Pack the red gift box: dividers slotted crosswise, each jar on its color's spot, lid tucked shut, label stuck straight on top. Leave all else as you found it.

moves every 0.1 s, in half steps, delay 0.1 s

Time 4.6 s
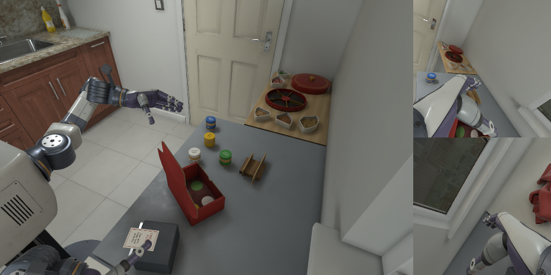C540 R473627292585514551543540419096t515488623i521606624m504606625r487607622l472604602e384662236 L467600398571534438434502425096t515512623i521394624m504394625r487393622l472396602e375619472

hold
R500496500 L500496500
R500488500e500488500 L500488500e500488500
R500476500e500476500 L500476500e498474500
R500464500e500464500 L500464500e498464500
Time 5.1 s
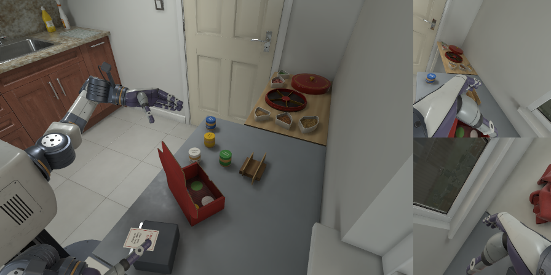C540 R473625292584514552543540419096t515488623i521606624m504606625r487607622l472604602e384661236 L467598398571534438434502425096t515512623i521394624m504394625r487393622l472396602e375619472

R498456500e502458500 L498456500e504462501
R500450500e504454503 L500450500e508460499
R500450500e504454503 L500450500e506458499
R500462500e500460500 L500462500e500460500
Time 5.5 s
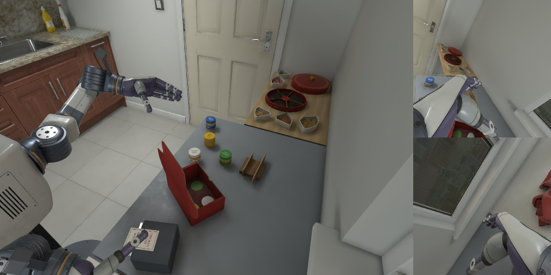C540 R473615292585514551543540419096t515488623i521606624m504606625r487607622l472604602e385652236 L467588398571534438434502425096t515512623i521394624m504394625r487393622l472396602e376610472

R500462500e498460500 L500462500e498460500
R500458500e500458500 L500456500e500458500
R500458500e500458500 L500458500e500458500
R500460500e500460500 L500462500e500460500
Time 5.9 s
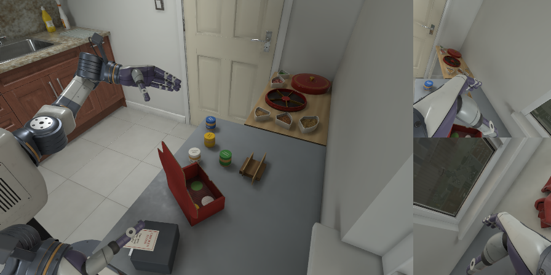C540 R473606292585514552543540419096t515488623i521606624m504606625r487607622l472604602e385643236 L467579398571534438434502425096t515512623i521394624m504394625r487393622l472396602e376601472

R500458500e500458500 L500458500e500458500
R500458500e500458500 L500458500e500458500
R500460500e500460500 L500460500e498458500
R500460500e500460500 L500460500e498460500
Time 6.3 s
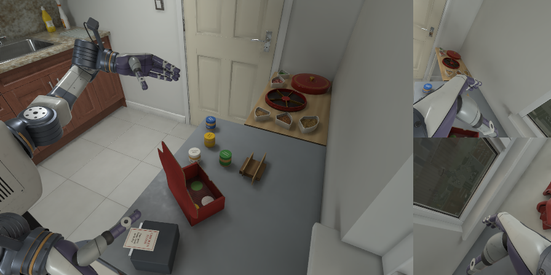C540 R473597292585514552543540419096t515488623i521606624m504606625r487607622l472604602e385634236 L466570398571534438434502425096t515512623i521394624m504394625r487393622l472396602e376592472

R500464500e500462500 L500462500e498462500
R500466500e498464500 L500464500e500464500
R500462500e500462500 L500462500e500462500
R500460500e500462500 L500462500e498460500
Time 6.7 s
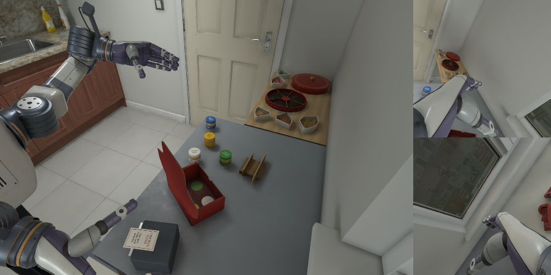C540 R473589292585514552543540419096t515488623i521606624m504606625r487607622l472604602e385626236 L466562398571534438434502425096t515512623i521394624m504394625r487393622l472396602e376584472

R500464500e498464500 L500466500e496462499
R500474500e494470499 L500474500e492464501
R500486500e494480499 L500486500e492476499
hold
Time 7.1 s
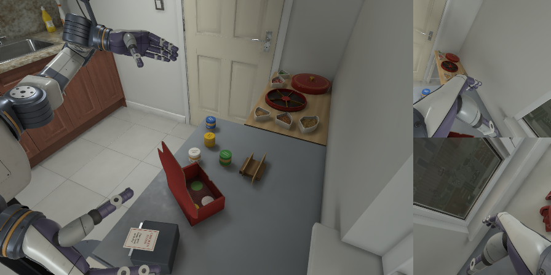C540 R473582292585514552543540419096t515488623i521606624m504606625r487607622l472604602e384618236 L467555398571534438434502425096t515512623i521394624m504394625r487393622l472396602e375575472

hold
L502498500
hold
hold
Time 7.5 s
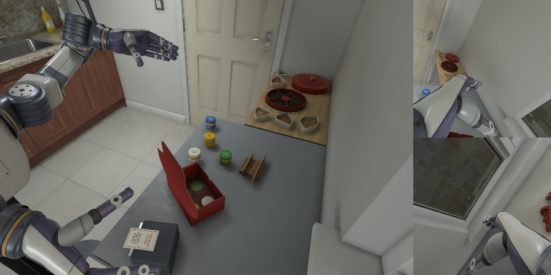C540 R473582292585514551543540419096t515488623i521606624m504606625r487607622l472604602e384617236 L467555398571534438434502425096t515512623i521394624m504394625r487393622l472396602e374574472

B500502501
B500508503
B500518507
B500528511
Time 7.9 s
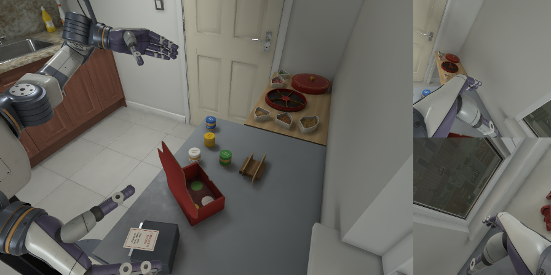C540 R474582294584514552543540419096t515488623i521606624m504606625r487607622l472604602e385617237 L467555400571534439434502425096t515512623i521394624m504394625r487393622l472396602e375574473

B500537515
B501546518
B502553520
B502558522
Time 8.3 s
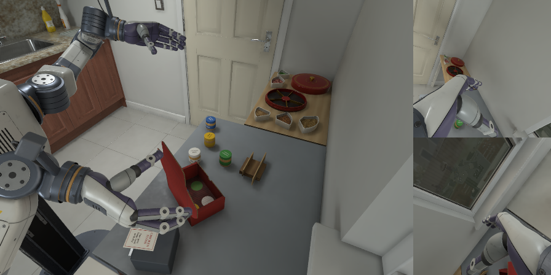C540 R484582317582514556547540421096t515488623i521606624m504606625r487607622l472604602e396617254 L472555423574534442438502421096t515512623i521394624m504394625r487393622l472396602e376574489

B504563525
B506565526
B506567526
B507565526
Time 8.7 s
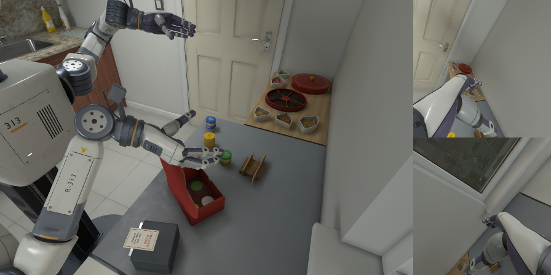C540 R499582354577514562553540425096t515488623i521606624m504606625r487607622l472604602e416617283 L479555459578534448444502417096t515512623i521394624m504394625r487393622l472396602e378574516

B509565526
B510562525
B511556522
B510550520
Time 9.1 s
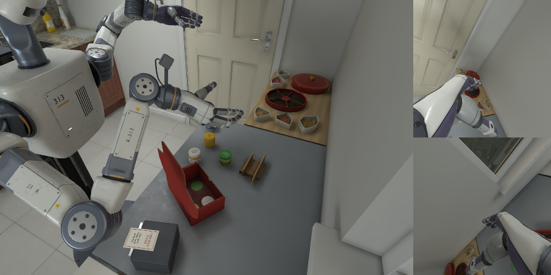C540 R514582391572514568559540429096t515488623i521606624m504606625r487607622l472604602e436617314 L486555494582534454451502413096t515512623i521394624m504394625r487393622l472396602e380574543

B509542517
B508534514
B506526511
B504517507
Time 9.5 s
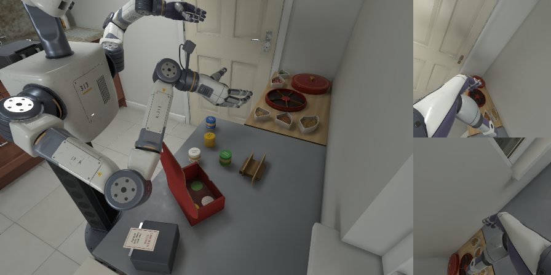C540 R523582415569514571562540432096t515488623i521606624m504606625r487607622l472604602e450617336 L489555516584534458455502411096t515512623i521394624m504394625r487393622l472396602e382574562

hold
hold
hold
hold
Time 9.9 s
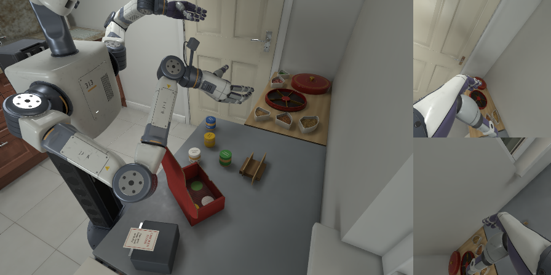C540 R524582418568514572562540433096t515488623i521606624m504606625r487607622l472604602e453617341 L490555519585534459456502410096t515512623i521394624m504394625r487393622l472396602e382574566

hold
hold
hold
hold
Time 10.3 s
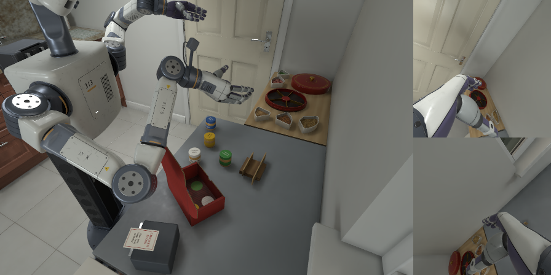C540 R524582419568514572563540433096t515488623i521606624m504606625r487607622l472604602e453617341 L490555520585534459456502410096t515512623i521394624m504394625r487393622l472396602e382574566

hold
hold
hold
hold
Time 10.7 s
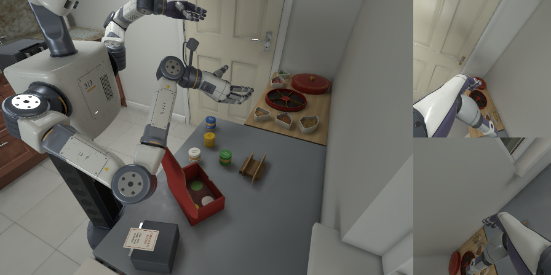C540 R524582418568514572563540433096t515488623i521606624m504606625r487607622l472604602e453617341 L490555519585534459456502410096t515512623i521394624m504394625r487393622l472396602e382574566

Li501500500r500507501l500501500
Li502500500m501500500r500533498l502518507
Lm502500500r502562474l505549500
Li502500500r502556453l507563475
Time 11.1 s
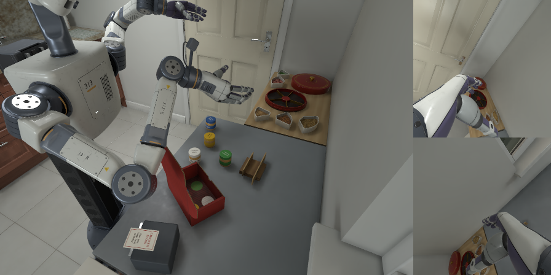C540 R524582418568514572563540433096t515488623i521606624m504606625r487607622l472604602e453617341 L490555519585534459456502410096t515512623i522395624m504394625r487414622l473406607e382574566

Lr503532451l505546453
Ll503518460
Lr500501490l500501479
Ll501500496
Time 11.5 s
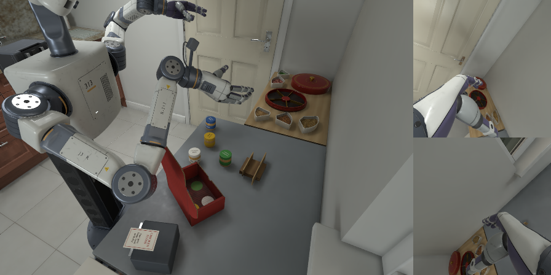C540 R524582418568514572563540433096t515488623i521606624m504606625r487607622l472604602e453617341 L490555519585534459456502410096t515512623i524395624m506394625r490460570l478462564e382574566

L511502496500504502500t500490501i500514501m500511500r500500496l501499497
L534506490503512507500t500488501i500515501m500512500
L558514484505518509500t500487501i500513500m500512500l500499498
L576520475504524513500t500488500i500511500m500512500
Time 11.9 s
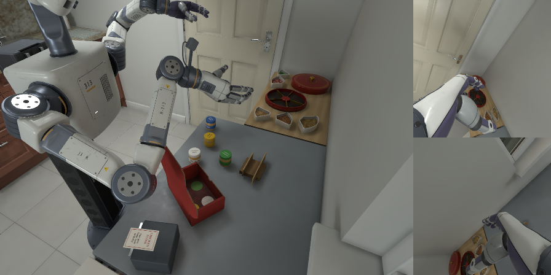C540 R524582418568514572563540433096t515488623i521606624m504606625r487607622l472604602e453617341 L494556518581537455451502413081t515502624i524408626m506404625r490460567l479461560e385574567

L585526468505530515500t500487500i500512500m500512500
L584532462508532514500t500488500i500512500m500512500
L579538457508532512500t500488500i500512500m500512500
L573544454510530512500t500489500i500512500m500512500
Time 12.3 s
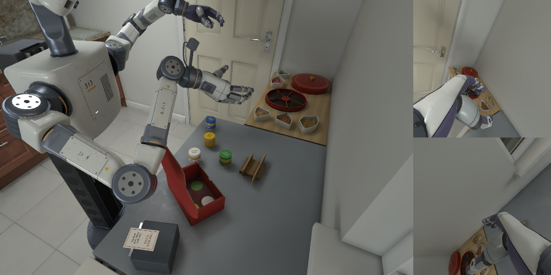C540 R524582418568514572562540433096t515488623i521606624m504606625r487607622l472604602e453617341 L511563510565548441432500426053t515488624i524422625m506418625r490460566l479461560e405577569

L568552447510530512500t500490500i500512500m500512500
L563556444510530512500t500491500i500506500m500512500
L559560441510532510500t500490500i500506500m500505500
L552564438511530508500t500492500m500505500
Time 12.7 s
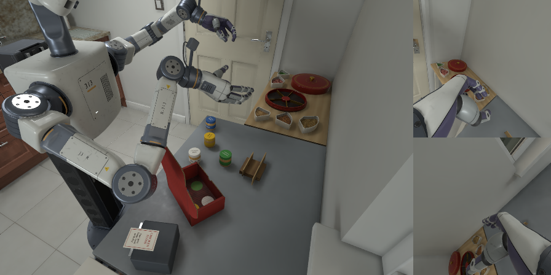C540 R524582418568514572562540433096t515488623i521606624m504606625r487607622l472604602e453617341 L525574498545558432417498444028t515476624i524434626m506433626r490460566l479461560e426586566

L544568435511528508500t500496500m500503500
L540570434511528506500t500498499i500502499m500502499
L536572433511528504500t501491497i499505498m500505498r500499498l500500498e557530465
L532574433513526504500t500498499i500502499m500502499r500499500l501500500e553528465
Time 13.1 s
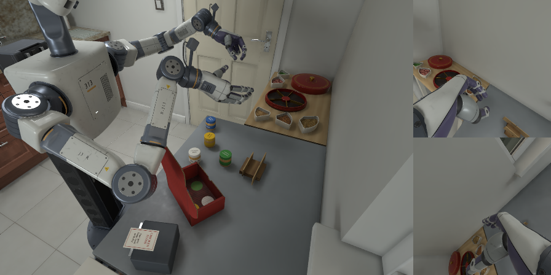C540 R524582418568514572562540433096t515488623i521606624m504606625r487607622l472604602e453617341 L534590483526565429407497464018t515470624i524438625m506436625r490460566l479461560e441595559

L526572434513526504500t500493498i499503499m500504499r500499498l501500499
L522574433512526502500t501490497i499505499m500505498r500500497l501500497
L520578431512526502500t501487496i499506499m500506498r500500497l501500497
L518578432512524500500t501492498i500504499m500503499r500500497
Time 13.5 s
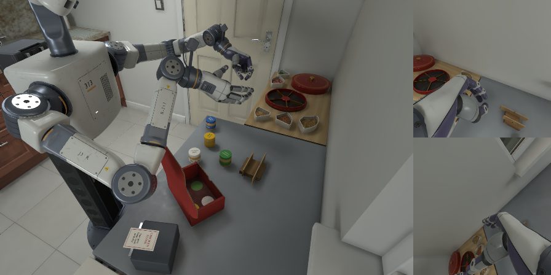C540 R524582418568514572562540433096t515488623i521606624m504606625r487607622l472604602e453617341 L539606469510573432402497483003t516460621i523443624m506442623r490460563l479461557e452602551

L516576432512524500500t499512504i501493502m501494503r500500502l500500502
L514576431514524500500r500500502l500500502
L512576431514524499500
L512576431513524496500r500500502l500500502
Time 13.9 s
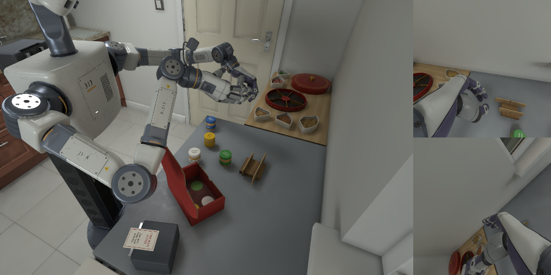C540 R524582418568514572562540433096t515488623i521606624m504606625r487607622l472604602e453617341 L542623454497579439400497501014t515467624i523438625m507438625r490460564l479461558e460609541

L510578431515526497500e533522449
L510580431515526497500
L512576433515526495500
L512578433516526493500
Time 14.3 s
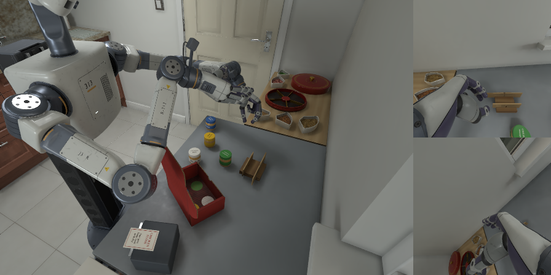C540 R524582418568514572562540433096t515488623i521606624m504606625r487607622l472604602e453617341 L543641439488585449402498521017t515469624i524437625m507437626r490460566l479461560e467615529

L512576431517528493500
L512572435517528493500
L512564441516526493500
L510554455514522492500
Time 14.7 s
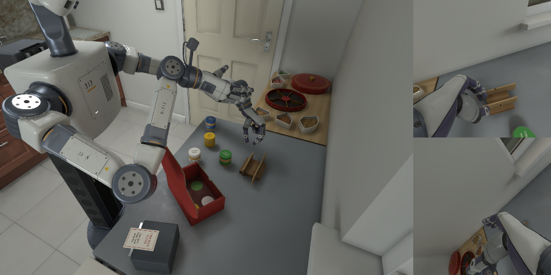C540 R524582418568514572562540433096t515488623i521606624m504606625r487607622l472604602e453617341 L546657425483592464409499541017t515469624i524437625m507437626r490460566l479461560e473619514

L508536469509514494500
L502516486505506497500
hold
hold
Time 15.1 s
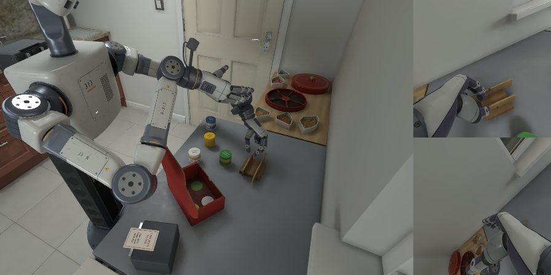C540 R524582418568514572562540433096t515488623i521606624m504606625r487607622l472604602e453617341 L547663420483594471413500549017t515469624i524437625m507437626r490460566l479461560e476621505

hold
L500514500
L498528500
L496534501
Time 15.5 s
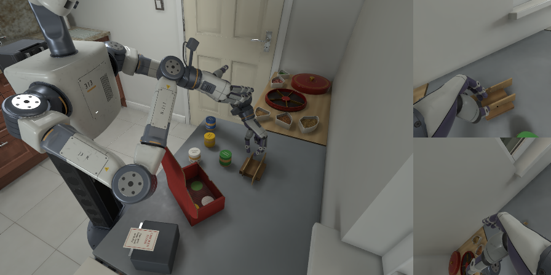C540 R524582418568514572563540433096t515488623i521606624m504606625r487607622l472604602e453617341 L547665420483594471413500549017t515469624i524437625m507437626r490460566l479461560e476621505

L496534501
L498528500e496506499
L500522500
L502510502
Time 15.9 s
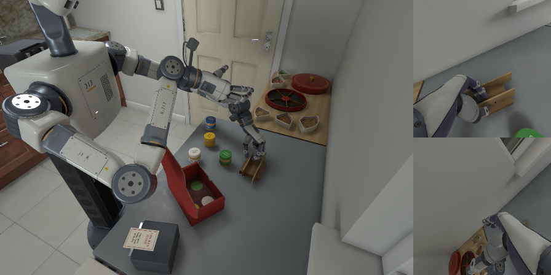C540 R524582418568514572563540433096t515488623i521606624m504606625r487607622l472604602e453617341 L546672420483594471413500549017t515469624i524437625m507437626r490460566l479461560e475624505

L500504500
hold
Lt500494500i500505500m500506500
hold
Li500505500m500506500
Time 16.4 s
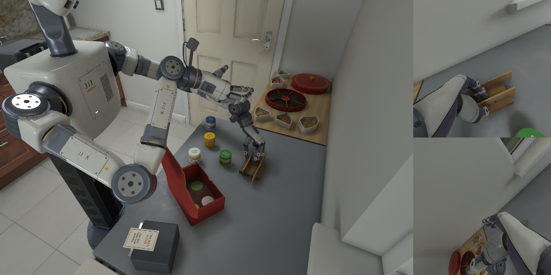C540 R524582418568514572563540433096t515488623i521606624m504606625r487607622l472604602e453617341 L546673420483594471413500549016t515469624i524438625m507438626r490460566l479461560e474624505

Lt500495500i500505500m500506500
Lt500496500i500505500m500506500
Lt500496500i500506500m500506500
Lt500498499i500501499m499502499
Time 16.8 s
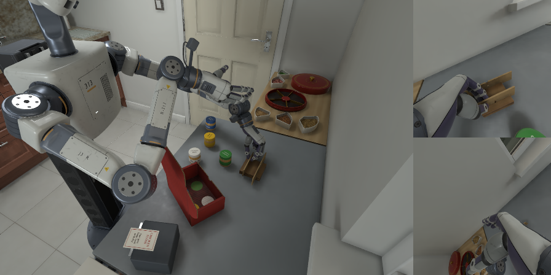C540 R524582418568514572563540433096t515488623i521606624m504606625r487607622l472604602e453617341 L546673420483594471413500549002t515462625i524445626m507446626r490460566l479461560e474624505

Lt500492497i499502498m499503497r500500499l500500499
Lt501487495i499503498m499505496r500500497l501500497
Lt501486495i499505498m499506497
Lt501488496r500500497
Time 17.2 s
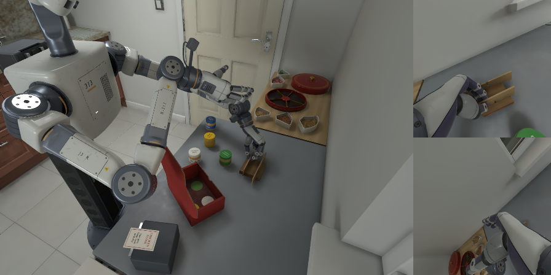C540 R524582418568514572563540433096t515488623i521606624m504606625r487607622l472604602e453617341 L546673420483594471413500549000t515461624i524446625m506446625r490460565l479461559e474624505

Lr500500497l501499497
Lm500507497
Lr500500497
Lr500500497l500500498
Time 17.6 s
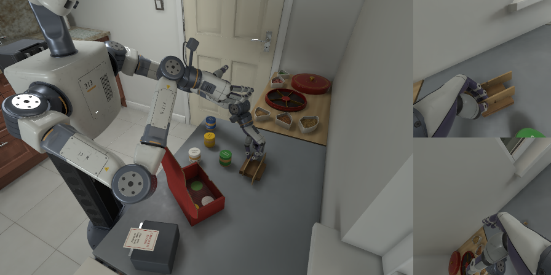C540 R524582418568514572563540433096t515488623i521606624m504606625r487607622l472604602e453617341 L546673420483594471413500549000t515461624i524446625m506446626r490460561l479460555e474624505

L500496500
L500486500r500499497l500500498
L500472500
L500462500500498500500
L500458500500492500500r500499499l500499499
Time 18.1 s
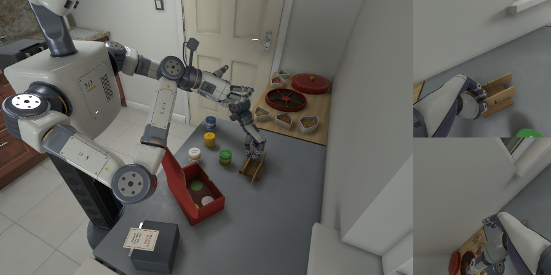C540 R524582418568514572563540433096t515488623i521606624m504606625r487607622l472604602e453617341 L546670420484594471413500549000t515461624i524446625m506447626r490459557l479460552e475623505

L500458498500486500500
L498468498500478502500
L498480498500470502500r499499499l500499499
L499488496500464500500
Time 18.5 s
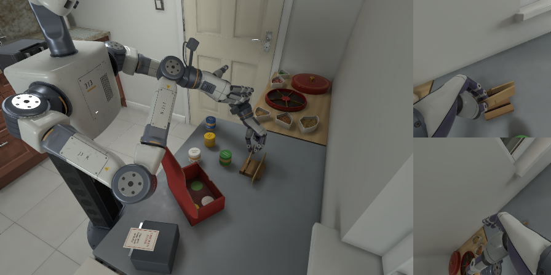C540 R524582418568514572563540433096t515488623i521606624m504606625r487607622l472604602e453617341 L546661420486594469408500540000t515461624i524446625m506447626r490458557l478459551e476621507

L499492494500464500500
L497494493500464500500
L499496494500462500500e502502486
L499498492500462500500
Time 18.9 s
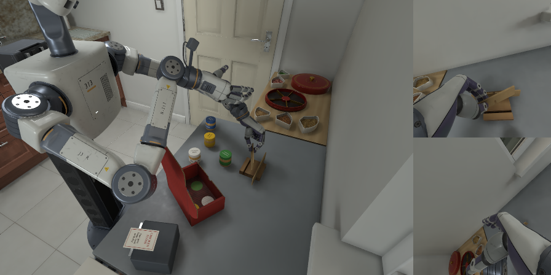C540 R524582418568514572563540433096t515488623i521606624m504606625r487607622l472604602e453617341 L546659419495594466401500514000t515461624i524446625m506447626r490458556l478458551e475622506

L500498490500462500500
L498500489500462500500
L500500490500464500500
L500502490500464500500
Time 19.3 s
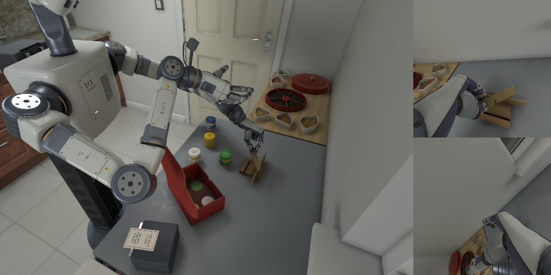C540 R524582418568514572563540433096t515488623i521606624m504606625r487607622l472604602e453617341 L547659417505594466401500485000t515461624i524446625m506447626r490458556l478458551e476623501

L500502490502462500500
L500502490502462500500
L500502490500464500500e505500458
L499504492500464500500e506498456
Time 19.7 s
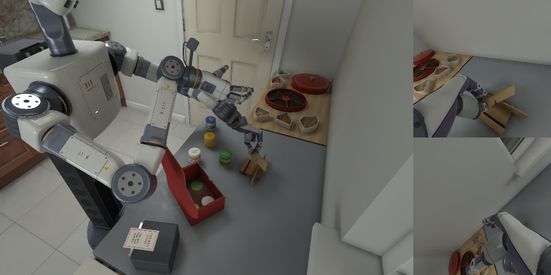C540 R524582418568514572562540433096t515488623i521606624m504606625r487607622l472604602e453617341 L547659415514594469409500458000t515461624i524446625m506447626r490458556l478458551e476625492

L499504492502462500500e502500452
L500504490502462500500e501500447
L500504490500464500500e501498447
L499504492500464500500e499496449
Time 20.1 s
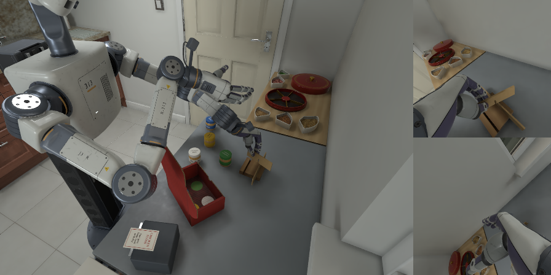C540 R524582418568514572563540433096t515488623i521606624m504606625r487607622l472604602e453617341 L547660414522594474424500435000t515461624i524446625m506447626r490458556l478458551e477625482

L497504493502464500500e497494449
L499504496502468500500
L501502496500474500500
L500502498500480500500
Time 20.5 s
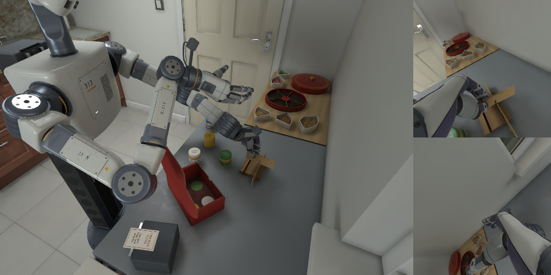C540 R524582418568514572563540433096t515488623i521606624m504606625r487607622l472604602e453617341 L547661412528594481444500417000t515461624i524446625m506447626r490458556l478458551e476624471

hold
L500500500
hold
hold
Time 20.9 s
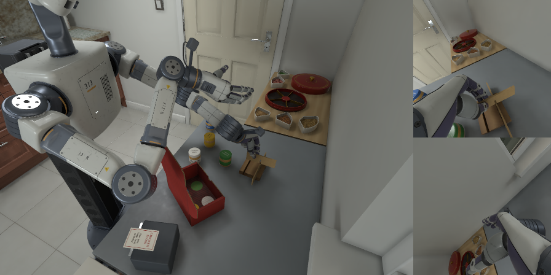C540 R524582418568514572563540433096t515488623i521606624m504606625r487607622l472604602e453617341 L547661412529594483451500413000t515461624i524446625m506447626r490458556l478458551e476623468

L500502498505502497500
L501504496509502495500
L501506496509504497500
L500510498509504497500
L498516498507502497500
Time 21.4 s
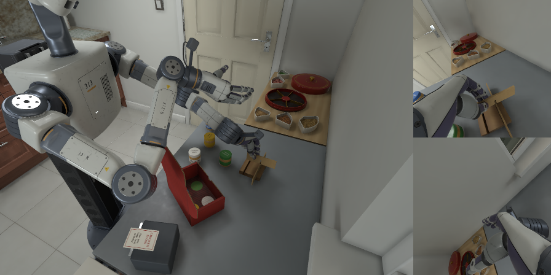C540 R524582418568514572563540433096t515488623i521606624m504606625r487607622l472604602e453617341 L547662412531594487450505414000t515461624i524446625m506447626r490458556l478458551e476623466

L498520498
L500524500
L500526500
L500524500
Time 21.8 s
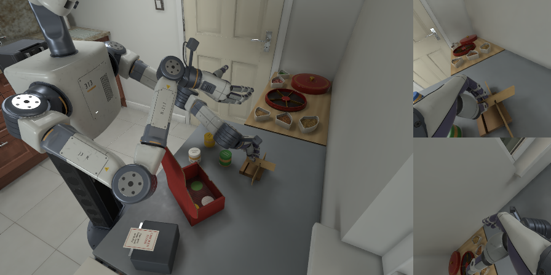C540 R524582418568514572563540433096t515488623i521606624m504606625r487607622l472604602e453617341 L547666412532594490449508414000t515461624i524446625m506447626r490458556l478458551e475625465

L500520500t501491497i499504498m500505497r500499500
Lt500497499i500501499m500502499r500499500
L500502500t500501500i500499500m500499500r500501500
L500500500t500503500i500497500m500497500r500501500
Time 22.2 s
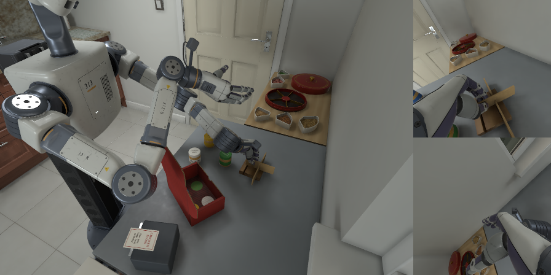C540 R524582418568514572563540433096t515488623i521606624m504606625r487607622l472604602e453617341 L547670412532594490449508414000t515461624i524445625m507446625r490457556l478458551e474626465

Lt500505500i500495500m500495500
Lt500507500i500493500m500492500r500501504l500501503
Lt500505500i500496501
Lt500502500m500497500r500501507l501502506
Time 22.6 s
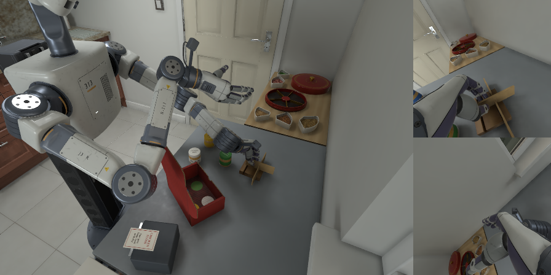C540 R524582418568514572563540433096t515488623i521606624m504606625r487607622l472604602e453617341 L547670411532594489449508414010t515466624i524441625m507441625r490459557l478459551e474626465

Ll501501503
Lr500500504l500500502
Lr500500502l500500502
Lr500500502
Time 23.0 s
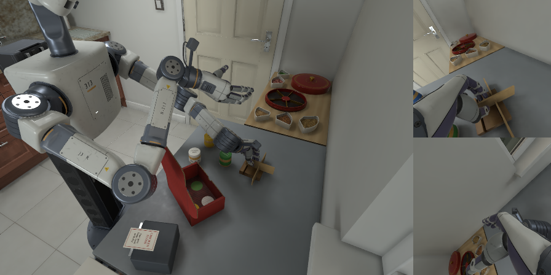C540 R524582418568514572563540433096t515488623i521606624m504606625r487607622l472604602e453617341 L547670412532594489449508414015t515468624i524439626m507438626r490459564l478460556e474626465

Lr500500502
L500498500l500500502
R499498496 L500488500502502500500
R497494491 L500476500502506502500t500501500i500499500m500499500
R498490487 L502468498503512505500l501500501
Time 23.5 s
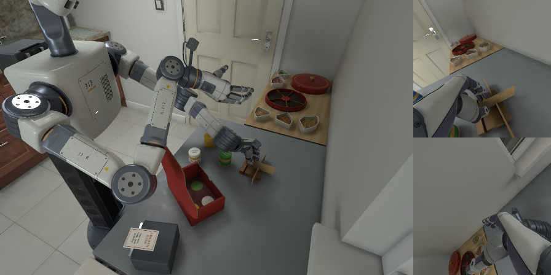C540 R524582418568514572563540433096t515488623i521606624m504606625r487607622l472604602e453617341 L547668412532594490448508415015t515468624i524439626m507438626r490459566l478460559e474626465

R499490486 L502468498505518507500
R497490483 L503474496506524511500e513480519
R497490483 L505478495506530511500e515478521
R497488483 L505482495508532512500
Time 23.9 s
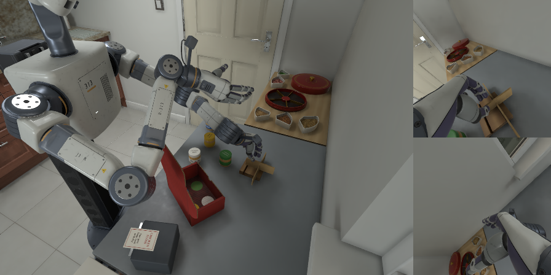C540 R523579415568514572563540433096t515488623i521606624m504606625r487607622l472604602e452616339 L548662411524596489435508424016t515469624i524438626m507437626r490459566l479461560e476623468

R497488483 L503484492510534512500
R497488483 L503488492510532512500
R497488483 L504490491510532510500
R497488483 L506492491511532508500
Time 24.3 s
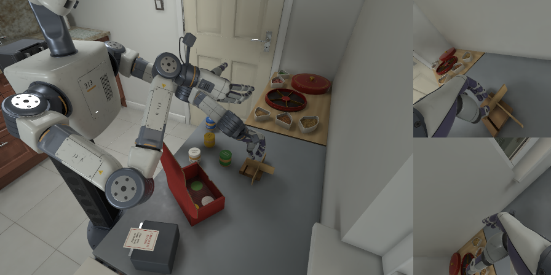C540 R522577411568514572562540433096t515488623i521606624m504606625r487607622l472604602e451615337 L548659410513599492418506443016t515469624i524438626m507437626r490459566l479461560e479619471

R497488483 L506494491511532508500
R497490483 L504496491513532508500
R497488481 L504496491513534508500
R497488483 L504498489513532506500
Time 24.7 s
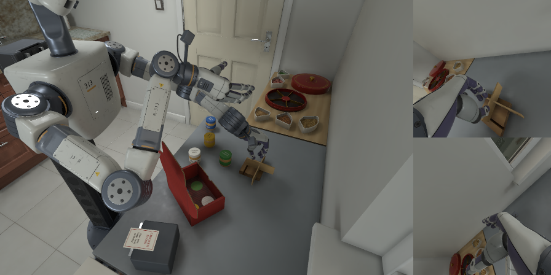C540 R522574407568514572562540433096t515488623i521606624m504606625r487607622l472604602e451614334 L549658408506600499406505465016t515469624i524438626m507437626r490459566l479461560e480616472

R497488483 L506502491513532504500
R499490484e496490487 L504504489513532504500
R499488484e495490483 L504506491513532504500
R497488483 L502506488514532502500
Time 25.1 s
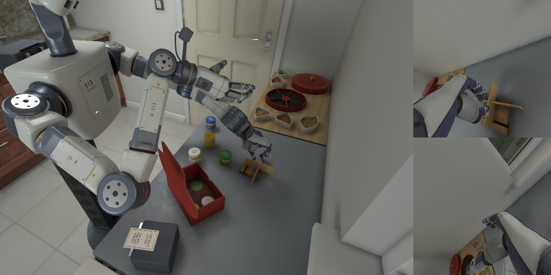C540 R521572404568514572563540433096t515488623i521606624m504606625r487607622l472604602e450613332 L550658406503600508401504489016t515469624i524438626m507437626r490459566l479461560e480614471

R497488483 L502506488514532500500e504488501
R497490483 L502510490514532500500
R497490483 L501510492514532500500
R497488483 L501512492514532500500
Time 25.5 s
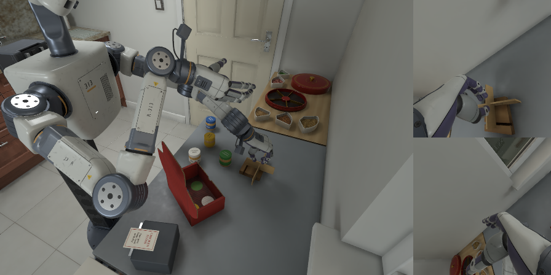C540 R520569400568514572562540433096t515488623i521606624m504606625r487607622l472604602e449611329 L550660404505598518401503514016t515469624i524438626m507437626r490459566l479461560e481612471

R497488485 L501512492514532499500
R498492487 L501514492513532498500
R498494489 L499514494513530498500
R499496494 L499514496511526498500
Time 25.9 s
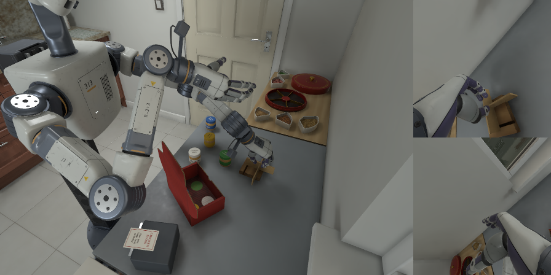C540 R520567397568514572563540433096t515488623i521606624m504606625r487607622l472604602e448610328 L551663402511596526407501538016t515469624i524438626m507437626r490459566l479461560e481612471

L499510496509520497500
L500506498505512497500
hold
L500500500500500500500
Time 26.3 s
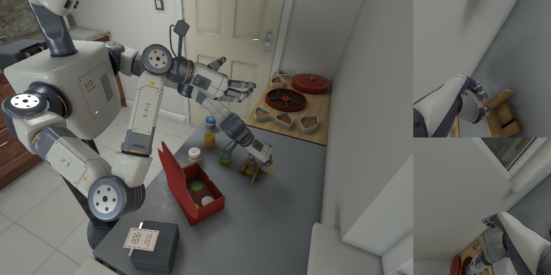C540 R520567396568514572563540433096t515488623i521606624m504606625r487607622l472604602e448610327 L551665402517594530413500549016t515469624i524438626m507437626r490459566l479461560e481613472

L500500500
L500502500
L500512500
L500524500
L500532500
L500534500
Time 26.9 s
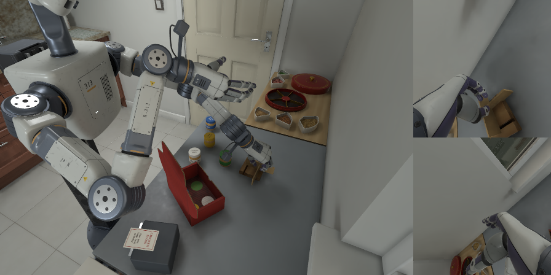C540 R520567396568514572563540433096t515488623i521606624m504606625r487607622l472604602e448610327 L551667402517594530413500549016t515469624i524438626m507437626r490459566l479461560e481614472

L500528500
L500520502
L500510500
hold
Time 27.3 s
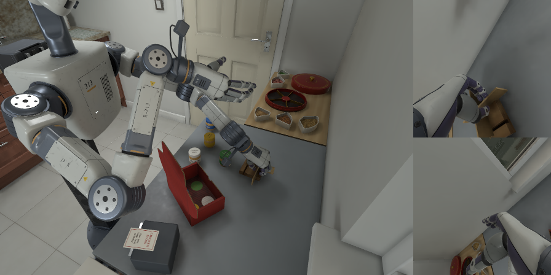C540 R520567396568514572563540433096t515488623i521606624m504606625r487607622l472604602e448610327 L551673402517594530413500549016t515469624i524438626m507437626r490459566l479461560e479617471

hold
L500500500t500495500i500506500m500506500
hold
Li500507499
Lt500496500i500507499m499506499
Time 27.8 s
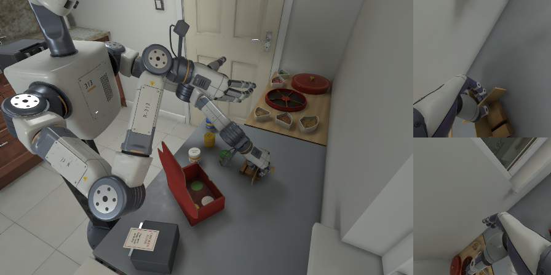C540 R520567396568514572563540433096t515488623i521606624m504606625r487607622l472604602e448610327 L551674402517594530413500549009t515466624i524442626m507441626r490459566l479461560e479617471

Lt500496500i500506500m500506500
hold
Lt500498499i499501499m500500499
Lt501492497i498503498m499502498r500500498l500500498
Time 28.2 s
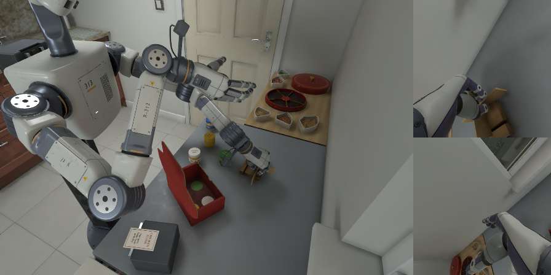C540 R520567396568514572563540433096t515488623i521606624m504606625r487607622l472604602e448610327 L551674402517594530413500549002t515464625i525447626m507447626r490459566l479461560e479617471

Lt501486495i498505497m499504497r500500497
Li498506497m499505497l501500497
Lt501487495i498507497m500506497r500500497
Lr500500497l501500498
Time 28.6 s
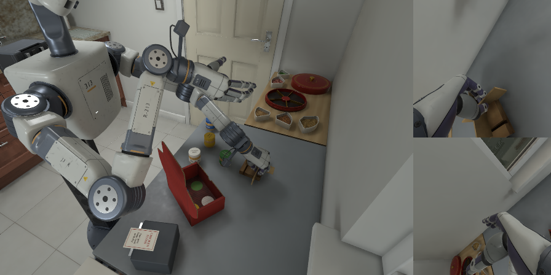C540 R520567396568514572563540433096t515488623i521606624m504606625r487607622l472604602e448610327 L551674402517594530413500549000t515461624i524447625m506446625r490460564l479460558e479617471

Lt502488496l500500498
Lr500500497l500500498
hold
L500498500r500499497l500499498
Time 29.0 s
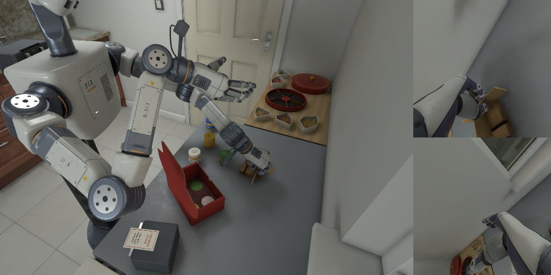C540 R520567396568514572563540433096t515488623i521606624m504606625r487607622l472604602e448610327 L551674402517594530413500549000t515461624i523447625m507447625r490460560l479460555e479617471

L500492500
L500482500e505486505
L498472500r500499498l500499498
L496466499500504500500
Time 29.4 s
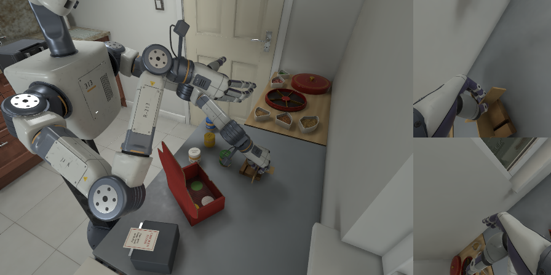C540 R520567396568514572563540433096t515488623i521606624m504606625r487607622l472604602e448610327 L551671402517594530413500549000t515461624i523447625m507447625r490459558l479459553e480616471

L492464499500512500500
L486464498500520500500t501487496i499507498r499499499
L478470496500528500500
L473478493500534502500
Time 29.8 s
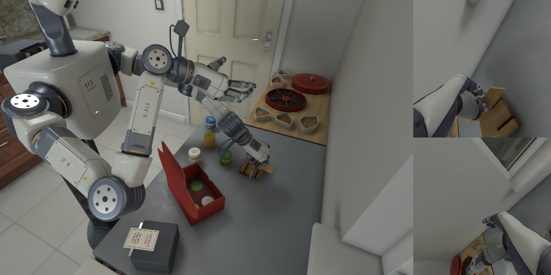C540 R520567396568514572563540433096t515488623i521606624m504606625r487607622l472604602e448610327 L548663401520594528419500558000t515461624i523447625m507447625r490458556l478459551e481613475

L469480492500536502500
L467480492500536500500
L463480491500536500500e504488535
L459482489500536500500
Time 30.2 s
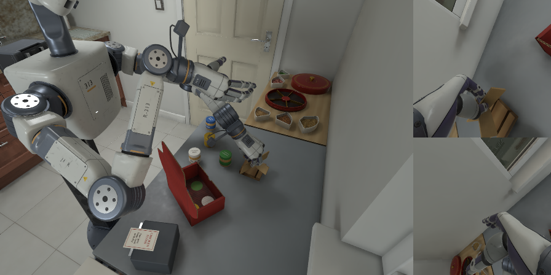C540 R520567396568514572563540433096t515488623i521606624m504606625r487607622l472604602e448610327 L542659399527594522437500578000t515461624i523448626m507447625r490458556l478458551e482612484

L457484490500536500500
L455484490500536502500
L455484488500536502500
L451486487500536502500
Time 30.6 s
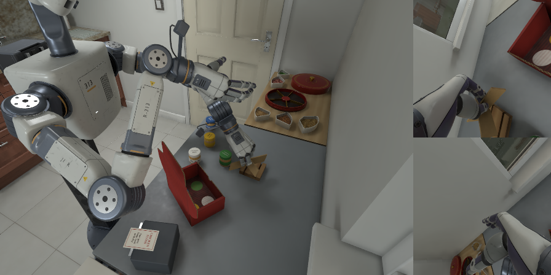C540 R520567396568514572563540433096t515488623i521606624m504606625r487607622l472604602e448610327 L532655397532594514461500592000t515461624i523448626m507447625r490458556l478458551e482610490

L449488487500536502500
L449488489500536500500
L448488487500536500500
L448490487500536502500
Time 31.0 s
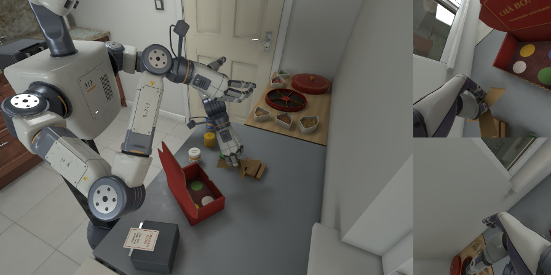C540 R520567396568514572563540433096t515488623i521606624m504606625r487607622l472604602e448610327 L521652394535594505487500599000t515461624i523448626m507447625r490458556l478458551e482610495

L449492487500538502500
L449492487500536500500e503488505
L448492487500536500500e502492502
L449494487500536502500e500498498
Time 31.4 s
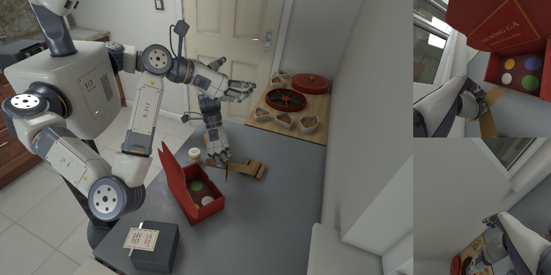C540 R520567396568514572563540433096t515488623i521606624m504606625r487607622l472604602e448610327 L510650391535594495514500599000t515461624i523448626m507447625r490458556l478458551e482608496

L451496487500536502500
L453496488500538500500
L455498488500536500500
L455500488500536502500
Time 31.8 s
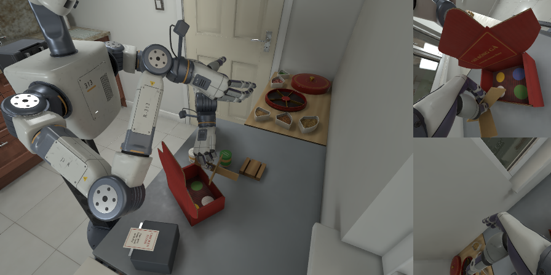C540 R520567396568514572563540433096t515488623i521606624m504606625r487607622l472604602e448610327 L499650388532594486541500591000t515461624i523448626m507447625r490458556l478458551e482608496

L457500488500536502500
L463502489502536500500
L465504490500536500500
L467506492500536500500
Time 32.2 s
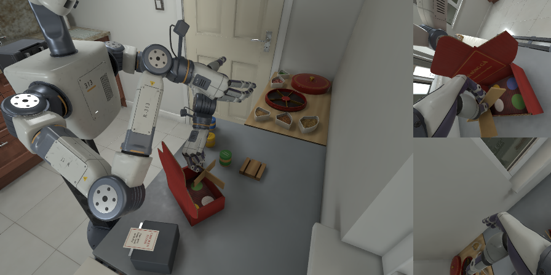C540 R520567396568514572563540433096t515488623i521606624m504606625r487607622l472604602e448610327 L490650385527594478564500577000t515461624i523448626m507447625r490458556l478458551e482610493

L473508493500536500500
L477508494500534500500
L483508495502530500500
L487506496502522502500
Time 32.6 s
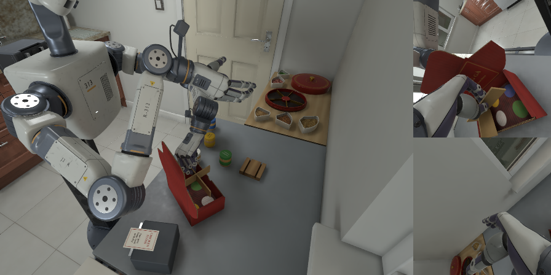C540 R520567396568514572563540433096t515488623i521606624m504606625r487607622l472604602e448610327 L484651384520594472582500558000t515461624i523448626m507447625r490458556l478458551e482612488

L492504499500512502500
L498502500500504500500
hold
hold
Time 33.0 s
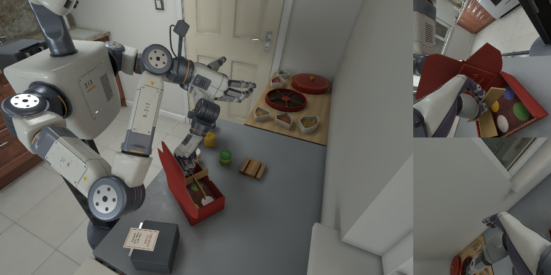C540 R520567396568514572563540433096t515488623i521606624m504606625r487607622l472604602e448610327 L483652383517594471586500551000t515461624i523448626m507447625r490458556l478458551e482613486

L500506500492500499500
L500512502484498499500e493518527
L499522504478498498500
L502530502480498498500
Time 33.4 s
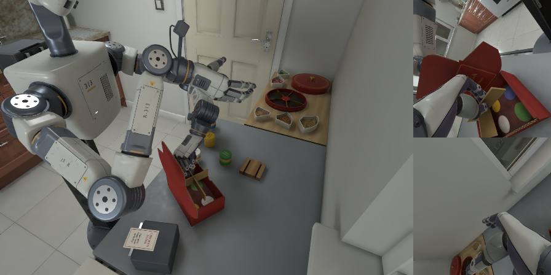C540 R520567396568514572563540433096t515488623i521606624m504606625r487607622l472604602e448610327 L483654383518591464586503551000t515461624i523448626m507447625r490458556l478458551e481615488

L500542500486500500500
L500550500492500501500
L500556500
L500558500
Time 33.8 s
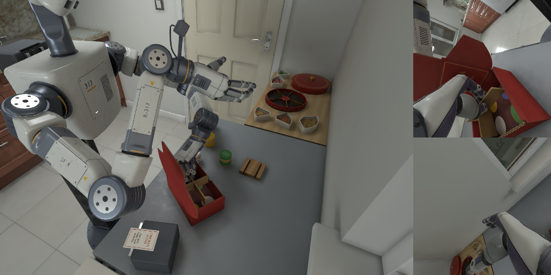C540 R520567396568514572563540433096t515488623i521606624m504606625r487607622l472604602e448610327 L483663383518588455586508551000t515461624i523448626m507447625r490458556l478458551e478623492

L500548500
L500538500
L500528500
L500518500t500491496i499505498m499504498
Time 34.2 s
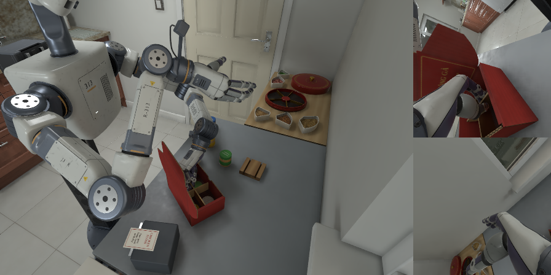C540 R520567396568514572563540433096t515488623i521606624m504606625r487607622l472604602e448610327 L483673383518588455586508551000t515461624i523448626m507447625r490458556l478458551e475628492

L500510500t500497499i500502499m500501499
Lt500501500i500499500m500499500
Lt500503500i500496500m500497500
Lt500505500i500495500m500495500
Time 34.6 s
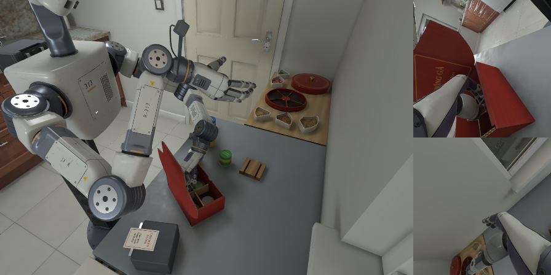C540 R520567396568514572563540433096t515488623i521606624m504606625r487607622l472604602e448610327 L483675383518588455586508551002t515463624i524447626m507445625r490458556l478458551e474629492

Lt500506500i500492500m500494500r500500503l500501502
Lt500503500i500494500r500501504l501502505
Lr500500505
Lt500499500i500499500r500500504l500501502
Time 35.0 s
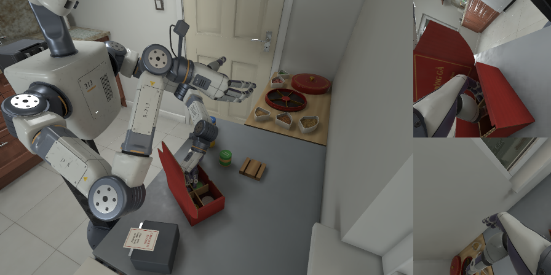C540 R520567396568514572563540433096t515488623i521606624m504606625r487607622l472604602e448610327 L483675383518588455586508551014t515468624i524439625m507439625r490458559l478460554e474629492

Lr500500503l500500502
hold
Lr500500502
Lr500500502l500500502
L500496500
L500484500r500501501e508486503
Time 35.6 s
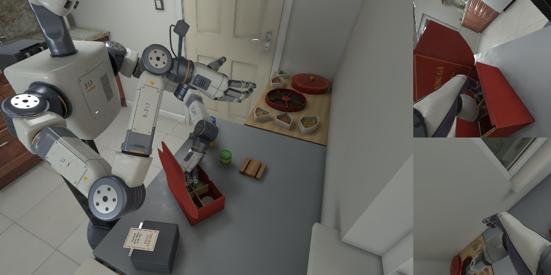C540 R520567396568514572563540433096t515488623i521606624m504606625r487607622l472604602e448610327 L483675383518588455586508551014t515467624i524439625m507439625r490458564l478461558e474629492

L500466500r500501501l501500501
L500452502502498500500
L501442506504496503500t500506500i500494500m500494500r500501501
L504448513509490506500t500518500i500482500m500482500
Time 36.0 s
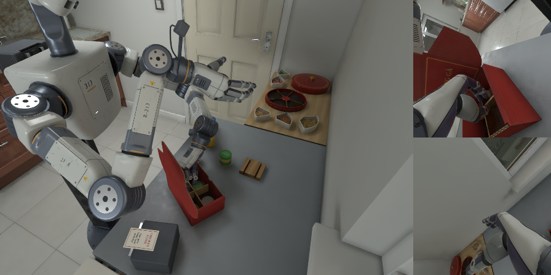C540 R520567396568514572563540433096t515488623i521606624m504606625r487607622l472604602e448610327 L483668383519588456585508552014t515467624i524439625m507439625r490459565l479461559e476626492

L507458519513484508500t500526500i500476500m499478501
L509470528516480511500i500480500m499480500
L512482537520478516500
L515488543521476518500t500504500e506474523
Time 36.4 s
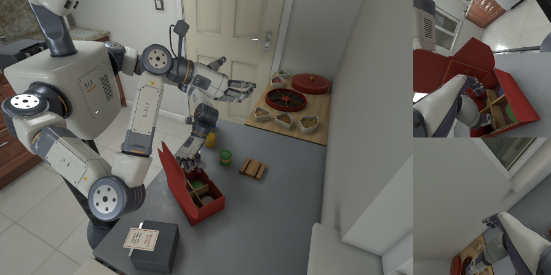C540 R520567396568514572563540433096t515488623i521606624m504606625r487607622l472604602e448610327 L484659388518592466579507561058t515490625i524416626m506418626r490460566l479461559e479619495

L518492550519474518500e505472529
L518492556519474518500
L520494560519476520500
L521494563517476519500
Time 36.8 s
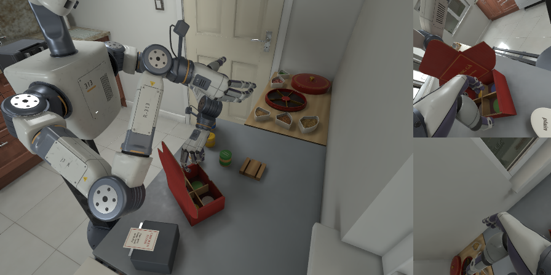C540 R520567396568514572563540433096t515488623i521606624m504606625r487607622l472604602e448610327 L488657399510598483565507576066t515494624i524413626m506413625r490460566l479461559e480614502

L523496567515474521500
L522498569515476521500
L522500569515476521500
L522502569514476523500e489486541
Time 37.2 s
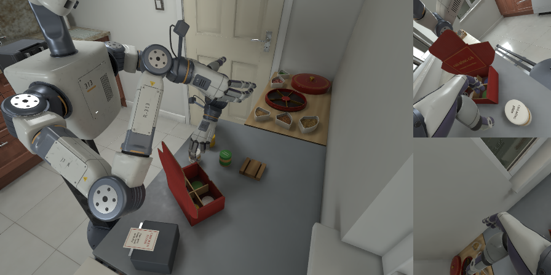C540 R520567396568514572563540433096t515488623i521606624m504606625r487607622l472604602e448610327 L492656414497600495548506587066t515494625i524413626m506413625r490460566l479461559e478612511

L524504571512476524500
L524504569510476524500
L525504567510474524500
L523506565510476524500
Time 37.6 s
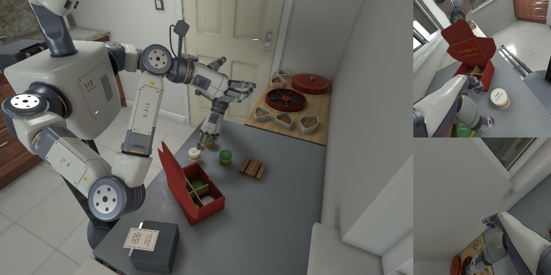C540 R520567396568514572563540433096t515488623i521606624m504606625r487607622l472604602e448610327 L496657429479598502531505595066t515494625i524413626m506413625r490460566l479461559e475610519

L521508563508476524500
L518510558506474525500
L517512554506476525500e488496522
L518512548506476525500
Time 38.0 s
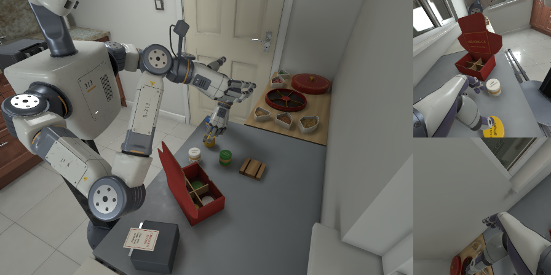C540 R520567396568514572563540433096t515488623i521606624m504606625r487607622l472604602e448610327 L500658443461592502512503599066t515494625i524413626m506413625r490460566l479461559e471610526

L515512539504478523500
L511510532502480521500
L508508524501484516500
L504506513
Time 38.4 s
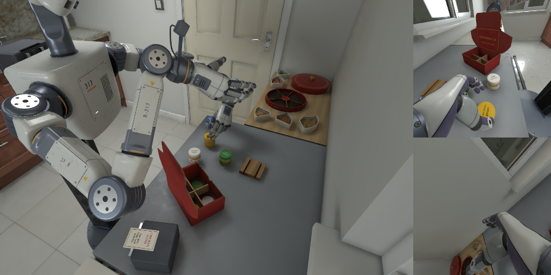C540 R520567396568514572563540433096t515488623i521606624m504606625r487607622l472604602e448610327 L503660451446584497494500600066t515494625i524413626m506413625r490460566l479461559e469611529

L501502504500498502500
hold
L500500498
hold
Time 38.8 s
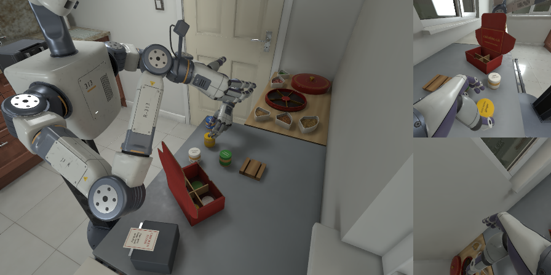C540 R520567396568514572563540433096t515488623i521606624m504606625r487607622l472604602e448610327 L503661453443582494491500600066t515494625i524413626m506413625r490460566l479461559e469611530

hold
L500514500
L500530500t500496500i500504500m500504500
L498538500t500495500i500502500m500502500
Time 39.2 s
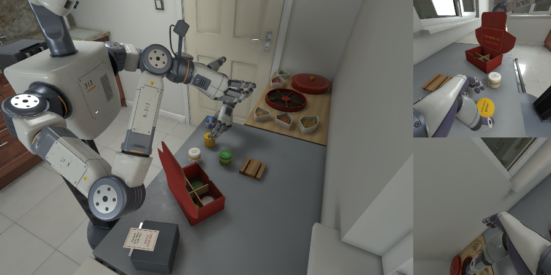C540 R520567396568514572563540433096t515488623i521606624m504606625r487607622l472604602e448610327 L503663453443582494491500600066t515494625i524413626m506413625r490460566l479461559e469612529

L500536500t500496500i500503500m500503500
L500530500t500495500i500502500m500502500
L500522500t500501500i500499500m501500500
L500512500t500495500i500503500m500503500r500500499
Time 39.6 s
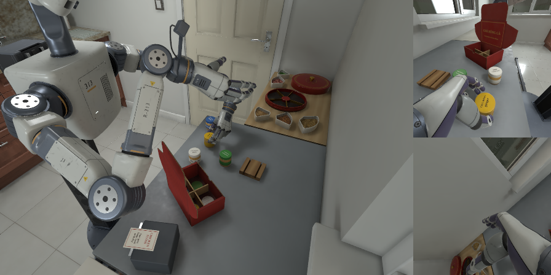C540 R520567396568514572563540433096t515488623i521606624m504606625r487607622l472604602e448610327 L503670453443582495491500600057t515488625i524416626m506416625r490460566l479461559e468615528

Lt500501500i500501500m501500500r501500500
Lt500501500i500501500r501500500
Lt500496500i500505500m500505500r500500501
Lt500496500m500505500
Lr499500500
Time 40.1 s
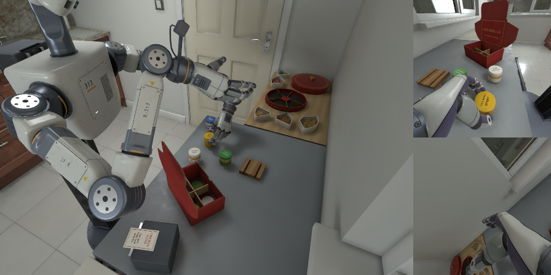C540 R520567396568514572563540433096t515488623i521606624m504606625r487607622l472604602e448610327 L503671453443582495491500600052t515487625i524419626m507419625r490460566l479461559e468616527

Lt500501500i500505500
Lt500497500i500502500
Lt501491499i500504499m500504499r500500498l500500498
Lt501484498i499505499m499506499r500500497
Li499506499m499506499l501500497
Lt501485497i499508499m500508498r500500497
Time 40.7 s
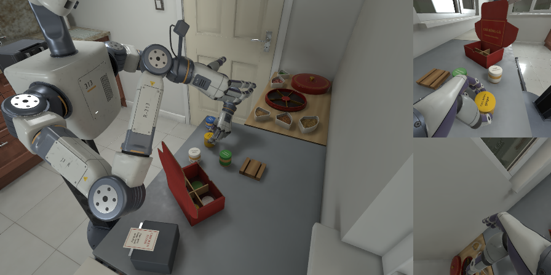C540 R520567396568514572563540433096t515488623i521606624m504606625r487607622l472604602e448610327 L503671453443582495491500600047t515484625i524422625m507422625r490460565l479461558e468616527

Lr500500497l501499498
Lt501485498l500500498
Lr500500497l500500498
hold
L500496500r500499497l500499498
L500484498
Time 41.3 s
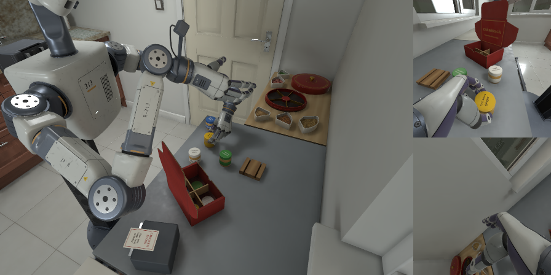C540 R520567396568514572563540433096t515488623i521606624m504606625r487607622l472604602e448610327 L503671453443582495491500600047t515484624i524423625m507422625r490460560l479460554e468616527

L501466496500498500500
L497452483500492500500r500499498l500499498e502476513
L492444464500488500500
L488446443500482500500
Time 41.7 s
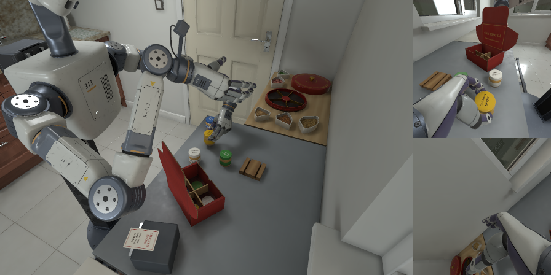C540 R520567396568514572563540433096t515488623i521606624m504606625r487607622l472604602e448610327 L503664451443582493488500599046t515484625i524423625m507422625r490459558l478459552e468613529

L485448422500478500500r500499499
L482460407500476500500
L479468399500478500500e521486475
L479476399500480500500
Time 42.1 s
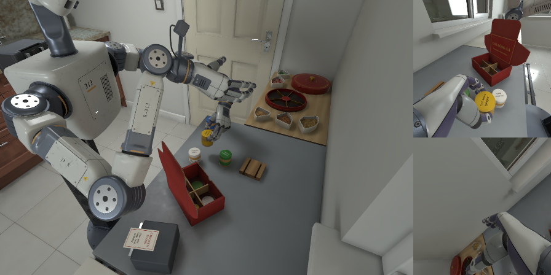C540 R520567396568514572563540433096t515488623i521606624m504606625r487607622l472604602e448610327 L500654435445582485473500596046t515484625i524423625m507422625r490458556l478458551e470610528

L480478397498480500500
L480482397498480500500
L480486395500480500500
L478488393500480500500e531482439
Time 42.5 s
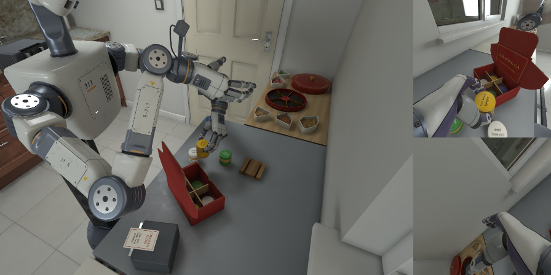C540 R520567396568514572563540433096t515488623i521606624m504606625r487607622l472604602e448610327 L495649412448582477459500591046t515484625i524423625m507422625r490458556l478458551e475609519

L478490395500480500500
L478494395500478500500
L478500397500476500500
L481504401498476498500
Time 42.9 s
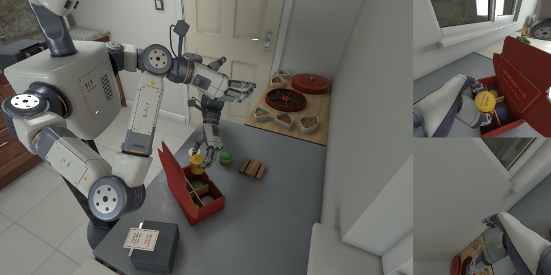C540 R520567396568514572562540433096t515488623i521606624m504606625r487607622l472604602e448610327 L490647389451582469446499584046t515484625i524423625m507422625r490458556l478458551e482605505

L482508407498474498500
L485510424500476500500e508496434
L488512443500480500500e503502448
L495508471
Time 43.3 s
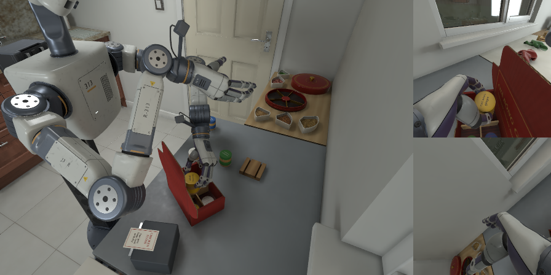C540 R520567396568514572562540433096t515488623i521606624m504606625r487607622l472604602e448610327 L486649369457582461432500574046t515484625i524423625m507422625r490458556l478458551e484604489

hold
L502500500500498500500
hold
L500498500
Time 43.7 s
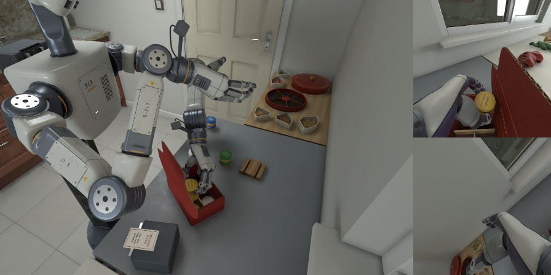C540 R520567396568514572563540433096t515488623i521606624m504606625r487607622l472604602e448610327 L486650365459582459429500570046t515484625i524423625m507422625r490458556l478458551e484604485

L500500500
L500514502
L499530504
L499542504
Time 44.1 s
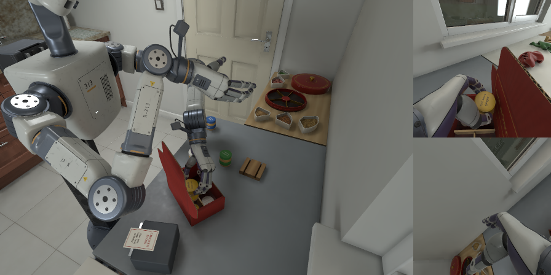C540 R520567396568514572563540433096t515488623i521606624m504606625r487607622l472604602e448610327 L486651365460582459429500570046t515484625i524423625m507422625r490458556l478458551e484605485

L502548502
L500552500
L500552500e493522495
L500544500
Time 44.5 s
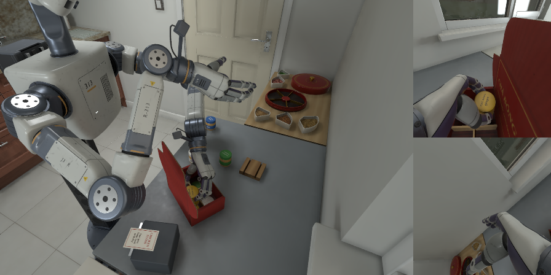C540 R520567396568514572563540433096t515488623i521606624m504606625r487607622l472604602e448610327 L486661366459582459429500570046t515484625i524423625m507422625r490458556l478458551e483611485

L500532500
L500524500
L500516500t501489498i500506499m500505499r500499500
Lt500496500i500502500m500502500
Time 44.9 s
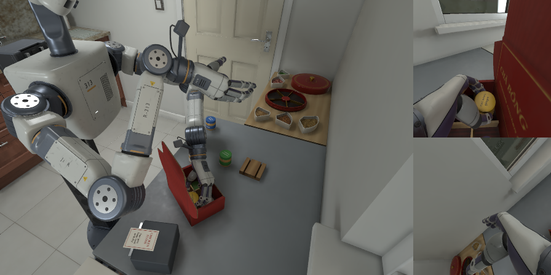C540 R520567396568514572563540433096t515488623i521606624m504606625r487607622l472604602e448610327 L486669366459582459429500570046t515484625i524423625m507422625r490458556l478458551e481614484

Lt500501500i500499500m500499500r500501500
Lt500503500i500496500m500497500r500501500
L500500500m500497500
hold
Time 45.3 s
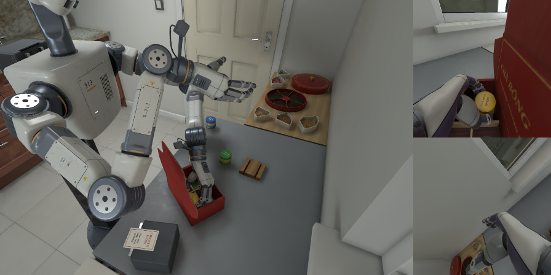C540 R520567396568514572563540433096t515488623i521606624m504606625r487607622l472604602e448610327 L486670366460582459429500570050t515486625i524421625m507421625r490458556l478458551e481615484

Lt500501500m500500499
Lm500501500r500501502l500501501
hold
Lm500500501r500500502
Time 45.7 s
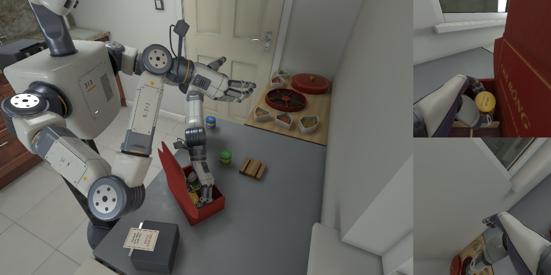C540 R520567396568514572563540433096t515488623i521606624m504606625r487607622l472604602e448610327 L486670366460582459429500570053t515488624i524419625m507420624r490459556l478459551e481615484

Lr500500502l500500502
L500498500l501501502
L500482502r500500502l501501502
L501466504t500506500i500494500m500494500r500500503l501502503
L503454519502496498500m500493500r500500504
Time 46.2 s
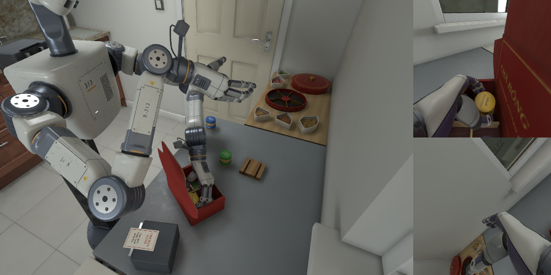C540 R520567396568514572563540433096t515488623i521606624m504606625r487607622l472604602e448610327 L486668366460582459429500570053t515488625i524419625m507420625r491459560l478460554e481615484

L504452537505492497500l501501503
L508458560505488495500l500500502
L510470581507484495500r499500502e497480573
L512480594507484495500l500500501e491480584
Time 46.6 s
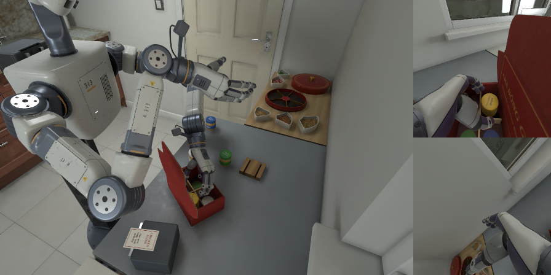C540 R520567396568514572563540433096t515488623i521606624m504606625r487607622l472604602e447610327 L487659373464584459425500566065t515493625i524413625m507413625r491459563l479462557e482610493

L514486602507486495500r500500502l500500501e484480591
L514492604507486495500l500500501e478482592
L514496606507486497500l500499501e472480590
L512498604507488497500
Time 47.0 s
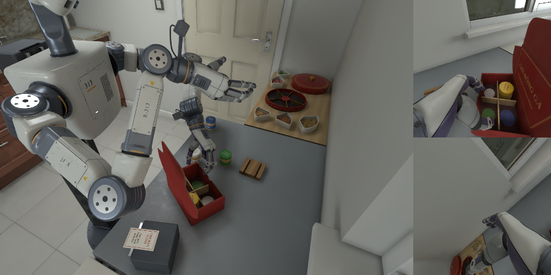C540 R520567396568514572563540433096t515488623i521606624m504606625r487607622l472604602e448610327 L490656395473587459417500556066t515494624i524413625m507413625r490459565l478462559e479606512

L514498604507490497500
L514498602507490497500
L514498604507488497500
L514500604507488497500e446474576
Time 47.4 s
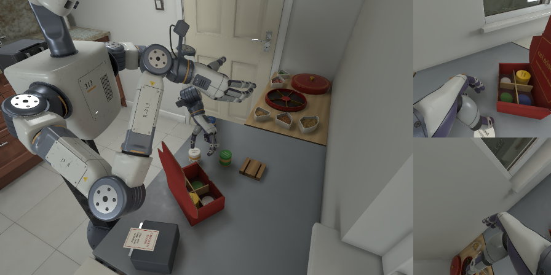C540 R520567396568514572563540433096t515488623i521606624m504606625r487607622l472604602e448610327 L494655418479589461413500549066t515494624i524413625m507413625r490459566l478461559e470603531

L514502604506488499500e443470571
L514502602506490499500
L514504604506490499500
L516504604507488497500
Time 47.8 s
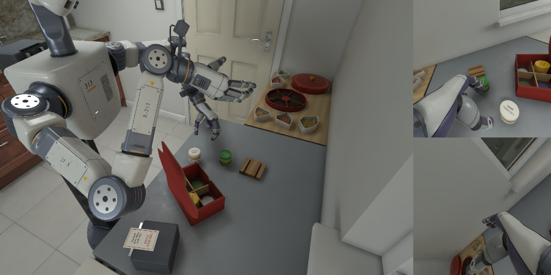C540 R520567396568514572563540433096t515488623i521606624m504606625r487607622l472604602e448610327 L497655440483591463409500541066t515494624i524413625m507413625r490459566l478461559e458597547

L514504602507486497500
L514506602507486497500
L515508600506486499500
L513510600508486499500
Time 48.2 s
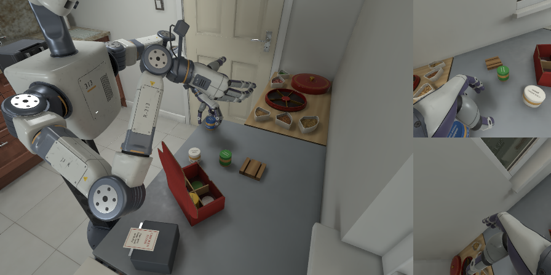C540 R520567396568514572563540433096t515488623i521606624m504606625r487607622l472604602e448610327 L501656463489593466405500531066t515494624i524413625m507413625r490459566l478461559e443594558

L513512596511484498500
L512512581511484498500
L509510563509486497500
L506508536504492499500
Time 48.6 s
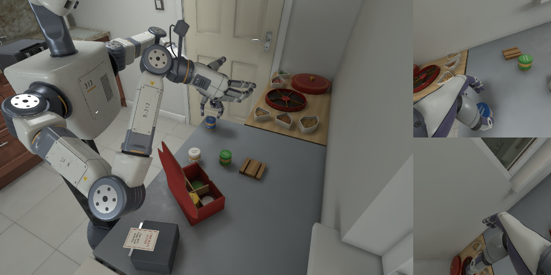C540 R520567396568514572563540433096t515488623i521606624m504606625r487607622l472604602e448610327 L504659483494596471402500520066t515494624i524413625m507413625r490459566l478461559e431591564

L502504513
hold
hold
L500514500
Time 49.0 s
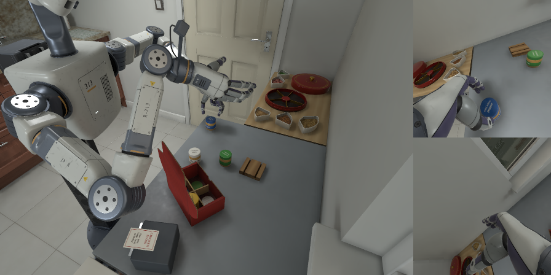C540 R520567396568514572563540433096t515488623i521606624m504606625r487607622l472604602e448610327 L505660488495596473401500517066t515494624i524413625m507413625r490459566l478461559e429590564

L500528498t500496500i500504500m500504500
L500536498i500503500m500502500
L500536498i500503500m500503500
L500530500t500496500i500503500m500503500
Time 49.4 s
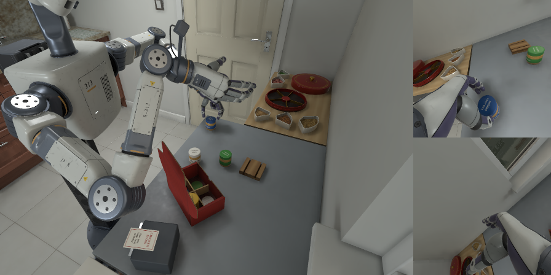C540 R520567396568514572563540433096t515488623i521606624m504606625r487607622l472604602e448610327 L505666488495596473401500517060t515491625i524416625m507415625r490459566l478461559e430592564

L500522500t500501500i500501500m499500500
L500512500t501500500m499500500
Lt500501500i500499500
hold
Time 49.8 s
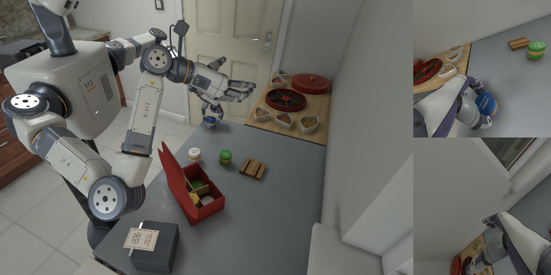C540 R520567396568514572563540433096t515488623i521606624m504606625r487607622l472604602e448610327 L505670488495596473401500517058t515490625i524417625m506416625r490459566l478461559e432593563

Lt500495500i500505500m501505500
hold
Li500505500m500505500
Lt500502500i500505500m500505500
Li500505500m500505500
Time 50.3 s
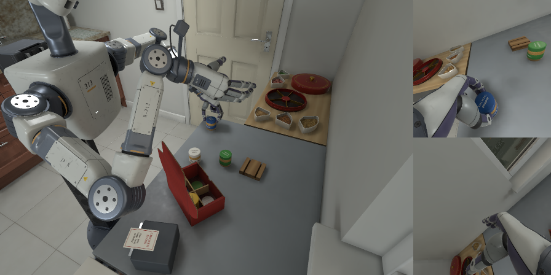C540 R520567396568514572563540433096t515488623i521606624m504606625r487607622l472604602e448610327 L505670488495596473401500517050t515486625i524422625m506421625r490459566l478461559e432593563

Li499500500m500505500
Li500498500m500505500
Lt500499500i500501500m500501500
Lt500493500i500504500m500502499
Lt500487499i499507499m500504498r500500497l501500498
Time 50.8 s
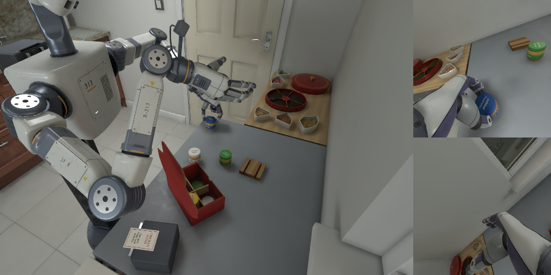C540 R520567396568514572563540433096t515488623i521606624m504606625r487607622l472604602e448610327 L505670488495596473401500517050t515490625i524423625m506426626r490459566l478461559e432593563

Lt501483498i499507499m500507498
Lt501485498l501500497
Lt501484498i500508499m500509498r500500497
Lt501485498l500500498
Lr500500497l500500498
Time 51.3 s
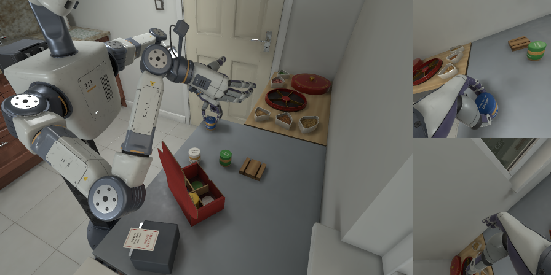C540 R520567396568514572563540433096t515488623i521606624m504606625r487607622l472604602e448610327 L505670488495596473401500517046t515487624i524426625m507426625r490459563l479461556e432593563

L500498500r500500497l500500498
L500484500
L499468496500502500500m499508498r499499497l500499498
L495454485500508500500
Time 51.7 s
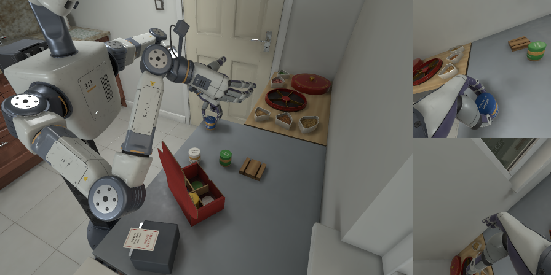C540 R520567396568514572563540433096t515488623i521606624m504606625r487607622l472604602e448610327 L505669488495596473401500517046t515487624i524426625m507427625r491460559l479461554e431593563

L493448470500514500500
L489450447500522500500r500499498l500499498e519490495
L483456426500528500500e537490486
L479464411500532500500e549500478
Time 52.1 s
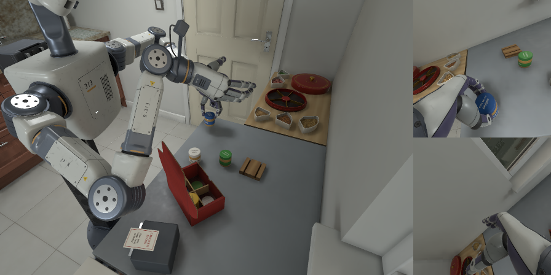C540 R520567396568514572563540433096t515488623i521606624m504606625r487607622l472604602e448610327 L503658481493596473404500527046t515487624i524426625m506427625r490459557l478459552e432591563

L475470400500532500500e557506474
L473476398500530500500e567504463
L474478396500530500500e573508454
L474482396500526502500e574506450
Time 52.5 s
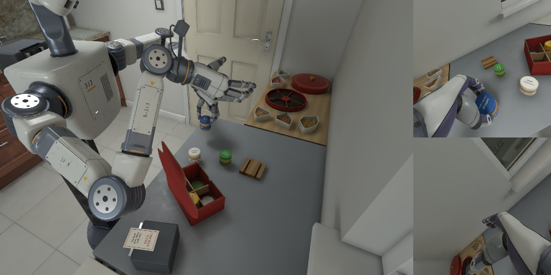C540 R520567396568514572562540433096t515488623i521606624m504606625r487607622l472604602e448610327 L497652461487596476412500548046t515487624i524426625m506427625r490458556l478459551e445591557

L474484394500526502500
L473486392498526500500
L472488394498524500500
L474490394500524500500e572500417
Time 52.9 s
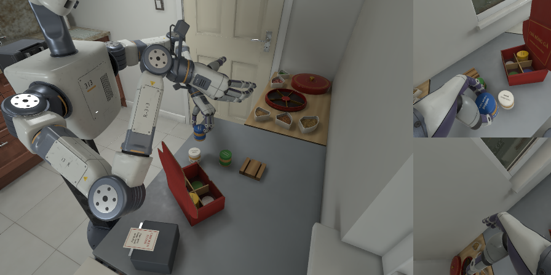C540 R520567396568514572562540433096t515488623i521606624m504606625r487607622l472604602e448610327 L491648438482596479424500565046t515487624i524426625m506427625r490458556l478459551e461593544

L474490394500526500500
L473492392498526500500
L473494392498528500500
L472500395500528500500
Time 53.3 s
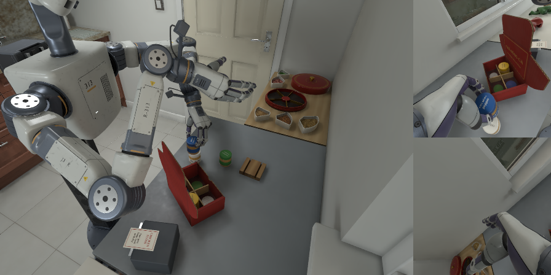C540 R520567396568514572562540433096t515488623i521606624m504606625r487607622l472604602e448610327 L485647415478596483438500578046t515487624i524426625m506427625r490458556l478459551e475594525

L472502395500530500500e540498399
L475506400498532500500
L479506411498532500500
L482508430498528500500
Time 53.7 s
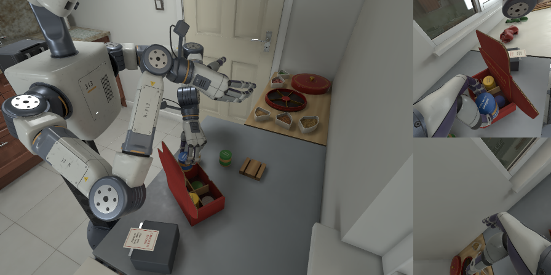C540 R520567396568514572563540433096t515488623i521606624m504606625r487607622l472604602e448610327 L479647393475596488457500590046t515487624i524426625m506427625r490458556l478459551e484594503

L485510449500524500500
L493506472
L497500491498504500500
hold
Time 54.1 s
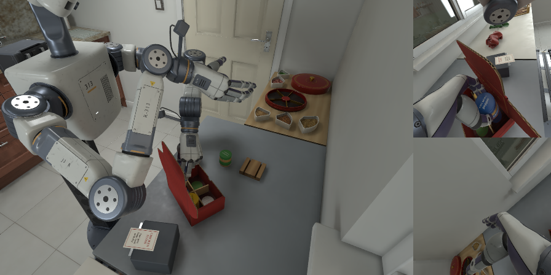C540 R520567396568514572562540433096t515488623i521606624m504606625r487607622l472604602e448610327 L476649381473596493473499596046t515487624i524426625m506427625r490458556l478459551e485597490

hold
L502514500
L502530498
L502544498
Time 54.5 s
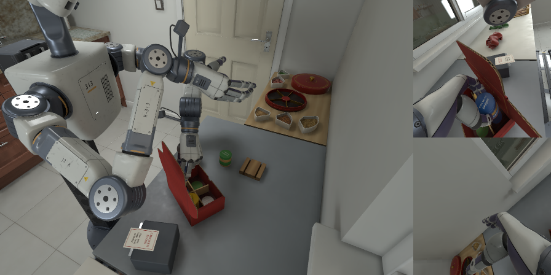C540 R520567396568514572563540433096t515488623i521606624m504606625r487607622l472604602e448610327 L476650381473596492473500596046t515487624i524426625m506427625r490458556l478459551e485598491

L502548500e497518495
L500552502
L500550500500500498500
L500544500
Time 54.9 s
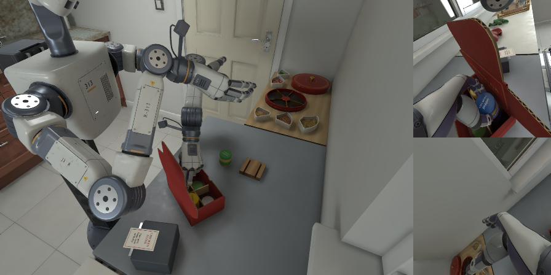C540 R520567396568514572562540433096t515488623i521606624m504606625r487607622l472604602e448610327 L476660381473596492473500596046t515487624i524426625m506427625r490458556l478459551e484602490

L500532500
L500524500
L500516500t500488499i499506499m500506499r500499500
Lt500496500i500502500m500502500
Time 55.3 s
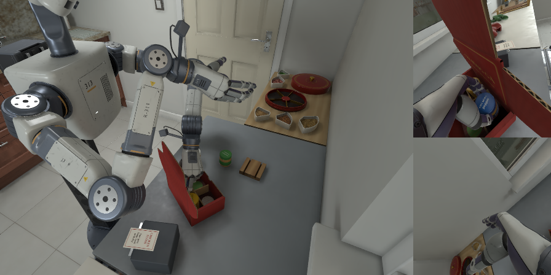C540 R520567396568514572562540433096t515488623i521606624m504606625r487607622l472604602e448610327 L476668381474596493473500596046t515487624i524426625m506427625r490458556l478459551e484607489

Lt500501500i500499500m500499500r500501500
Lt500503500i500497500m500497500r500501500
Lt500503500i500496500m500496500
hold
Lt500501500m500497500
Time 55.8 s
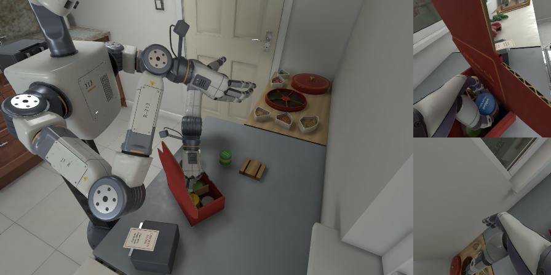C540 R520567396568514572563540433096t515488623i521606624m504606625r487607622l472604602e448610327 L476669381474596493473500596051t515490625i524424626m506424626r490459556l478459551e483607489

Lt500498500
hold
Lm500498500
hold
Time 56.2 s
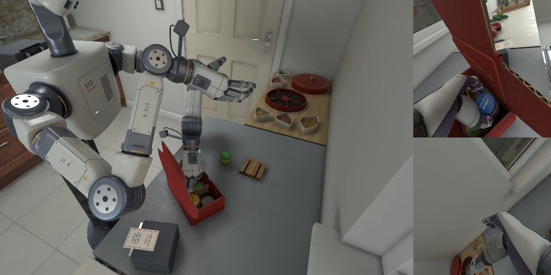C540 R520567396568514572563540433096t515488623i521606624m504606625r487607622l472604602e448610327 L476669381474596493473500596053t515490625i524422626m506422626r490459556l478459551e483607489

hold
hold
hold
hold
L500486500m499500499
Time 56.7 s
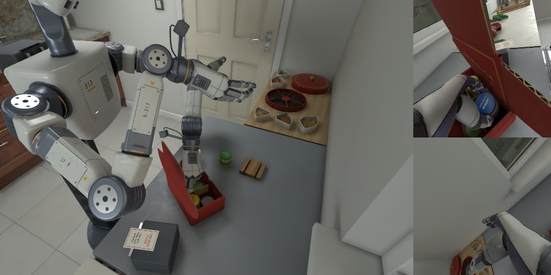C540 R520567396568514572563540433096t515488623i521606624m504606625r487607622l472604602e448610327 L476669381474596493473500596053t515489625i524422626m506421626r490459556l478459551e483607489

L500468502t500505500i500492500m499491499r500500502l500501501
L502454511501502496500i500491500m500491500r500499504l500501503
L504450523503506492500r500501505l501503504
L507454542504508487500l501501506e504456535
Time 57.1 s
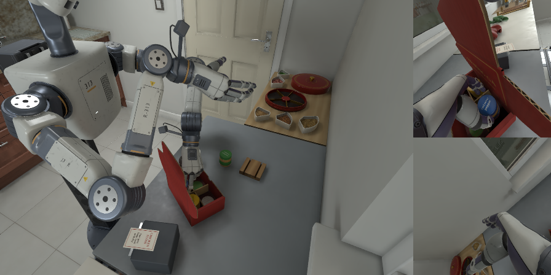C540 R520567396568514572563540433096t515488623i521606624m504606625r487607622l472604602e448610327 L476663382475596493474500597062t515492625i524416626m506415625r490458558l478460552e484604491

L510464561505512483500m501500500r500503504l500500504e499458549
L513476577503514480500r500502503l500500502e492466568
L515490590503514480500r500500502l500500502e484476576
L515500596503514480500t500499500r500500502e477484581
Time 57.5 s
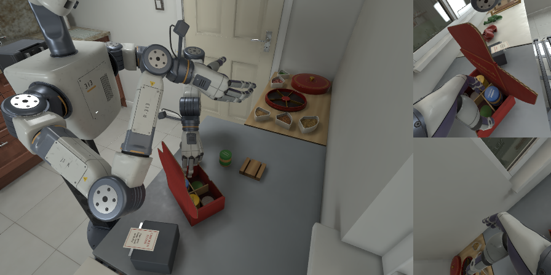C540 R520567396568514572563540433096t515488623i521606624m504606625r487607622l472604602e448610327 L479655394486599497482501598067t515494625i524413626m507412625r490461563l478461557e484596501

L514504594503512480500e473484585
L515510590504512478500r500500502l501500501
L512516581504514478500r500499501
L510518567503514480500
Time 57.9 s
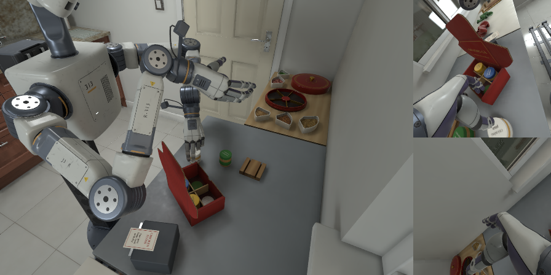C540 R520567396568514572563540433096t515488623i521606624m504606625r487607622l472604602e448610327 L483656415502600500491501600066t515494625i524413626m507412625r490461565l479461559e478593520

L507520550503510484500
L504512525501506492500
L501504506500502498500
hold
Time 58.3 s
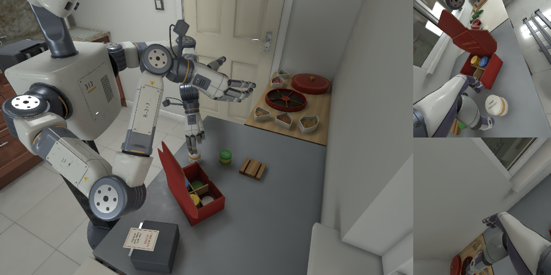C540 R520567396568514572563540433096t515488623i521606624m504606625r487607622l472604602e448610327 L485659426514599500499500600066t515494625i524413626m507412625r490460566l479461559e473593529

L500500500
L500502500
L500514500
L500528500t500496500i500504500m499504500
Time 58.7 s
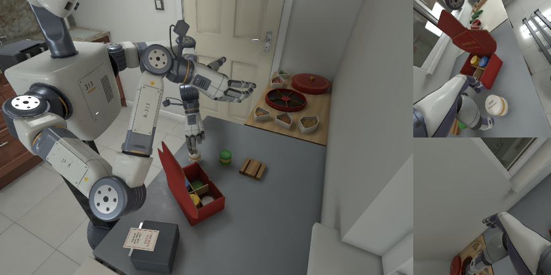C540 R520567396568514572563540433096t515488623i521606624m504606625r487607622l472604602e448610327 L485660426514599500499500600066t515494625i524413626m507412625r490460566l479461559e473593529

L500536500i499502500m499502500
L502538500i500503500m500504500
L500532500t500496500i500502500
L500522500t500501500i500499500m500501500
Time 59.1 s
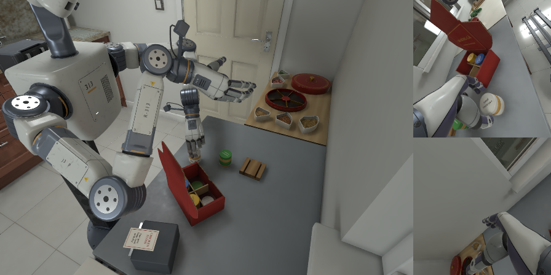C540 R520567396568514572563540433096t515488623i521606624m504606625r487607622l472604602e448610327 L485667426514599500499500600060t515490625i524416626m506415625r490460566l479461559e473597529

L500510500t500495500i500503500m500503500
Lt500501500i500500499m499500500
Li500501500m500500499
Lt500496500i500505500m500505500
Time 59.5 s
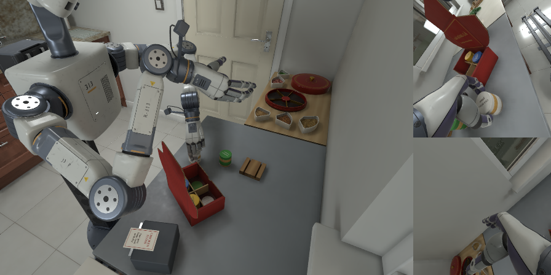C540 R520567396568514572563540433096t515488623i521606624m504606625r487607622l472604602e448610327 L485669426514599500499500600055t515488625i524418625m506417625r490460566l479461559e473599528

L500500500t500496500m500505500
hold
Lt500496500i500505500m500505500
Lt500501500i500501500m500505500
Lt500500499m501500500
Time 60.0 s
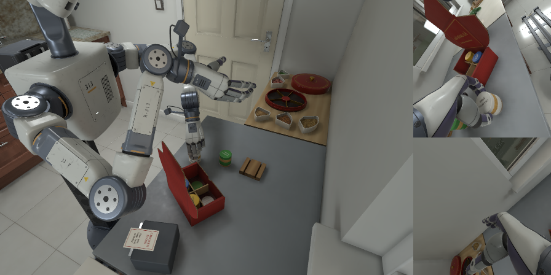C540 R520567396568514572563540433096t515488623i521606624m504606625r487607622l472604602e448610327 L485669426514599500499500600048t515486625i524423626m506423625r490460566l479461559e473599528

Lt500494499i499502499m500501499
Lt501487498i499505499m500503499r500500498l500500498
Lt501484498i499507499m500506498r500500497
Ll501500497
Li500509499m500507498r500500497
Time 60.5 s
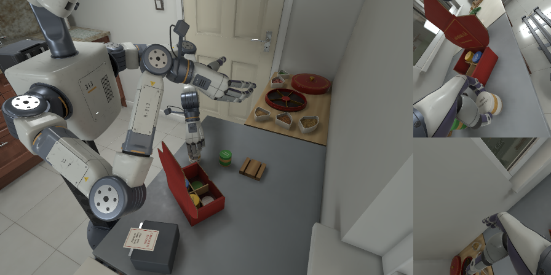C540 R520567396568514572563540433096t515488623i521606624m504606625r487607622l472604602e448610327 L485670426514599500499500600046t515484624i523423625m506423625r491460563l479461558e473599528

Lr500500497l501500497
Lt501486498
Li499508499r499500497l500500498
Lr499500497l500500498
L500492500
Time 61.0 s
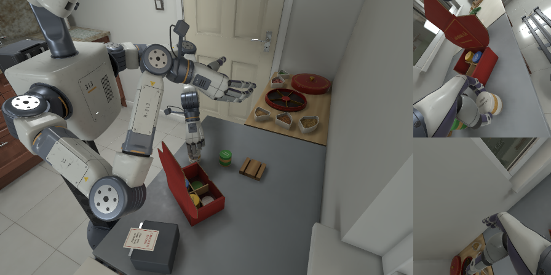C540 R520567396568514572563540433096t515488623i521606624m504606625r487607622l472604602e448610327 L485670426514599500499500600046t515484624i524423625m507424625r490460559l479461554e473599528

L500478498e502482500
L501458494r500499499l500499499e504470499
L502442486
L507432471
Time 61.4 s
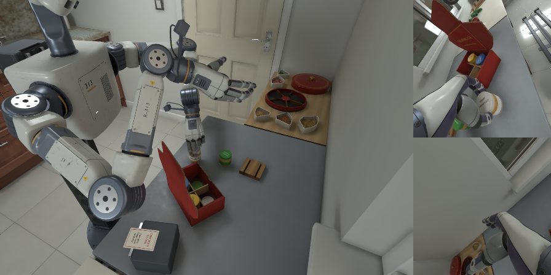C540 R520567396568514572562540433096t515488623i521606624m504606625r487607622l472604602e448610327 L485663425514599500499500600046t515484624i524423625m507424625r490460558l479460552e473596528

L513430451m499507499r500499499l500499499
L517434436
L520444424
L522454412t501485498r500498499l500499499e535476419
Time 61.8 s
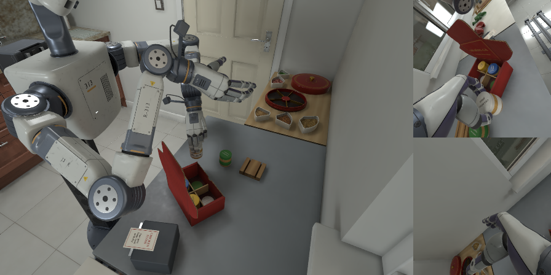C540 R520567396568514572562540433096t515488623i521606624m504606625r487607622l472604602e448610327 L488649414514599500499500600046t515484624i524423625m506424625r490459557l478459552e478589521

L523466407e531482408
L525478407e526490409
L525490405e520500408
L525500407e514504407
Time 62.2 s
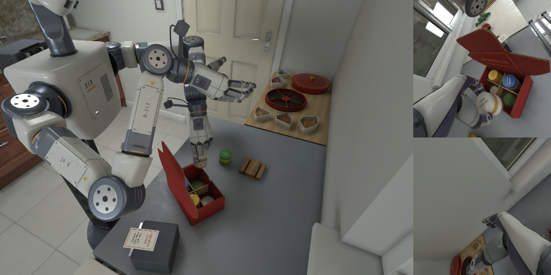C540 R520567396568514572562540433096t515488623i521606624m504606625r487607622l472604602e448610327 L493643394513599501499499600046t515484624i524423625m506424625r490458556l478458551e484586502

L522516412e508514410
L519524426e503516427
L514530444
L511524463
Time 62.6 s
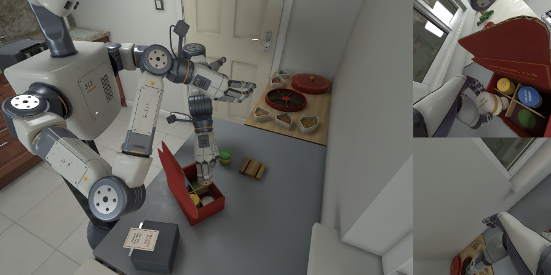C540 R520567396568514572563540433096t515488623i521606624m504606625r487607622l472604602e448610327 L497646376513599501499499600046t515484624i524423625m506424625r490458556l478458551e486588482

hold
hold
hold
R500500500 L500500500
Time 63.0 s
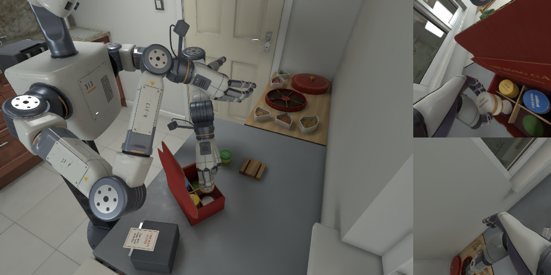C540 R520567396568514572563540433096t515488623i521606624m504606625r487607622l472604602e448610327 L498649373514599500499500600046t515484624i524423625m506424625r490458556l478458551e486590477

L500508500
L500520500
L500536502
L500546502
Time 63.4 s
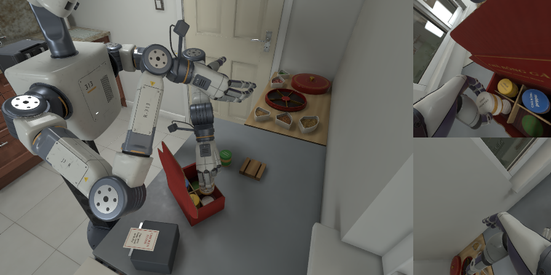C540 R520567396568514572563540433096t515488623i521606624m504606625r487607622l472604602e448610327 L498652373514599500499500600046t515484624i524423625m506424625r490458556l478458551e486591477

L500552502
L500552500
L498548498e495522491
L498538500t500485498r499499500e497512495
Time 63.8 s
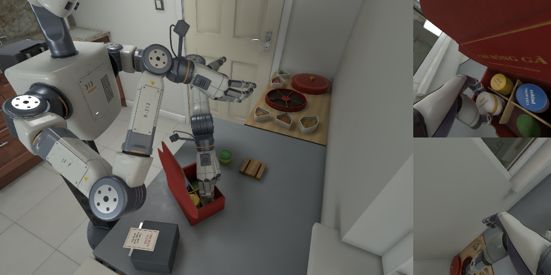C540 R520567396568514572563540433096t515488623i521606624m504606625r487607622l472604602e448610327 L498663373514599500499500600046t515484624i524423625m506424625r490458556l478458551e485598477

L500528500
L502520502
L500510500t500493499i500504499m500503499
L500504500t501500500i500499500m500501500r501501500
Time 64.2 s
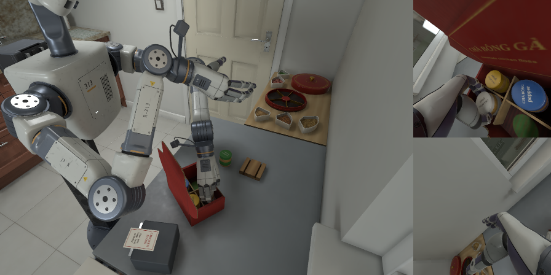C540 R520567396568514572562540433096t515488623i521606624m504606625r487607622l472604602e448610327 L498669373514599500499500600046t515484624i524423625m506424625r490457556l478458551e485600476

Lt500502500i500498500m500498500
Lt500503500i500496500m500496500
Lt500502500
Li500498500m500498500
hold
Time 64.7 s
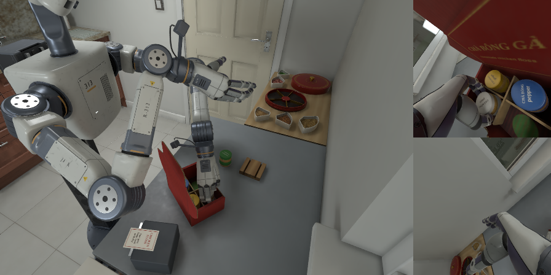C540 R520567396568514572563540433096t515488623i521606624m504606625r487607622l472604602e448610327 L498669373514599500499500600052t515488624i524420625m506421625r491458556l478458551e485601476

hold
L500484500m500499500
L501466504500502500500t500505500i500495500m500492500r500500501l500501501
L507452516500504502500t500506500i500494500r499501502
L512446533499508504500r499502506l501502505
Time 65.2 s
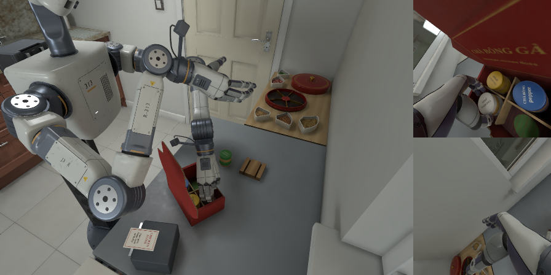C540 R520567396568514572563540433096t515488623i521606624m504606625r487607622l472604602e448610327 L498665373514599500499500600055t515489624i524418625m506419625r491458556l478458551e485599477

L523454555501512504500i500497500r500501504l501501504
L532468573501516506500l501501506
L538480586501518508500r500500502
L540492594501518508500l500501504e491508572
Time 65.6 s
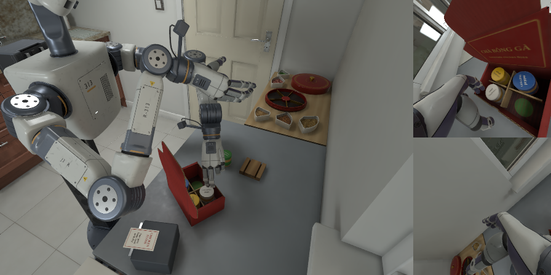C540 R520567396568514572563540433096t515488623i521606624m504606625r487607622l472604602e448610327 L503656384511599499508500600066t515494624i524413625m506413625r490459561l479460556e486596487

L540500596501516506500r500500502l500500502e491508563
L540504594501516506500r500500502l500500501e488512557
L539512592503516509500r500500502
L539516588503518509500r500500502
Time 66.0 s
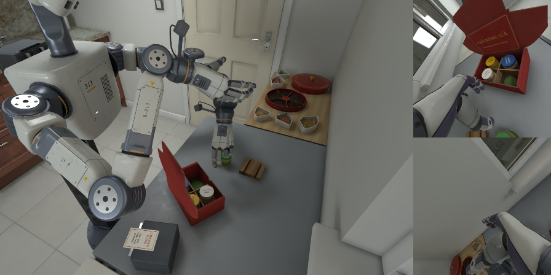C540 R520567396568514572563540433096t515488623i521606624m504606625r487607622l472604602e448610327 L512655404506600498520500598066t515494624i524413625m506413625r490459563l478461559e483598502

L533520575503518507500r500500502
L524518557503514505500
L513510531502508502500
L504504511
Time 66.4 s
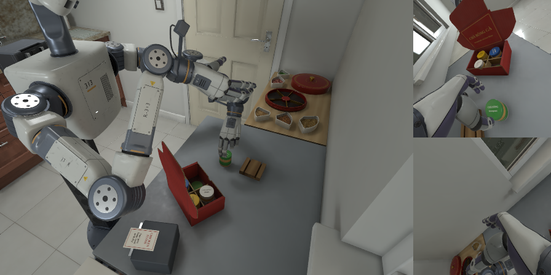C540 R520567396568514572563540433096t515488623i521606624m504606625r487607622l472604602e448610327 L519659421501600499532500595066t515494624i524413625m506413625r490460566l478461559e481602507

hold
hold
L500514498
L500528498t500496500i500504500m501504500
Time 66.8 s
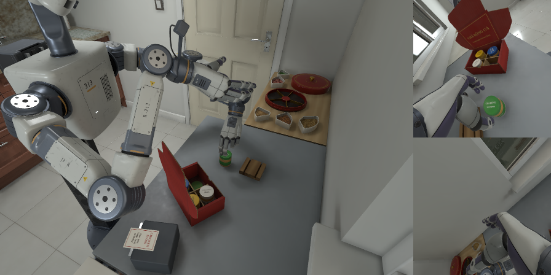C540 R520567396568514572563540433096t515488623i521606624m504606625r487607622l472604602e448610327 L519659422500600500533500594066t515494624i524413625m506413625r490459566l478461559e481603508

L500538500t500495500i500503500m500502500e501510492
L500536500t500496500i500503500m500503500
L500530500t500494500i500503500m500503500
L500522498t500500501i500501500m501500500
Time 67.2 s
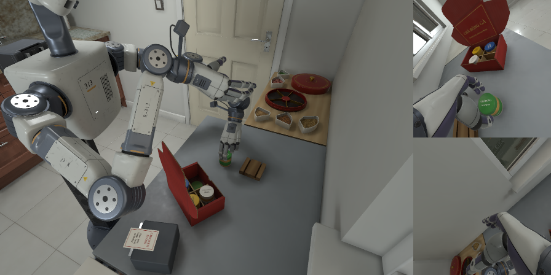C540 R520567396568514572563540433096t515488623i521606624m504606625r487607622l472604602e448610327 L519667422500600500533500594059t515490624i524416625m506416625r490459566l478461559e481605507

L500512498t500501500m500501500
L500504500t500502500
hold
Lt500496500i500505500m500505500
Lt500495500
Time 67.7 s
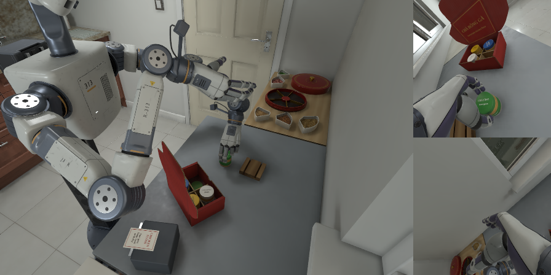C540 R520567396568514572563540433096t515488623i521606624m504606625r487607622l472604602e448610327 L519669422500600500533500594058t515490625i524417625m506417625r490459566l478461559e481607506

Li500505500m500505500
Lt500496500i500505500m500505500
Lt500496500i500505500m500505500
Lt500500499i499500500m500501500
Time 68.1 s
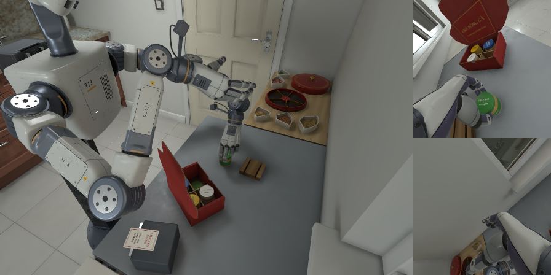C540 R520567396568514572563540433096t515488623i521606624m504606625r487607622l472604602e448610327 L519669422500600500533500594049t515486625i524422625m506422625r490459566l478461559e481607506

Lt500494499i499501500m500501499r500500499
Lt501488499i499504500m500504499r500500497l501500498
Lt501484498i500507499m500506498
Lt501486498r500500497l501500497
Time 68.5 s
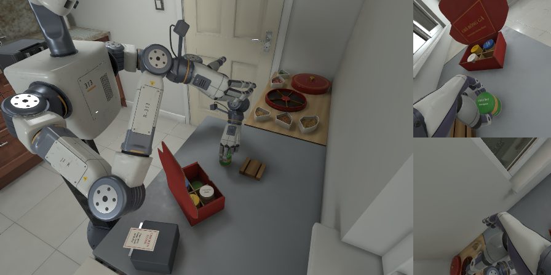C540 R520567396568514572563540433096t515488623i521606624m504606625r487607622l472604602e448610327 L519669422500600500533500594047t515485624i523423625m506423625r490459565l479461559e481607506

Lt501485498i499509499m500508499r500500497
Ll500500498
Lr500500497l500500498
L500498500m500508498l500500498
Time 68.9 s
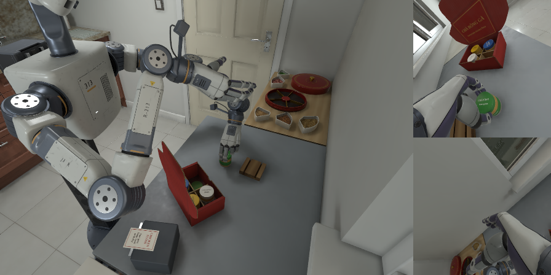C540 R520567396568514572563540433096t515488623i521606624m504606625r487607622l472604602e448610327 L519669422500600500533500594045t515484624i524423626m506424625r490460561l479461556e481607506

L500486500r500500497l500499498
L498470498
L493452493500496500500r500499498l500499498
L485442483500492500500
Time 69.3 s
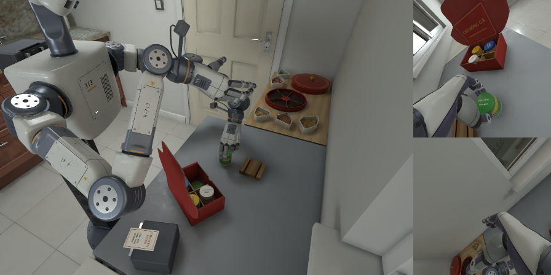C540 R520567396568514572563540433096t515488623i521606624m504606625r487607622l472604602e448610327 L519666422500600500533500594045t515484624i524424626m506424625r490460558l479460553e481605506

L473438469500490500500
L461440457500486500500r499499499l500499499e506464503
L449450444500484500500e507462497
L442458437500482502500e509466485
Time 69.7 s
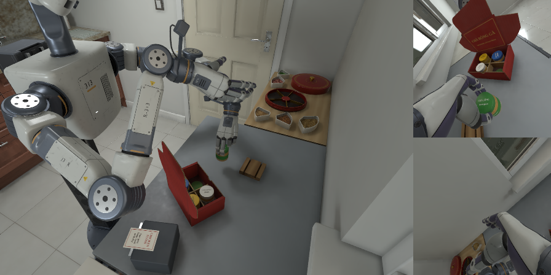C540 R520567396568514572563540433096t515488623i521606624m504606625r487607622l472604602e448610327 L513654415500600500526500597045t515484624i524424626m506424625r490459557l478459552e482599508

L439470432500482502500r500499499e511470473
L437478430500482500500
L437490430500482500500
L442500435500482500500
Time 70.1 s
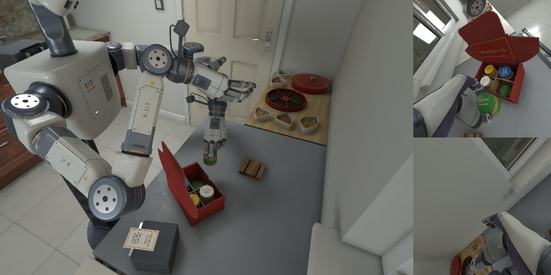C540 R520567396568514572563540433096t515488623i521606624m504606625r487607622l472604602e448610327 L500647401500600500513500599045t515484624i524424626m506424625r490458556l478458551e484592503

L451508447500484500500
L462512461498486500500
L481508480498490500500
L493502495
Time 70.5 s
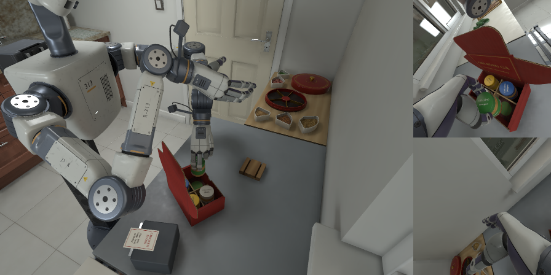C540 R520567396568514572563540433096t515488623i521606624m504606625r487607622l472604602e448610327 L490648390500600500501500600045t515484624i524424626m506424625r490458556l478458551e485590495

hold
hold
L502512500
L502528500
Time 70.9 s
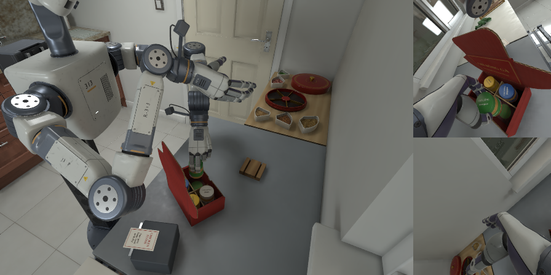C540 R520567396568514572563540433096t515488623i521606624m504606625r487607622l472604602e448610327 L489648389500600500499500600045t515484624i524424626m506424625r490458556l478458551e485590494

L500542500e499518494
L500550500e499520494
L500554502
L500550502
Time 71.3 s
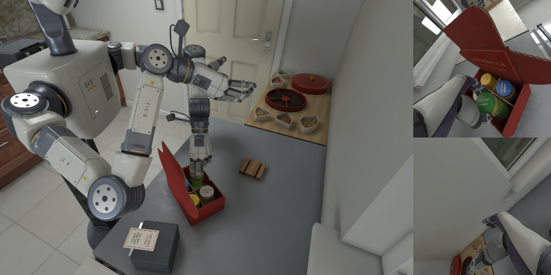C540 R520567396568514572563540433096t515488623i521606624m504606625r487607622l472604602e447610327 L489657389500600500499500600045t515484624i524424626m506424625r490458556l478458551e485594494

L500542500
L500532498
L498522500
L500516500t500488499i500506499m500505499
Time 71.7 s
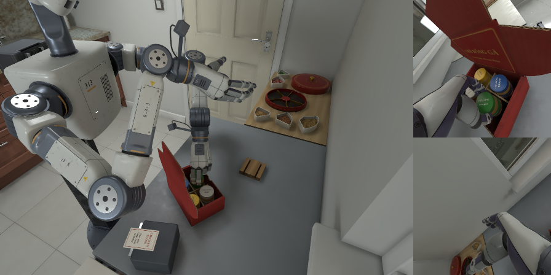C540 R520567396568514572563540433096t515488623i521606624m504606625r487607622l472604602e448610327 L489666389500600500499500600045t515484624i524424626m506424625r490458556l478458551e485599493

L500508500t500496500i500502500m500502500
Lt500501500i500499500m500499500
Lt500503500i500496500m500497500
Lt500504500i500496500m500496500
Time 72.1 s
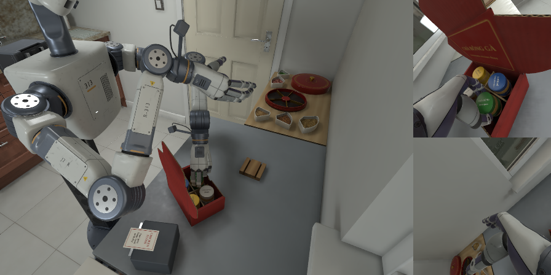C540 R520567396568514572563540433096t515488623i521606624m504606625r487607622l472604602e448610327 L489668389500600500499500600048t515486625i524423626m506423626r490458556l478458551e485601493

hold
Lt500501500i500498500m500497500r500501502l500501501
Lt500499500m500499500r500503503l500502504
Lr500502506l500501503
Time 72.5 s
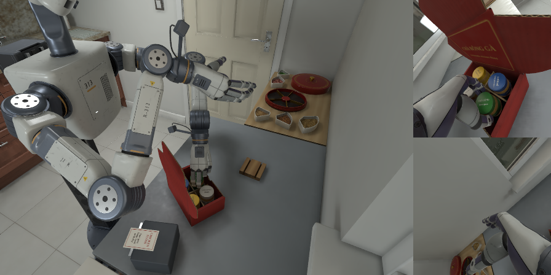C540 R520567396568514572563540433096t515488623i521606624m504606625r487607622l472604602e448610327 L489668389500600500499500600055t515489625i524419626m506419626r490458557l478459552e485600493

Lr500501504l501501505
Lr500500503l501501504
Lr500500502l501501504
Lr500500502
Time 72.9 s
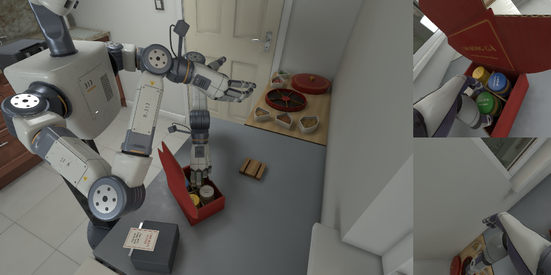C540 R520567396568514572563540433096t515488623i521606624m504606625r487607622l472604602e448610327 L489668389500600500499500600054t515488625i524419626m506419626r490460562l479461557e485600493

L500498500r500500502l500500502
L500482500r500500502
L500466500r500500502
L500454500e504470501
L498452500
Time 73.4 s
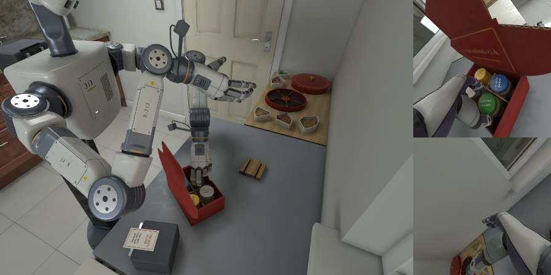C540 R520567396568514572563540433096t515488623i521606624m504606625r487607622l472604602e448610327 L489664389500600500499500600054t515488625i524419626m506419626r490460565l478461560e485599493

L500466500
hold
hold
hold
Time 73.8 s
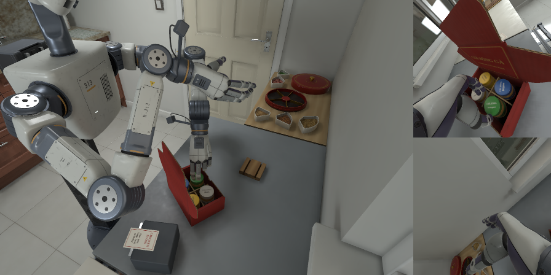C540 R520567396568514572563540433096t515488623i521606624m504606625r487607622l472604602e448610327 L489658389500600500499500600054t515488625i524419626m506419626r490460566l478461560e485594494

hold
B501500499
B502506493
B504517482
B508529469
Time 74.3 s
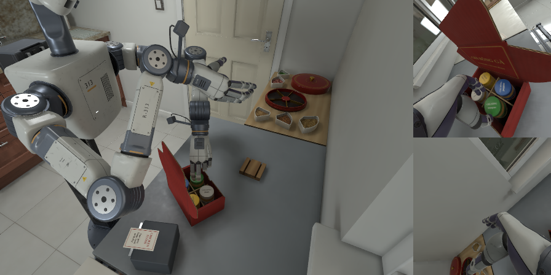C540 R520567395569514571562540432096t515488623i521606624m504606625r487607622l472604602e447610327 L489658388500600500501500600054t515488625i524419626m506419626r490460566l478461560e486594494

B510541456
L503500505 B510550447
B510556441
B509561436
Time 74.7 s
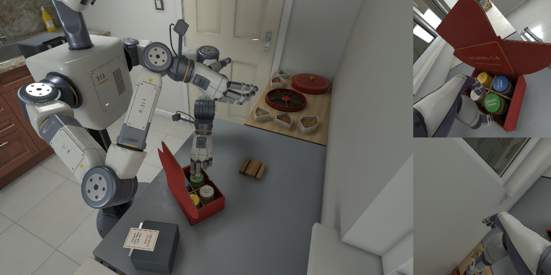C540 R522567393578514561552540424096t515488623i521606624m504606625r487607622l472604602e441610334 L490658391500600500514500599054t515488625i524419626m506419626r490460566l478461560e500594495

B505563435
B501560438
L498498502500500500500 B499555443
B497549449
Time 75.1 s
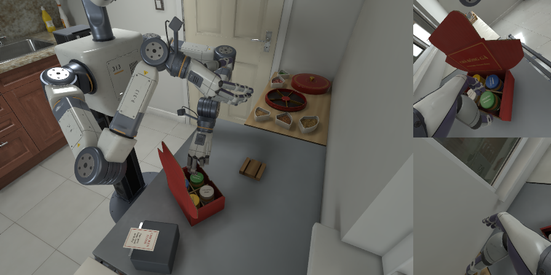C540 R520567392589514544536540416096t515488623i521606624m504606625r487607622l472604602e429610349 L488658396500600500533500594054t515488625i524419626m506419626r490460566l478461560e519594495

B496538460
B497527470
B498514483
L499502496
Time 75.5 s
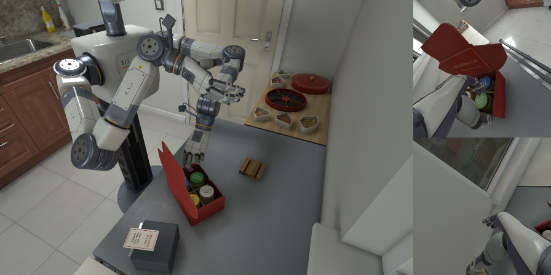C540 R516567393593514534526540412096t515488623i521606624m504606625r487607622l472604602e421610362 L486657400500600500544500590054t515488625i524419626m506419626r490460566l478461560e529594495

hold
hold
hold
hold
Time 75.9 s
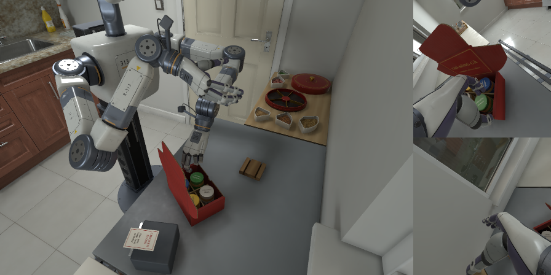C540 R516567391593514534526540412096t515488623i521606624m504606625r487607622l472604602e420610362 L485658399500600500544500590054t515488625i524419626m506419626r490460566l478461560e529594494

hold
L500500500
hold
hold
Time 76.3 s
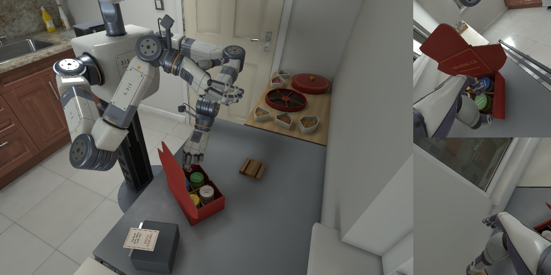C540 R516567392593514534526540412096t515488623i521606624m504606625r487607622l472604602e420610362 L485658399500600500544500590054t515488625i524419626m506419626r490460566l478461560e529594494

hold
hold
Rr500499500
Ri501500500m501500500r500482501l500495503
Ri502500500r501452490l503467506
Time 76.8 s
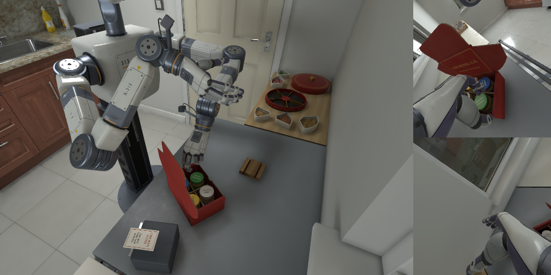C540 R516567392593514534526540412096t515488623i521606624m504606625r487607622l472604602e420610363 L485658399500600500544500590054t515488625i524419626m506419626r490460566l478461560e529594494

Rm502500500r502437461l507440489
Ri502500500r502455449l507442460
Rr502481459l502469454
Rr501497482l501494468
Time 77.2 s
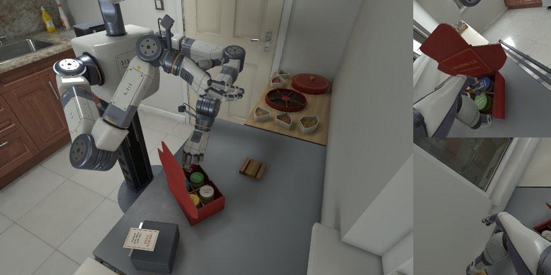C540 R516567392593514534526540412096t515488623i523605624m506606625r489542588l478545593e420610363 L485658399500600500544500590054t515488625i524419626m506419626r490460566l478461560e529594494

Rr500499496l501500491
R500502498t500504501i500494501m500495500r500500495l501500496 L500498502t500495500i500505500m500505500
R495514481503500509500t500512501i500485501m500488500 L492490509496506497500t500488500i500512500m500513500
R489530459505500517500t500511501i500486501m500488500 L482480519493514493500i500513500
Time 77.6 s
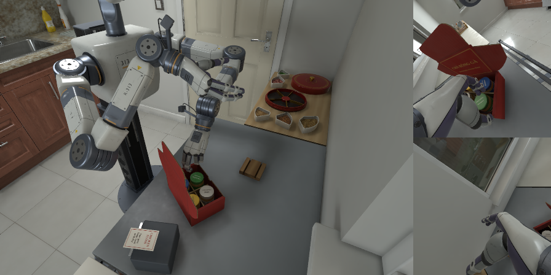C540 R516567392593514534526540412096t515488623i524604625m506605625r490540570l479538562e420610362 L485658399500600500544500590052t515487625i524419626m506420626r490460566l478461560e529594494

R481544438508502526500t500513500i500489500m500488500 L473470528490520490500t500488500
R477554425509502532500t500512500i500489500m500488500 L468462533486524489500t500496500i500506500m500505500
R474558418508502536500t500513500i500489500m500488500 L464456532484526489500t500496500
R472562418508504536500t500513500i500489500m500488500e461490481 L458454529484528489500t500497499i499504499m500504499
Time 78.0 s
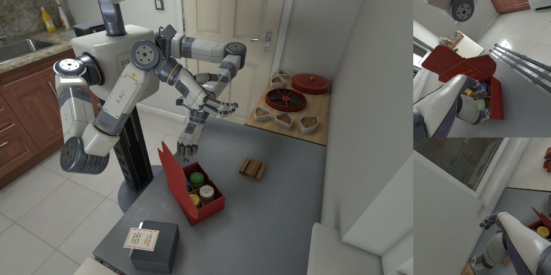C540 R512576380590529534517548414069t515504624i524587626m506590625r490540566l479539560e414610359 L480652404506599492556504583026t515474625i524433626m506432626r490460566l478461560e531591499

R469562421508508536500t500512500i500488500m500488500e466490484 L455454525484528487500t500498500i500501500m500501500
R467564421506510536500t500510500i500488500m500488500e470490487 L454452520482528487500t500499500
R465566425504512535500t500509500m500488500 L453456514482526489500i500499500m500499500
R464570429504516533500t500509500i500494500m500495500 L454460508484526489500
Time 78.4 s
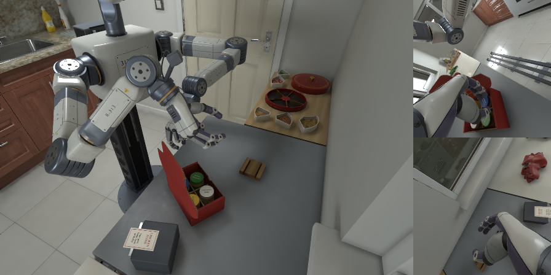C540 R505591362581549532499556417039t515519624i524572626m506574625r490540566l479539560e406609356 L471641410512596477572507569022t515472625i524435626m506435626r490460566l478461560e532587502

R466574437503520531500t500503500i500496500m500495500 L455466502484528489500
R467578443501522531500t500503500 L458474497484528489500e495484483
R470582454501526529500i500498499 L461484489482526489500e494488479
R470582462502528525500t501510498i499495498m500495498r500500498l500500498 L466494484482526489500
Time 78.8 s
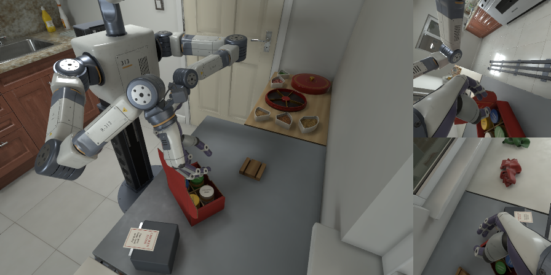C540 R497608348571567523475555420026t515525624i524565626m506567625r490540566l479539560e402609355 L462633410514591461585509551022t515472625i524435625m506435625r490460566l478461560e531583499

R472586475502530523500t500502499i500499499m500498499r500500499l500500499 L471504481483528491500
R476586484503530519500t500507499i500497500m500496499r500500498l500500499 L478514478485526491500
R485576493501526514500t499497501i500503501m500502501r500500501l500500501e499522508 L483518479487522494500
R486564498502522513500e501516506 L489518480489518496500
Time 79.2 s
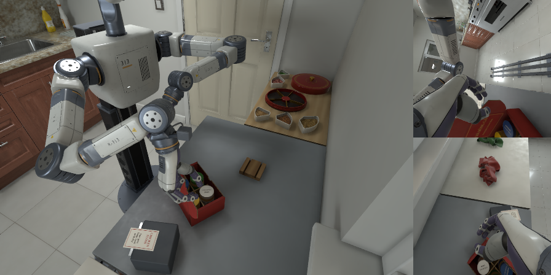C540 R490626341562577511450550430017t516531623i524563624m506563624r490540565l479539558e400614356 L455634405512584448594507532022t515472625i524435625m506434625r490460566l478461560e529584494

R492536499501514508500 L494510489492512497500
R498514500
L500500500
R500498502
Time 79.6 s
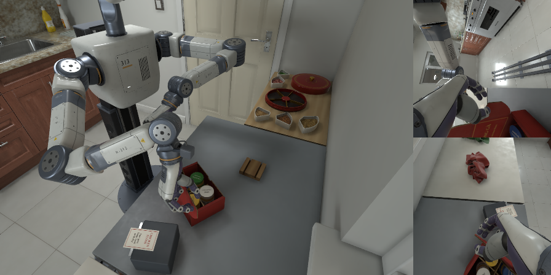C540 R489635341558581504439547436021t515529624i523565625m506565625r490540566l478539559e400616357 L453636402509581442597506523022t515472625i524435625m506434625r490460566l478461560e529586492

hold
Re492480490
Re485458481
Re481448478
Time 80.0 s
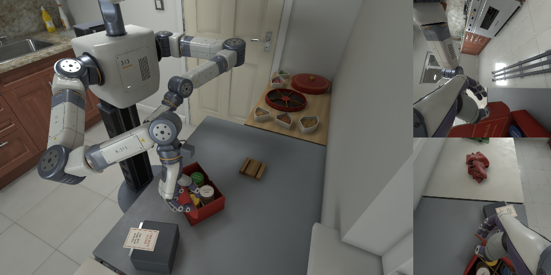C540 R489635341558581505439547436022t515529624i523565625m506565625r490540566l478539559e400615356 L453636402509581442597506523022t515472625i524435625m506434625r490460566l478461560e529586492

Re483446481
Re485444483
Re486448487
Re488450490
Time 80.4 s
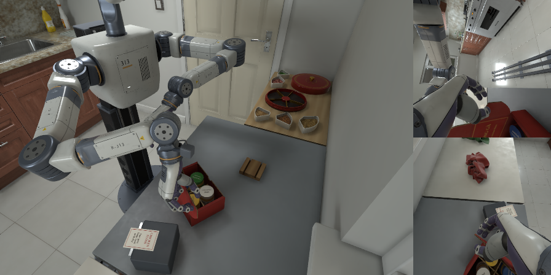C540 R489635341558581504439547436022t515529624i523565625m506565625r490540566l478539559e396603352 L453636402509581442597506523022t515472625i524435625m506434625r490460566l478461560e529586492

Re494444491
R500500500e495444493
Re497446495
Re496450497
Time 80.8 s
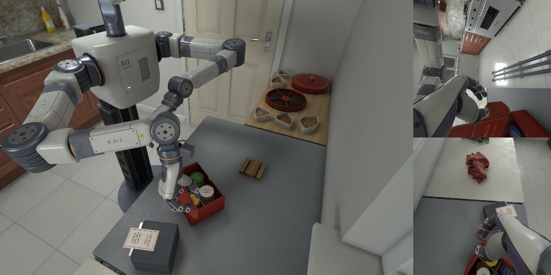C540 R489635341558581504439547436022t515529624i523565625m506565625r490540566l478539559e395592350 L453636402509581442597506523022t515472625i524435625m506434625r490460566l478461560e529586492

Re498464500 Le502496500
hold
hold
hold
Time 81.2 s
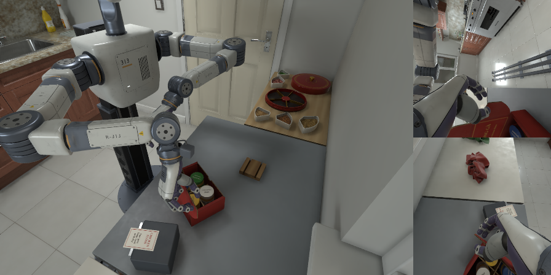C540 R488635341558581504439547436022t515529624i523565625m506565625r490540566l478539559e394584350 L453636402509581442597506523022t515472625i524435625m506434625r490460566l478461560e529586492

R498504498 L501504496
R499510496 L501510492
R501518494 L502516490
R503524492 L506520487
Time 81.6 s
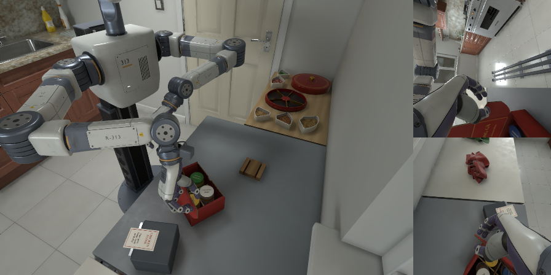C540 R488636340558581504439547436022t515529624i523565625m506565625r490540566l478539559e394585350 L453637401509581442597506523022t515472625i524435625m506434625r490460566l478461560e529586492

R503524492 L508520487
R503520494 L506516491
L503510496
R500502500
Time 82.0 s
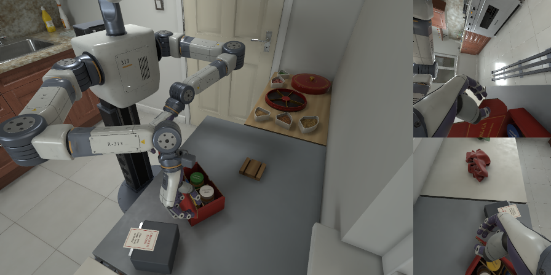C540 R489641339558581505439547436022t515529624i523565625m506565625r490540566l478539559e395587350 L455641399509581442597506523022t515472625i524435625m506434625r490460566l478461560e528589491

R500500500 L500500500
Rt500505500i500496500m500495500 Lt500494500i500505500m500505500
hold
Rt500505500i500495500m500495500 Lt500494500i500505500m500505500
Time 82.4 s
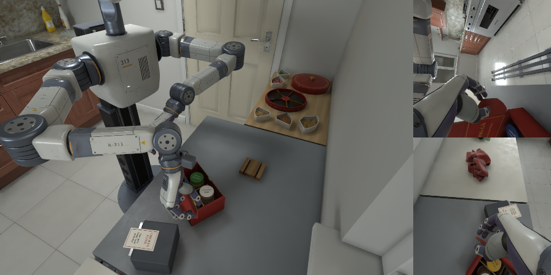C540 R489641339558581504439547436018t515530624i523563625m506563625r490540566l478539559e395587350 L455641399509581442597506523018t515469625i524437625m506437625r490460566l478461560e528589491

Rt500505500i500495500m500495500 Lt500494500i500505500m500505500
Rt500504500i500495500m500495500 Lt500494500i500505500m500505500
Rt500504500i500495500m500495500 Lt500494500i500505500m500505500
Ri500495500m500495500 Lt500494500i500505500m500505500
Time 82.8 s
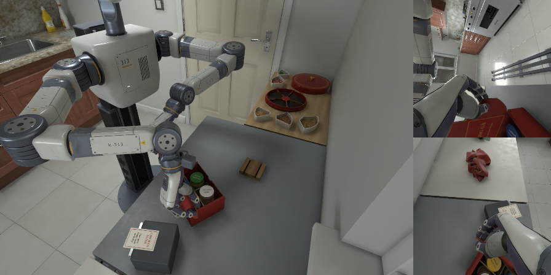C540 R489641339558581504439547436007t515536625i523558625m506557625r490540566l478539559e395587350 L455641399509581442597506523004t515462625i524443626m506443625r490460566l478461560e528589491

Rt500499500i501500500m500495500 Lt500498500i500501500m500505500
Rt500506498i500498499m500498499 Lt500494498i499503499m500501499
Rt501515495i499495498m500495497r500501498l500500498 Lt501486495i498507497m500504497r500499498l500500498
Rt502523491i498491496m499492494r500500497l501500497 Lt502478491i498511496m499507495r500500497l501500497
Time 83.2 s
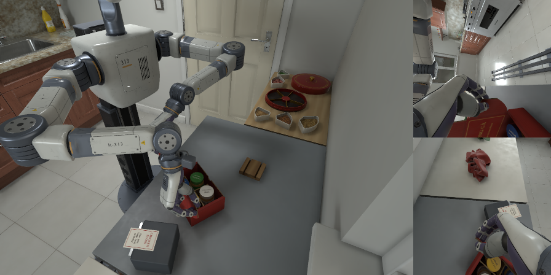C540 R489641339558581504439547436005t515535625i524556625m506555626r490540566l478539559e395587350 L455641399509581442597506523001t515460625i524444626m506446625r490460566l478461560e528589491

Ri498490496m499490494 Lt502477490i498512495m499509495
Rm499489494r500500497l501501497 Lm499510495r500500497l501499497
R500500500502500498500t503518493r500500497 Lt503479491r500500497
Rl500500498 Ll501500498
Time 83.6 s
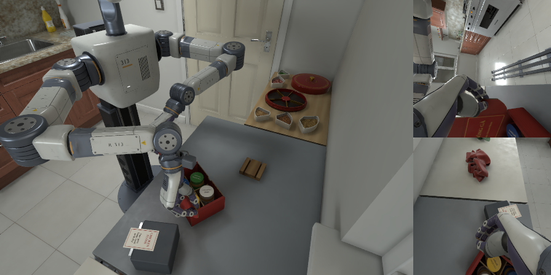C540 R489641339558581504439547436000t514539623i524554625m506555625r490540562l479540556e395587350 L455641399509581442597506523000t515458624i524445625m506446625r490460562l479460556e528589491

Rr500500497l500500498 Lr500500497l500500498
hold
R502500502500498500500r500501497l500501498 Lr500499497l500500498
R504500503500490500500 L506500503500506500500
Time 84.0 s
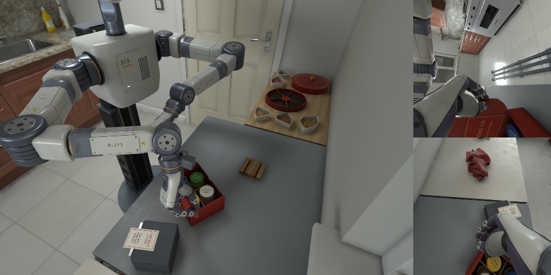C540 R489641339558581505439547436001t514539624i524554625m506555625r490540559l479540553e395587350 L455641399509581442597506523000t515458624i524445625m507446625r490460559l479460554e528589491

R509500506500480498500 L511500504500512500500l500499498
R513500508500472498500r500501498l500501499 L517500505500518500500
R515500509502466500500 L521500506500520500500r499499499
R514500511502464500500e492496499 L523500506500522500500
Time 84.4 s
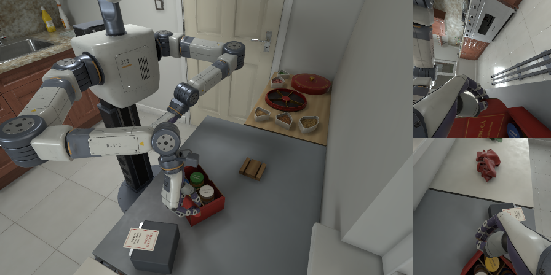C540 R491641340557581514450547427001t515539624i524554625m506555625r490541557l478541552e394587350 L457641400503581441599506513000t515458624i524445625m507446625r490459557l478459552e529589492

R514502513502462498500r499501499l500501499e490496498 L524500504500522500500l500499499
R512502512500464498500 L524500500500522500500r500499499
R510502512502464498500 L525500496500522500500
R512502514502464500500 L525502494500524500500
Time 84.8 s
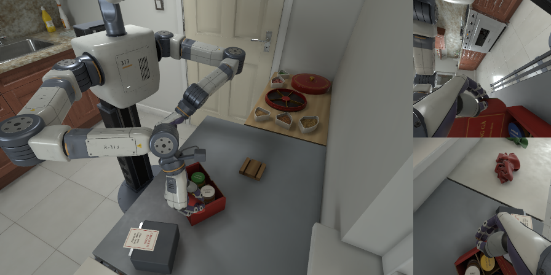C540 R493641343551581528472547416001t515539624i524554625m506555625r490542556l478542551e393587350 L461641401493581442600506497000t515458624i524445625m507446625r490458556l478458551e529596495

R509502516502464500500 L525502494500524500500e495516493
R509502516502464498500 L526500492500522500500
R507504516502464498500 L524500488500520500500
R505504519502464500500 L523502486500522500500
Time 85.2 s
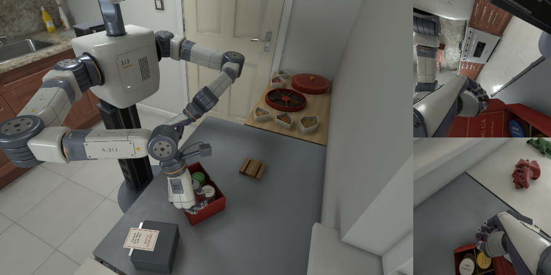C540 R495641347542581541495547412001t515539624i524553625m506556625r490542556l478542551e393588350 L465641400482581444598507479000t515458624i524446625m507445625r490458556l478458551e528600494

R503504519504464501500 L521502485498522498500
R501504518504462501500t504519493i498493497m500487494r500501500e498498500 L521502483500522498500m498513494r500499500
R501504518504464501500 L521502483500522498500
R499504518502464500500 L520502481500520498500
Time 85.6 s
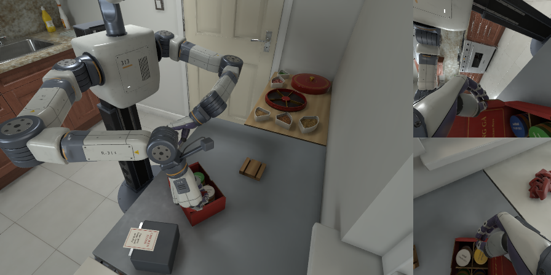C540 R495641351528581551520547414001t515538624i523552624m507556625r490543556l478542551e393588350 L469641398473581448592507462000t514458624i524447625m506444626r490457556l478458551e526603489

R497504520502464500500 L518502481500520500500t505479491i498508497m500513493
R495502519504464501500 L518502479500520500500
R495502517504466501500i499496498 L516502478500520498500
R495504515504470501500 L514502480500518498500
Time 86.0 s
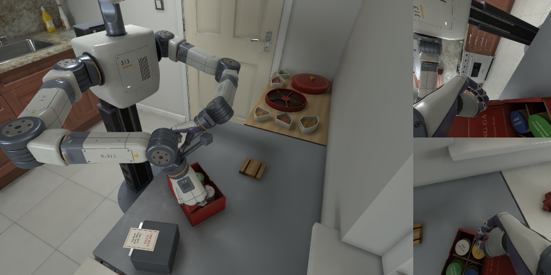C540 R494641355514581556542547422001t515538624i523551624m508557625r490543556l478542551e393589350 L472641395464580452585507448000t513458624i524448624m506443625r490457556l478458551e522603482

R496504513504476503500 L511500484500514498500
R496502509502486502500
R499502506t503520492i499498500 L505500495t507479491i498506497m499513494
hold
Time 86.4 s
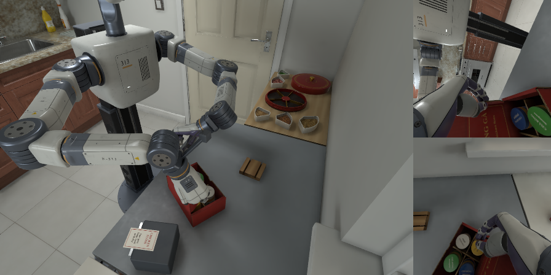C540 R493641356505582557553546429001t515538624i523551623m508557625r490543556l478542551e394590350 L473641393460580456580507440000t513458624i524448624m507443625r490457556l478458551e518603476

Rm497486492 Li498506498m498515493
R501504504 L505502497
R508508510501502504500t504520492m497484492 L515506497500498500500m498514494e502494502
R516514515498502510500 L525512496500498502500
R521518518493502519500 L531518499495496507500
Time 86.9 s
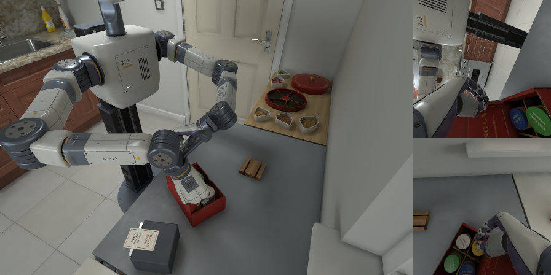C540 R494641357505582557553546429001t514538624i522551624m508557625r490543556l478542551e395590350 L474642393459580456579507440000t513458624i523448625m505442626r490457556l478458551e518602476

R525522521487502528500 L532524504492496511500
R525524521484502534500 L531526508492496513500
R525524521482502533500 L529526507491496515500
R523526518482502533500e583486535 L527528507491496515500
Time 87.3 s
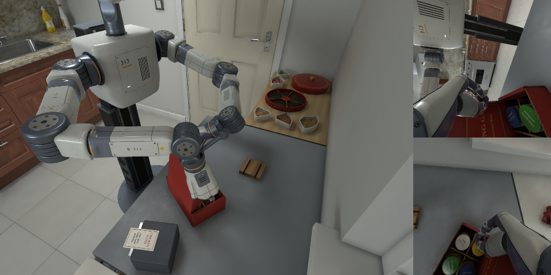C540 R498645359490587549544548424001t515538624i522551624m509556625r490544556l478542551e408587354 L478645395452574452578511439000t513458624i523448625m506441626r490457556l478458551e519607480

R524530516482502533500e588490542 L525530508491496515500t509479491i499505497m499517492
R526534515482502535500e590500553 L525534510491496515500
R527538511482504535500t504515494i500499499m496487493e591508561 L522538512492496513500
R525538507482504533500t501505499i500499500m498496499 L518538511494496513500
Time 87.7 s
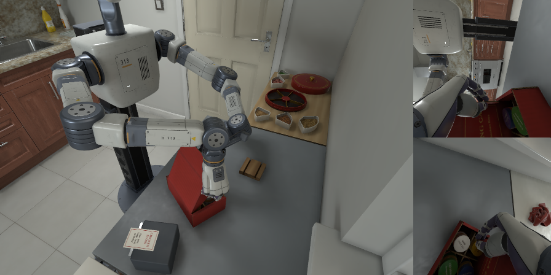C540 R503650362469588536533546418001t514538624i522551624m509557625r490543556l478542551e427585362 L482650397444563447577516438000t513458624i523448624m505441626r490457556l478458551e519614484

R522532500485502528500t500499500i500501500m501501500 L512532510496496511500
R510520500491502517500t502497500i500504500m502503500 L505518507497496506500
Rt501497500i500505500m502505500 L502508502m501517492
R498502500
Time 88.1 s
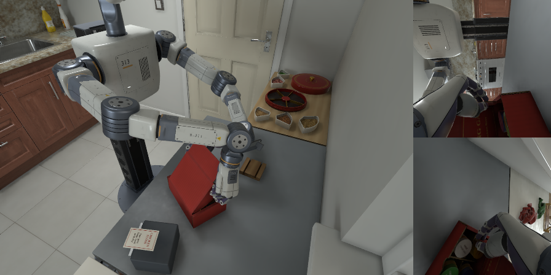C540 R507655362452584528524543413004t513536624i522552624m509557625r490543556l478542551e441588374 L485656400439555443576519438000t514459625i523448624m504443625r490457556l478458551e518620487

R500500500
hold
hold
R504490501 Lt507477490i499504499
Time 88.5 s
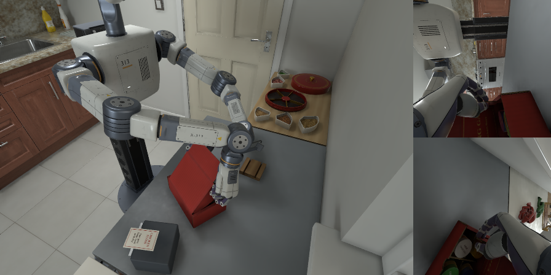C540 R507656362452583528523542412010t514534624i523557624m510561625r490543556l478542551e442588374 L485656400439555443576519438000t514459625i523448624m505443625r490457556l478458551e519620487

R506480501
R512470502498498500500
R520462502496498497500t501504500i501503501m497494500r500497510l501497509
R533450496492496497500
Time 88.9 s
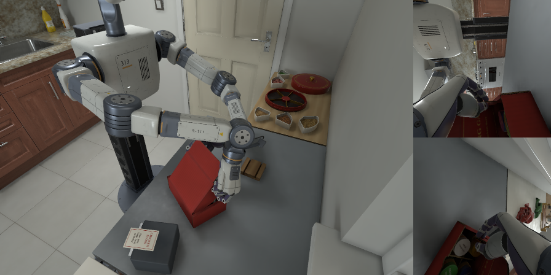C540 R509651362453584526524541412011t514534624i523557625m510561625r490543556l478542551e443587375 L485656400439555443576519438000t514459625i523448624m505443625r490457556l478458551e519620487

R542442491487494494500t501503500i501501501m497499500
R543430487484492489500t501509497i500495499m499497498r500500502l500500501
R535424486480490486500t500501500i500496500m500499500r500500501l500500501e499452508
R506426487479488482500t501505498i499498499m500496499r500500499l501500500e469444470
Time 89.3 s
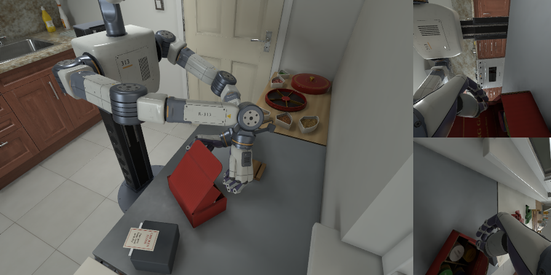C540 R517637360457589516531531410001t515541623i524557625m506557624r490540565l478539559e447581380 L485656400439555443576519438000t514459625i523448624m505443625r490457556l478458551e519620487

R477434492481486480500t501510496i499496498m499494498r500500497l501500498e435440442
R446452496485488479500t500497501i500501500m500501500r500500501l501500500e410450425
R426470505492490478500t500501500i500498500m500499500r500500501l500500499
R414494517496490477500t500497502i500500501m500501501r500501498l500500498
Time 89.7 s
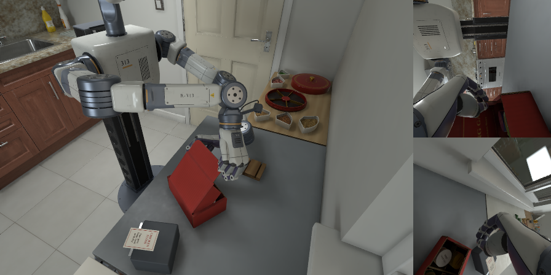C540 R511625358470595500542513410000t516543623i523556624m506554624r490540565l479539558e435569371 L485656400439555443576519438000t514459625i523448624m505443625r490457556l478458551e519620487

R410514529500490478500t500505498i500497499m500498499r500500497
R412534537502492478500t499496502i501501501m500502501r500500501l500500502
R422546541504494478500t499496501r500500502l500500502e419520463
R435556545505496481500r500500502
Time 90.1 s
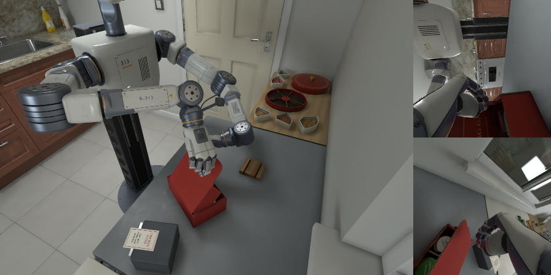C540 R493629364488599497550504413000t515542624i524555625m506554624r490540564l479539558e412569357 L485656400439555443576519438000t514460625i523448624m505443625r490457556l478458551e519620487

R449558546505496485500r500500501l500500501 Lt505481493i500502499m500513493
R469552537504498489500 Lt502493498i500501500m500505498
R487540530503498492500 Lt500501500i500499500m500499500
R500526520 Lt500503500i500497500m500497500
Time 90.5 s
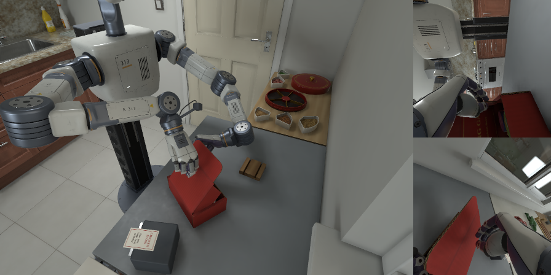C540 R484640373499600499552500414002t515539624i524556626m506556625r490540566l478539559e401575352 L485656400440555443576519438000t514460625i523448625m505443625r490457556l478458551e519620487

R508516512 L500504500t501505500i500495500m500495500
R509508506 L500502500502500500500t501507499i500492500m500494500r500500503l500501501
Li500494500m500496500r500501504l501502505
Lt501503500i501496501m501501500r500504505l500502504
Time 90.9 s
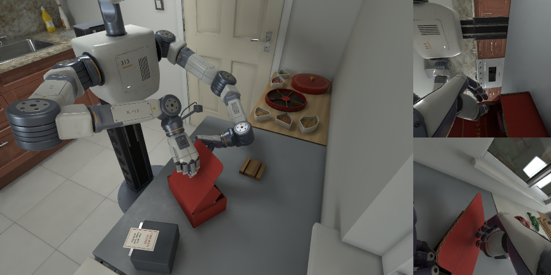C540 R485643376500600500552500415002t515539624i524555626m506556625r490540566l478539560e403577352 L485656400440556443576520438011t514466624i523442624m505437625r490457557l478459551e518620487

Lr500502506l501502504
Lr500500504l500501505
L506496503t500499500r500499503l501500504
L513490508r500500502
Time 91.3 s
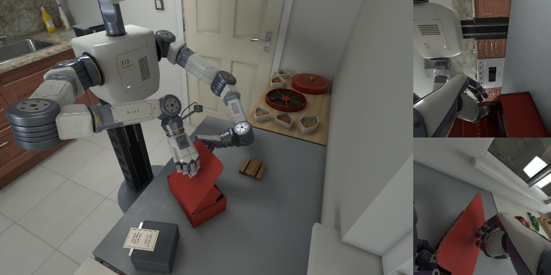C540 R485643376500600500552500415002t515539624i524555626m506556625r490540566l478539560e403577352 L485656400440556443576520438014t515468625i524439625m506439625r490459564l478461558e518620487

L522482514500498500500e507502516
L527476517500496500500r500501501e510500522
Ri500500499 L540470515500490500500r500500501
L555462510500484500500t500495500i500505500m500504500r500500501
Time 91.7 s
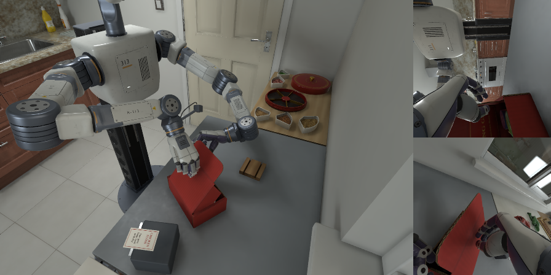C540 R485643376500600500552500415002t515539624i524555626m506556625r490540566l478539560e403577352 L490652403441556442578519440013t515467625i524439625m506439625r490460565l479461559e520620491

L565456499502478502500m500505500
L569452488501474504500t500499500i500501500m500501500
Ri500501501 L569452476501472506500t500493498i499503499m500503499r500500499
L566454469501470506500t500499500i500501500m499500500r499500500e509474497
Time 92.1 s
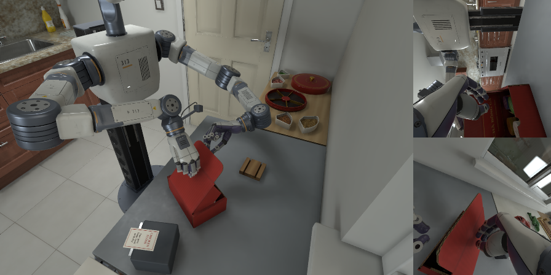C540 R485643376500600500552500415002t515539624i524555625m506556625r490540566l478539560e403577353 L505642401451556433586522455006t515464625i524443625m506443625r490460566l479461559e524616495

L556460471501474506500t501493498i499504499m500503499r500500499
L546466480501480506500t501489496i499506498m500506498r500500497l500500498
L526482488499490504500t500501500i500500501m500500501r500500501l500500501
L509494495500496502500t499505502i501498501m500499501r500500501l500500501
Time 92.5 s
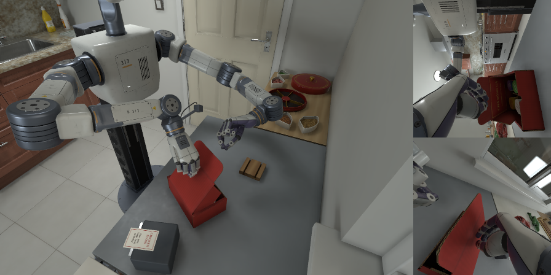C540 R485643376500600500552500415002t515539624i523555625m506556625r490540566l478539560e403577352 L516634395460554426592526470000t516456622i523447624m506447624r490460564l479461558e525612494

hold
L500500500
R500502500 L502502500
R504516501 L505516505
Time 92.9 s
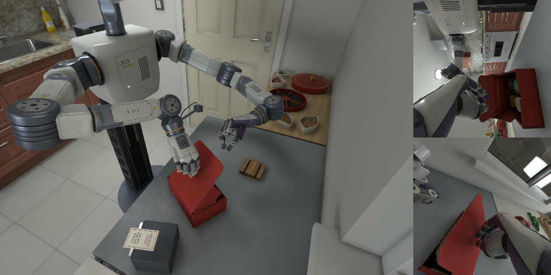C540 R485643376500600500552500415002t515539624i523555625m506556625r490540566l478539560e403577352 L517634395461554426592527471003t515462625i524444625m506445625r490460566l479461560e525612494

R509532504 L511532508e492522501
R513544506e523516506 L516546511
R515550509 L518554511
R513546506i501502501 L517558509498500502500
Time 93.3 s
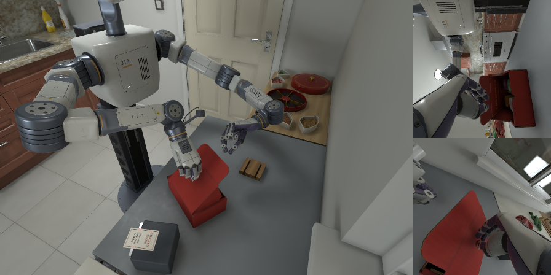C540 R487649377500600500552500415001t515539624i523555625m506556625r490540566l478539560e406579353 L519641397460554426592527471003t515462625i524444625m506445625r490460566l479461560e524615493

R508542503 L509560506
R504534501i501503501 L504560503497500504500
R502532498 L502560500
R504528499 L500558500499500504500
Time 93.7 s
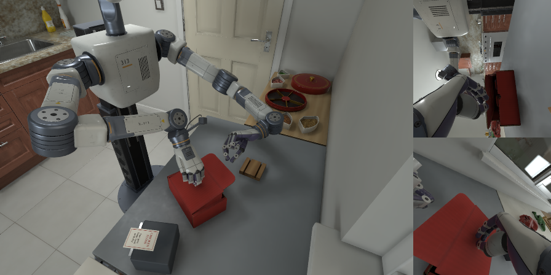C540 R488657377500600500552500415002t515539624i524555625m506556625r490540566l478539560e409584354 L521654398459551424591528470003t515462625i524444625m506445625r490460566l479461560e520620491

R504524499i500503501 L498550498
R502518498 L491538492500500502500
R500512498 L486522489
L486516489
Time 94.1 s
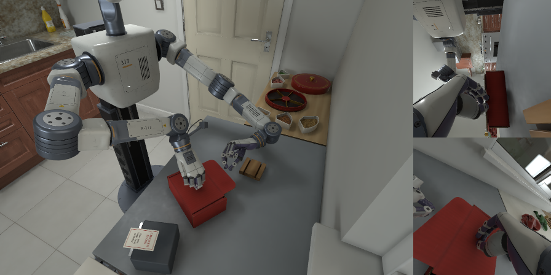C540 R489661377500600500552500415002t515538624i524555625m506556625r490540566l478539560e410586354 L519663397458550424591530470003t515462625i524444625m506445625r490460566l479461560e516623485

R496502497 L487516492
R480496488t501499500e479490492 L493518493
R461490477e454484484 L497518495500500498500
R442490463e431488480 L496512497m500498501
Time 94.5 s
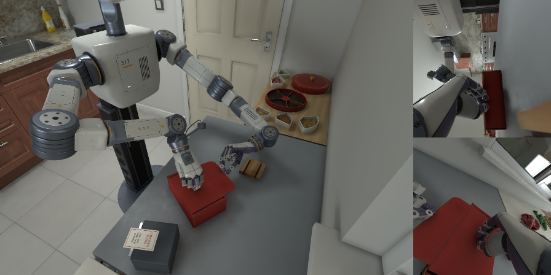C540 R486661376499600500552500415003t515538624i524557626m506556625r490540566l478539560e408586354 L518667396458550424591530470002t515462625i524444625m506446624r490460566l479461560e514624484

R426494456i500498499e412494478 L494508497
R426502456e410496482 L496508497502500498500m500497502
R434510462e417500487 L496508497
R459524477e456510496 L495510495502500498500m501496503
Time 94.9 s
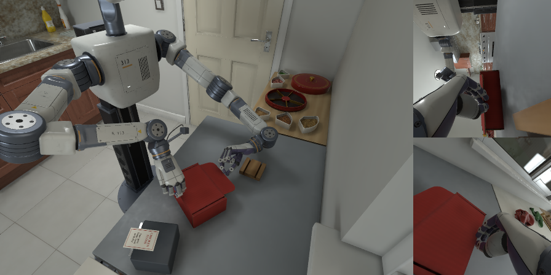C540 R471660367500600500552500415003t515538624i524556625m506556625r490540566l478539560e392584350 L517668396459551424591529470002t515462625i524444625m506447624r490460566l479461560e514624483

R487536494e492514499 L495514495503500496500m501495503
R509530504 L493518495503500496500
R517518509 L489518494m501494503
R513506508 L485508491498500502500
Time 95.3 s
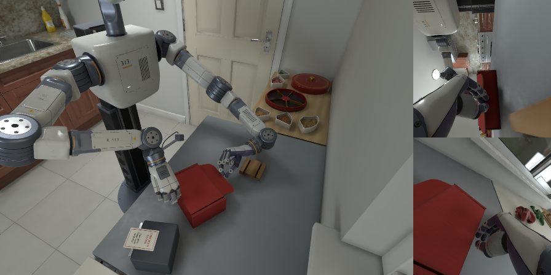C540 R469666366500600500552500415003t516538624i524556625m506556625r490540566l478539560e387587349 L516671395460553425592527471002t515462625i524444625m506446625r490460566l479461560e513625483

R507502505 L482494489495500507500
L484472489494500509500m500492503
Ri501502501 L486450487494500509500i500497501e513494517
L484440487m500491504
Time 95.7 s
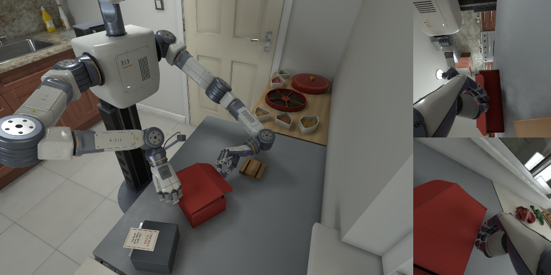C540 R470666366500600500552500414002t516538624i523554625m506556625r490540566l478539560e389587349 L514667394458549423590531470001t515462625i524447625m506447624r490460566l479461560e513626483

Ri501503501 L482440487i499497501
L476452486503502496500i499497501m501492504
Rt499500500i502503501 L473466483506502489500
L471486481514500480500i500497501
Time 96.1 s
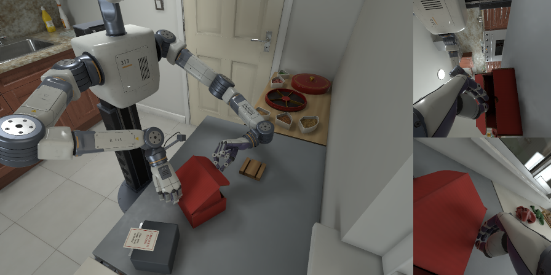C540 R470666366500600500552500414002t516538624i523554625m506556625r490540566l478539560e389587349 L510656392459550424591529470002t515462625i524445625m506445625r490460566l479461560e517624488

L469502480519500475500m501492504
Ri502504501 L466510484519500473500
L468512486519502473500m501493503e509474494
Ri501503501 L473512489514502480500i500500499e505480493
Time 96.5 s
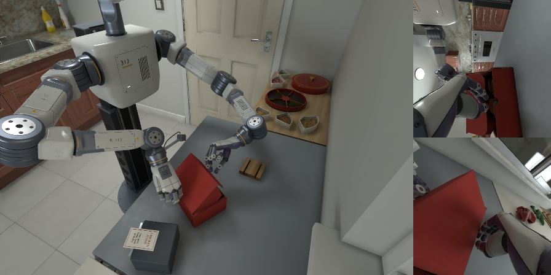C540 R470666366500600500552500414003t515538624i524555625m506556625r490540566l478539560e390587349 L505657389470565430595515473005t515462625i524443626m506443626r490460566l479461560e519621489

L477512492506500489500i500502500e501494494
R504502503i501503501 L492508499503500496500i500502499m501495501e500498498
R502498502 L507502505m501496501
R500484500 L513498506m500498500
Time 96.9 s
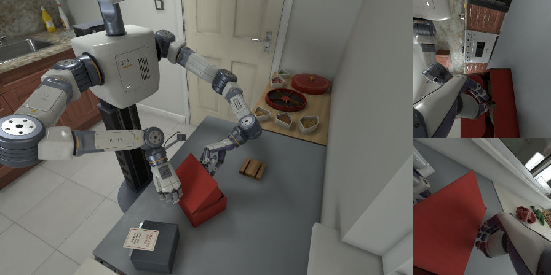C540 R470666366500600500552500415003t515538624i524556626m506556625r490540566l478539560e390587350 L502659388475571434596509473005t515462625i524444625m507441627r490460566l479461560e520619488

R502466500 L511496506m500499500
R517448509 L508496503m500501500
R533444522i499500500 L504496501m500501500
R546446528i499498499e544470506 Lm499501500
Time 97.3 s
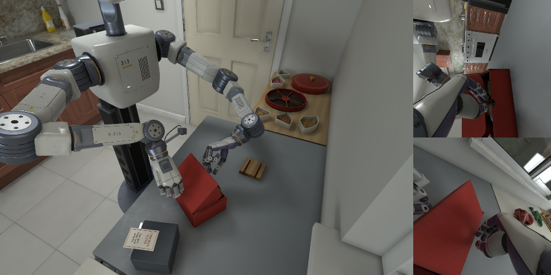C540 R472658368500600500552500415004t515538624i525558626m506556625r490540566l478539560e389585349 L504658389475571434596509473004t515462625i524445625m507441626r490460566l479461560e520618489

R546454528e547472508 Lm499501500
R531470518e532482506
R511488506i500499500 Lm500501499
hold
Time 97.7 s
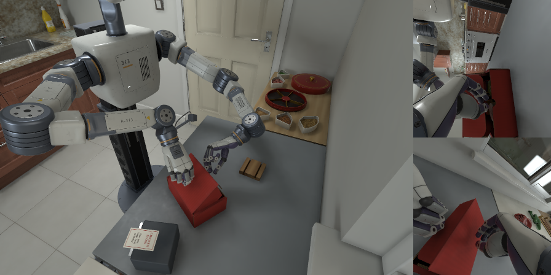C540 R480650373499600500552500415003t515537624i524556625m506556625r490540566l478539560e398580351 L504658389475570434596509473003t515462625i524445625m506444626r490460566l479461560e520618489

hold
hold
hold
R515494509500498500500 L494500497500498500500
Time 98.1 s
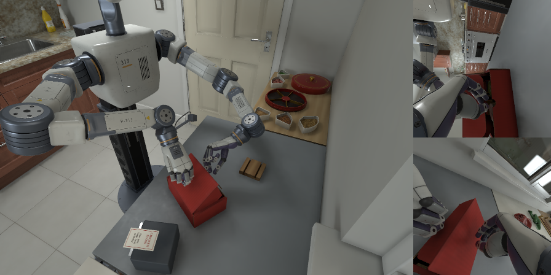C540 R480650373499600500552500415003t515537624i524555625m506556625r490540566l478539560e398579351 L504658389475570434596509473003t515462625i524445625m506445625r490460566l479461560e520618489

R527492517 L489500496
R533496520500498500500 L489502496500498500500m500498501
R529504519 L492508497
R522512514 L496510497
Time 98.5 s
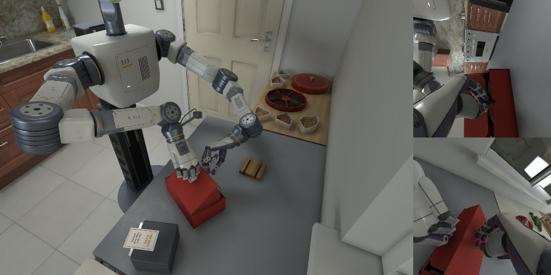C540 R485649376499600500553500415003t515537624i524555625m506556625r490540566l478539560e403579352 L502658388475571434596509474002t515462625i524445625m506446624r490460566l479461560e520618489

R514518511 L500510500m500497502
R509516506 L507506505
R507516507502498500500i501504501 L515502509m500496502
R507516507i501505502 L522500512
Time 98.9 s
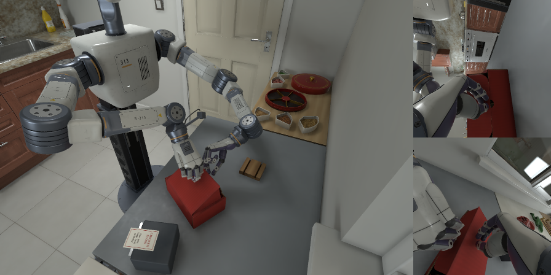C540 R488651377500600499553499415001t515537624i523552624m506556625r490540566l478539560e407581353 L503660389475571433596509474003t515462625i524445625m506445626r490460566l479461560e520619489

R505514505 L524496514
L515494509
Ri501502501 L504496503m500501500
Lm500502499
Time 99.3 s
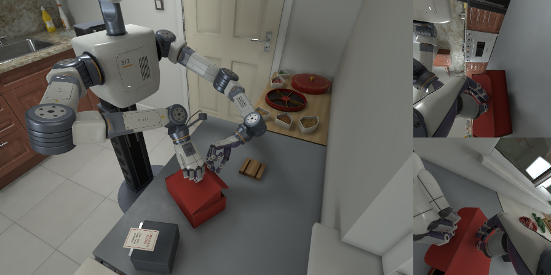C540 R489653378499600500554500416004t515537624i524557626m506556625r490540566l478539560e409582354 L507659392475570433596510475004t515462625i524445625m506442626r490460566l479461560e521619491

Ri500499499
Li500499501
Ri499498499
R500502500
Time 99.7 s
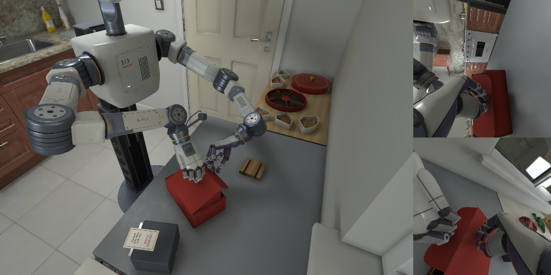C540 R489653378499600500554501416003t515537624i524556625m506556625r490540566l478539560e408582354 L507659391475570433596509475003t515462625i523445625m506444626r490460566l479461560e521618491

R498506502500498500500
R499510504500496500500
R499514504500494500500e500500500
R501518504
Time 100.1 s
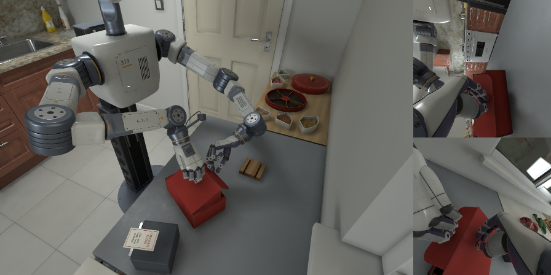C540 R489654378500600500555500417003t515537624i523555625m506556625r490540566l478539560e408582354 L507659391476571433596509475003t515462625i523444626m506444626r490460566l479461560e521618491

R506518503
R506518503i501500500
R508518503
R507518505
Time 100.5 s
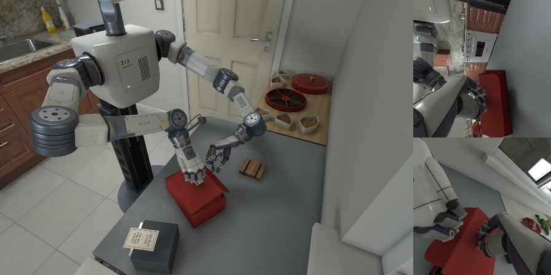C540 R489658379500600500556500417003t515537624i524555625m506556625r490540566l478539560e410583354 L507659391475571433596509475003t515462625i523444626m506444626r490460566l479461560e521619491

R508516503i500502501
R508516503i500502501
R508518503
R508518503i501503501
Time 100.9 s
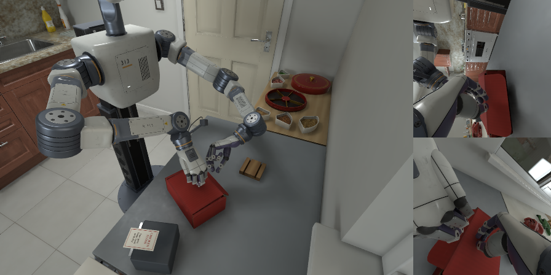C540 R491661380500600500556500417002t514538624i523554625m506556625r490540566l478539560e412585355 L507659392476571433596509475003t515462625i523444626m506444626r490460566l479461560e521619491

R508520503t502501500
R508522501i501504501
Rt505501501
hold
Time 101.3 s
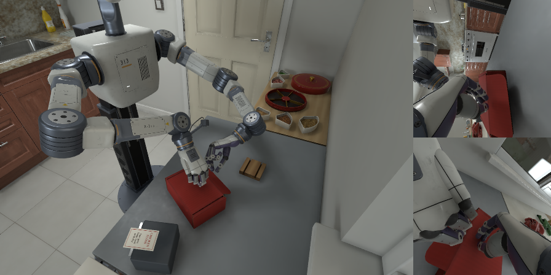C540 R492661380500600500556500417002t510537624i523554625m506556625r490540566l478539560e413586355 L506659392476570433596509475003t515462625i523444626m506444626r490460566l479461560e521619491

Rt508501501i501505501
R502522498t509501500i501504501
Rt510501500
Rt511501500
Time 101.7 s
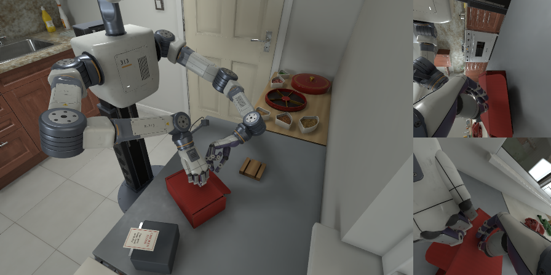C540 R492661380500600500557500418003t510538624i524556625m506556625r490540566l478539560e413586355 L506659392476570433596509475003t515462625i523444626m506444626r490460566l479461560e521619491

Rt512501501i501503502
Rt513501501
hold
Rt512501500
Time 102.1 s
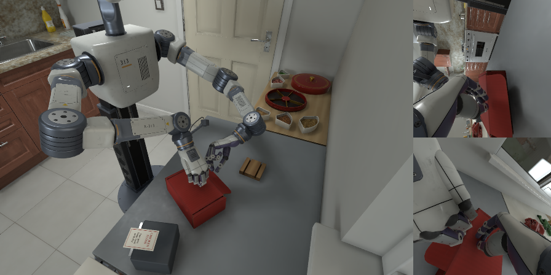C540 R492661380500600500557500418002t513538625i524555626m506556625r490540566l478539560e413586355 L506659392476570433596509475003t515462625i523444626m506444626r490460566l479461560e521619491

Ri500505501
hold
R502518500t507499500 L506502499
R500506498 L517500507
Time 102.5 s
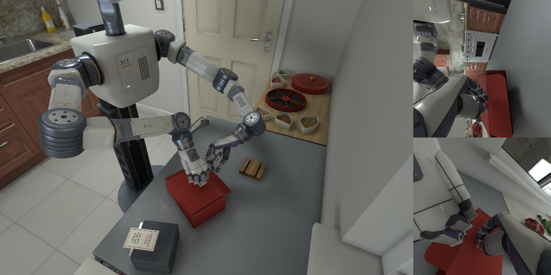C540 R492661380500600500557500418000t518540624i523555625m506556625r490540566l478539560e413587355 L506659392476570433596509475003t515462625i523444626m506444626r490460566l479461560e521619491

R496488497t504498500i501505501e496484499 L530496515e505498507
R495466495t499498500 L539494523e511488518
R495450495t493499500i501500500 L539494529e515486519
R492450497t492500500i500497499 L543496534e513490521
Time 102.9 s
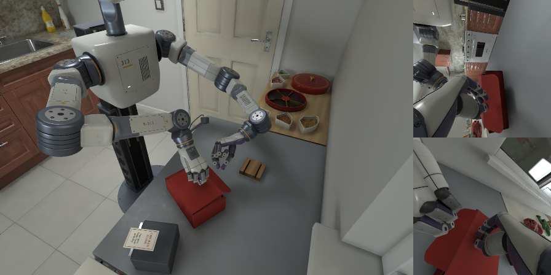C540 R492657380500600500557500418004t523538624i524559626m506556625r490540566l478539560e412584355 L513658396476571433596509475003t515462625i523444626m506444626r490460566l479461560e522618494

R494460497 L541498532
R498478498t497500500i499497499 L538502525
L531502520
hold
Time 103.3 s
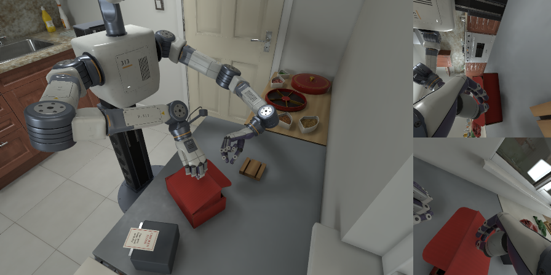C540 R490650379500600500556500417003t515538624i524556625m506556625r490540566l478539560e409580354 L522658402475570433596510475003t515462625i523444626m506444626r490460566l479461560e525616497

L504500503
hold
hold
R475508481 L499502496497498504500
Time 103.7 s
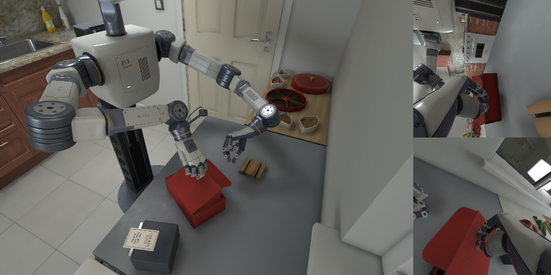C540 R490650379500600500556500417002t515538624i524555625m506556625r490540566l478539560e409580354 L523657403475570433596509475003t515462625i523444626m506444625r490460566l479461560e525616498

R447514464 L497504491494496509500
R428520451e415506477 L494504487491496515500
R424524448e408504480 L493504484489496514500
R431532453e415510485 L493506484489498516500
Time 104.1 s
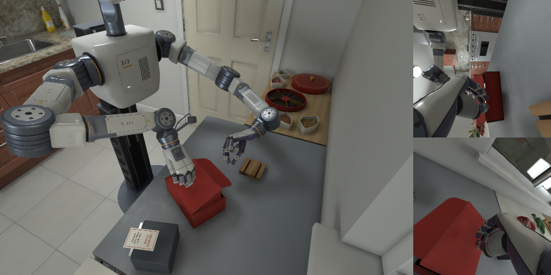C540 R479653371500600500556500417002t515538624i524555625m506556625r490540566l478539560e398581351 L522658400472565430596516476003t515462625i523444626m506444625r490460566l479461560e524618497

R445540464e438516493 L493506484489498516500
R464552475 L493508483489498514500
R482552487 L493508483492500513500
R496538497 L490510486494500509500
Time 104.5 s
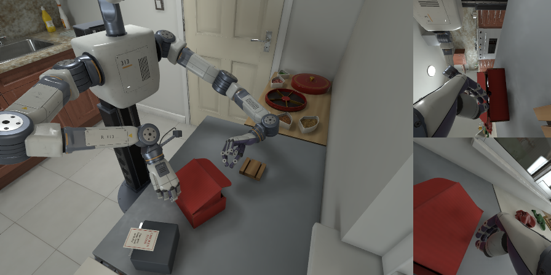C540 R468662364500600500557500418002t515538624i524555625m506556625r490540566l478539560e385584349 L520659397466556424594525476003t515462625i523444626m506444625r490460566l479461560e521622493

R505522505 L490510490497500504500
R509508506 L486508489498500502500
R506502503 L482506487497500504500
R504500503 L482502487495500505500
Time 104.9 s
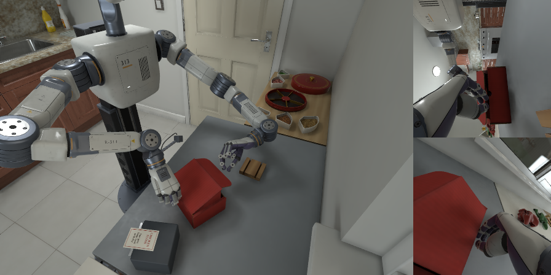C540 R469666365500600500556500417002t515538624i523555625m506556625r490540566l478539560e386587349 L517661394464553423593528475003t515462625i523444626m506444625r490460566l479461560e518623490

R504500503 L484496489495500505500
Ri501501501 L487486492495500505500
L491474494497500508500
L489470492
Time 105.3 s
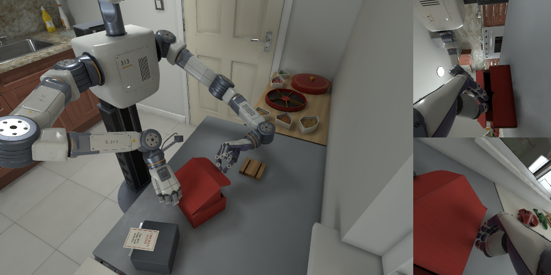C540 R469666365500600500556500417002t515538624i523555625m506556625r490540566l478539560e386587349 L514658392462549421592531474003t515462625i523445626m506444625r490460566l479461560e517625489

L482474487500500500500e507492507
Ri500501500 L475488481506500491500
L471502481511500482500i501500500
L469510480517500475500
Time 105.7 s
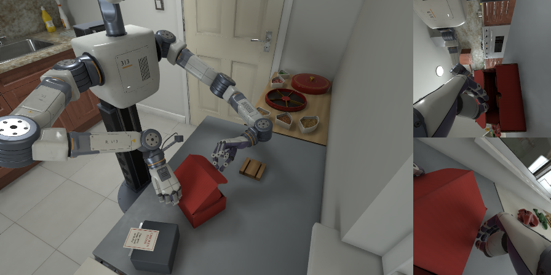C540 R469666365500600500556500417002t515538624i524555626m506556625r490540566l478539560e386587349 L510655389463552423593528475003t515462625i523445626m506445625r490460566l479461560e518624490

L471512481519500471500
Ri501502500 L472512485519500473500i500498500
L474512487516500478500
L479512490508500487500
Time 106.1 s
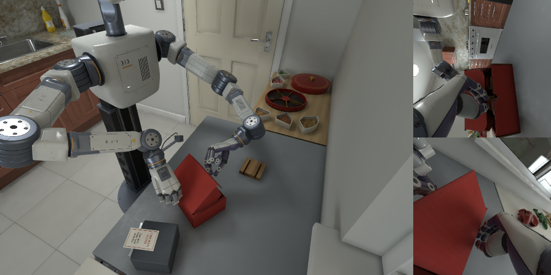C540 R469666365500600500556500417002t515538624i523555625m506556625r490540566l478539560e386587349 L504657386476568431597512478002t515462625i524445625m506447624r490460566l479461560e519620488

L487510494m501496502
R500496500 L502506502i500501500m501495502
R498488498i501502501 L513498508502500500500e507490505
R500472498 L515494509m501495502
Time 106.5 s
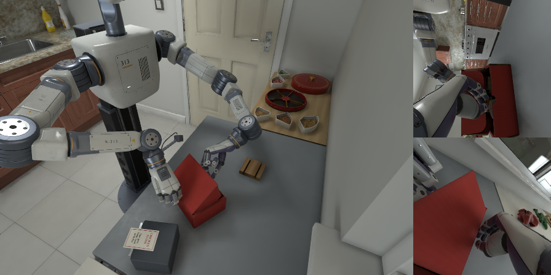C540 R469666365500600500556500417003t515538624i524556625m506556625r490540566l478539560e386587349 L503659385478570432597509478003t515462625i524444625m506446625r490460566l479461560e519619487

R506460503e498476500 L508492503
R518458513i500499500 Lm500496501
R529466521i499499500
R531482522 L500504500
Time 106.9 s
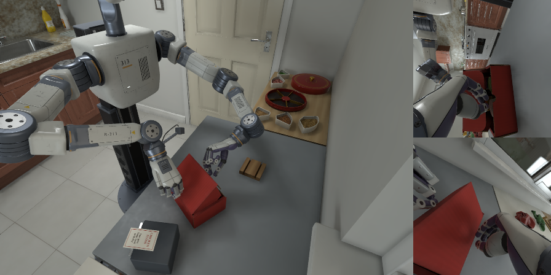C540 R472658367500600500556500417003t515538624i525557626m506556625r490540566l478539560e387583349 L504658386478571433597509478003t515462625i524445625m507444626r490460566l479461560e520617488

R524494516i499499500 L500506500
R513500508 Lm500499501
hold
Lm499500501
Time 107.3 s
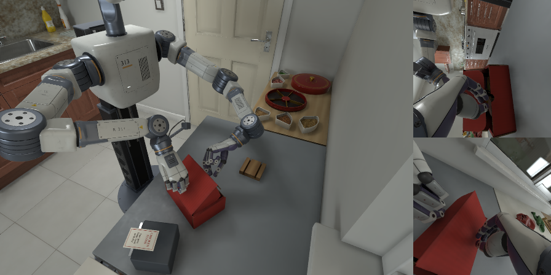C540 R476656369500600500556500417002t515538624i523554625m506556625r490540566l478539560e393583350 L504658386478571433597509478004t515462625i524445625m507443626r490460566l479461560e520617488

Ri501502500
hold
R504504503500498500500 L496504497500498500500m500499500
R504504503500496500500i502502500 L491506494
R504504503i502503501 L489510494500498500500
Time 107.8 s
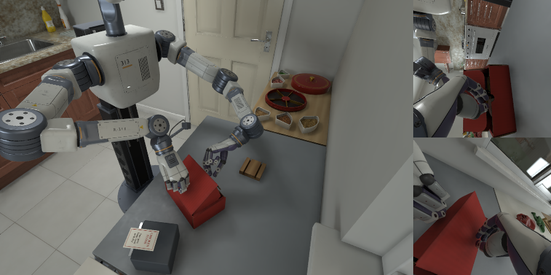C540 R476656369500600500557500418002t515538624i523554625m506556625r490540566l478539560e393583350 L504659386478571433597509479003t515462625i524445625m506445625r490460566l479461560e520618488

R504506503 L491510494
L494506497
hold
Ri501504502 Lm501497501
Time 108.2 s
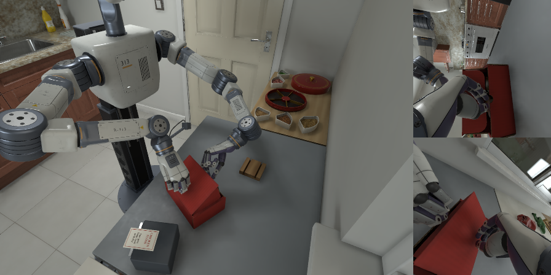C540 R476656369500600500557500418002t515538624i524554624m506556625r490540566l478539560e393583350 L502660385479571433597509479002t515462625i524445625m506446625r490460566l479461560e519619488

Ri501505502 Lm501496501
hold
R503506505i501506502 L496502499
R505508505502498500500 L494502499m500496502
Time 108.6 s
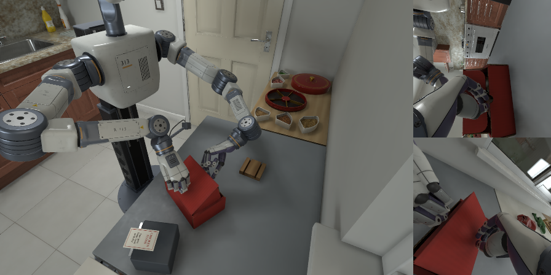C540 R477656370500600500557500418002t515538624i523554625m506556625r490540566l478539560e393583350 L502660385479571433597509479002t515462625i524445625m507446624r490460566l479461560e519619488

R507510505 L496502499500498500500m500495502
R507512505i502507502
R507510505 L500500500
L500500500m500495502
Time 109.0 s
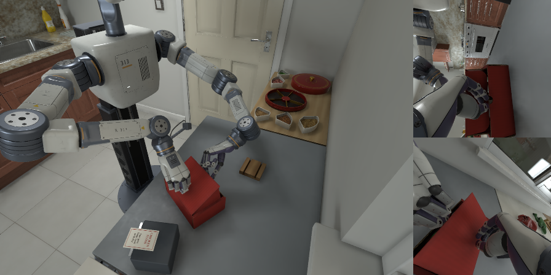C540 R477657370500600500558500418002t515538624i523554625m506556625r490540566l478539560e394583350 L502661386480571432598509480002t515462625i524445625m507445625r490460566l479461560e520619488

Ri503508502
hold
Ri503508503
R509504508i503509503 L500498500m499495502
R516500511500498500500 L502496500
R524498514 L504494501
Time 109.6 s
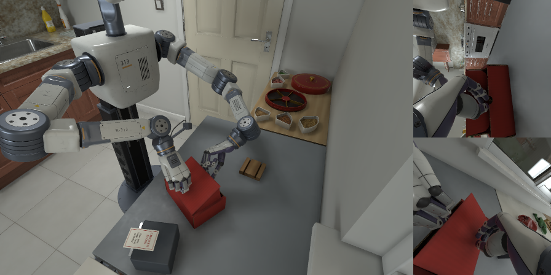C540 R478657370500600500558500418002t515538624i524555626m506556625r490540566l478539560e395583350 L502661386480571432598509480003t515462625i524445625m506445625r490460566l479461560e520619489

R526496515e526492505 L504494501
R524494516e529490507 L502496500
R523494518i501503501 L502496500m500495501
R523498518 L506496501
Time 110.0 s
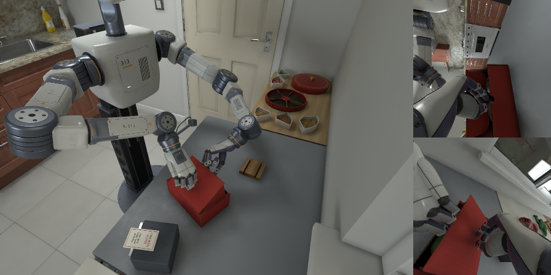C540 R482655373500600500558500419004t515538624i525559627m506556625r490540566l478539560e400582351 L503660386480571432598509480003t515462625i524445625m506444626r490460566l479461560e520619489

R523502518i501502500 L508494503
R523504518502498500500i501502500 L511494506m500497501
R521508518i501501500 L515492509
R518514515 L516490511
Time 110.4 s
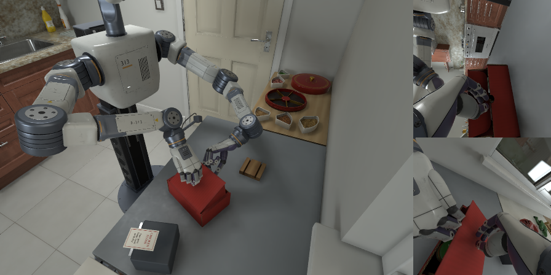C540 R487654376500600500558500419004t515538624i524558626m506556625r490540566l478539560e405582353 L505660388480571432598509480004t515462625i524445625m506443625r490460566l479461560e521619490

R514520511 L516490511m500498501
R512528510i501502501 L517492509
R512534512 L519494509m501500500
R510542512 L517496509m500502499
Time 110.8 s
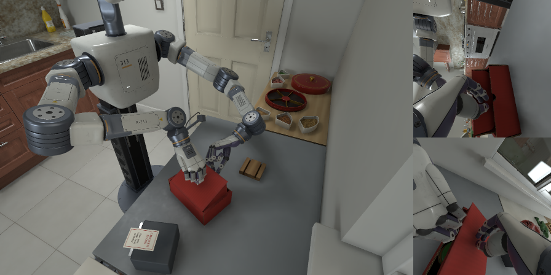C540 R490654377501600499558499418001t515538624i523553624m506556625r490540566l478539560e408582354 L507658390480571432598509480005t515462625i524445625m506441626r490460566l479461560e522618492

R505548509i502507503 L513496506m500503499
R504554513i503510504 L512498502
R505562515i503512504e523522508 L514500500
R507568517i504513505 L516502501
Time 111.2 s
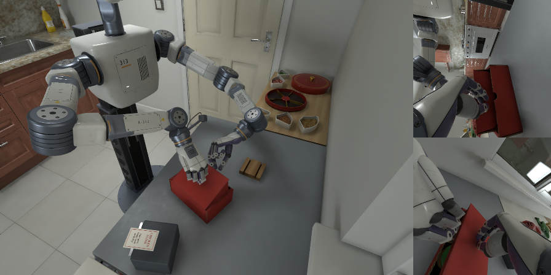C540 R492654377503600499558497418000t514538624i522549623m506556625r490540566l478539560e410584354 L509656392480571432598509480003t515462625i524445625m506444625r490460566l479461560e523617493

R511506498500500502500t503500500i504516505 L511508498
R509506495t504500501i505518506
Ri504516504
Rt500499500i501505501 L498496498
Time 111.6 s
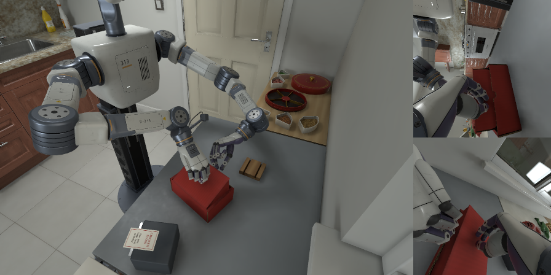C540 R494654377503600498557497418005t515538624i525560627m506556625r490540566l478539560e410583354 L511657392480571432598510480003t515462625i524445625m506444625r490460566l479461560e523618494

Rt499500500i499500500
Ri498493499
R502494500i498491498 L509502506
R505486505 L518502515
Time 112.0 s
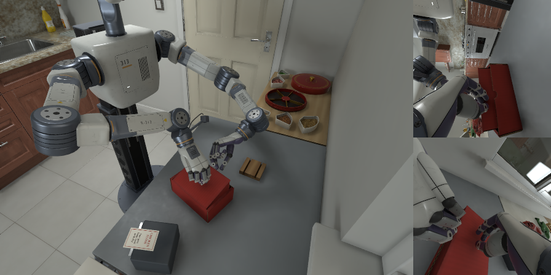C540 R493655377503600498557497418007t515537625i525563628m506556625r490540566l478539560e411583354 L510656392480571432598509480003t515462625i524445625m506444625r490460566l479461560e523617493

R509480518 L524500527
R514482533 L525498531
R518492536e532494514 L526498527
R521504530e532496514 L521500520
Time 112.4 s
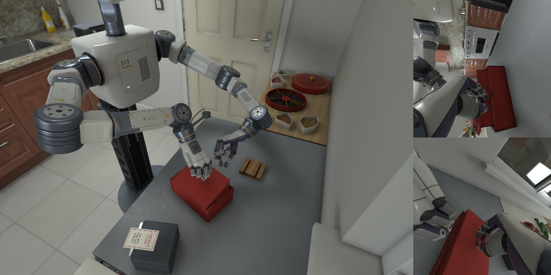C540 R495652381502600498558497418003t515537625i524556626m506556625r490540566l478539560e414582356 L515656396480571432598509480003t515462625i524445625m506444625r490460566l479461560e524617497

R517512519 L514500513
R510516510 L507500505
R505516505 L502502502
R503512505
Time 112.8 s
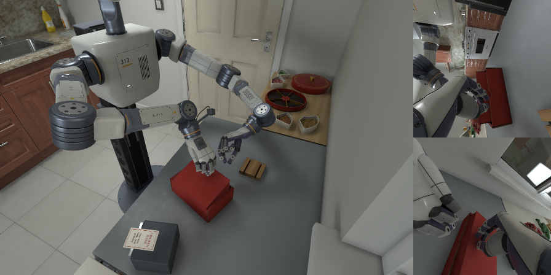C540 R499653386502600498557497418003t515537625i524556626m506556625r490540566l478539560e419583358 L518656400479571432598509480003t515462625i524445625m506444625r490460566l479461560e525616499

R503510505
hold
hold
Ri500500499
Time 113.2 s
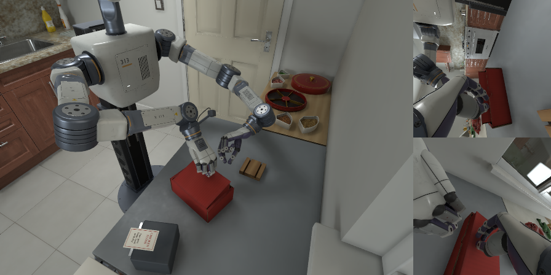C540 R499655386502600498557497418003t515537625i524556626m506556625r490540566l478539560e420584359 L519656400479571432598509480003t515462625i524445625m506444625r490460566l479461560e525617499

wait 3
R498502498i500500501 L500500498
Rt500501500
hold
hold
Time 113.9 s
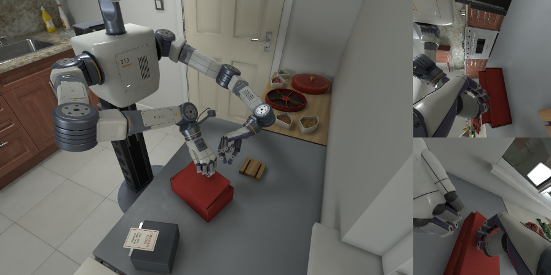C540 R499655386502600498557497418003t515538625i524556625m506556625r490540566l478539560e420584358 L518656399479571432598509480003t515462625i524445625m506444625r490460566l479461560e525617499

hold
R502508500
R506516503t500499500
R507522505
R507524505
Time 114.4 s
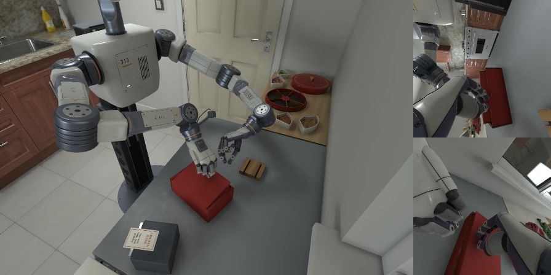C540 R500657386502600498557497418002t515539625i524555626m506556625r490540566l478539560e421585359 L518656399480571432598509480003t515462625i524445625m506444625r490460566l479461560e525617499

R507524507
R507522507
R507520505t502499500
R505516505
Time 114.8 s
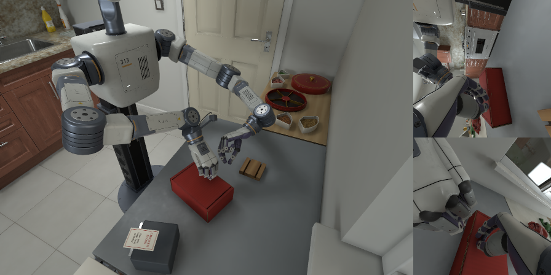C540 R501662388502600498558497418002t514538624i524555626m506556625r490540566l478539560e423588360 L518656399480571432598509480003t515462625i524445625m506444625r490460566l479461560e525617499

R504510503
hold
hold
R500496502502500498500t503499501e496492497 L500500498500498502500
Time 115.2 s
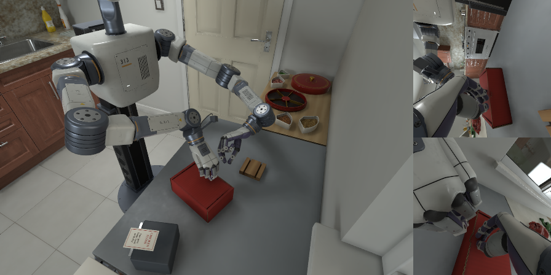C540 R502663388502600498557497418002t513538624i524555626m506556625r490540566l478539560e424589361 L518656400480571432598509480003t515462625i524445625m506444625r490460566l479461560e525616499

R498480502503498496500t504492501i500506500m500507501e493482495 L496498497499496504500
R494460501504498491500t502488500i500511500m500512500 L494494499497494504500
R487448502505496485500t499490500m500510500 L490490500497494504500
R480442498508494477500t498495500 L490490498497494504500
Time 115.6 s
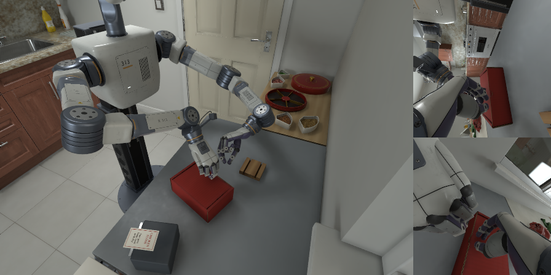C540 R501659389505600500558497419013t517532625i524560626m506561626r490540566l478539560e421586359 L518656399480570431598511483003t515462625i524445625m506444625r490460566l479461560e525618501

R471446491511496472500m500501500 L490494498499492504500
R466448476508498467500 L491494496497492506500e502500513
R459452458506500467500 L492492497497492506500
R451460443502504468500 L492492499497494504500
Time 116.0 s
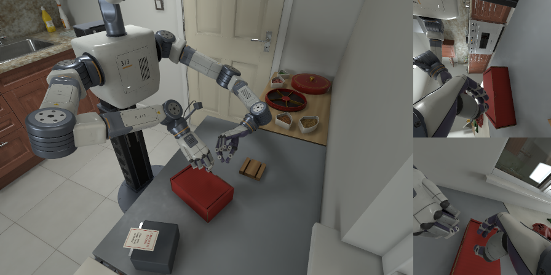C540 R496647387526596506559489420024t515527625i524566626m506567625r490540566l478539560e405584353 L516654399482568429598514488003t515462625i524445625m506444625r490460566l479461560e525619504

R445468429497508469500e381508483 L490494498497494504500
R443476423493508472500e386508492 L491492496497492506500
R439484418488510476500e386512502 L492492497497492506500e500506510
R435494419483512481500e395514508 L492492499497492506500
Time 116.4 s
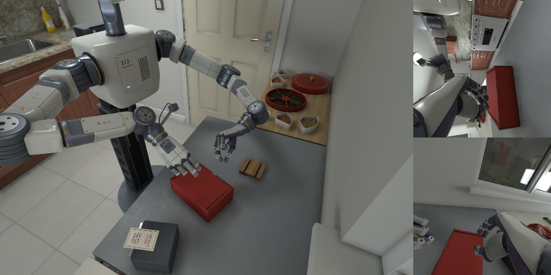C540 R486639372547588502551475418024t515527625i524566626m506567625r490540566l478539560e380586349 L514652398483566427598517493003t515462625i524445625m506444625r490460566l479461560e526620506

R433500419481512482500e400514515 L490492498497492504500
R432506423478510486500 L490494498497492504500
R430510425475510490500 L491492496497494504500
R428516426473510491500 L491494496497494506500
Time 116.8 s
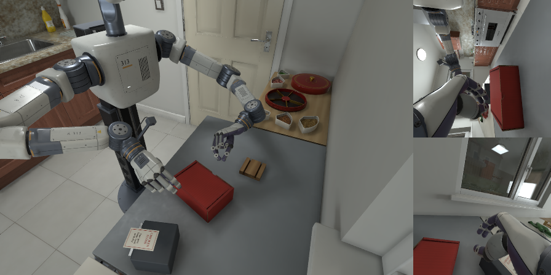C540 R472638354558580486540457419024t515527625i524566626m506567625r490540566l478539560e358589352 L512650397486564425598520499003t515462625i524445625m506444625r490460566l479461560e526621509

R427518430470510495500 L492494497495492505500
R430520439468508496500 L492494499495492503500
R432522445466508498500 L492492499497492504500
R435526452463506502500 L492492499497492506500
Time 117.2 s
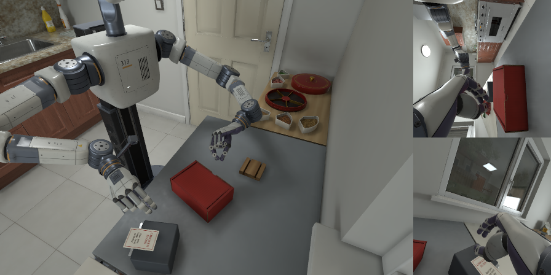C540 R456641339560573466533439428024t515527625i524566626m506567625r490540566l478539560e343591358 L510648397488562422597523503003t515462625i524445625m506444625r490460566l479461560e525623511

R440526459462504506500 L490492498497492506500
R448528471464502508500 L491492496495494503500
R457528478464500508500 L492492497495494503500
R466530488466498510500 L492494499497492504500
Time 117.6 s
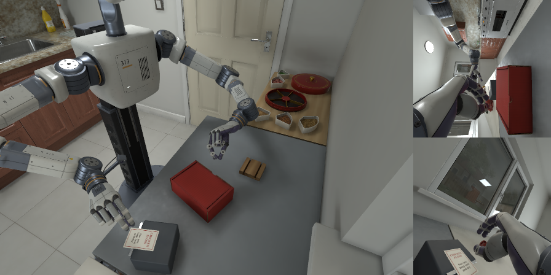C540 R442646329556562445534423446024t515527625i524566626m506567625r490540566l478539560e338591361 L508646396490560420596527508003t515462625i524445625m506444625r490460566l479461560e525624514

R471532493467498512500 L490494498497492504500
R478536500467498514500e522510488 L490492498495494503500
R484538507467496516500 L492492497495494503500
R492538511469494517500 L494494497497494504500
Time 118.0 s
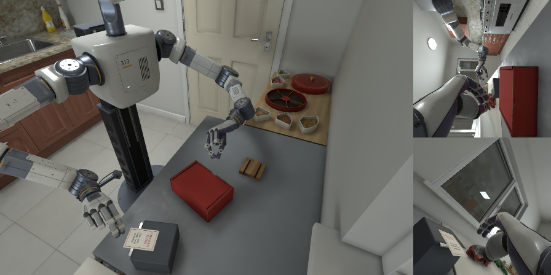C540 R436653327552552432542415467024t515527625i524566626m506567625r490540566l478539560e340593360 L507645396493557418595529513003t515462625i524445625m506444625r490460566l479461560e525625516

R495542515473494517500 L494496497497494504500
R499536516475494516500e517524495
R501528514479494513500
R501516508
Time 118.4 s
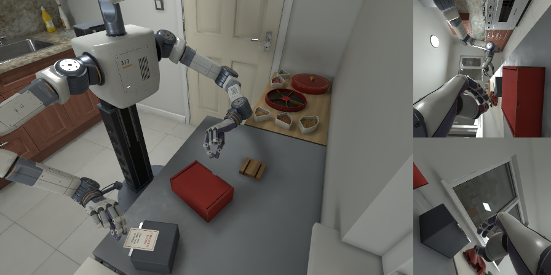C540 R434661330549542424554416488024t515527625i524566626m506567625r490540566l478539560e345598358 L506644395495556417594532516003t515462625i524445625m506444625r490460566l479461560e524626517

hold
R500500500500500500500
R500500500
R502500500
R511502498
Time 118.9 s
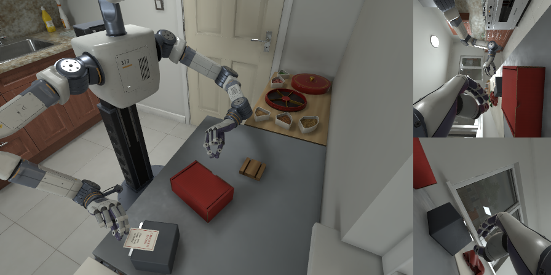C540 R434663331549540423556417493024t515527625i524566626m506567625r490540566l478539560e346599358 L506644395495556417594532516003t515462625i524445625m506444625r490460566l479461560e524626517

R519502497t500505500i500495500m500495500
R525502496t500506498i500497499m500498499 L500500500
R527504497t500504500i500496500m500496500
R525504498t500504499i500498499m500499499
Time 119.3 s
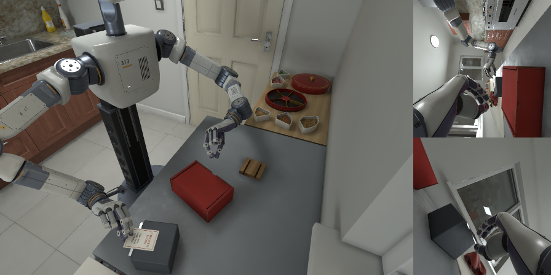C540 R439663330549540423556417493016t515532624i524563625m506564625r490540566l478539560e348600357 L506644395495556417594532516003t515462625i524445625m506444625r490460566l479461560e524626517

R518502499t500499500i500499500m500498500
R510500500t500503499i500498499
Rt500498501i500500501
Rt500499501
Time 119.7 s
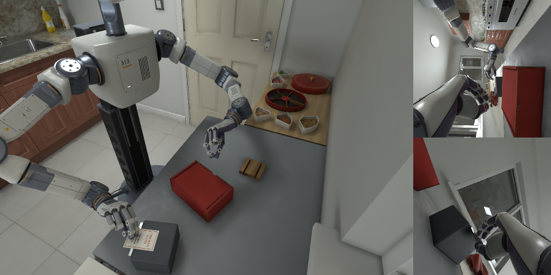C540 R442663330549540423556417493013t515533624i524561625m506562625r490540566l478539560e351602356 L506644395495556417594532516003t515462625i524445625m506444625r490460566l479461560e524626517

Rt500503501i500497501m500496501
Rt500505500i500494500
Rt500506499i500493499m500495500
Rt500506500i500493500m500494500
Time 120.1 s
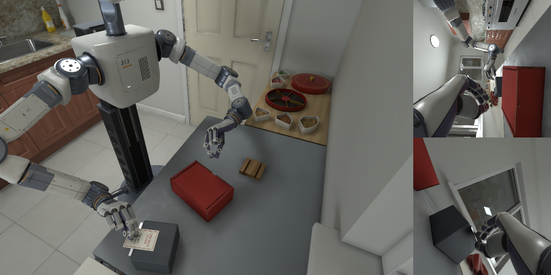C540 R442663330549540423556417493007t515536625i524557626m506558626r490540566l478539560e351602356 L506644395495556417594532516003t515462625i524445625m506444625r490460566l479461560e524626517

Ri500497500m500494500
Rt500502500i499499499m500495500
Rt500503499i499495498m500499499
R500502498t500506497i498493498m500499498r500500498l500500498
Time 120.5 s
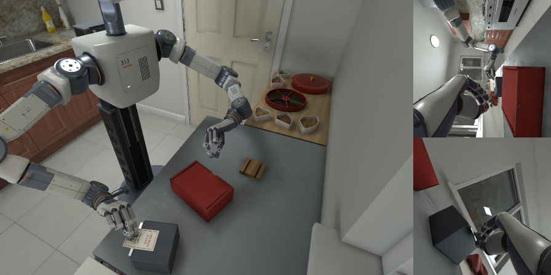C540 R442663330549540423556417493000t515539625i524556626m506552626r490540566l478539560e351602356 L505644395495556417594532516003t515462625i524445625m506444625r490460566l479461560e524626517

Rt501510496i498491497m500497497r500500497l501500497
Rt501510496i498491497
Rr500500497l501501497
Rr500500497
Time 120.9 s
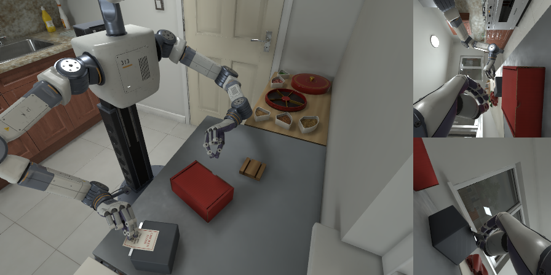C540 R442663330549540423556417493000t515541624i524555626m506552624r490540563l479539557e351602356 L506644395495556417594532516003t515462625i524445625m506444625r490460566l479461560e524626517

Rt501508497l500500498
Rr500500497l500500498
Rl500500498
R498500500r500501497l500501498
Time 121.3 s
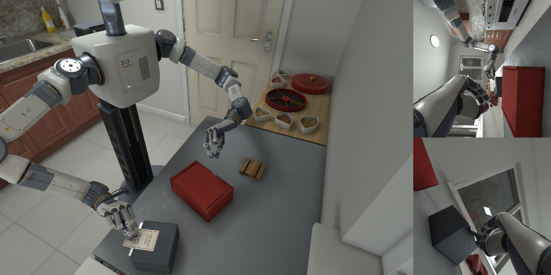C540 R442663330549540423556417493000t515541623i524554626m506552624r490540560l479540554e351602356 L506644395495556417594532516003t515462625i524445625m506444625r490460566l479461560e524626517

R500492500
R502480500
R502470500r500501498l500501498
R502462500t500505499i499496499m499497499
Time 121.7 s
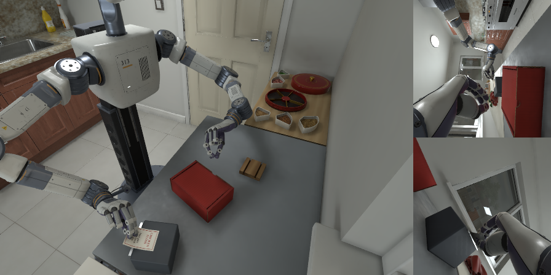C540 R443660330549540423556417493000t515541624i524553626m507553624r490541558l478541552e350601356 L506644395495556417594532516003t515462625i524445625m506444625r490460566l479461560e524626517

R506454501
R511454506500494500500i499497499r499502500
R516458511500488500500
R524464523500480500500
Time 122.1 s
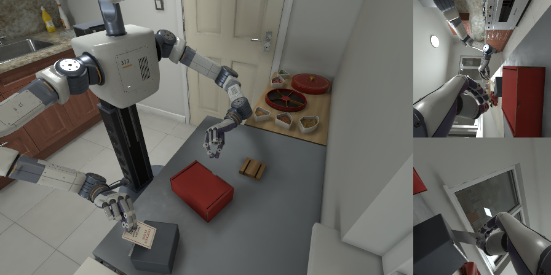C540 R444651331551540424556418494000t515541624i524552626m506553625r490543556l478542551e345597358 L506644395495556417594532516003t515462625i524445625m506444625r490460566l479461560e524626517

R536476537500472502500
R546484549500466502500
R557488559500464500500e518498491
R563492566500466500500e533504486
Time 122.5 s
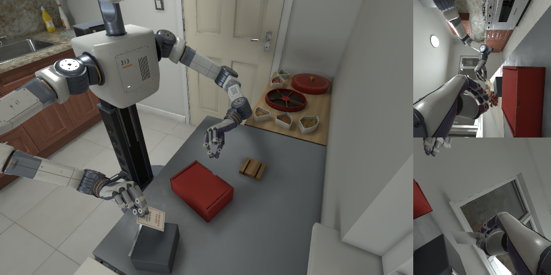C540 R453646340565541436557418506000t515541624i524553626m506553625r490543556l478542551e343595359 L505644395495556417594532516003t515462625i524445625m506444625r490460566l479461560e524626517

R567496569500466502500e537506484
R569500571500466502500e546510484
R569500569500466500500e552510483
R569502569500466500500e556512483
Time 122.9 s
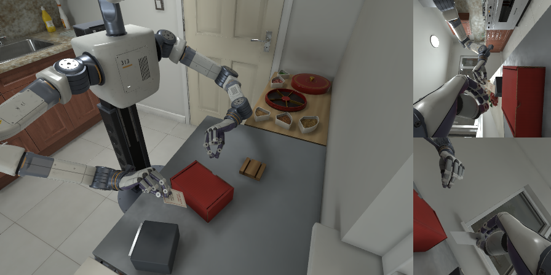C540 R469645356579541454554419521000t515541624i524553626m506553625r490543556l478542551e351596355 L505644395495556417594532516003t515462625i524445625m506444625r490460566l479461560e524626517

R565504566500464502500e557510486
R560506561500464502500e557506488
R553506554500466500500t501506498m500496498e557504490
R545504545500468500500t501505498
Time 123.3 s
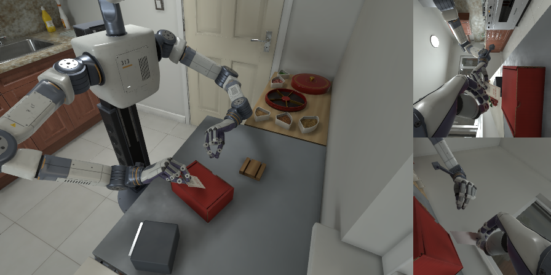C540 R483646370588542476548419534000t515541624i524553626m506553625r490543556l478542551e364598352 L506644395495556417594532516003t515462625i524445625m506444625r490460566l479461560e524626517

R533506532500474502500
R521504520500482502500m500497498
hold
hold
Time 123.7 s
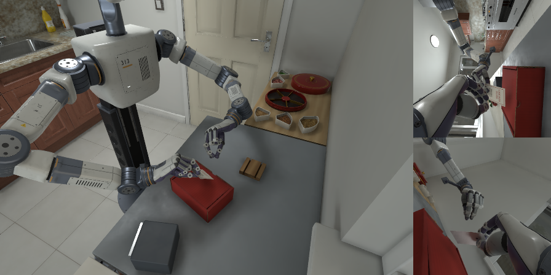C540 R490647377590542491542420542000t515541624i524552626m506552624r490543556l478542551e372598350 L506644395495556417594532516003t515462625i524445625m506444625r490460566l479461560e524626517

hold
hold
R502508500500498500500 L497510493
R502516502500496500500 L492522486
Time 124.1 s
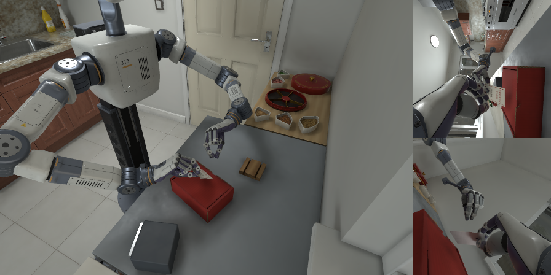C540 R489647377590542491542420542000t515541624i524552626m506553624r490543556l478542551e373598350 L505644395495556417594532516003t515462625i524445625m506444625r490460566l479461560e524626517

R502522502 L489530482
R502524500500498500500 L489532480
R498526498 L489532480e493510481
R495528495 L489532482
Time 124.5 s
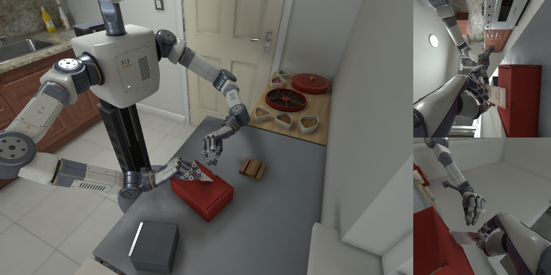C540 R490652377590542493541420543000t515541624i524552626m506553624r490543556l478542551e375600350 L503650391495556417594532515003t515462625i524445625m506444625r490460566l479461560e522629513

R495528495 L491528482
R495526495 L491526484
R495524495 L494522487
R497520495 L494518489
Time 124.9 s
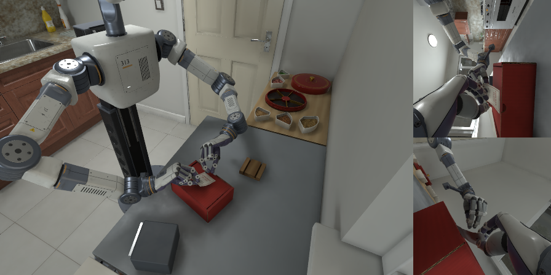C540 R488658376590542493541420543000t515541624i524552626m506553624r490543556l478542551e376603351 L501656387495556417594532515003t515462625i524445625m506444625r490460566l479461560e520632510

L497510493
L498504498
hold
hold
L500512500
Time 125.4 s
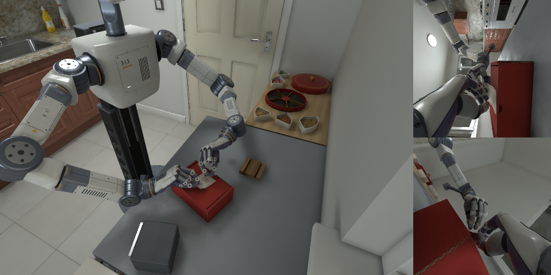C540 R488660376590542493541420543000t515541624i524552626m506553624r490543556l478542551e377604351 L501658386495556417594532516003t515462625i524445625m506444625r490460566l479461560e519633508

L500522500
L500524500
L500518500
L500512500
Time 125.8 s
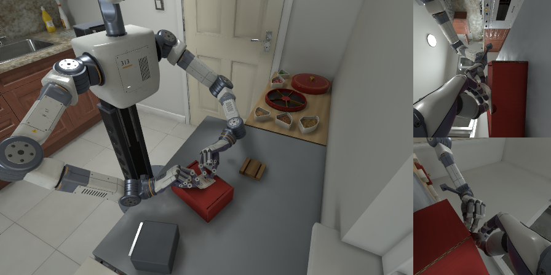C540 R488660376590542493541420543000t515541624i524552626m506553624r490543556l478542551e377604351 L501662386495556417594532516003t515462625i524445625m506444625r490460566l479461560e517635508

L498510498
L490508490
L481508480
Ri500498499m500496498l500500501 L480508474i501497501e496496477
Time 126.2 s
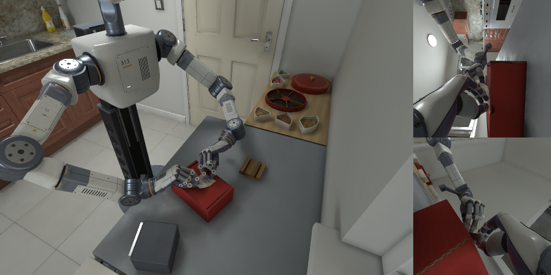C540 R488660376590542493541420543000t515541624i524552626m506553624r490543556l478542551e377604351 L500662386495555417593532515002t515462625i523447624m506444625r490460566l479461560e517636507

L486508475i501495502
L507508475i502492503
R502504500t502507498m499495498l501500500 L525506476i502490504
Rt503509497m499495497r500500499 L537508496i502488504
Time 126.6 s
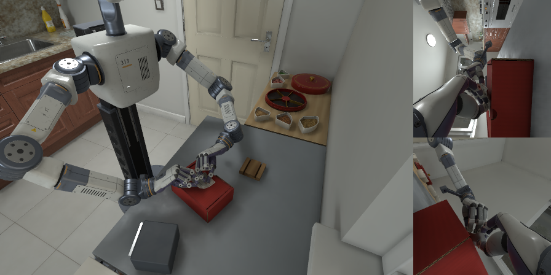C540 R488659376590542493541420543000t514540624i524552625m506553624r489543557l478542551e377604351 L498662381495555417594532516000t515463625i522451623m506444625r490460566l479461560e516635503

Ri499498499 L535508520i502490503
Ri499497499 L512508537i501495501
Rt502505499i499498500m500497499 L484506542i501500500e510502544
R502498502t500502500i500499500m500499500 L467506539i501502500
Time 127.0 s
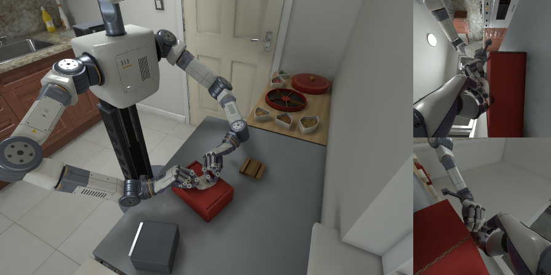C540 R488660376590542493541420543000t514541624i524552625m506552624r490543556l478542551e377604351 L504662384495555417593532516006t515462625i524438627m506444625r490460566l479461560e516635505

R504498501t500499500i500501500m500501500 L463504528i501503500
Rt500497500i501505500m500503500 L461506501
R502500500t500495500i501508501m500505500 L464506475i500502499
Rt501492500i500507500m500506501r500498503l500500503 L485508461
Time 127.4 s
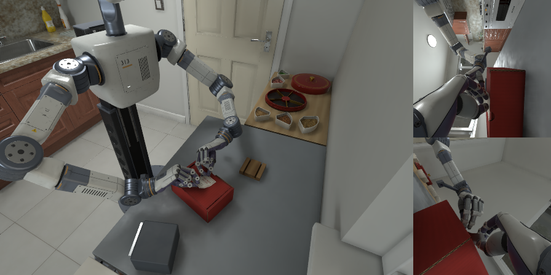C540 R488659376590542493541420543000t514539624i524554626m506554624r490543556l478542551e377604351 L497662389495555417593532516003t515462625i524444626m506444625r490460566l479461560e517636511

Rt501493500m500505501r500499503l500499503 L511510461
Rt501495500r500498507l501498506 L515512474i501497501
Ri501504500m500502500r500500504l500499503 L509510485i501498501
Ri501506501r500500504l500500503 Lt501501500
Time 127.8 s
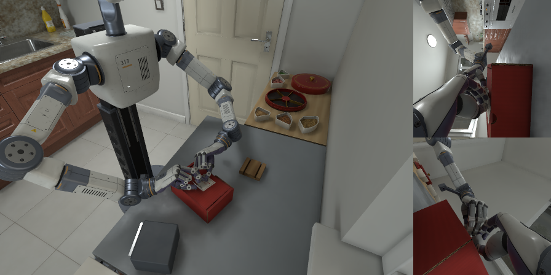C540 R488659376590542493541420543013t515530624i523556624m506560625r490542560l478540554e377604351 L496662383494555417593532515002t514461624i524444625m507446624r490460566l479461560e516636505

Ri502507502r500500502l500500502 Li501500500m500498501
Ri502509503r500500502
Rt500501500i502510503 Lt501501500i501501499m499497501
Rr500499501l501500501 Li500502500
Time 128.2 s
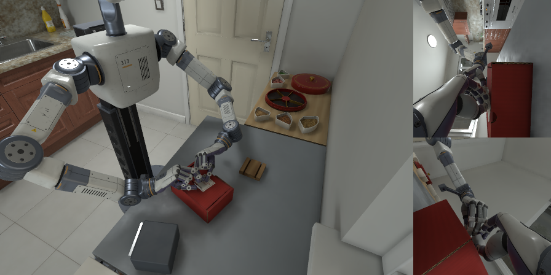C540 R489659375590542492541420543013t515530624i523556624m506561625r490541564l478540558e377604351 L496662383494555417593532515003t515462624i524442626m507446625r490460566l479461560e516636504

Ri503511502 Lt501500500i500502500m499497502
R499500506r500499501 Lm500496502
R494500499t499501500i504511503l500499501 L501512492i500503499
R487498494i504512503 Lm500496502
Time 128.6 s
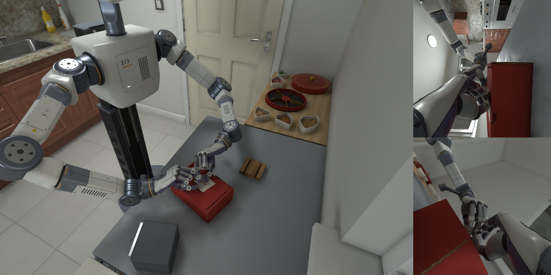C540 R488659375590542492541420543013t516531624i523558624m506561625r490540565l479540559e377604351 L496662383494555417593532515003t515462624i524443626m506446625r490460566l479461560e515636504

R482496487t499501500 L499512492
R477492482t498501500 L497512491t499500500i500504499
R472488475t498502499 L495510491i500505498
R471484468t500501500i499497500e472478499 L496510489m500500499
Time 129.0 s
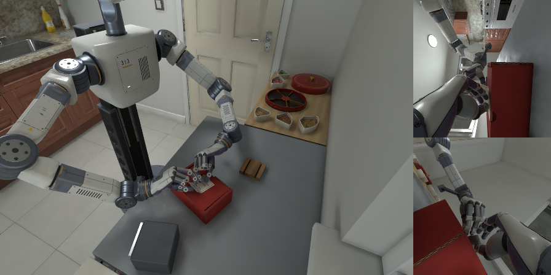C540 R485658373590542493541420543018t515532625i526568627m506561625r490540566l478539560e374602351 L496662382494555417593533515004t515462624i524444626m506443626r490460566l479461560e515636504

R469476470i498493499e465472500 L487508479m500502499e499494482
R463466477t500493500i497499498m500507500 L477506468e497494473
R459450481t500481500i498514499m500519501 L469506460i501498501e490496464
R458436482t500473500i499525500m500525501 L469504458i501494503
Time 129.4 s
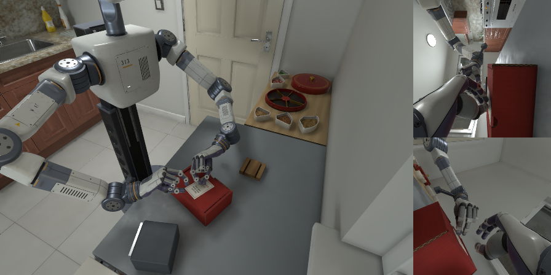C540 R478653367590542493541420543017t515531624i525564626m506562625r490540566l478539560e365597351 L493662378495555417593532515000t515462624i523451623m506444626r490460566l479461560e515635500

R472430487i500521500m500521500 L491504462i502493504
R487436494 L517506471i501492503
R498462498 L537506498i501494502
R500488498m500502500 L538508527i500497501
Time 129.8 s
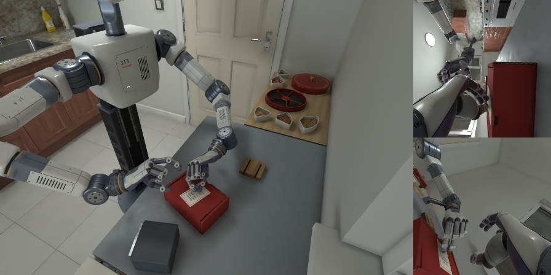C540 R471639365590543493541420543067t515506625i524589626m506588625r490540566l478539560e352590354 L491662371495556417594532515003t514462624i524444626m506444626r490460566l479461560e512635493

L517506540i500501500
R502500500 L485504540i500503499
L467504539i500503499e513502541
L460504530i500503499
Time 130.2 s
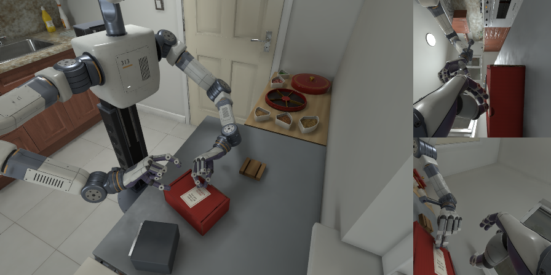C540 R471637365590543493541420543070t515504624i524589625m506589625r490540566l478539560e351590355 L494662377495555417593532516004t514462624i524442627m506444626r490460566l479461560e514636499

L460504499
L460502473
L472502473
L486500485i501497501
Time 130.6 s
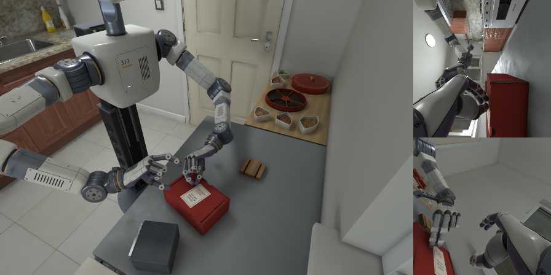C540 R471637365590542493541420543070t515504624i524589625m506589625r490540566l478539560e351590355 L486662378495555417593532516002t514462624i523447625m506444626r490460566l479461560e514636501

L497488495
L498472500t501506500i501490500m500494499
L501452504t501518500i500482500m500483500e522470504
L501440508t500529500i501471500m500474500e529460507
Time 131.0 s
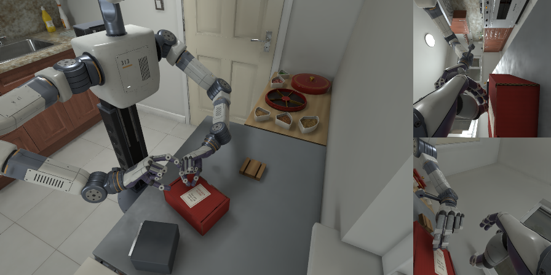C540 R471637365590542493541420543070t515504624i524589625m506589625r490540566l478539560e351590355 L484659377495556417594532516005t515463624i524443625m506443625r490460566l479461560e515635499

L502426513t500528500i499475501m500478501
L501420518i499482500m500482500
L502416521
L500416520e532446516
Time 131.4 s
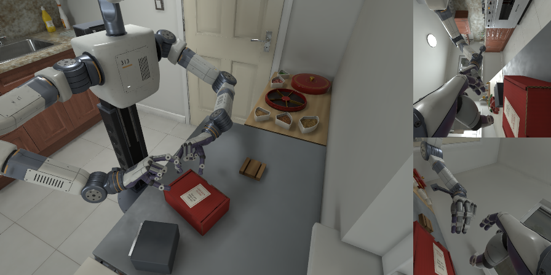C540 R471637365590542493541420543070t515504624i524589625m506589625r490540566l478539560e352590354 L484644379495556417594532516063t515493625i524414626m506416626r490460566l479461560e521626501

L500416522
L502422525
L500434522
L501450518
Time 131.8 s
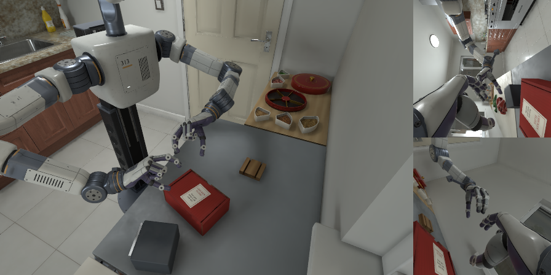C540 R471637365590542493541420543070t515504624i524589625m506589625r490540566l478539560e351590355 L485626384495556417594532516070t515496624i523410626m506411626r490460566l479461560e528615505

L502470511
hold
hold
hold
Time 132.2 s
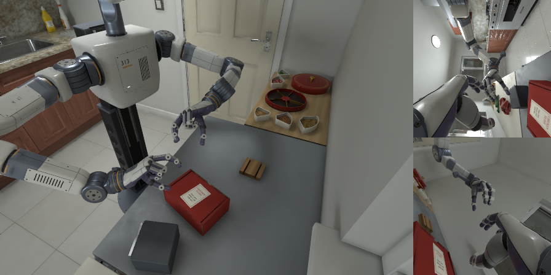C540 R471637365590542493541420543070t515504624i524589625m506589625r490540566l478539560e351590355 L485619387495556417594532516070t515496624i523410626m506411626r490460566l479461560e529611507

L503512496t500495500i500503500m500505500
L506522491500500502500e495512495
L509532485t500495500i500503500m500505500e492518490
L513538484501500504500t500495500i500503500m500505500e490524490
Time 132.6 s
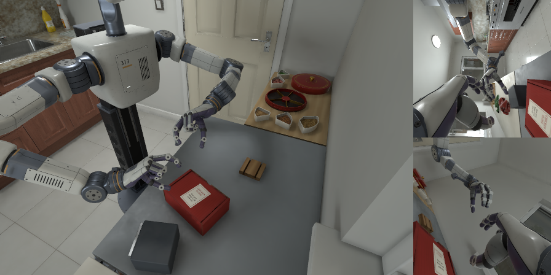C540 R471637365590542493541420543070t515504624i524589625m506589625r490540566l478539560e351590355 L486622386494556417593532516063t515492624i523413626m506415626r490460566l479461560e529612506

L513540484t500496500i500503500m500505500
L513538484500500502500t500496500i500504500m500505500
L511538484500500502500t500496500i500504500m500505500
L513538484499500504500t500496500i500504500m500505500
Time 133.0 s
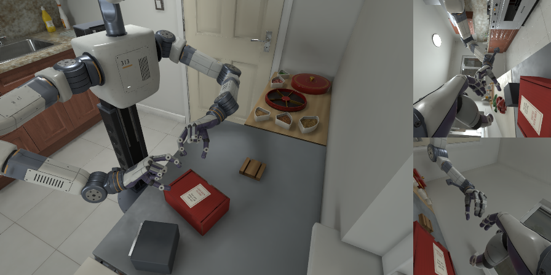C540 R471637365590542493541420543070t515504624i524589625m506589625r490540566l478539560e351590355 L488631382493556417593534515054t515487624i523417626m506421626r490460566l479461560e526618504

L511538484499500504500t500496500i500504500m500506500
L513540482t500496500i500505500m500506500
L511538482500500502500t500496500i500505500m500506500
L510538479t500496500i500505500m500506500
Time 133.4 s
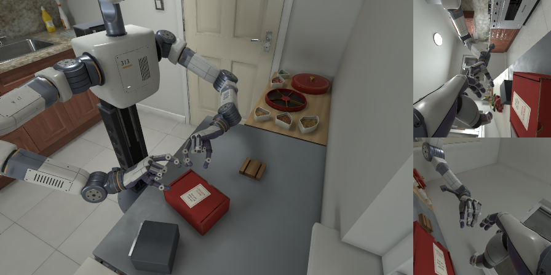C540 R471637365590542493541420543070t515504624i524589625m506589625r490540566l478539560e351590355 L491639378492555417592537515043t515483624i523422626m506428626r490460566l479461560e522625501

L507536475t500496500i500506500m500506500e484512477
L505532472502498500500t500496500i500506500m500506500
L503532470t500496500i500506500m500506500
L501532470500500500500t500496500i500506500m500506500
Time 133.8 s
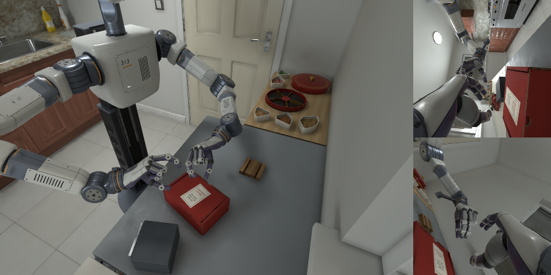C540 R471637365590542493541420543070t515504624i524589625m506589625r490540566l478539560e351590355 L492647373491556418591537516031t516478624i523429626m506435626r490460566l479461560e518628496

L501532470t499495500i500506500m500506500
L503530470t499495500i500506500m500506500
L503532470t500495500i500506500
L503530470t500495500i500506500
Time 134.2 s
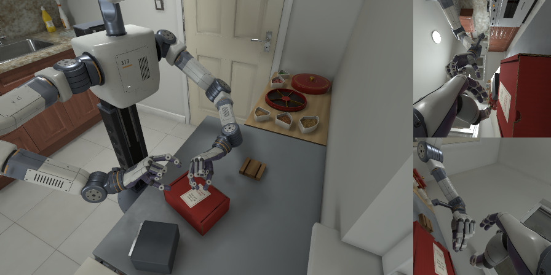C540 R471637365590542493541420543070t515504624i524589625m506589625r490540566l478539560e351590355 L493654366491556417591538515018t515473625i523436626m506443626r490460566l479461560e513631489

L503526474t500495500i500506500
L502520480t500495500i500506500
L500512490t500495500
L501504496t500495500
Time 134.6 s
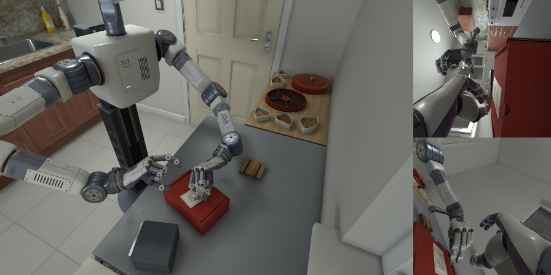C540 R471637365590542493541420543070t515504624i524589625m506589625r490540566l478539560e351590355 L493659361491556417591538515008t515467625i523443626m506444626r490460566l479461560e508632482

Lt500496499i500502499m500502499
Lt500497500i500500499m500501500
L500502500
L500514500m500499500
L500526502
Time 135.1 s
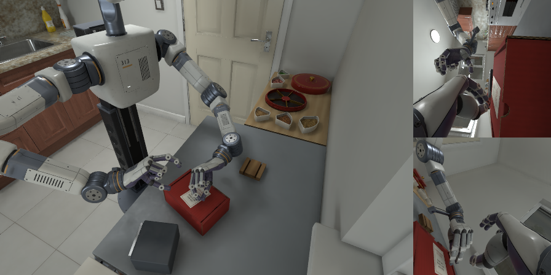C540 R471637365590542493541420543070t515504624i524589625m506589625r490540566l478539560e351590355 L493659361491556417591537516002t515462624i523445625m506445626r490460566l479461560e507632481

L497520504
L492506509e506502511
L482506521e513508529
L472506534i501499501e515516543
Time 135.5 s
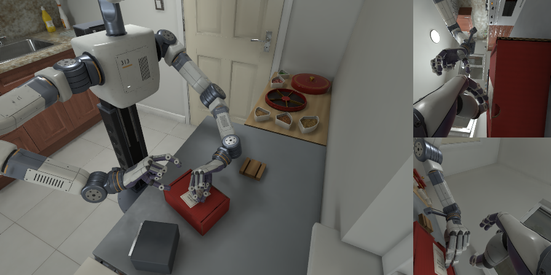C540 R471637365590542493541420543070t515504624i524589625m506589625r490540566l478539560e352590354 L492662361491555417591538516002t514462624i523445625m506444625r490460566l479461560e507633482

L464506542e516518549
L466504543e514514547
L477498524e511504528
L494490499
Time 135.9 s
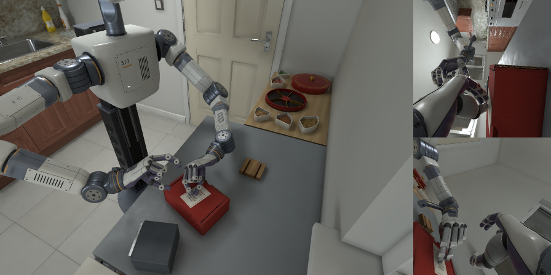C540 R471637365590542493541420543070t515504624i524589625m506589625r490540566l478539560e352590355 L486662369492555417591537516003t514462625i524444626m506444625r490460566l479461560e510636491

L518490454
L536496425
L527506442
L510514477
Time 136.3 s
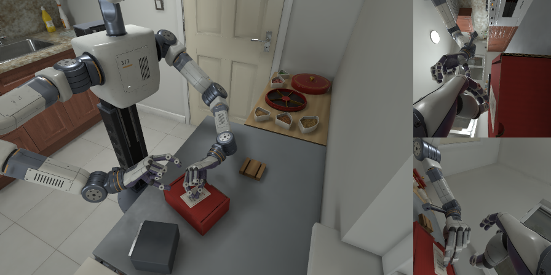C540 R471637365590542493541420543070t515504624i524589625m506589625r490540566l478539560e351590355 L489661362491556417591538515003t515462625i524444626m506444625r490460566l479461560e507634483

L502512500
L494508511
L482508521i500501499
L472508534e521514544
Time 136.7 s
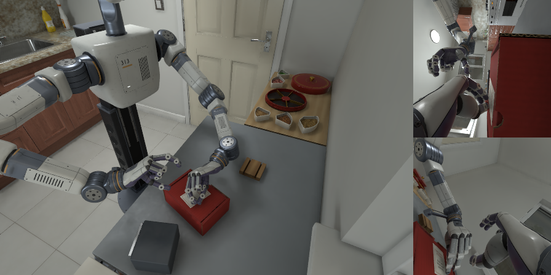C540 R471637365590542493541420543070t515504624i524589625m506589625r490540566l478539560e351590355 L490662359491555417591538515003t515462625i524444626m506444625r490460566l479461560e505633480

L466506543e522514551
L466506543e518512548
L477498526
L494490501i501499501
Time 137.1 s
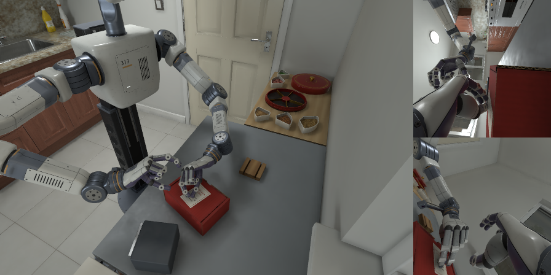C540 R471637365590542493541420543070t515504624i524589625m506589625r490540566l478539560e351590355 L483662367492555417591537516002t514462625i523445625m506444625r490460566l479461560e509636489

L520490457
L536496425
L524508443
L510516477i499500500
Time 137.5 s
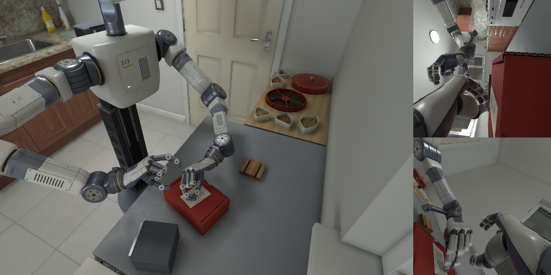C540 R471637365590542493541420543070t515504624i524589625m506589625r490540566l478539560e351590355 L487660359491555417591538515003t515462625i524444626m506444625r490460566l479461560e506633481

L504512503
L496508509
L484506522i500501499
L472506534t501501500e521514544
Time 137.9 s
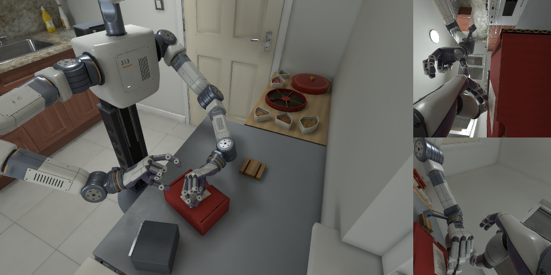C540 R471637365590542493541420543070t515504624i524589625m506589625r490540566l478539560e351590355 L487662357491555417591538515003t514461624i523443626m506444625r490460566l479461560e504633478

L466506545e523514551
L466506543t503500500i501501500e518514546
L476504530
L491500515t503500500
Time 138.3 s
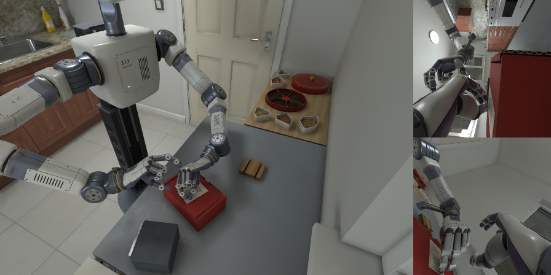C540 R471637365590542493541420543070t515504624i524589625m506589625r490540566l478539560e351590355 L481662365492555417591537516003t514462624i523445625m506444625r490460566l479461560e508636487

L500490510
L505476515t502507500i501494500m500494500
L511460528t500519500i500485500m500482500
L517450542t499529500i501473500m500473500
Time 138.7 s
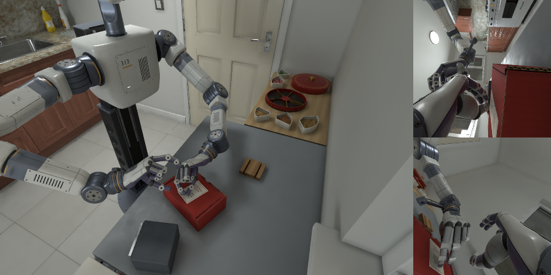C540 R471637364590542493541420543070t515504624i524589625m506589625r490540566l478539560e351590355 L480659368491556417591537516004t516463624i524444625m506443625r490460566l479461560e510635490

L525444551t499527500i499477501e542470550
L528442558i499480500m500482500e542466558
L528438560e541464558
L522432557
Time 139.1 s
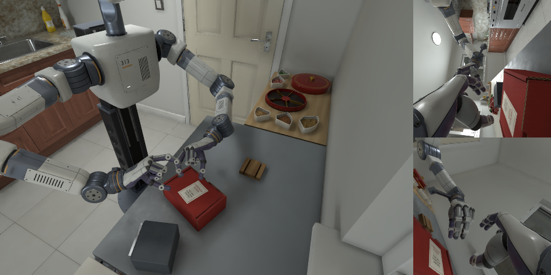C540 R471637365590542493541420543070t515504624i524589625m506589625r490540566l478539560e351590355 L486648378492556417591537516061t515493625i524416626m506416625r490460566l479461560e519629500

L516426548
L511424541
L507434532e523458529
L504446523
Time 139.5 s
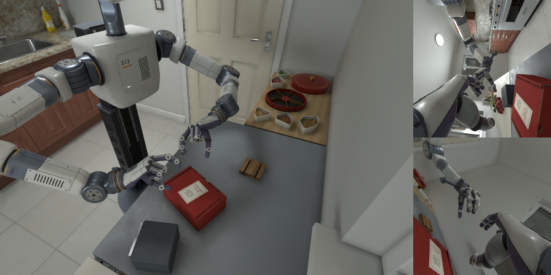C540 R471637365590542493541420543070t515504624i524589625m506589625r490540566l478539560e351590355 L489632389492556417591537516070t515495624i524411625m506411625r490460566l479461560e526621511

L502470513
hold
hold
hold
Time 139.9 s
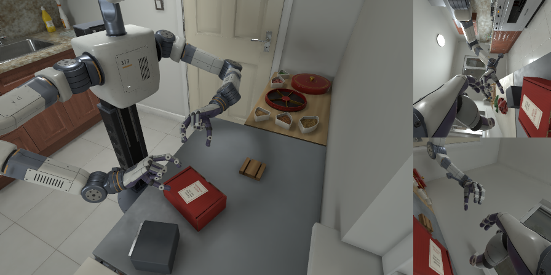C540 R471637365590542493541420543070t515504624i524589625m506589625r490540566l478539560e351590355 L490625392491556417591537516070t515495624i524411625m506411625r490460566l479461560e528616513

R514512513
R528526527
R536536537
R539538542
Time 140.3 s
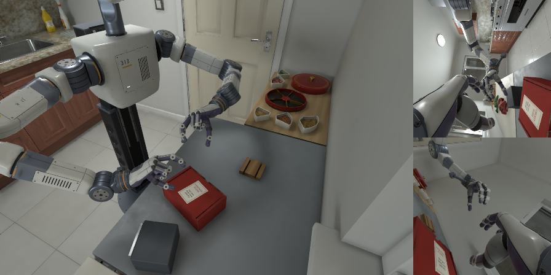C540 R475641368590542493541420543070t515504624i524589625m506589625r490540566l478539560e355591353 L490625392491556417591537516070t515495624i524411625m506411625r490460566l479461560e528616513

R539538542
R534538535
R522534522e543518496
R510532512
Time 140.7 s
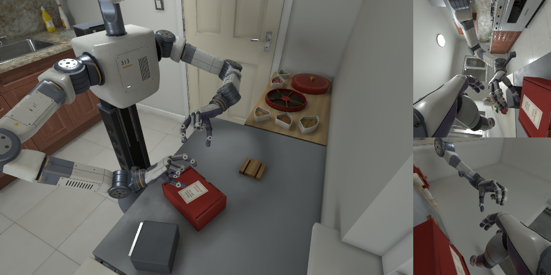C540 R483649376590542493541420543070t515504624i524589625m506589625r490540566l478539560e367597351 L490625392491556417591537516070t515495624i524411625m506411625r490460566l479461560e528616513

R503528505
R498526500
R494518497
R489510494
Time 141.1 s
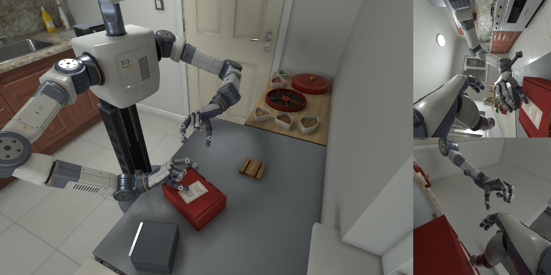C540 R484655377590542493541420543068t514506624i524589625m506589625r490540566l478539560e372600351 L490625392491556417591537516070t515495624i524411625m506411625r490460566l479461560e528616513

R484506489t502496500
R478504486
R476502484t502493500
R478500484t502491500
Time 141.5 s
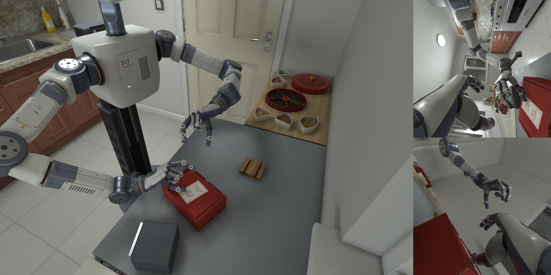C540 R480655375590542493541420543065t514510625i524589625m506589625r490540566l478539560e370600351 L490625392491556417591537516070t515495624i524411625m506411625r490460566l479461560e528616513

R484494489t502490499
R485486491t502490499
R485468491
R482450489
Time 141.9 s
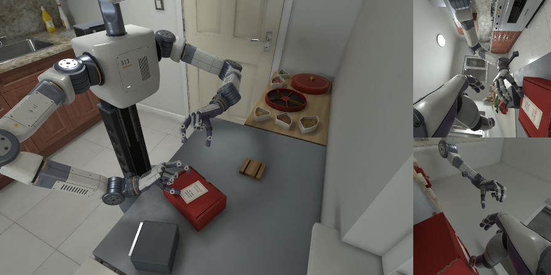C540 R477653373590543493541420543073t516501624i524589625m506589625r490540566l478539560e365598351 L490625392491556417591538516070t515495624i524411625m506411625r490460566l479461560e528616513

R476438477t499502500
R472430465t499504501
R470434462t499505501
R473446467
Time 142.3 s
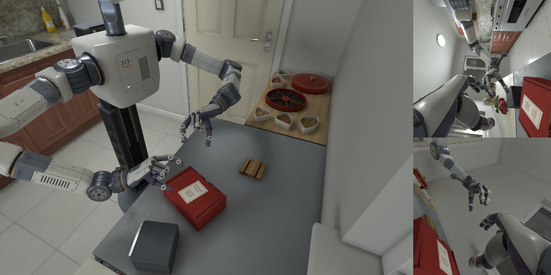C540 R471639367590543493541420543072t515502624i524589625m506589625r490540566l478539560e354592354 L490625392491556417591538516070t515495624i524411625m506411625r490460566l479461560e528616513

R485468481
R497488493
hold
hold
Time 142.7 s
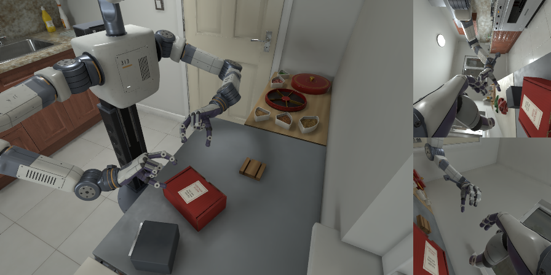C540 R468633364590543493541420543070t515504625i524589625m506589625r490540566l478539560e347589356 L490625392491556417591537516070t515495624i524411625m506411625r490460566l479461560e528616513

hold
R498500500
hold
hold
hold
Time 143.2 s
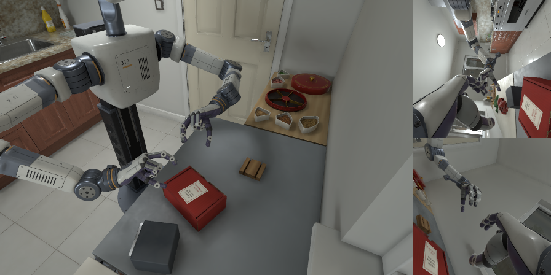C540 R468633364590542493541420543070t515504625i524589625m506589625r490540566l478539560e347589356 L490625392491556417591537516070t515495624i524411625m506411625r490460566l479461560e528616513

hold
hold
hold
hold
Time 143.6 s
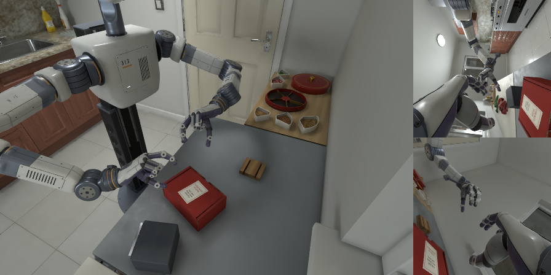C540 R468633364590542493541420543070t515504625i524589625m506589625r490540566l478539560e347589356 L490625392491556417591537516070t515495624i524411625m506411625r490460566l479461560e528616513

hold
hold
hold
hold
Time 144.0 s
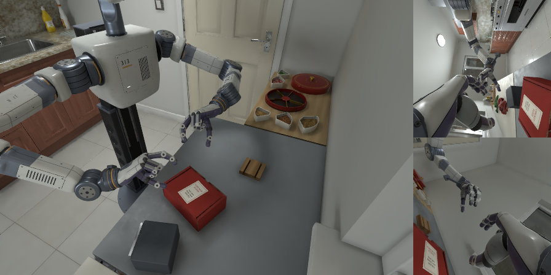C540 R468633364590542493541420543070t515504625i524589625m506589625r490540566l478539560e347589356 L490625392491556417591537516070t515495624i524411625m506411625r490460566l479461560e528616513

done
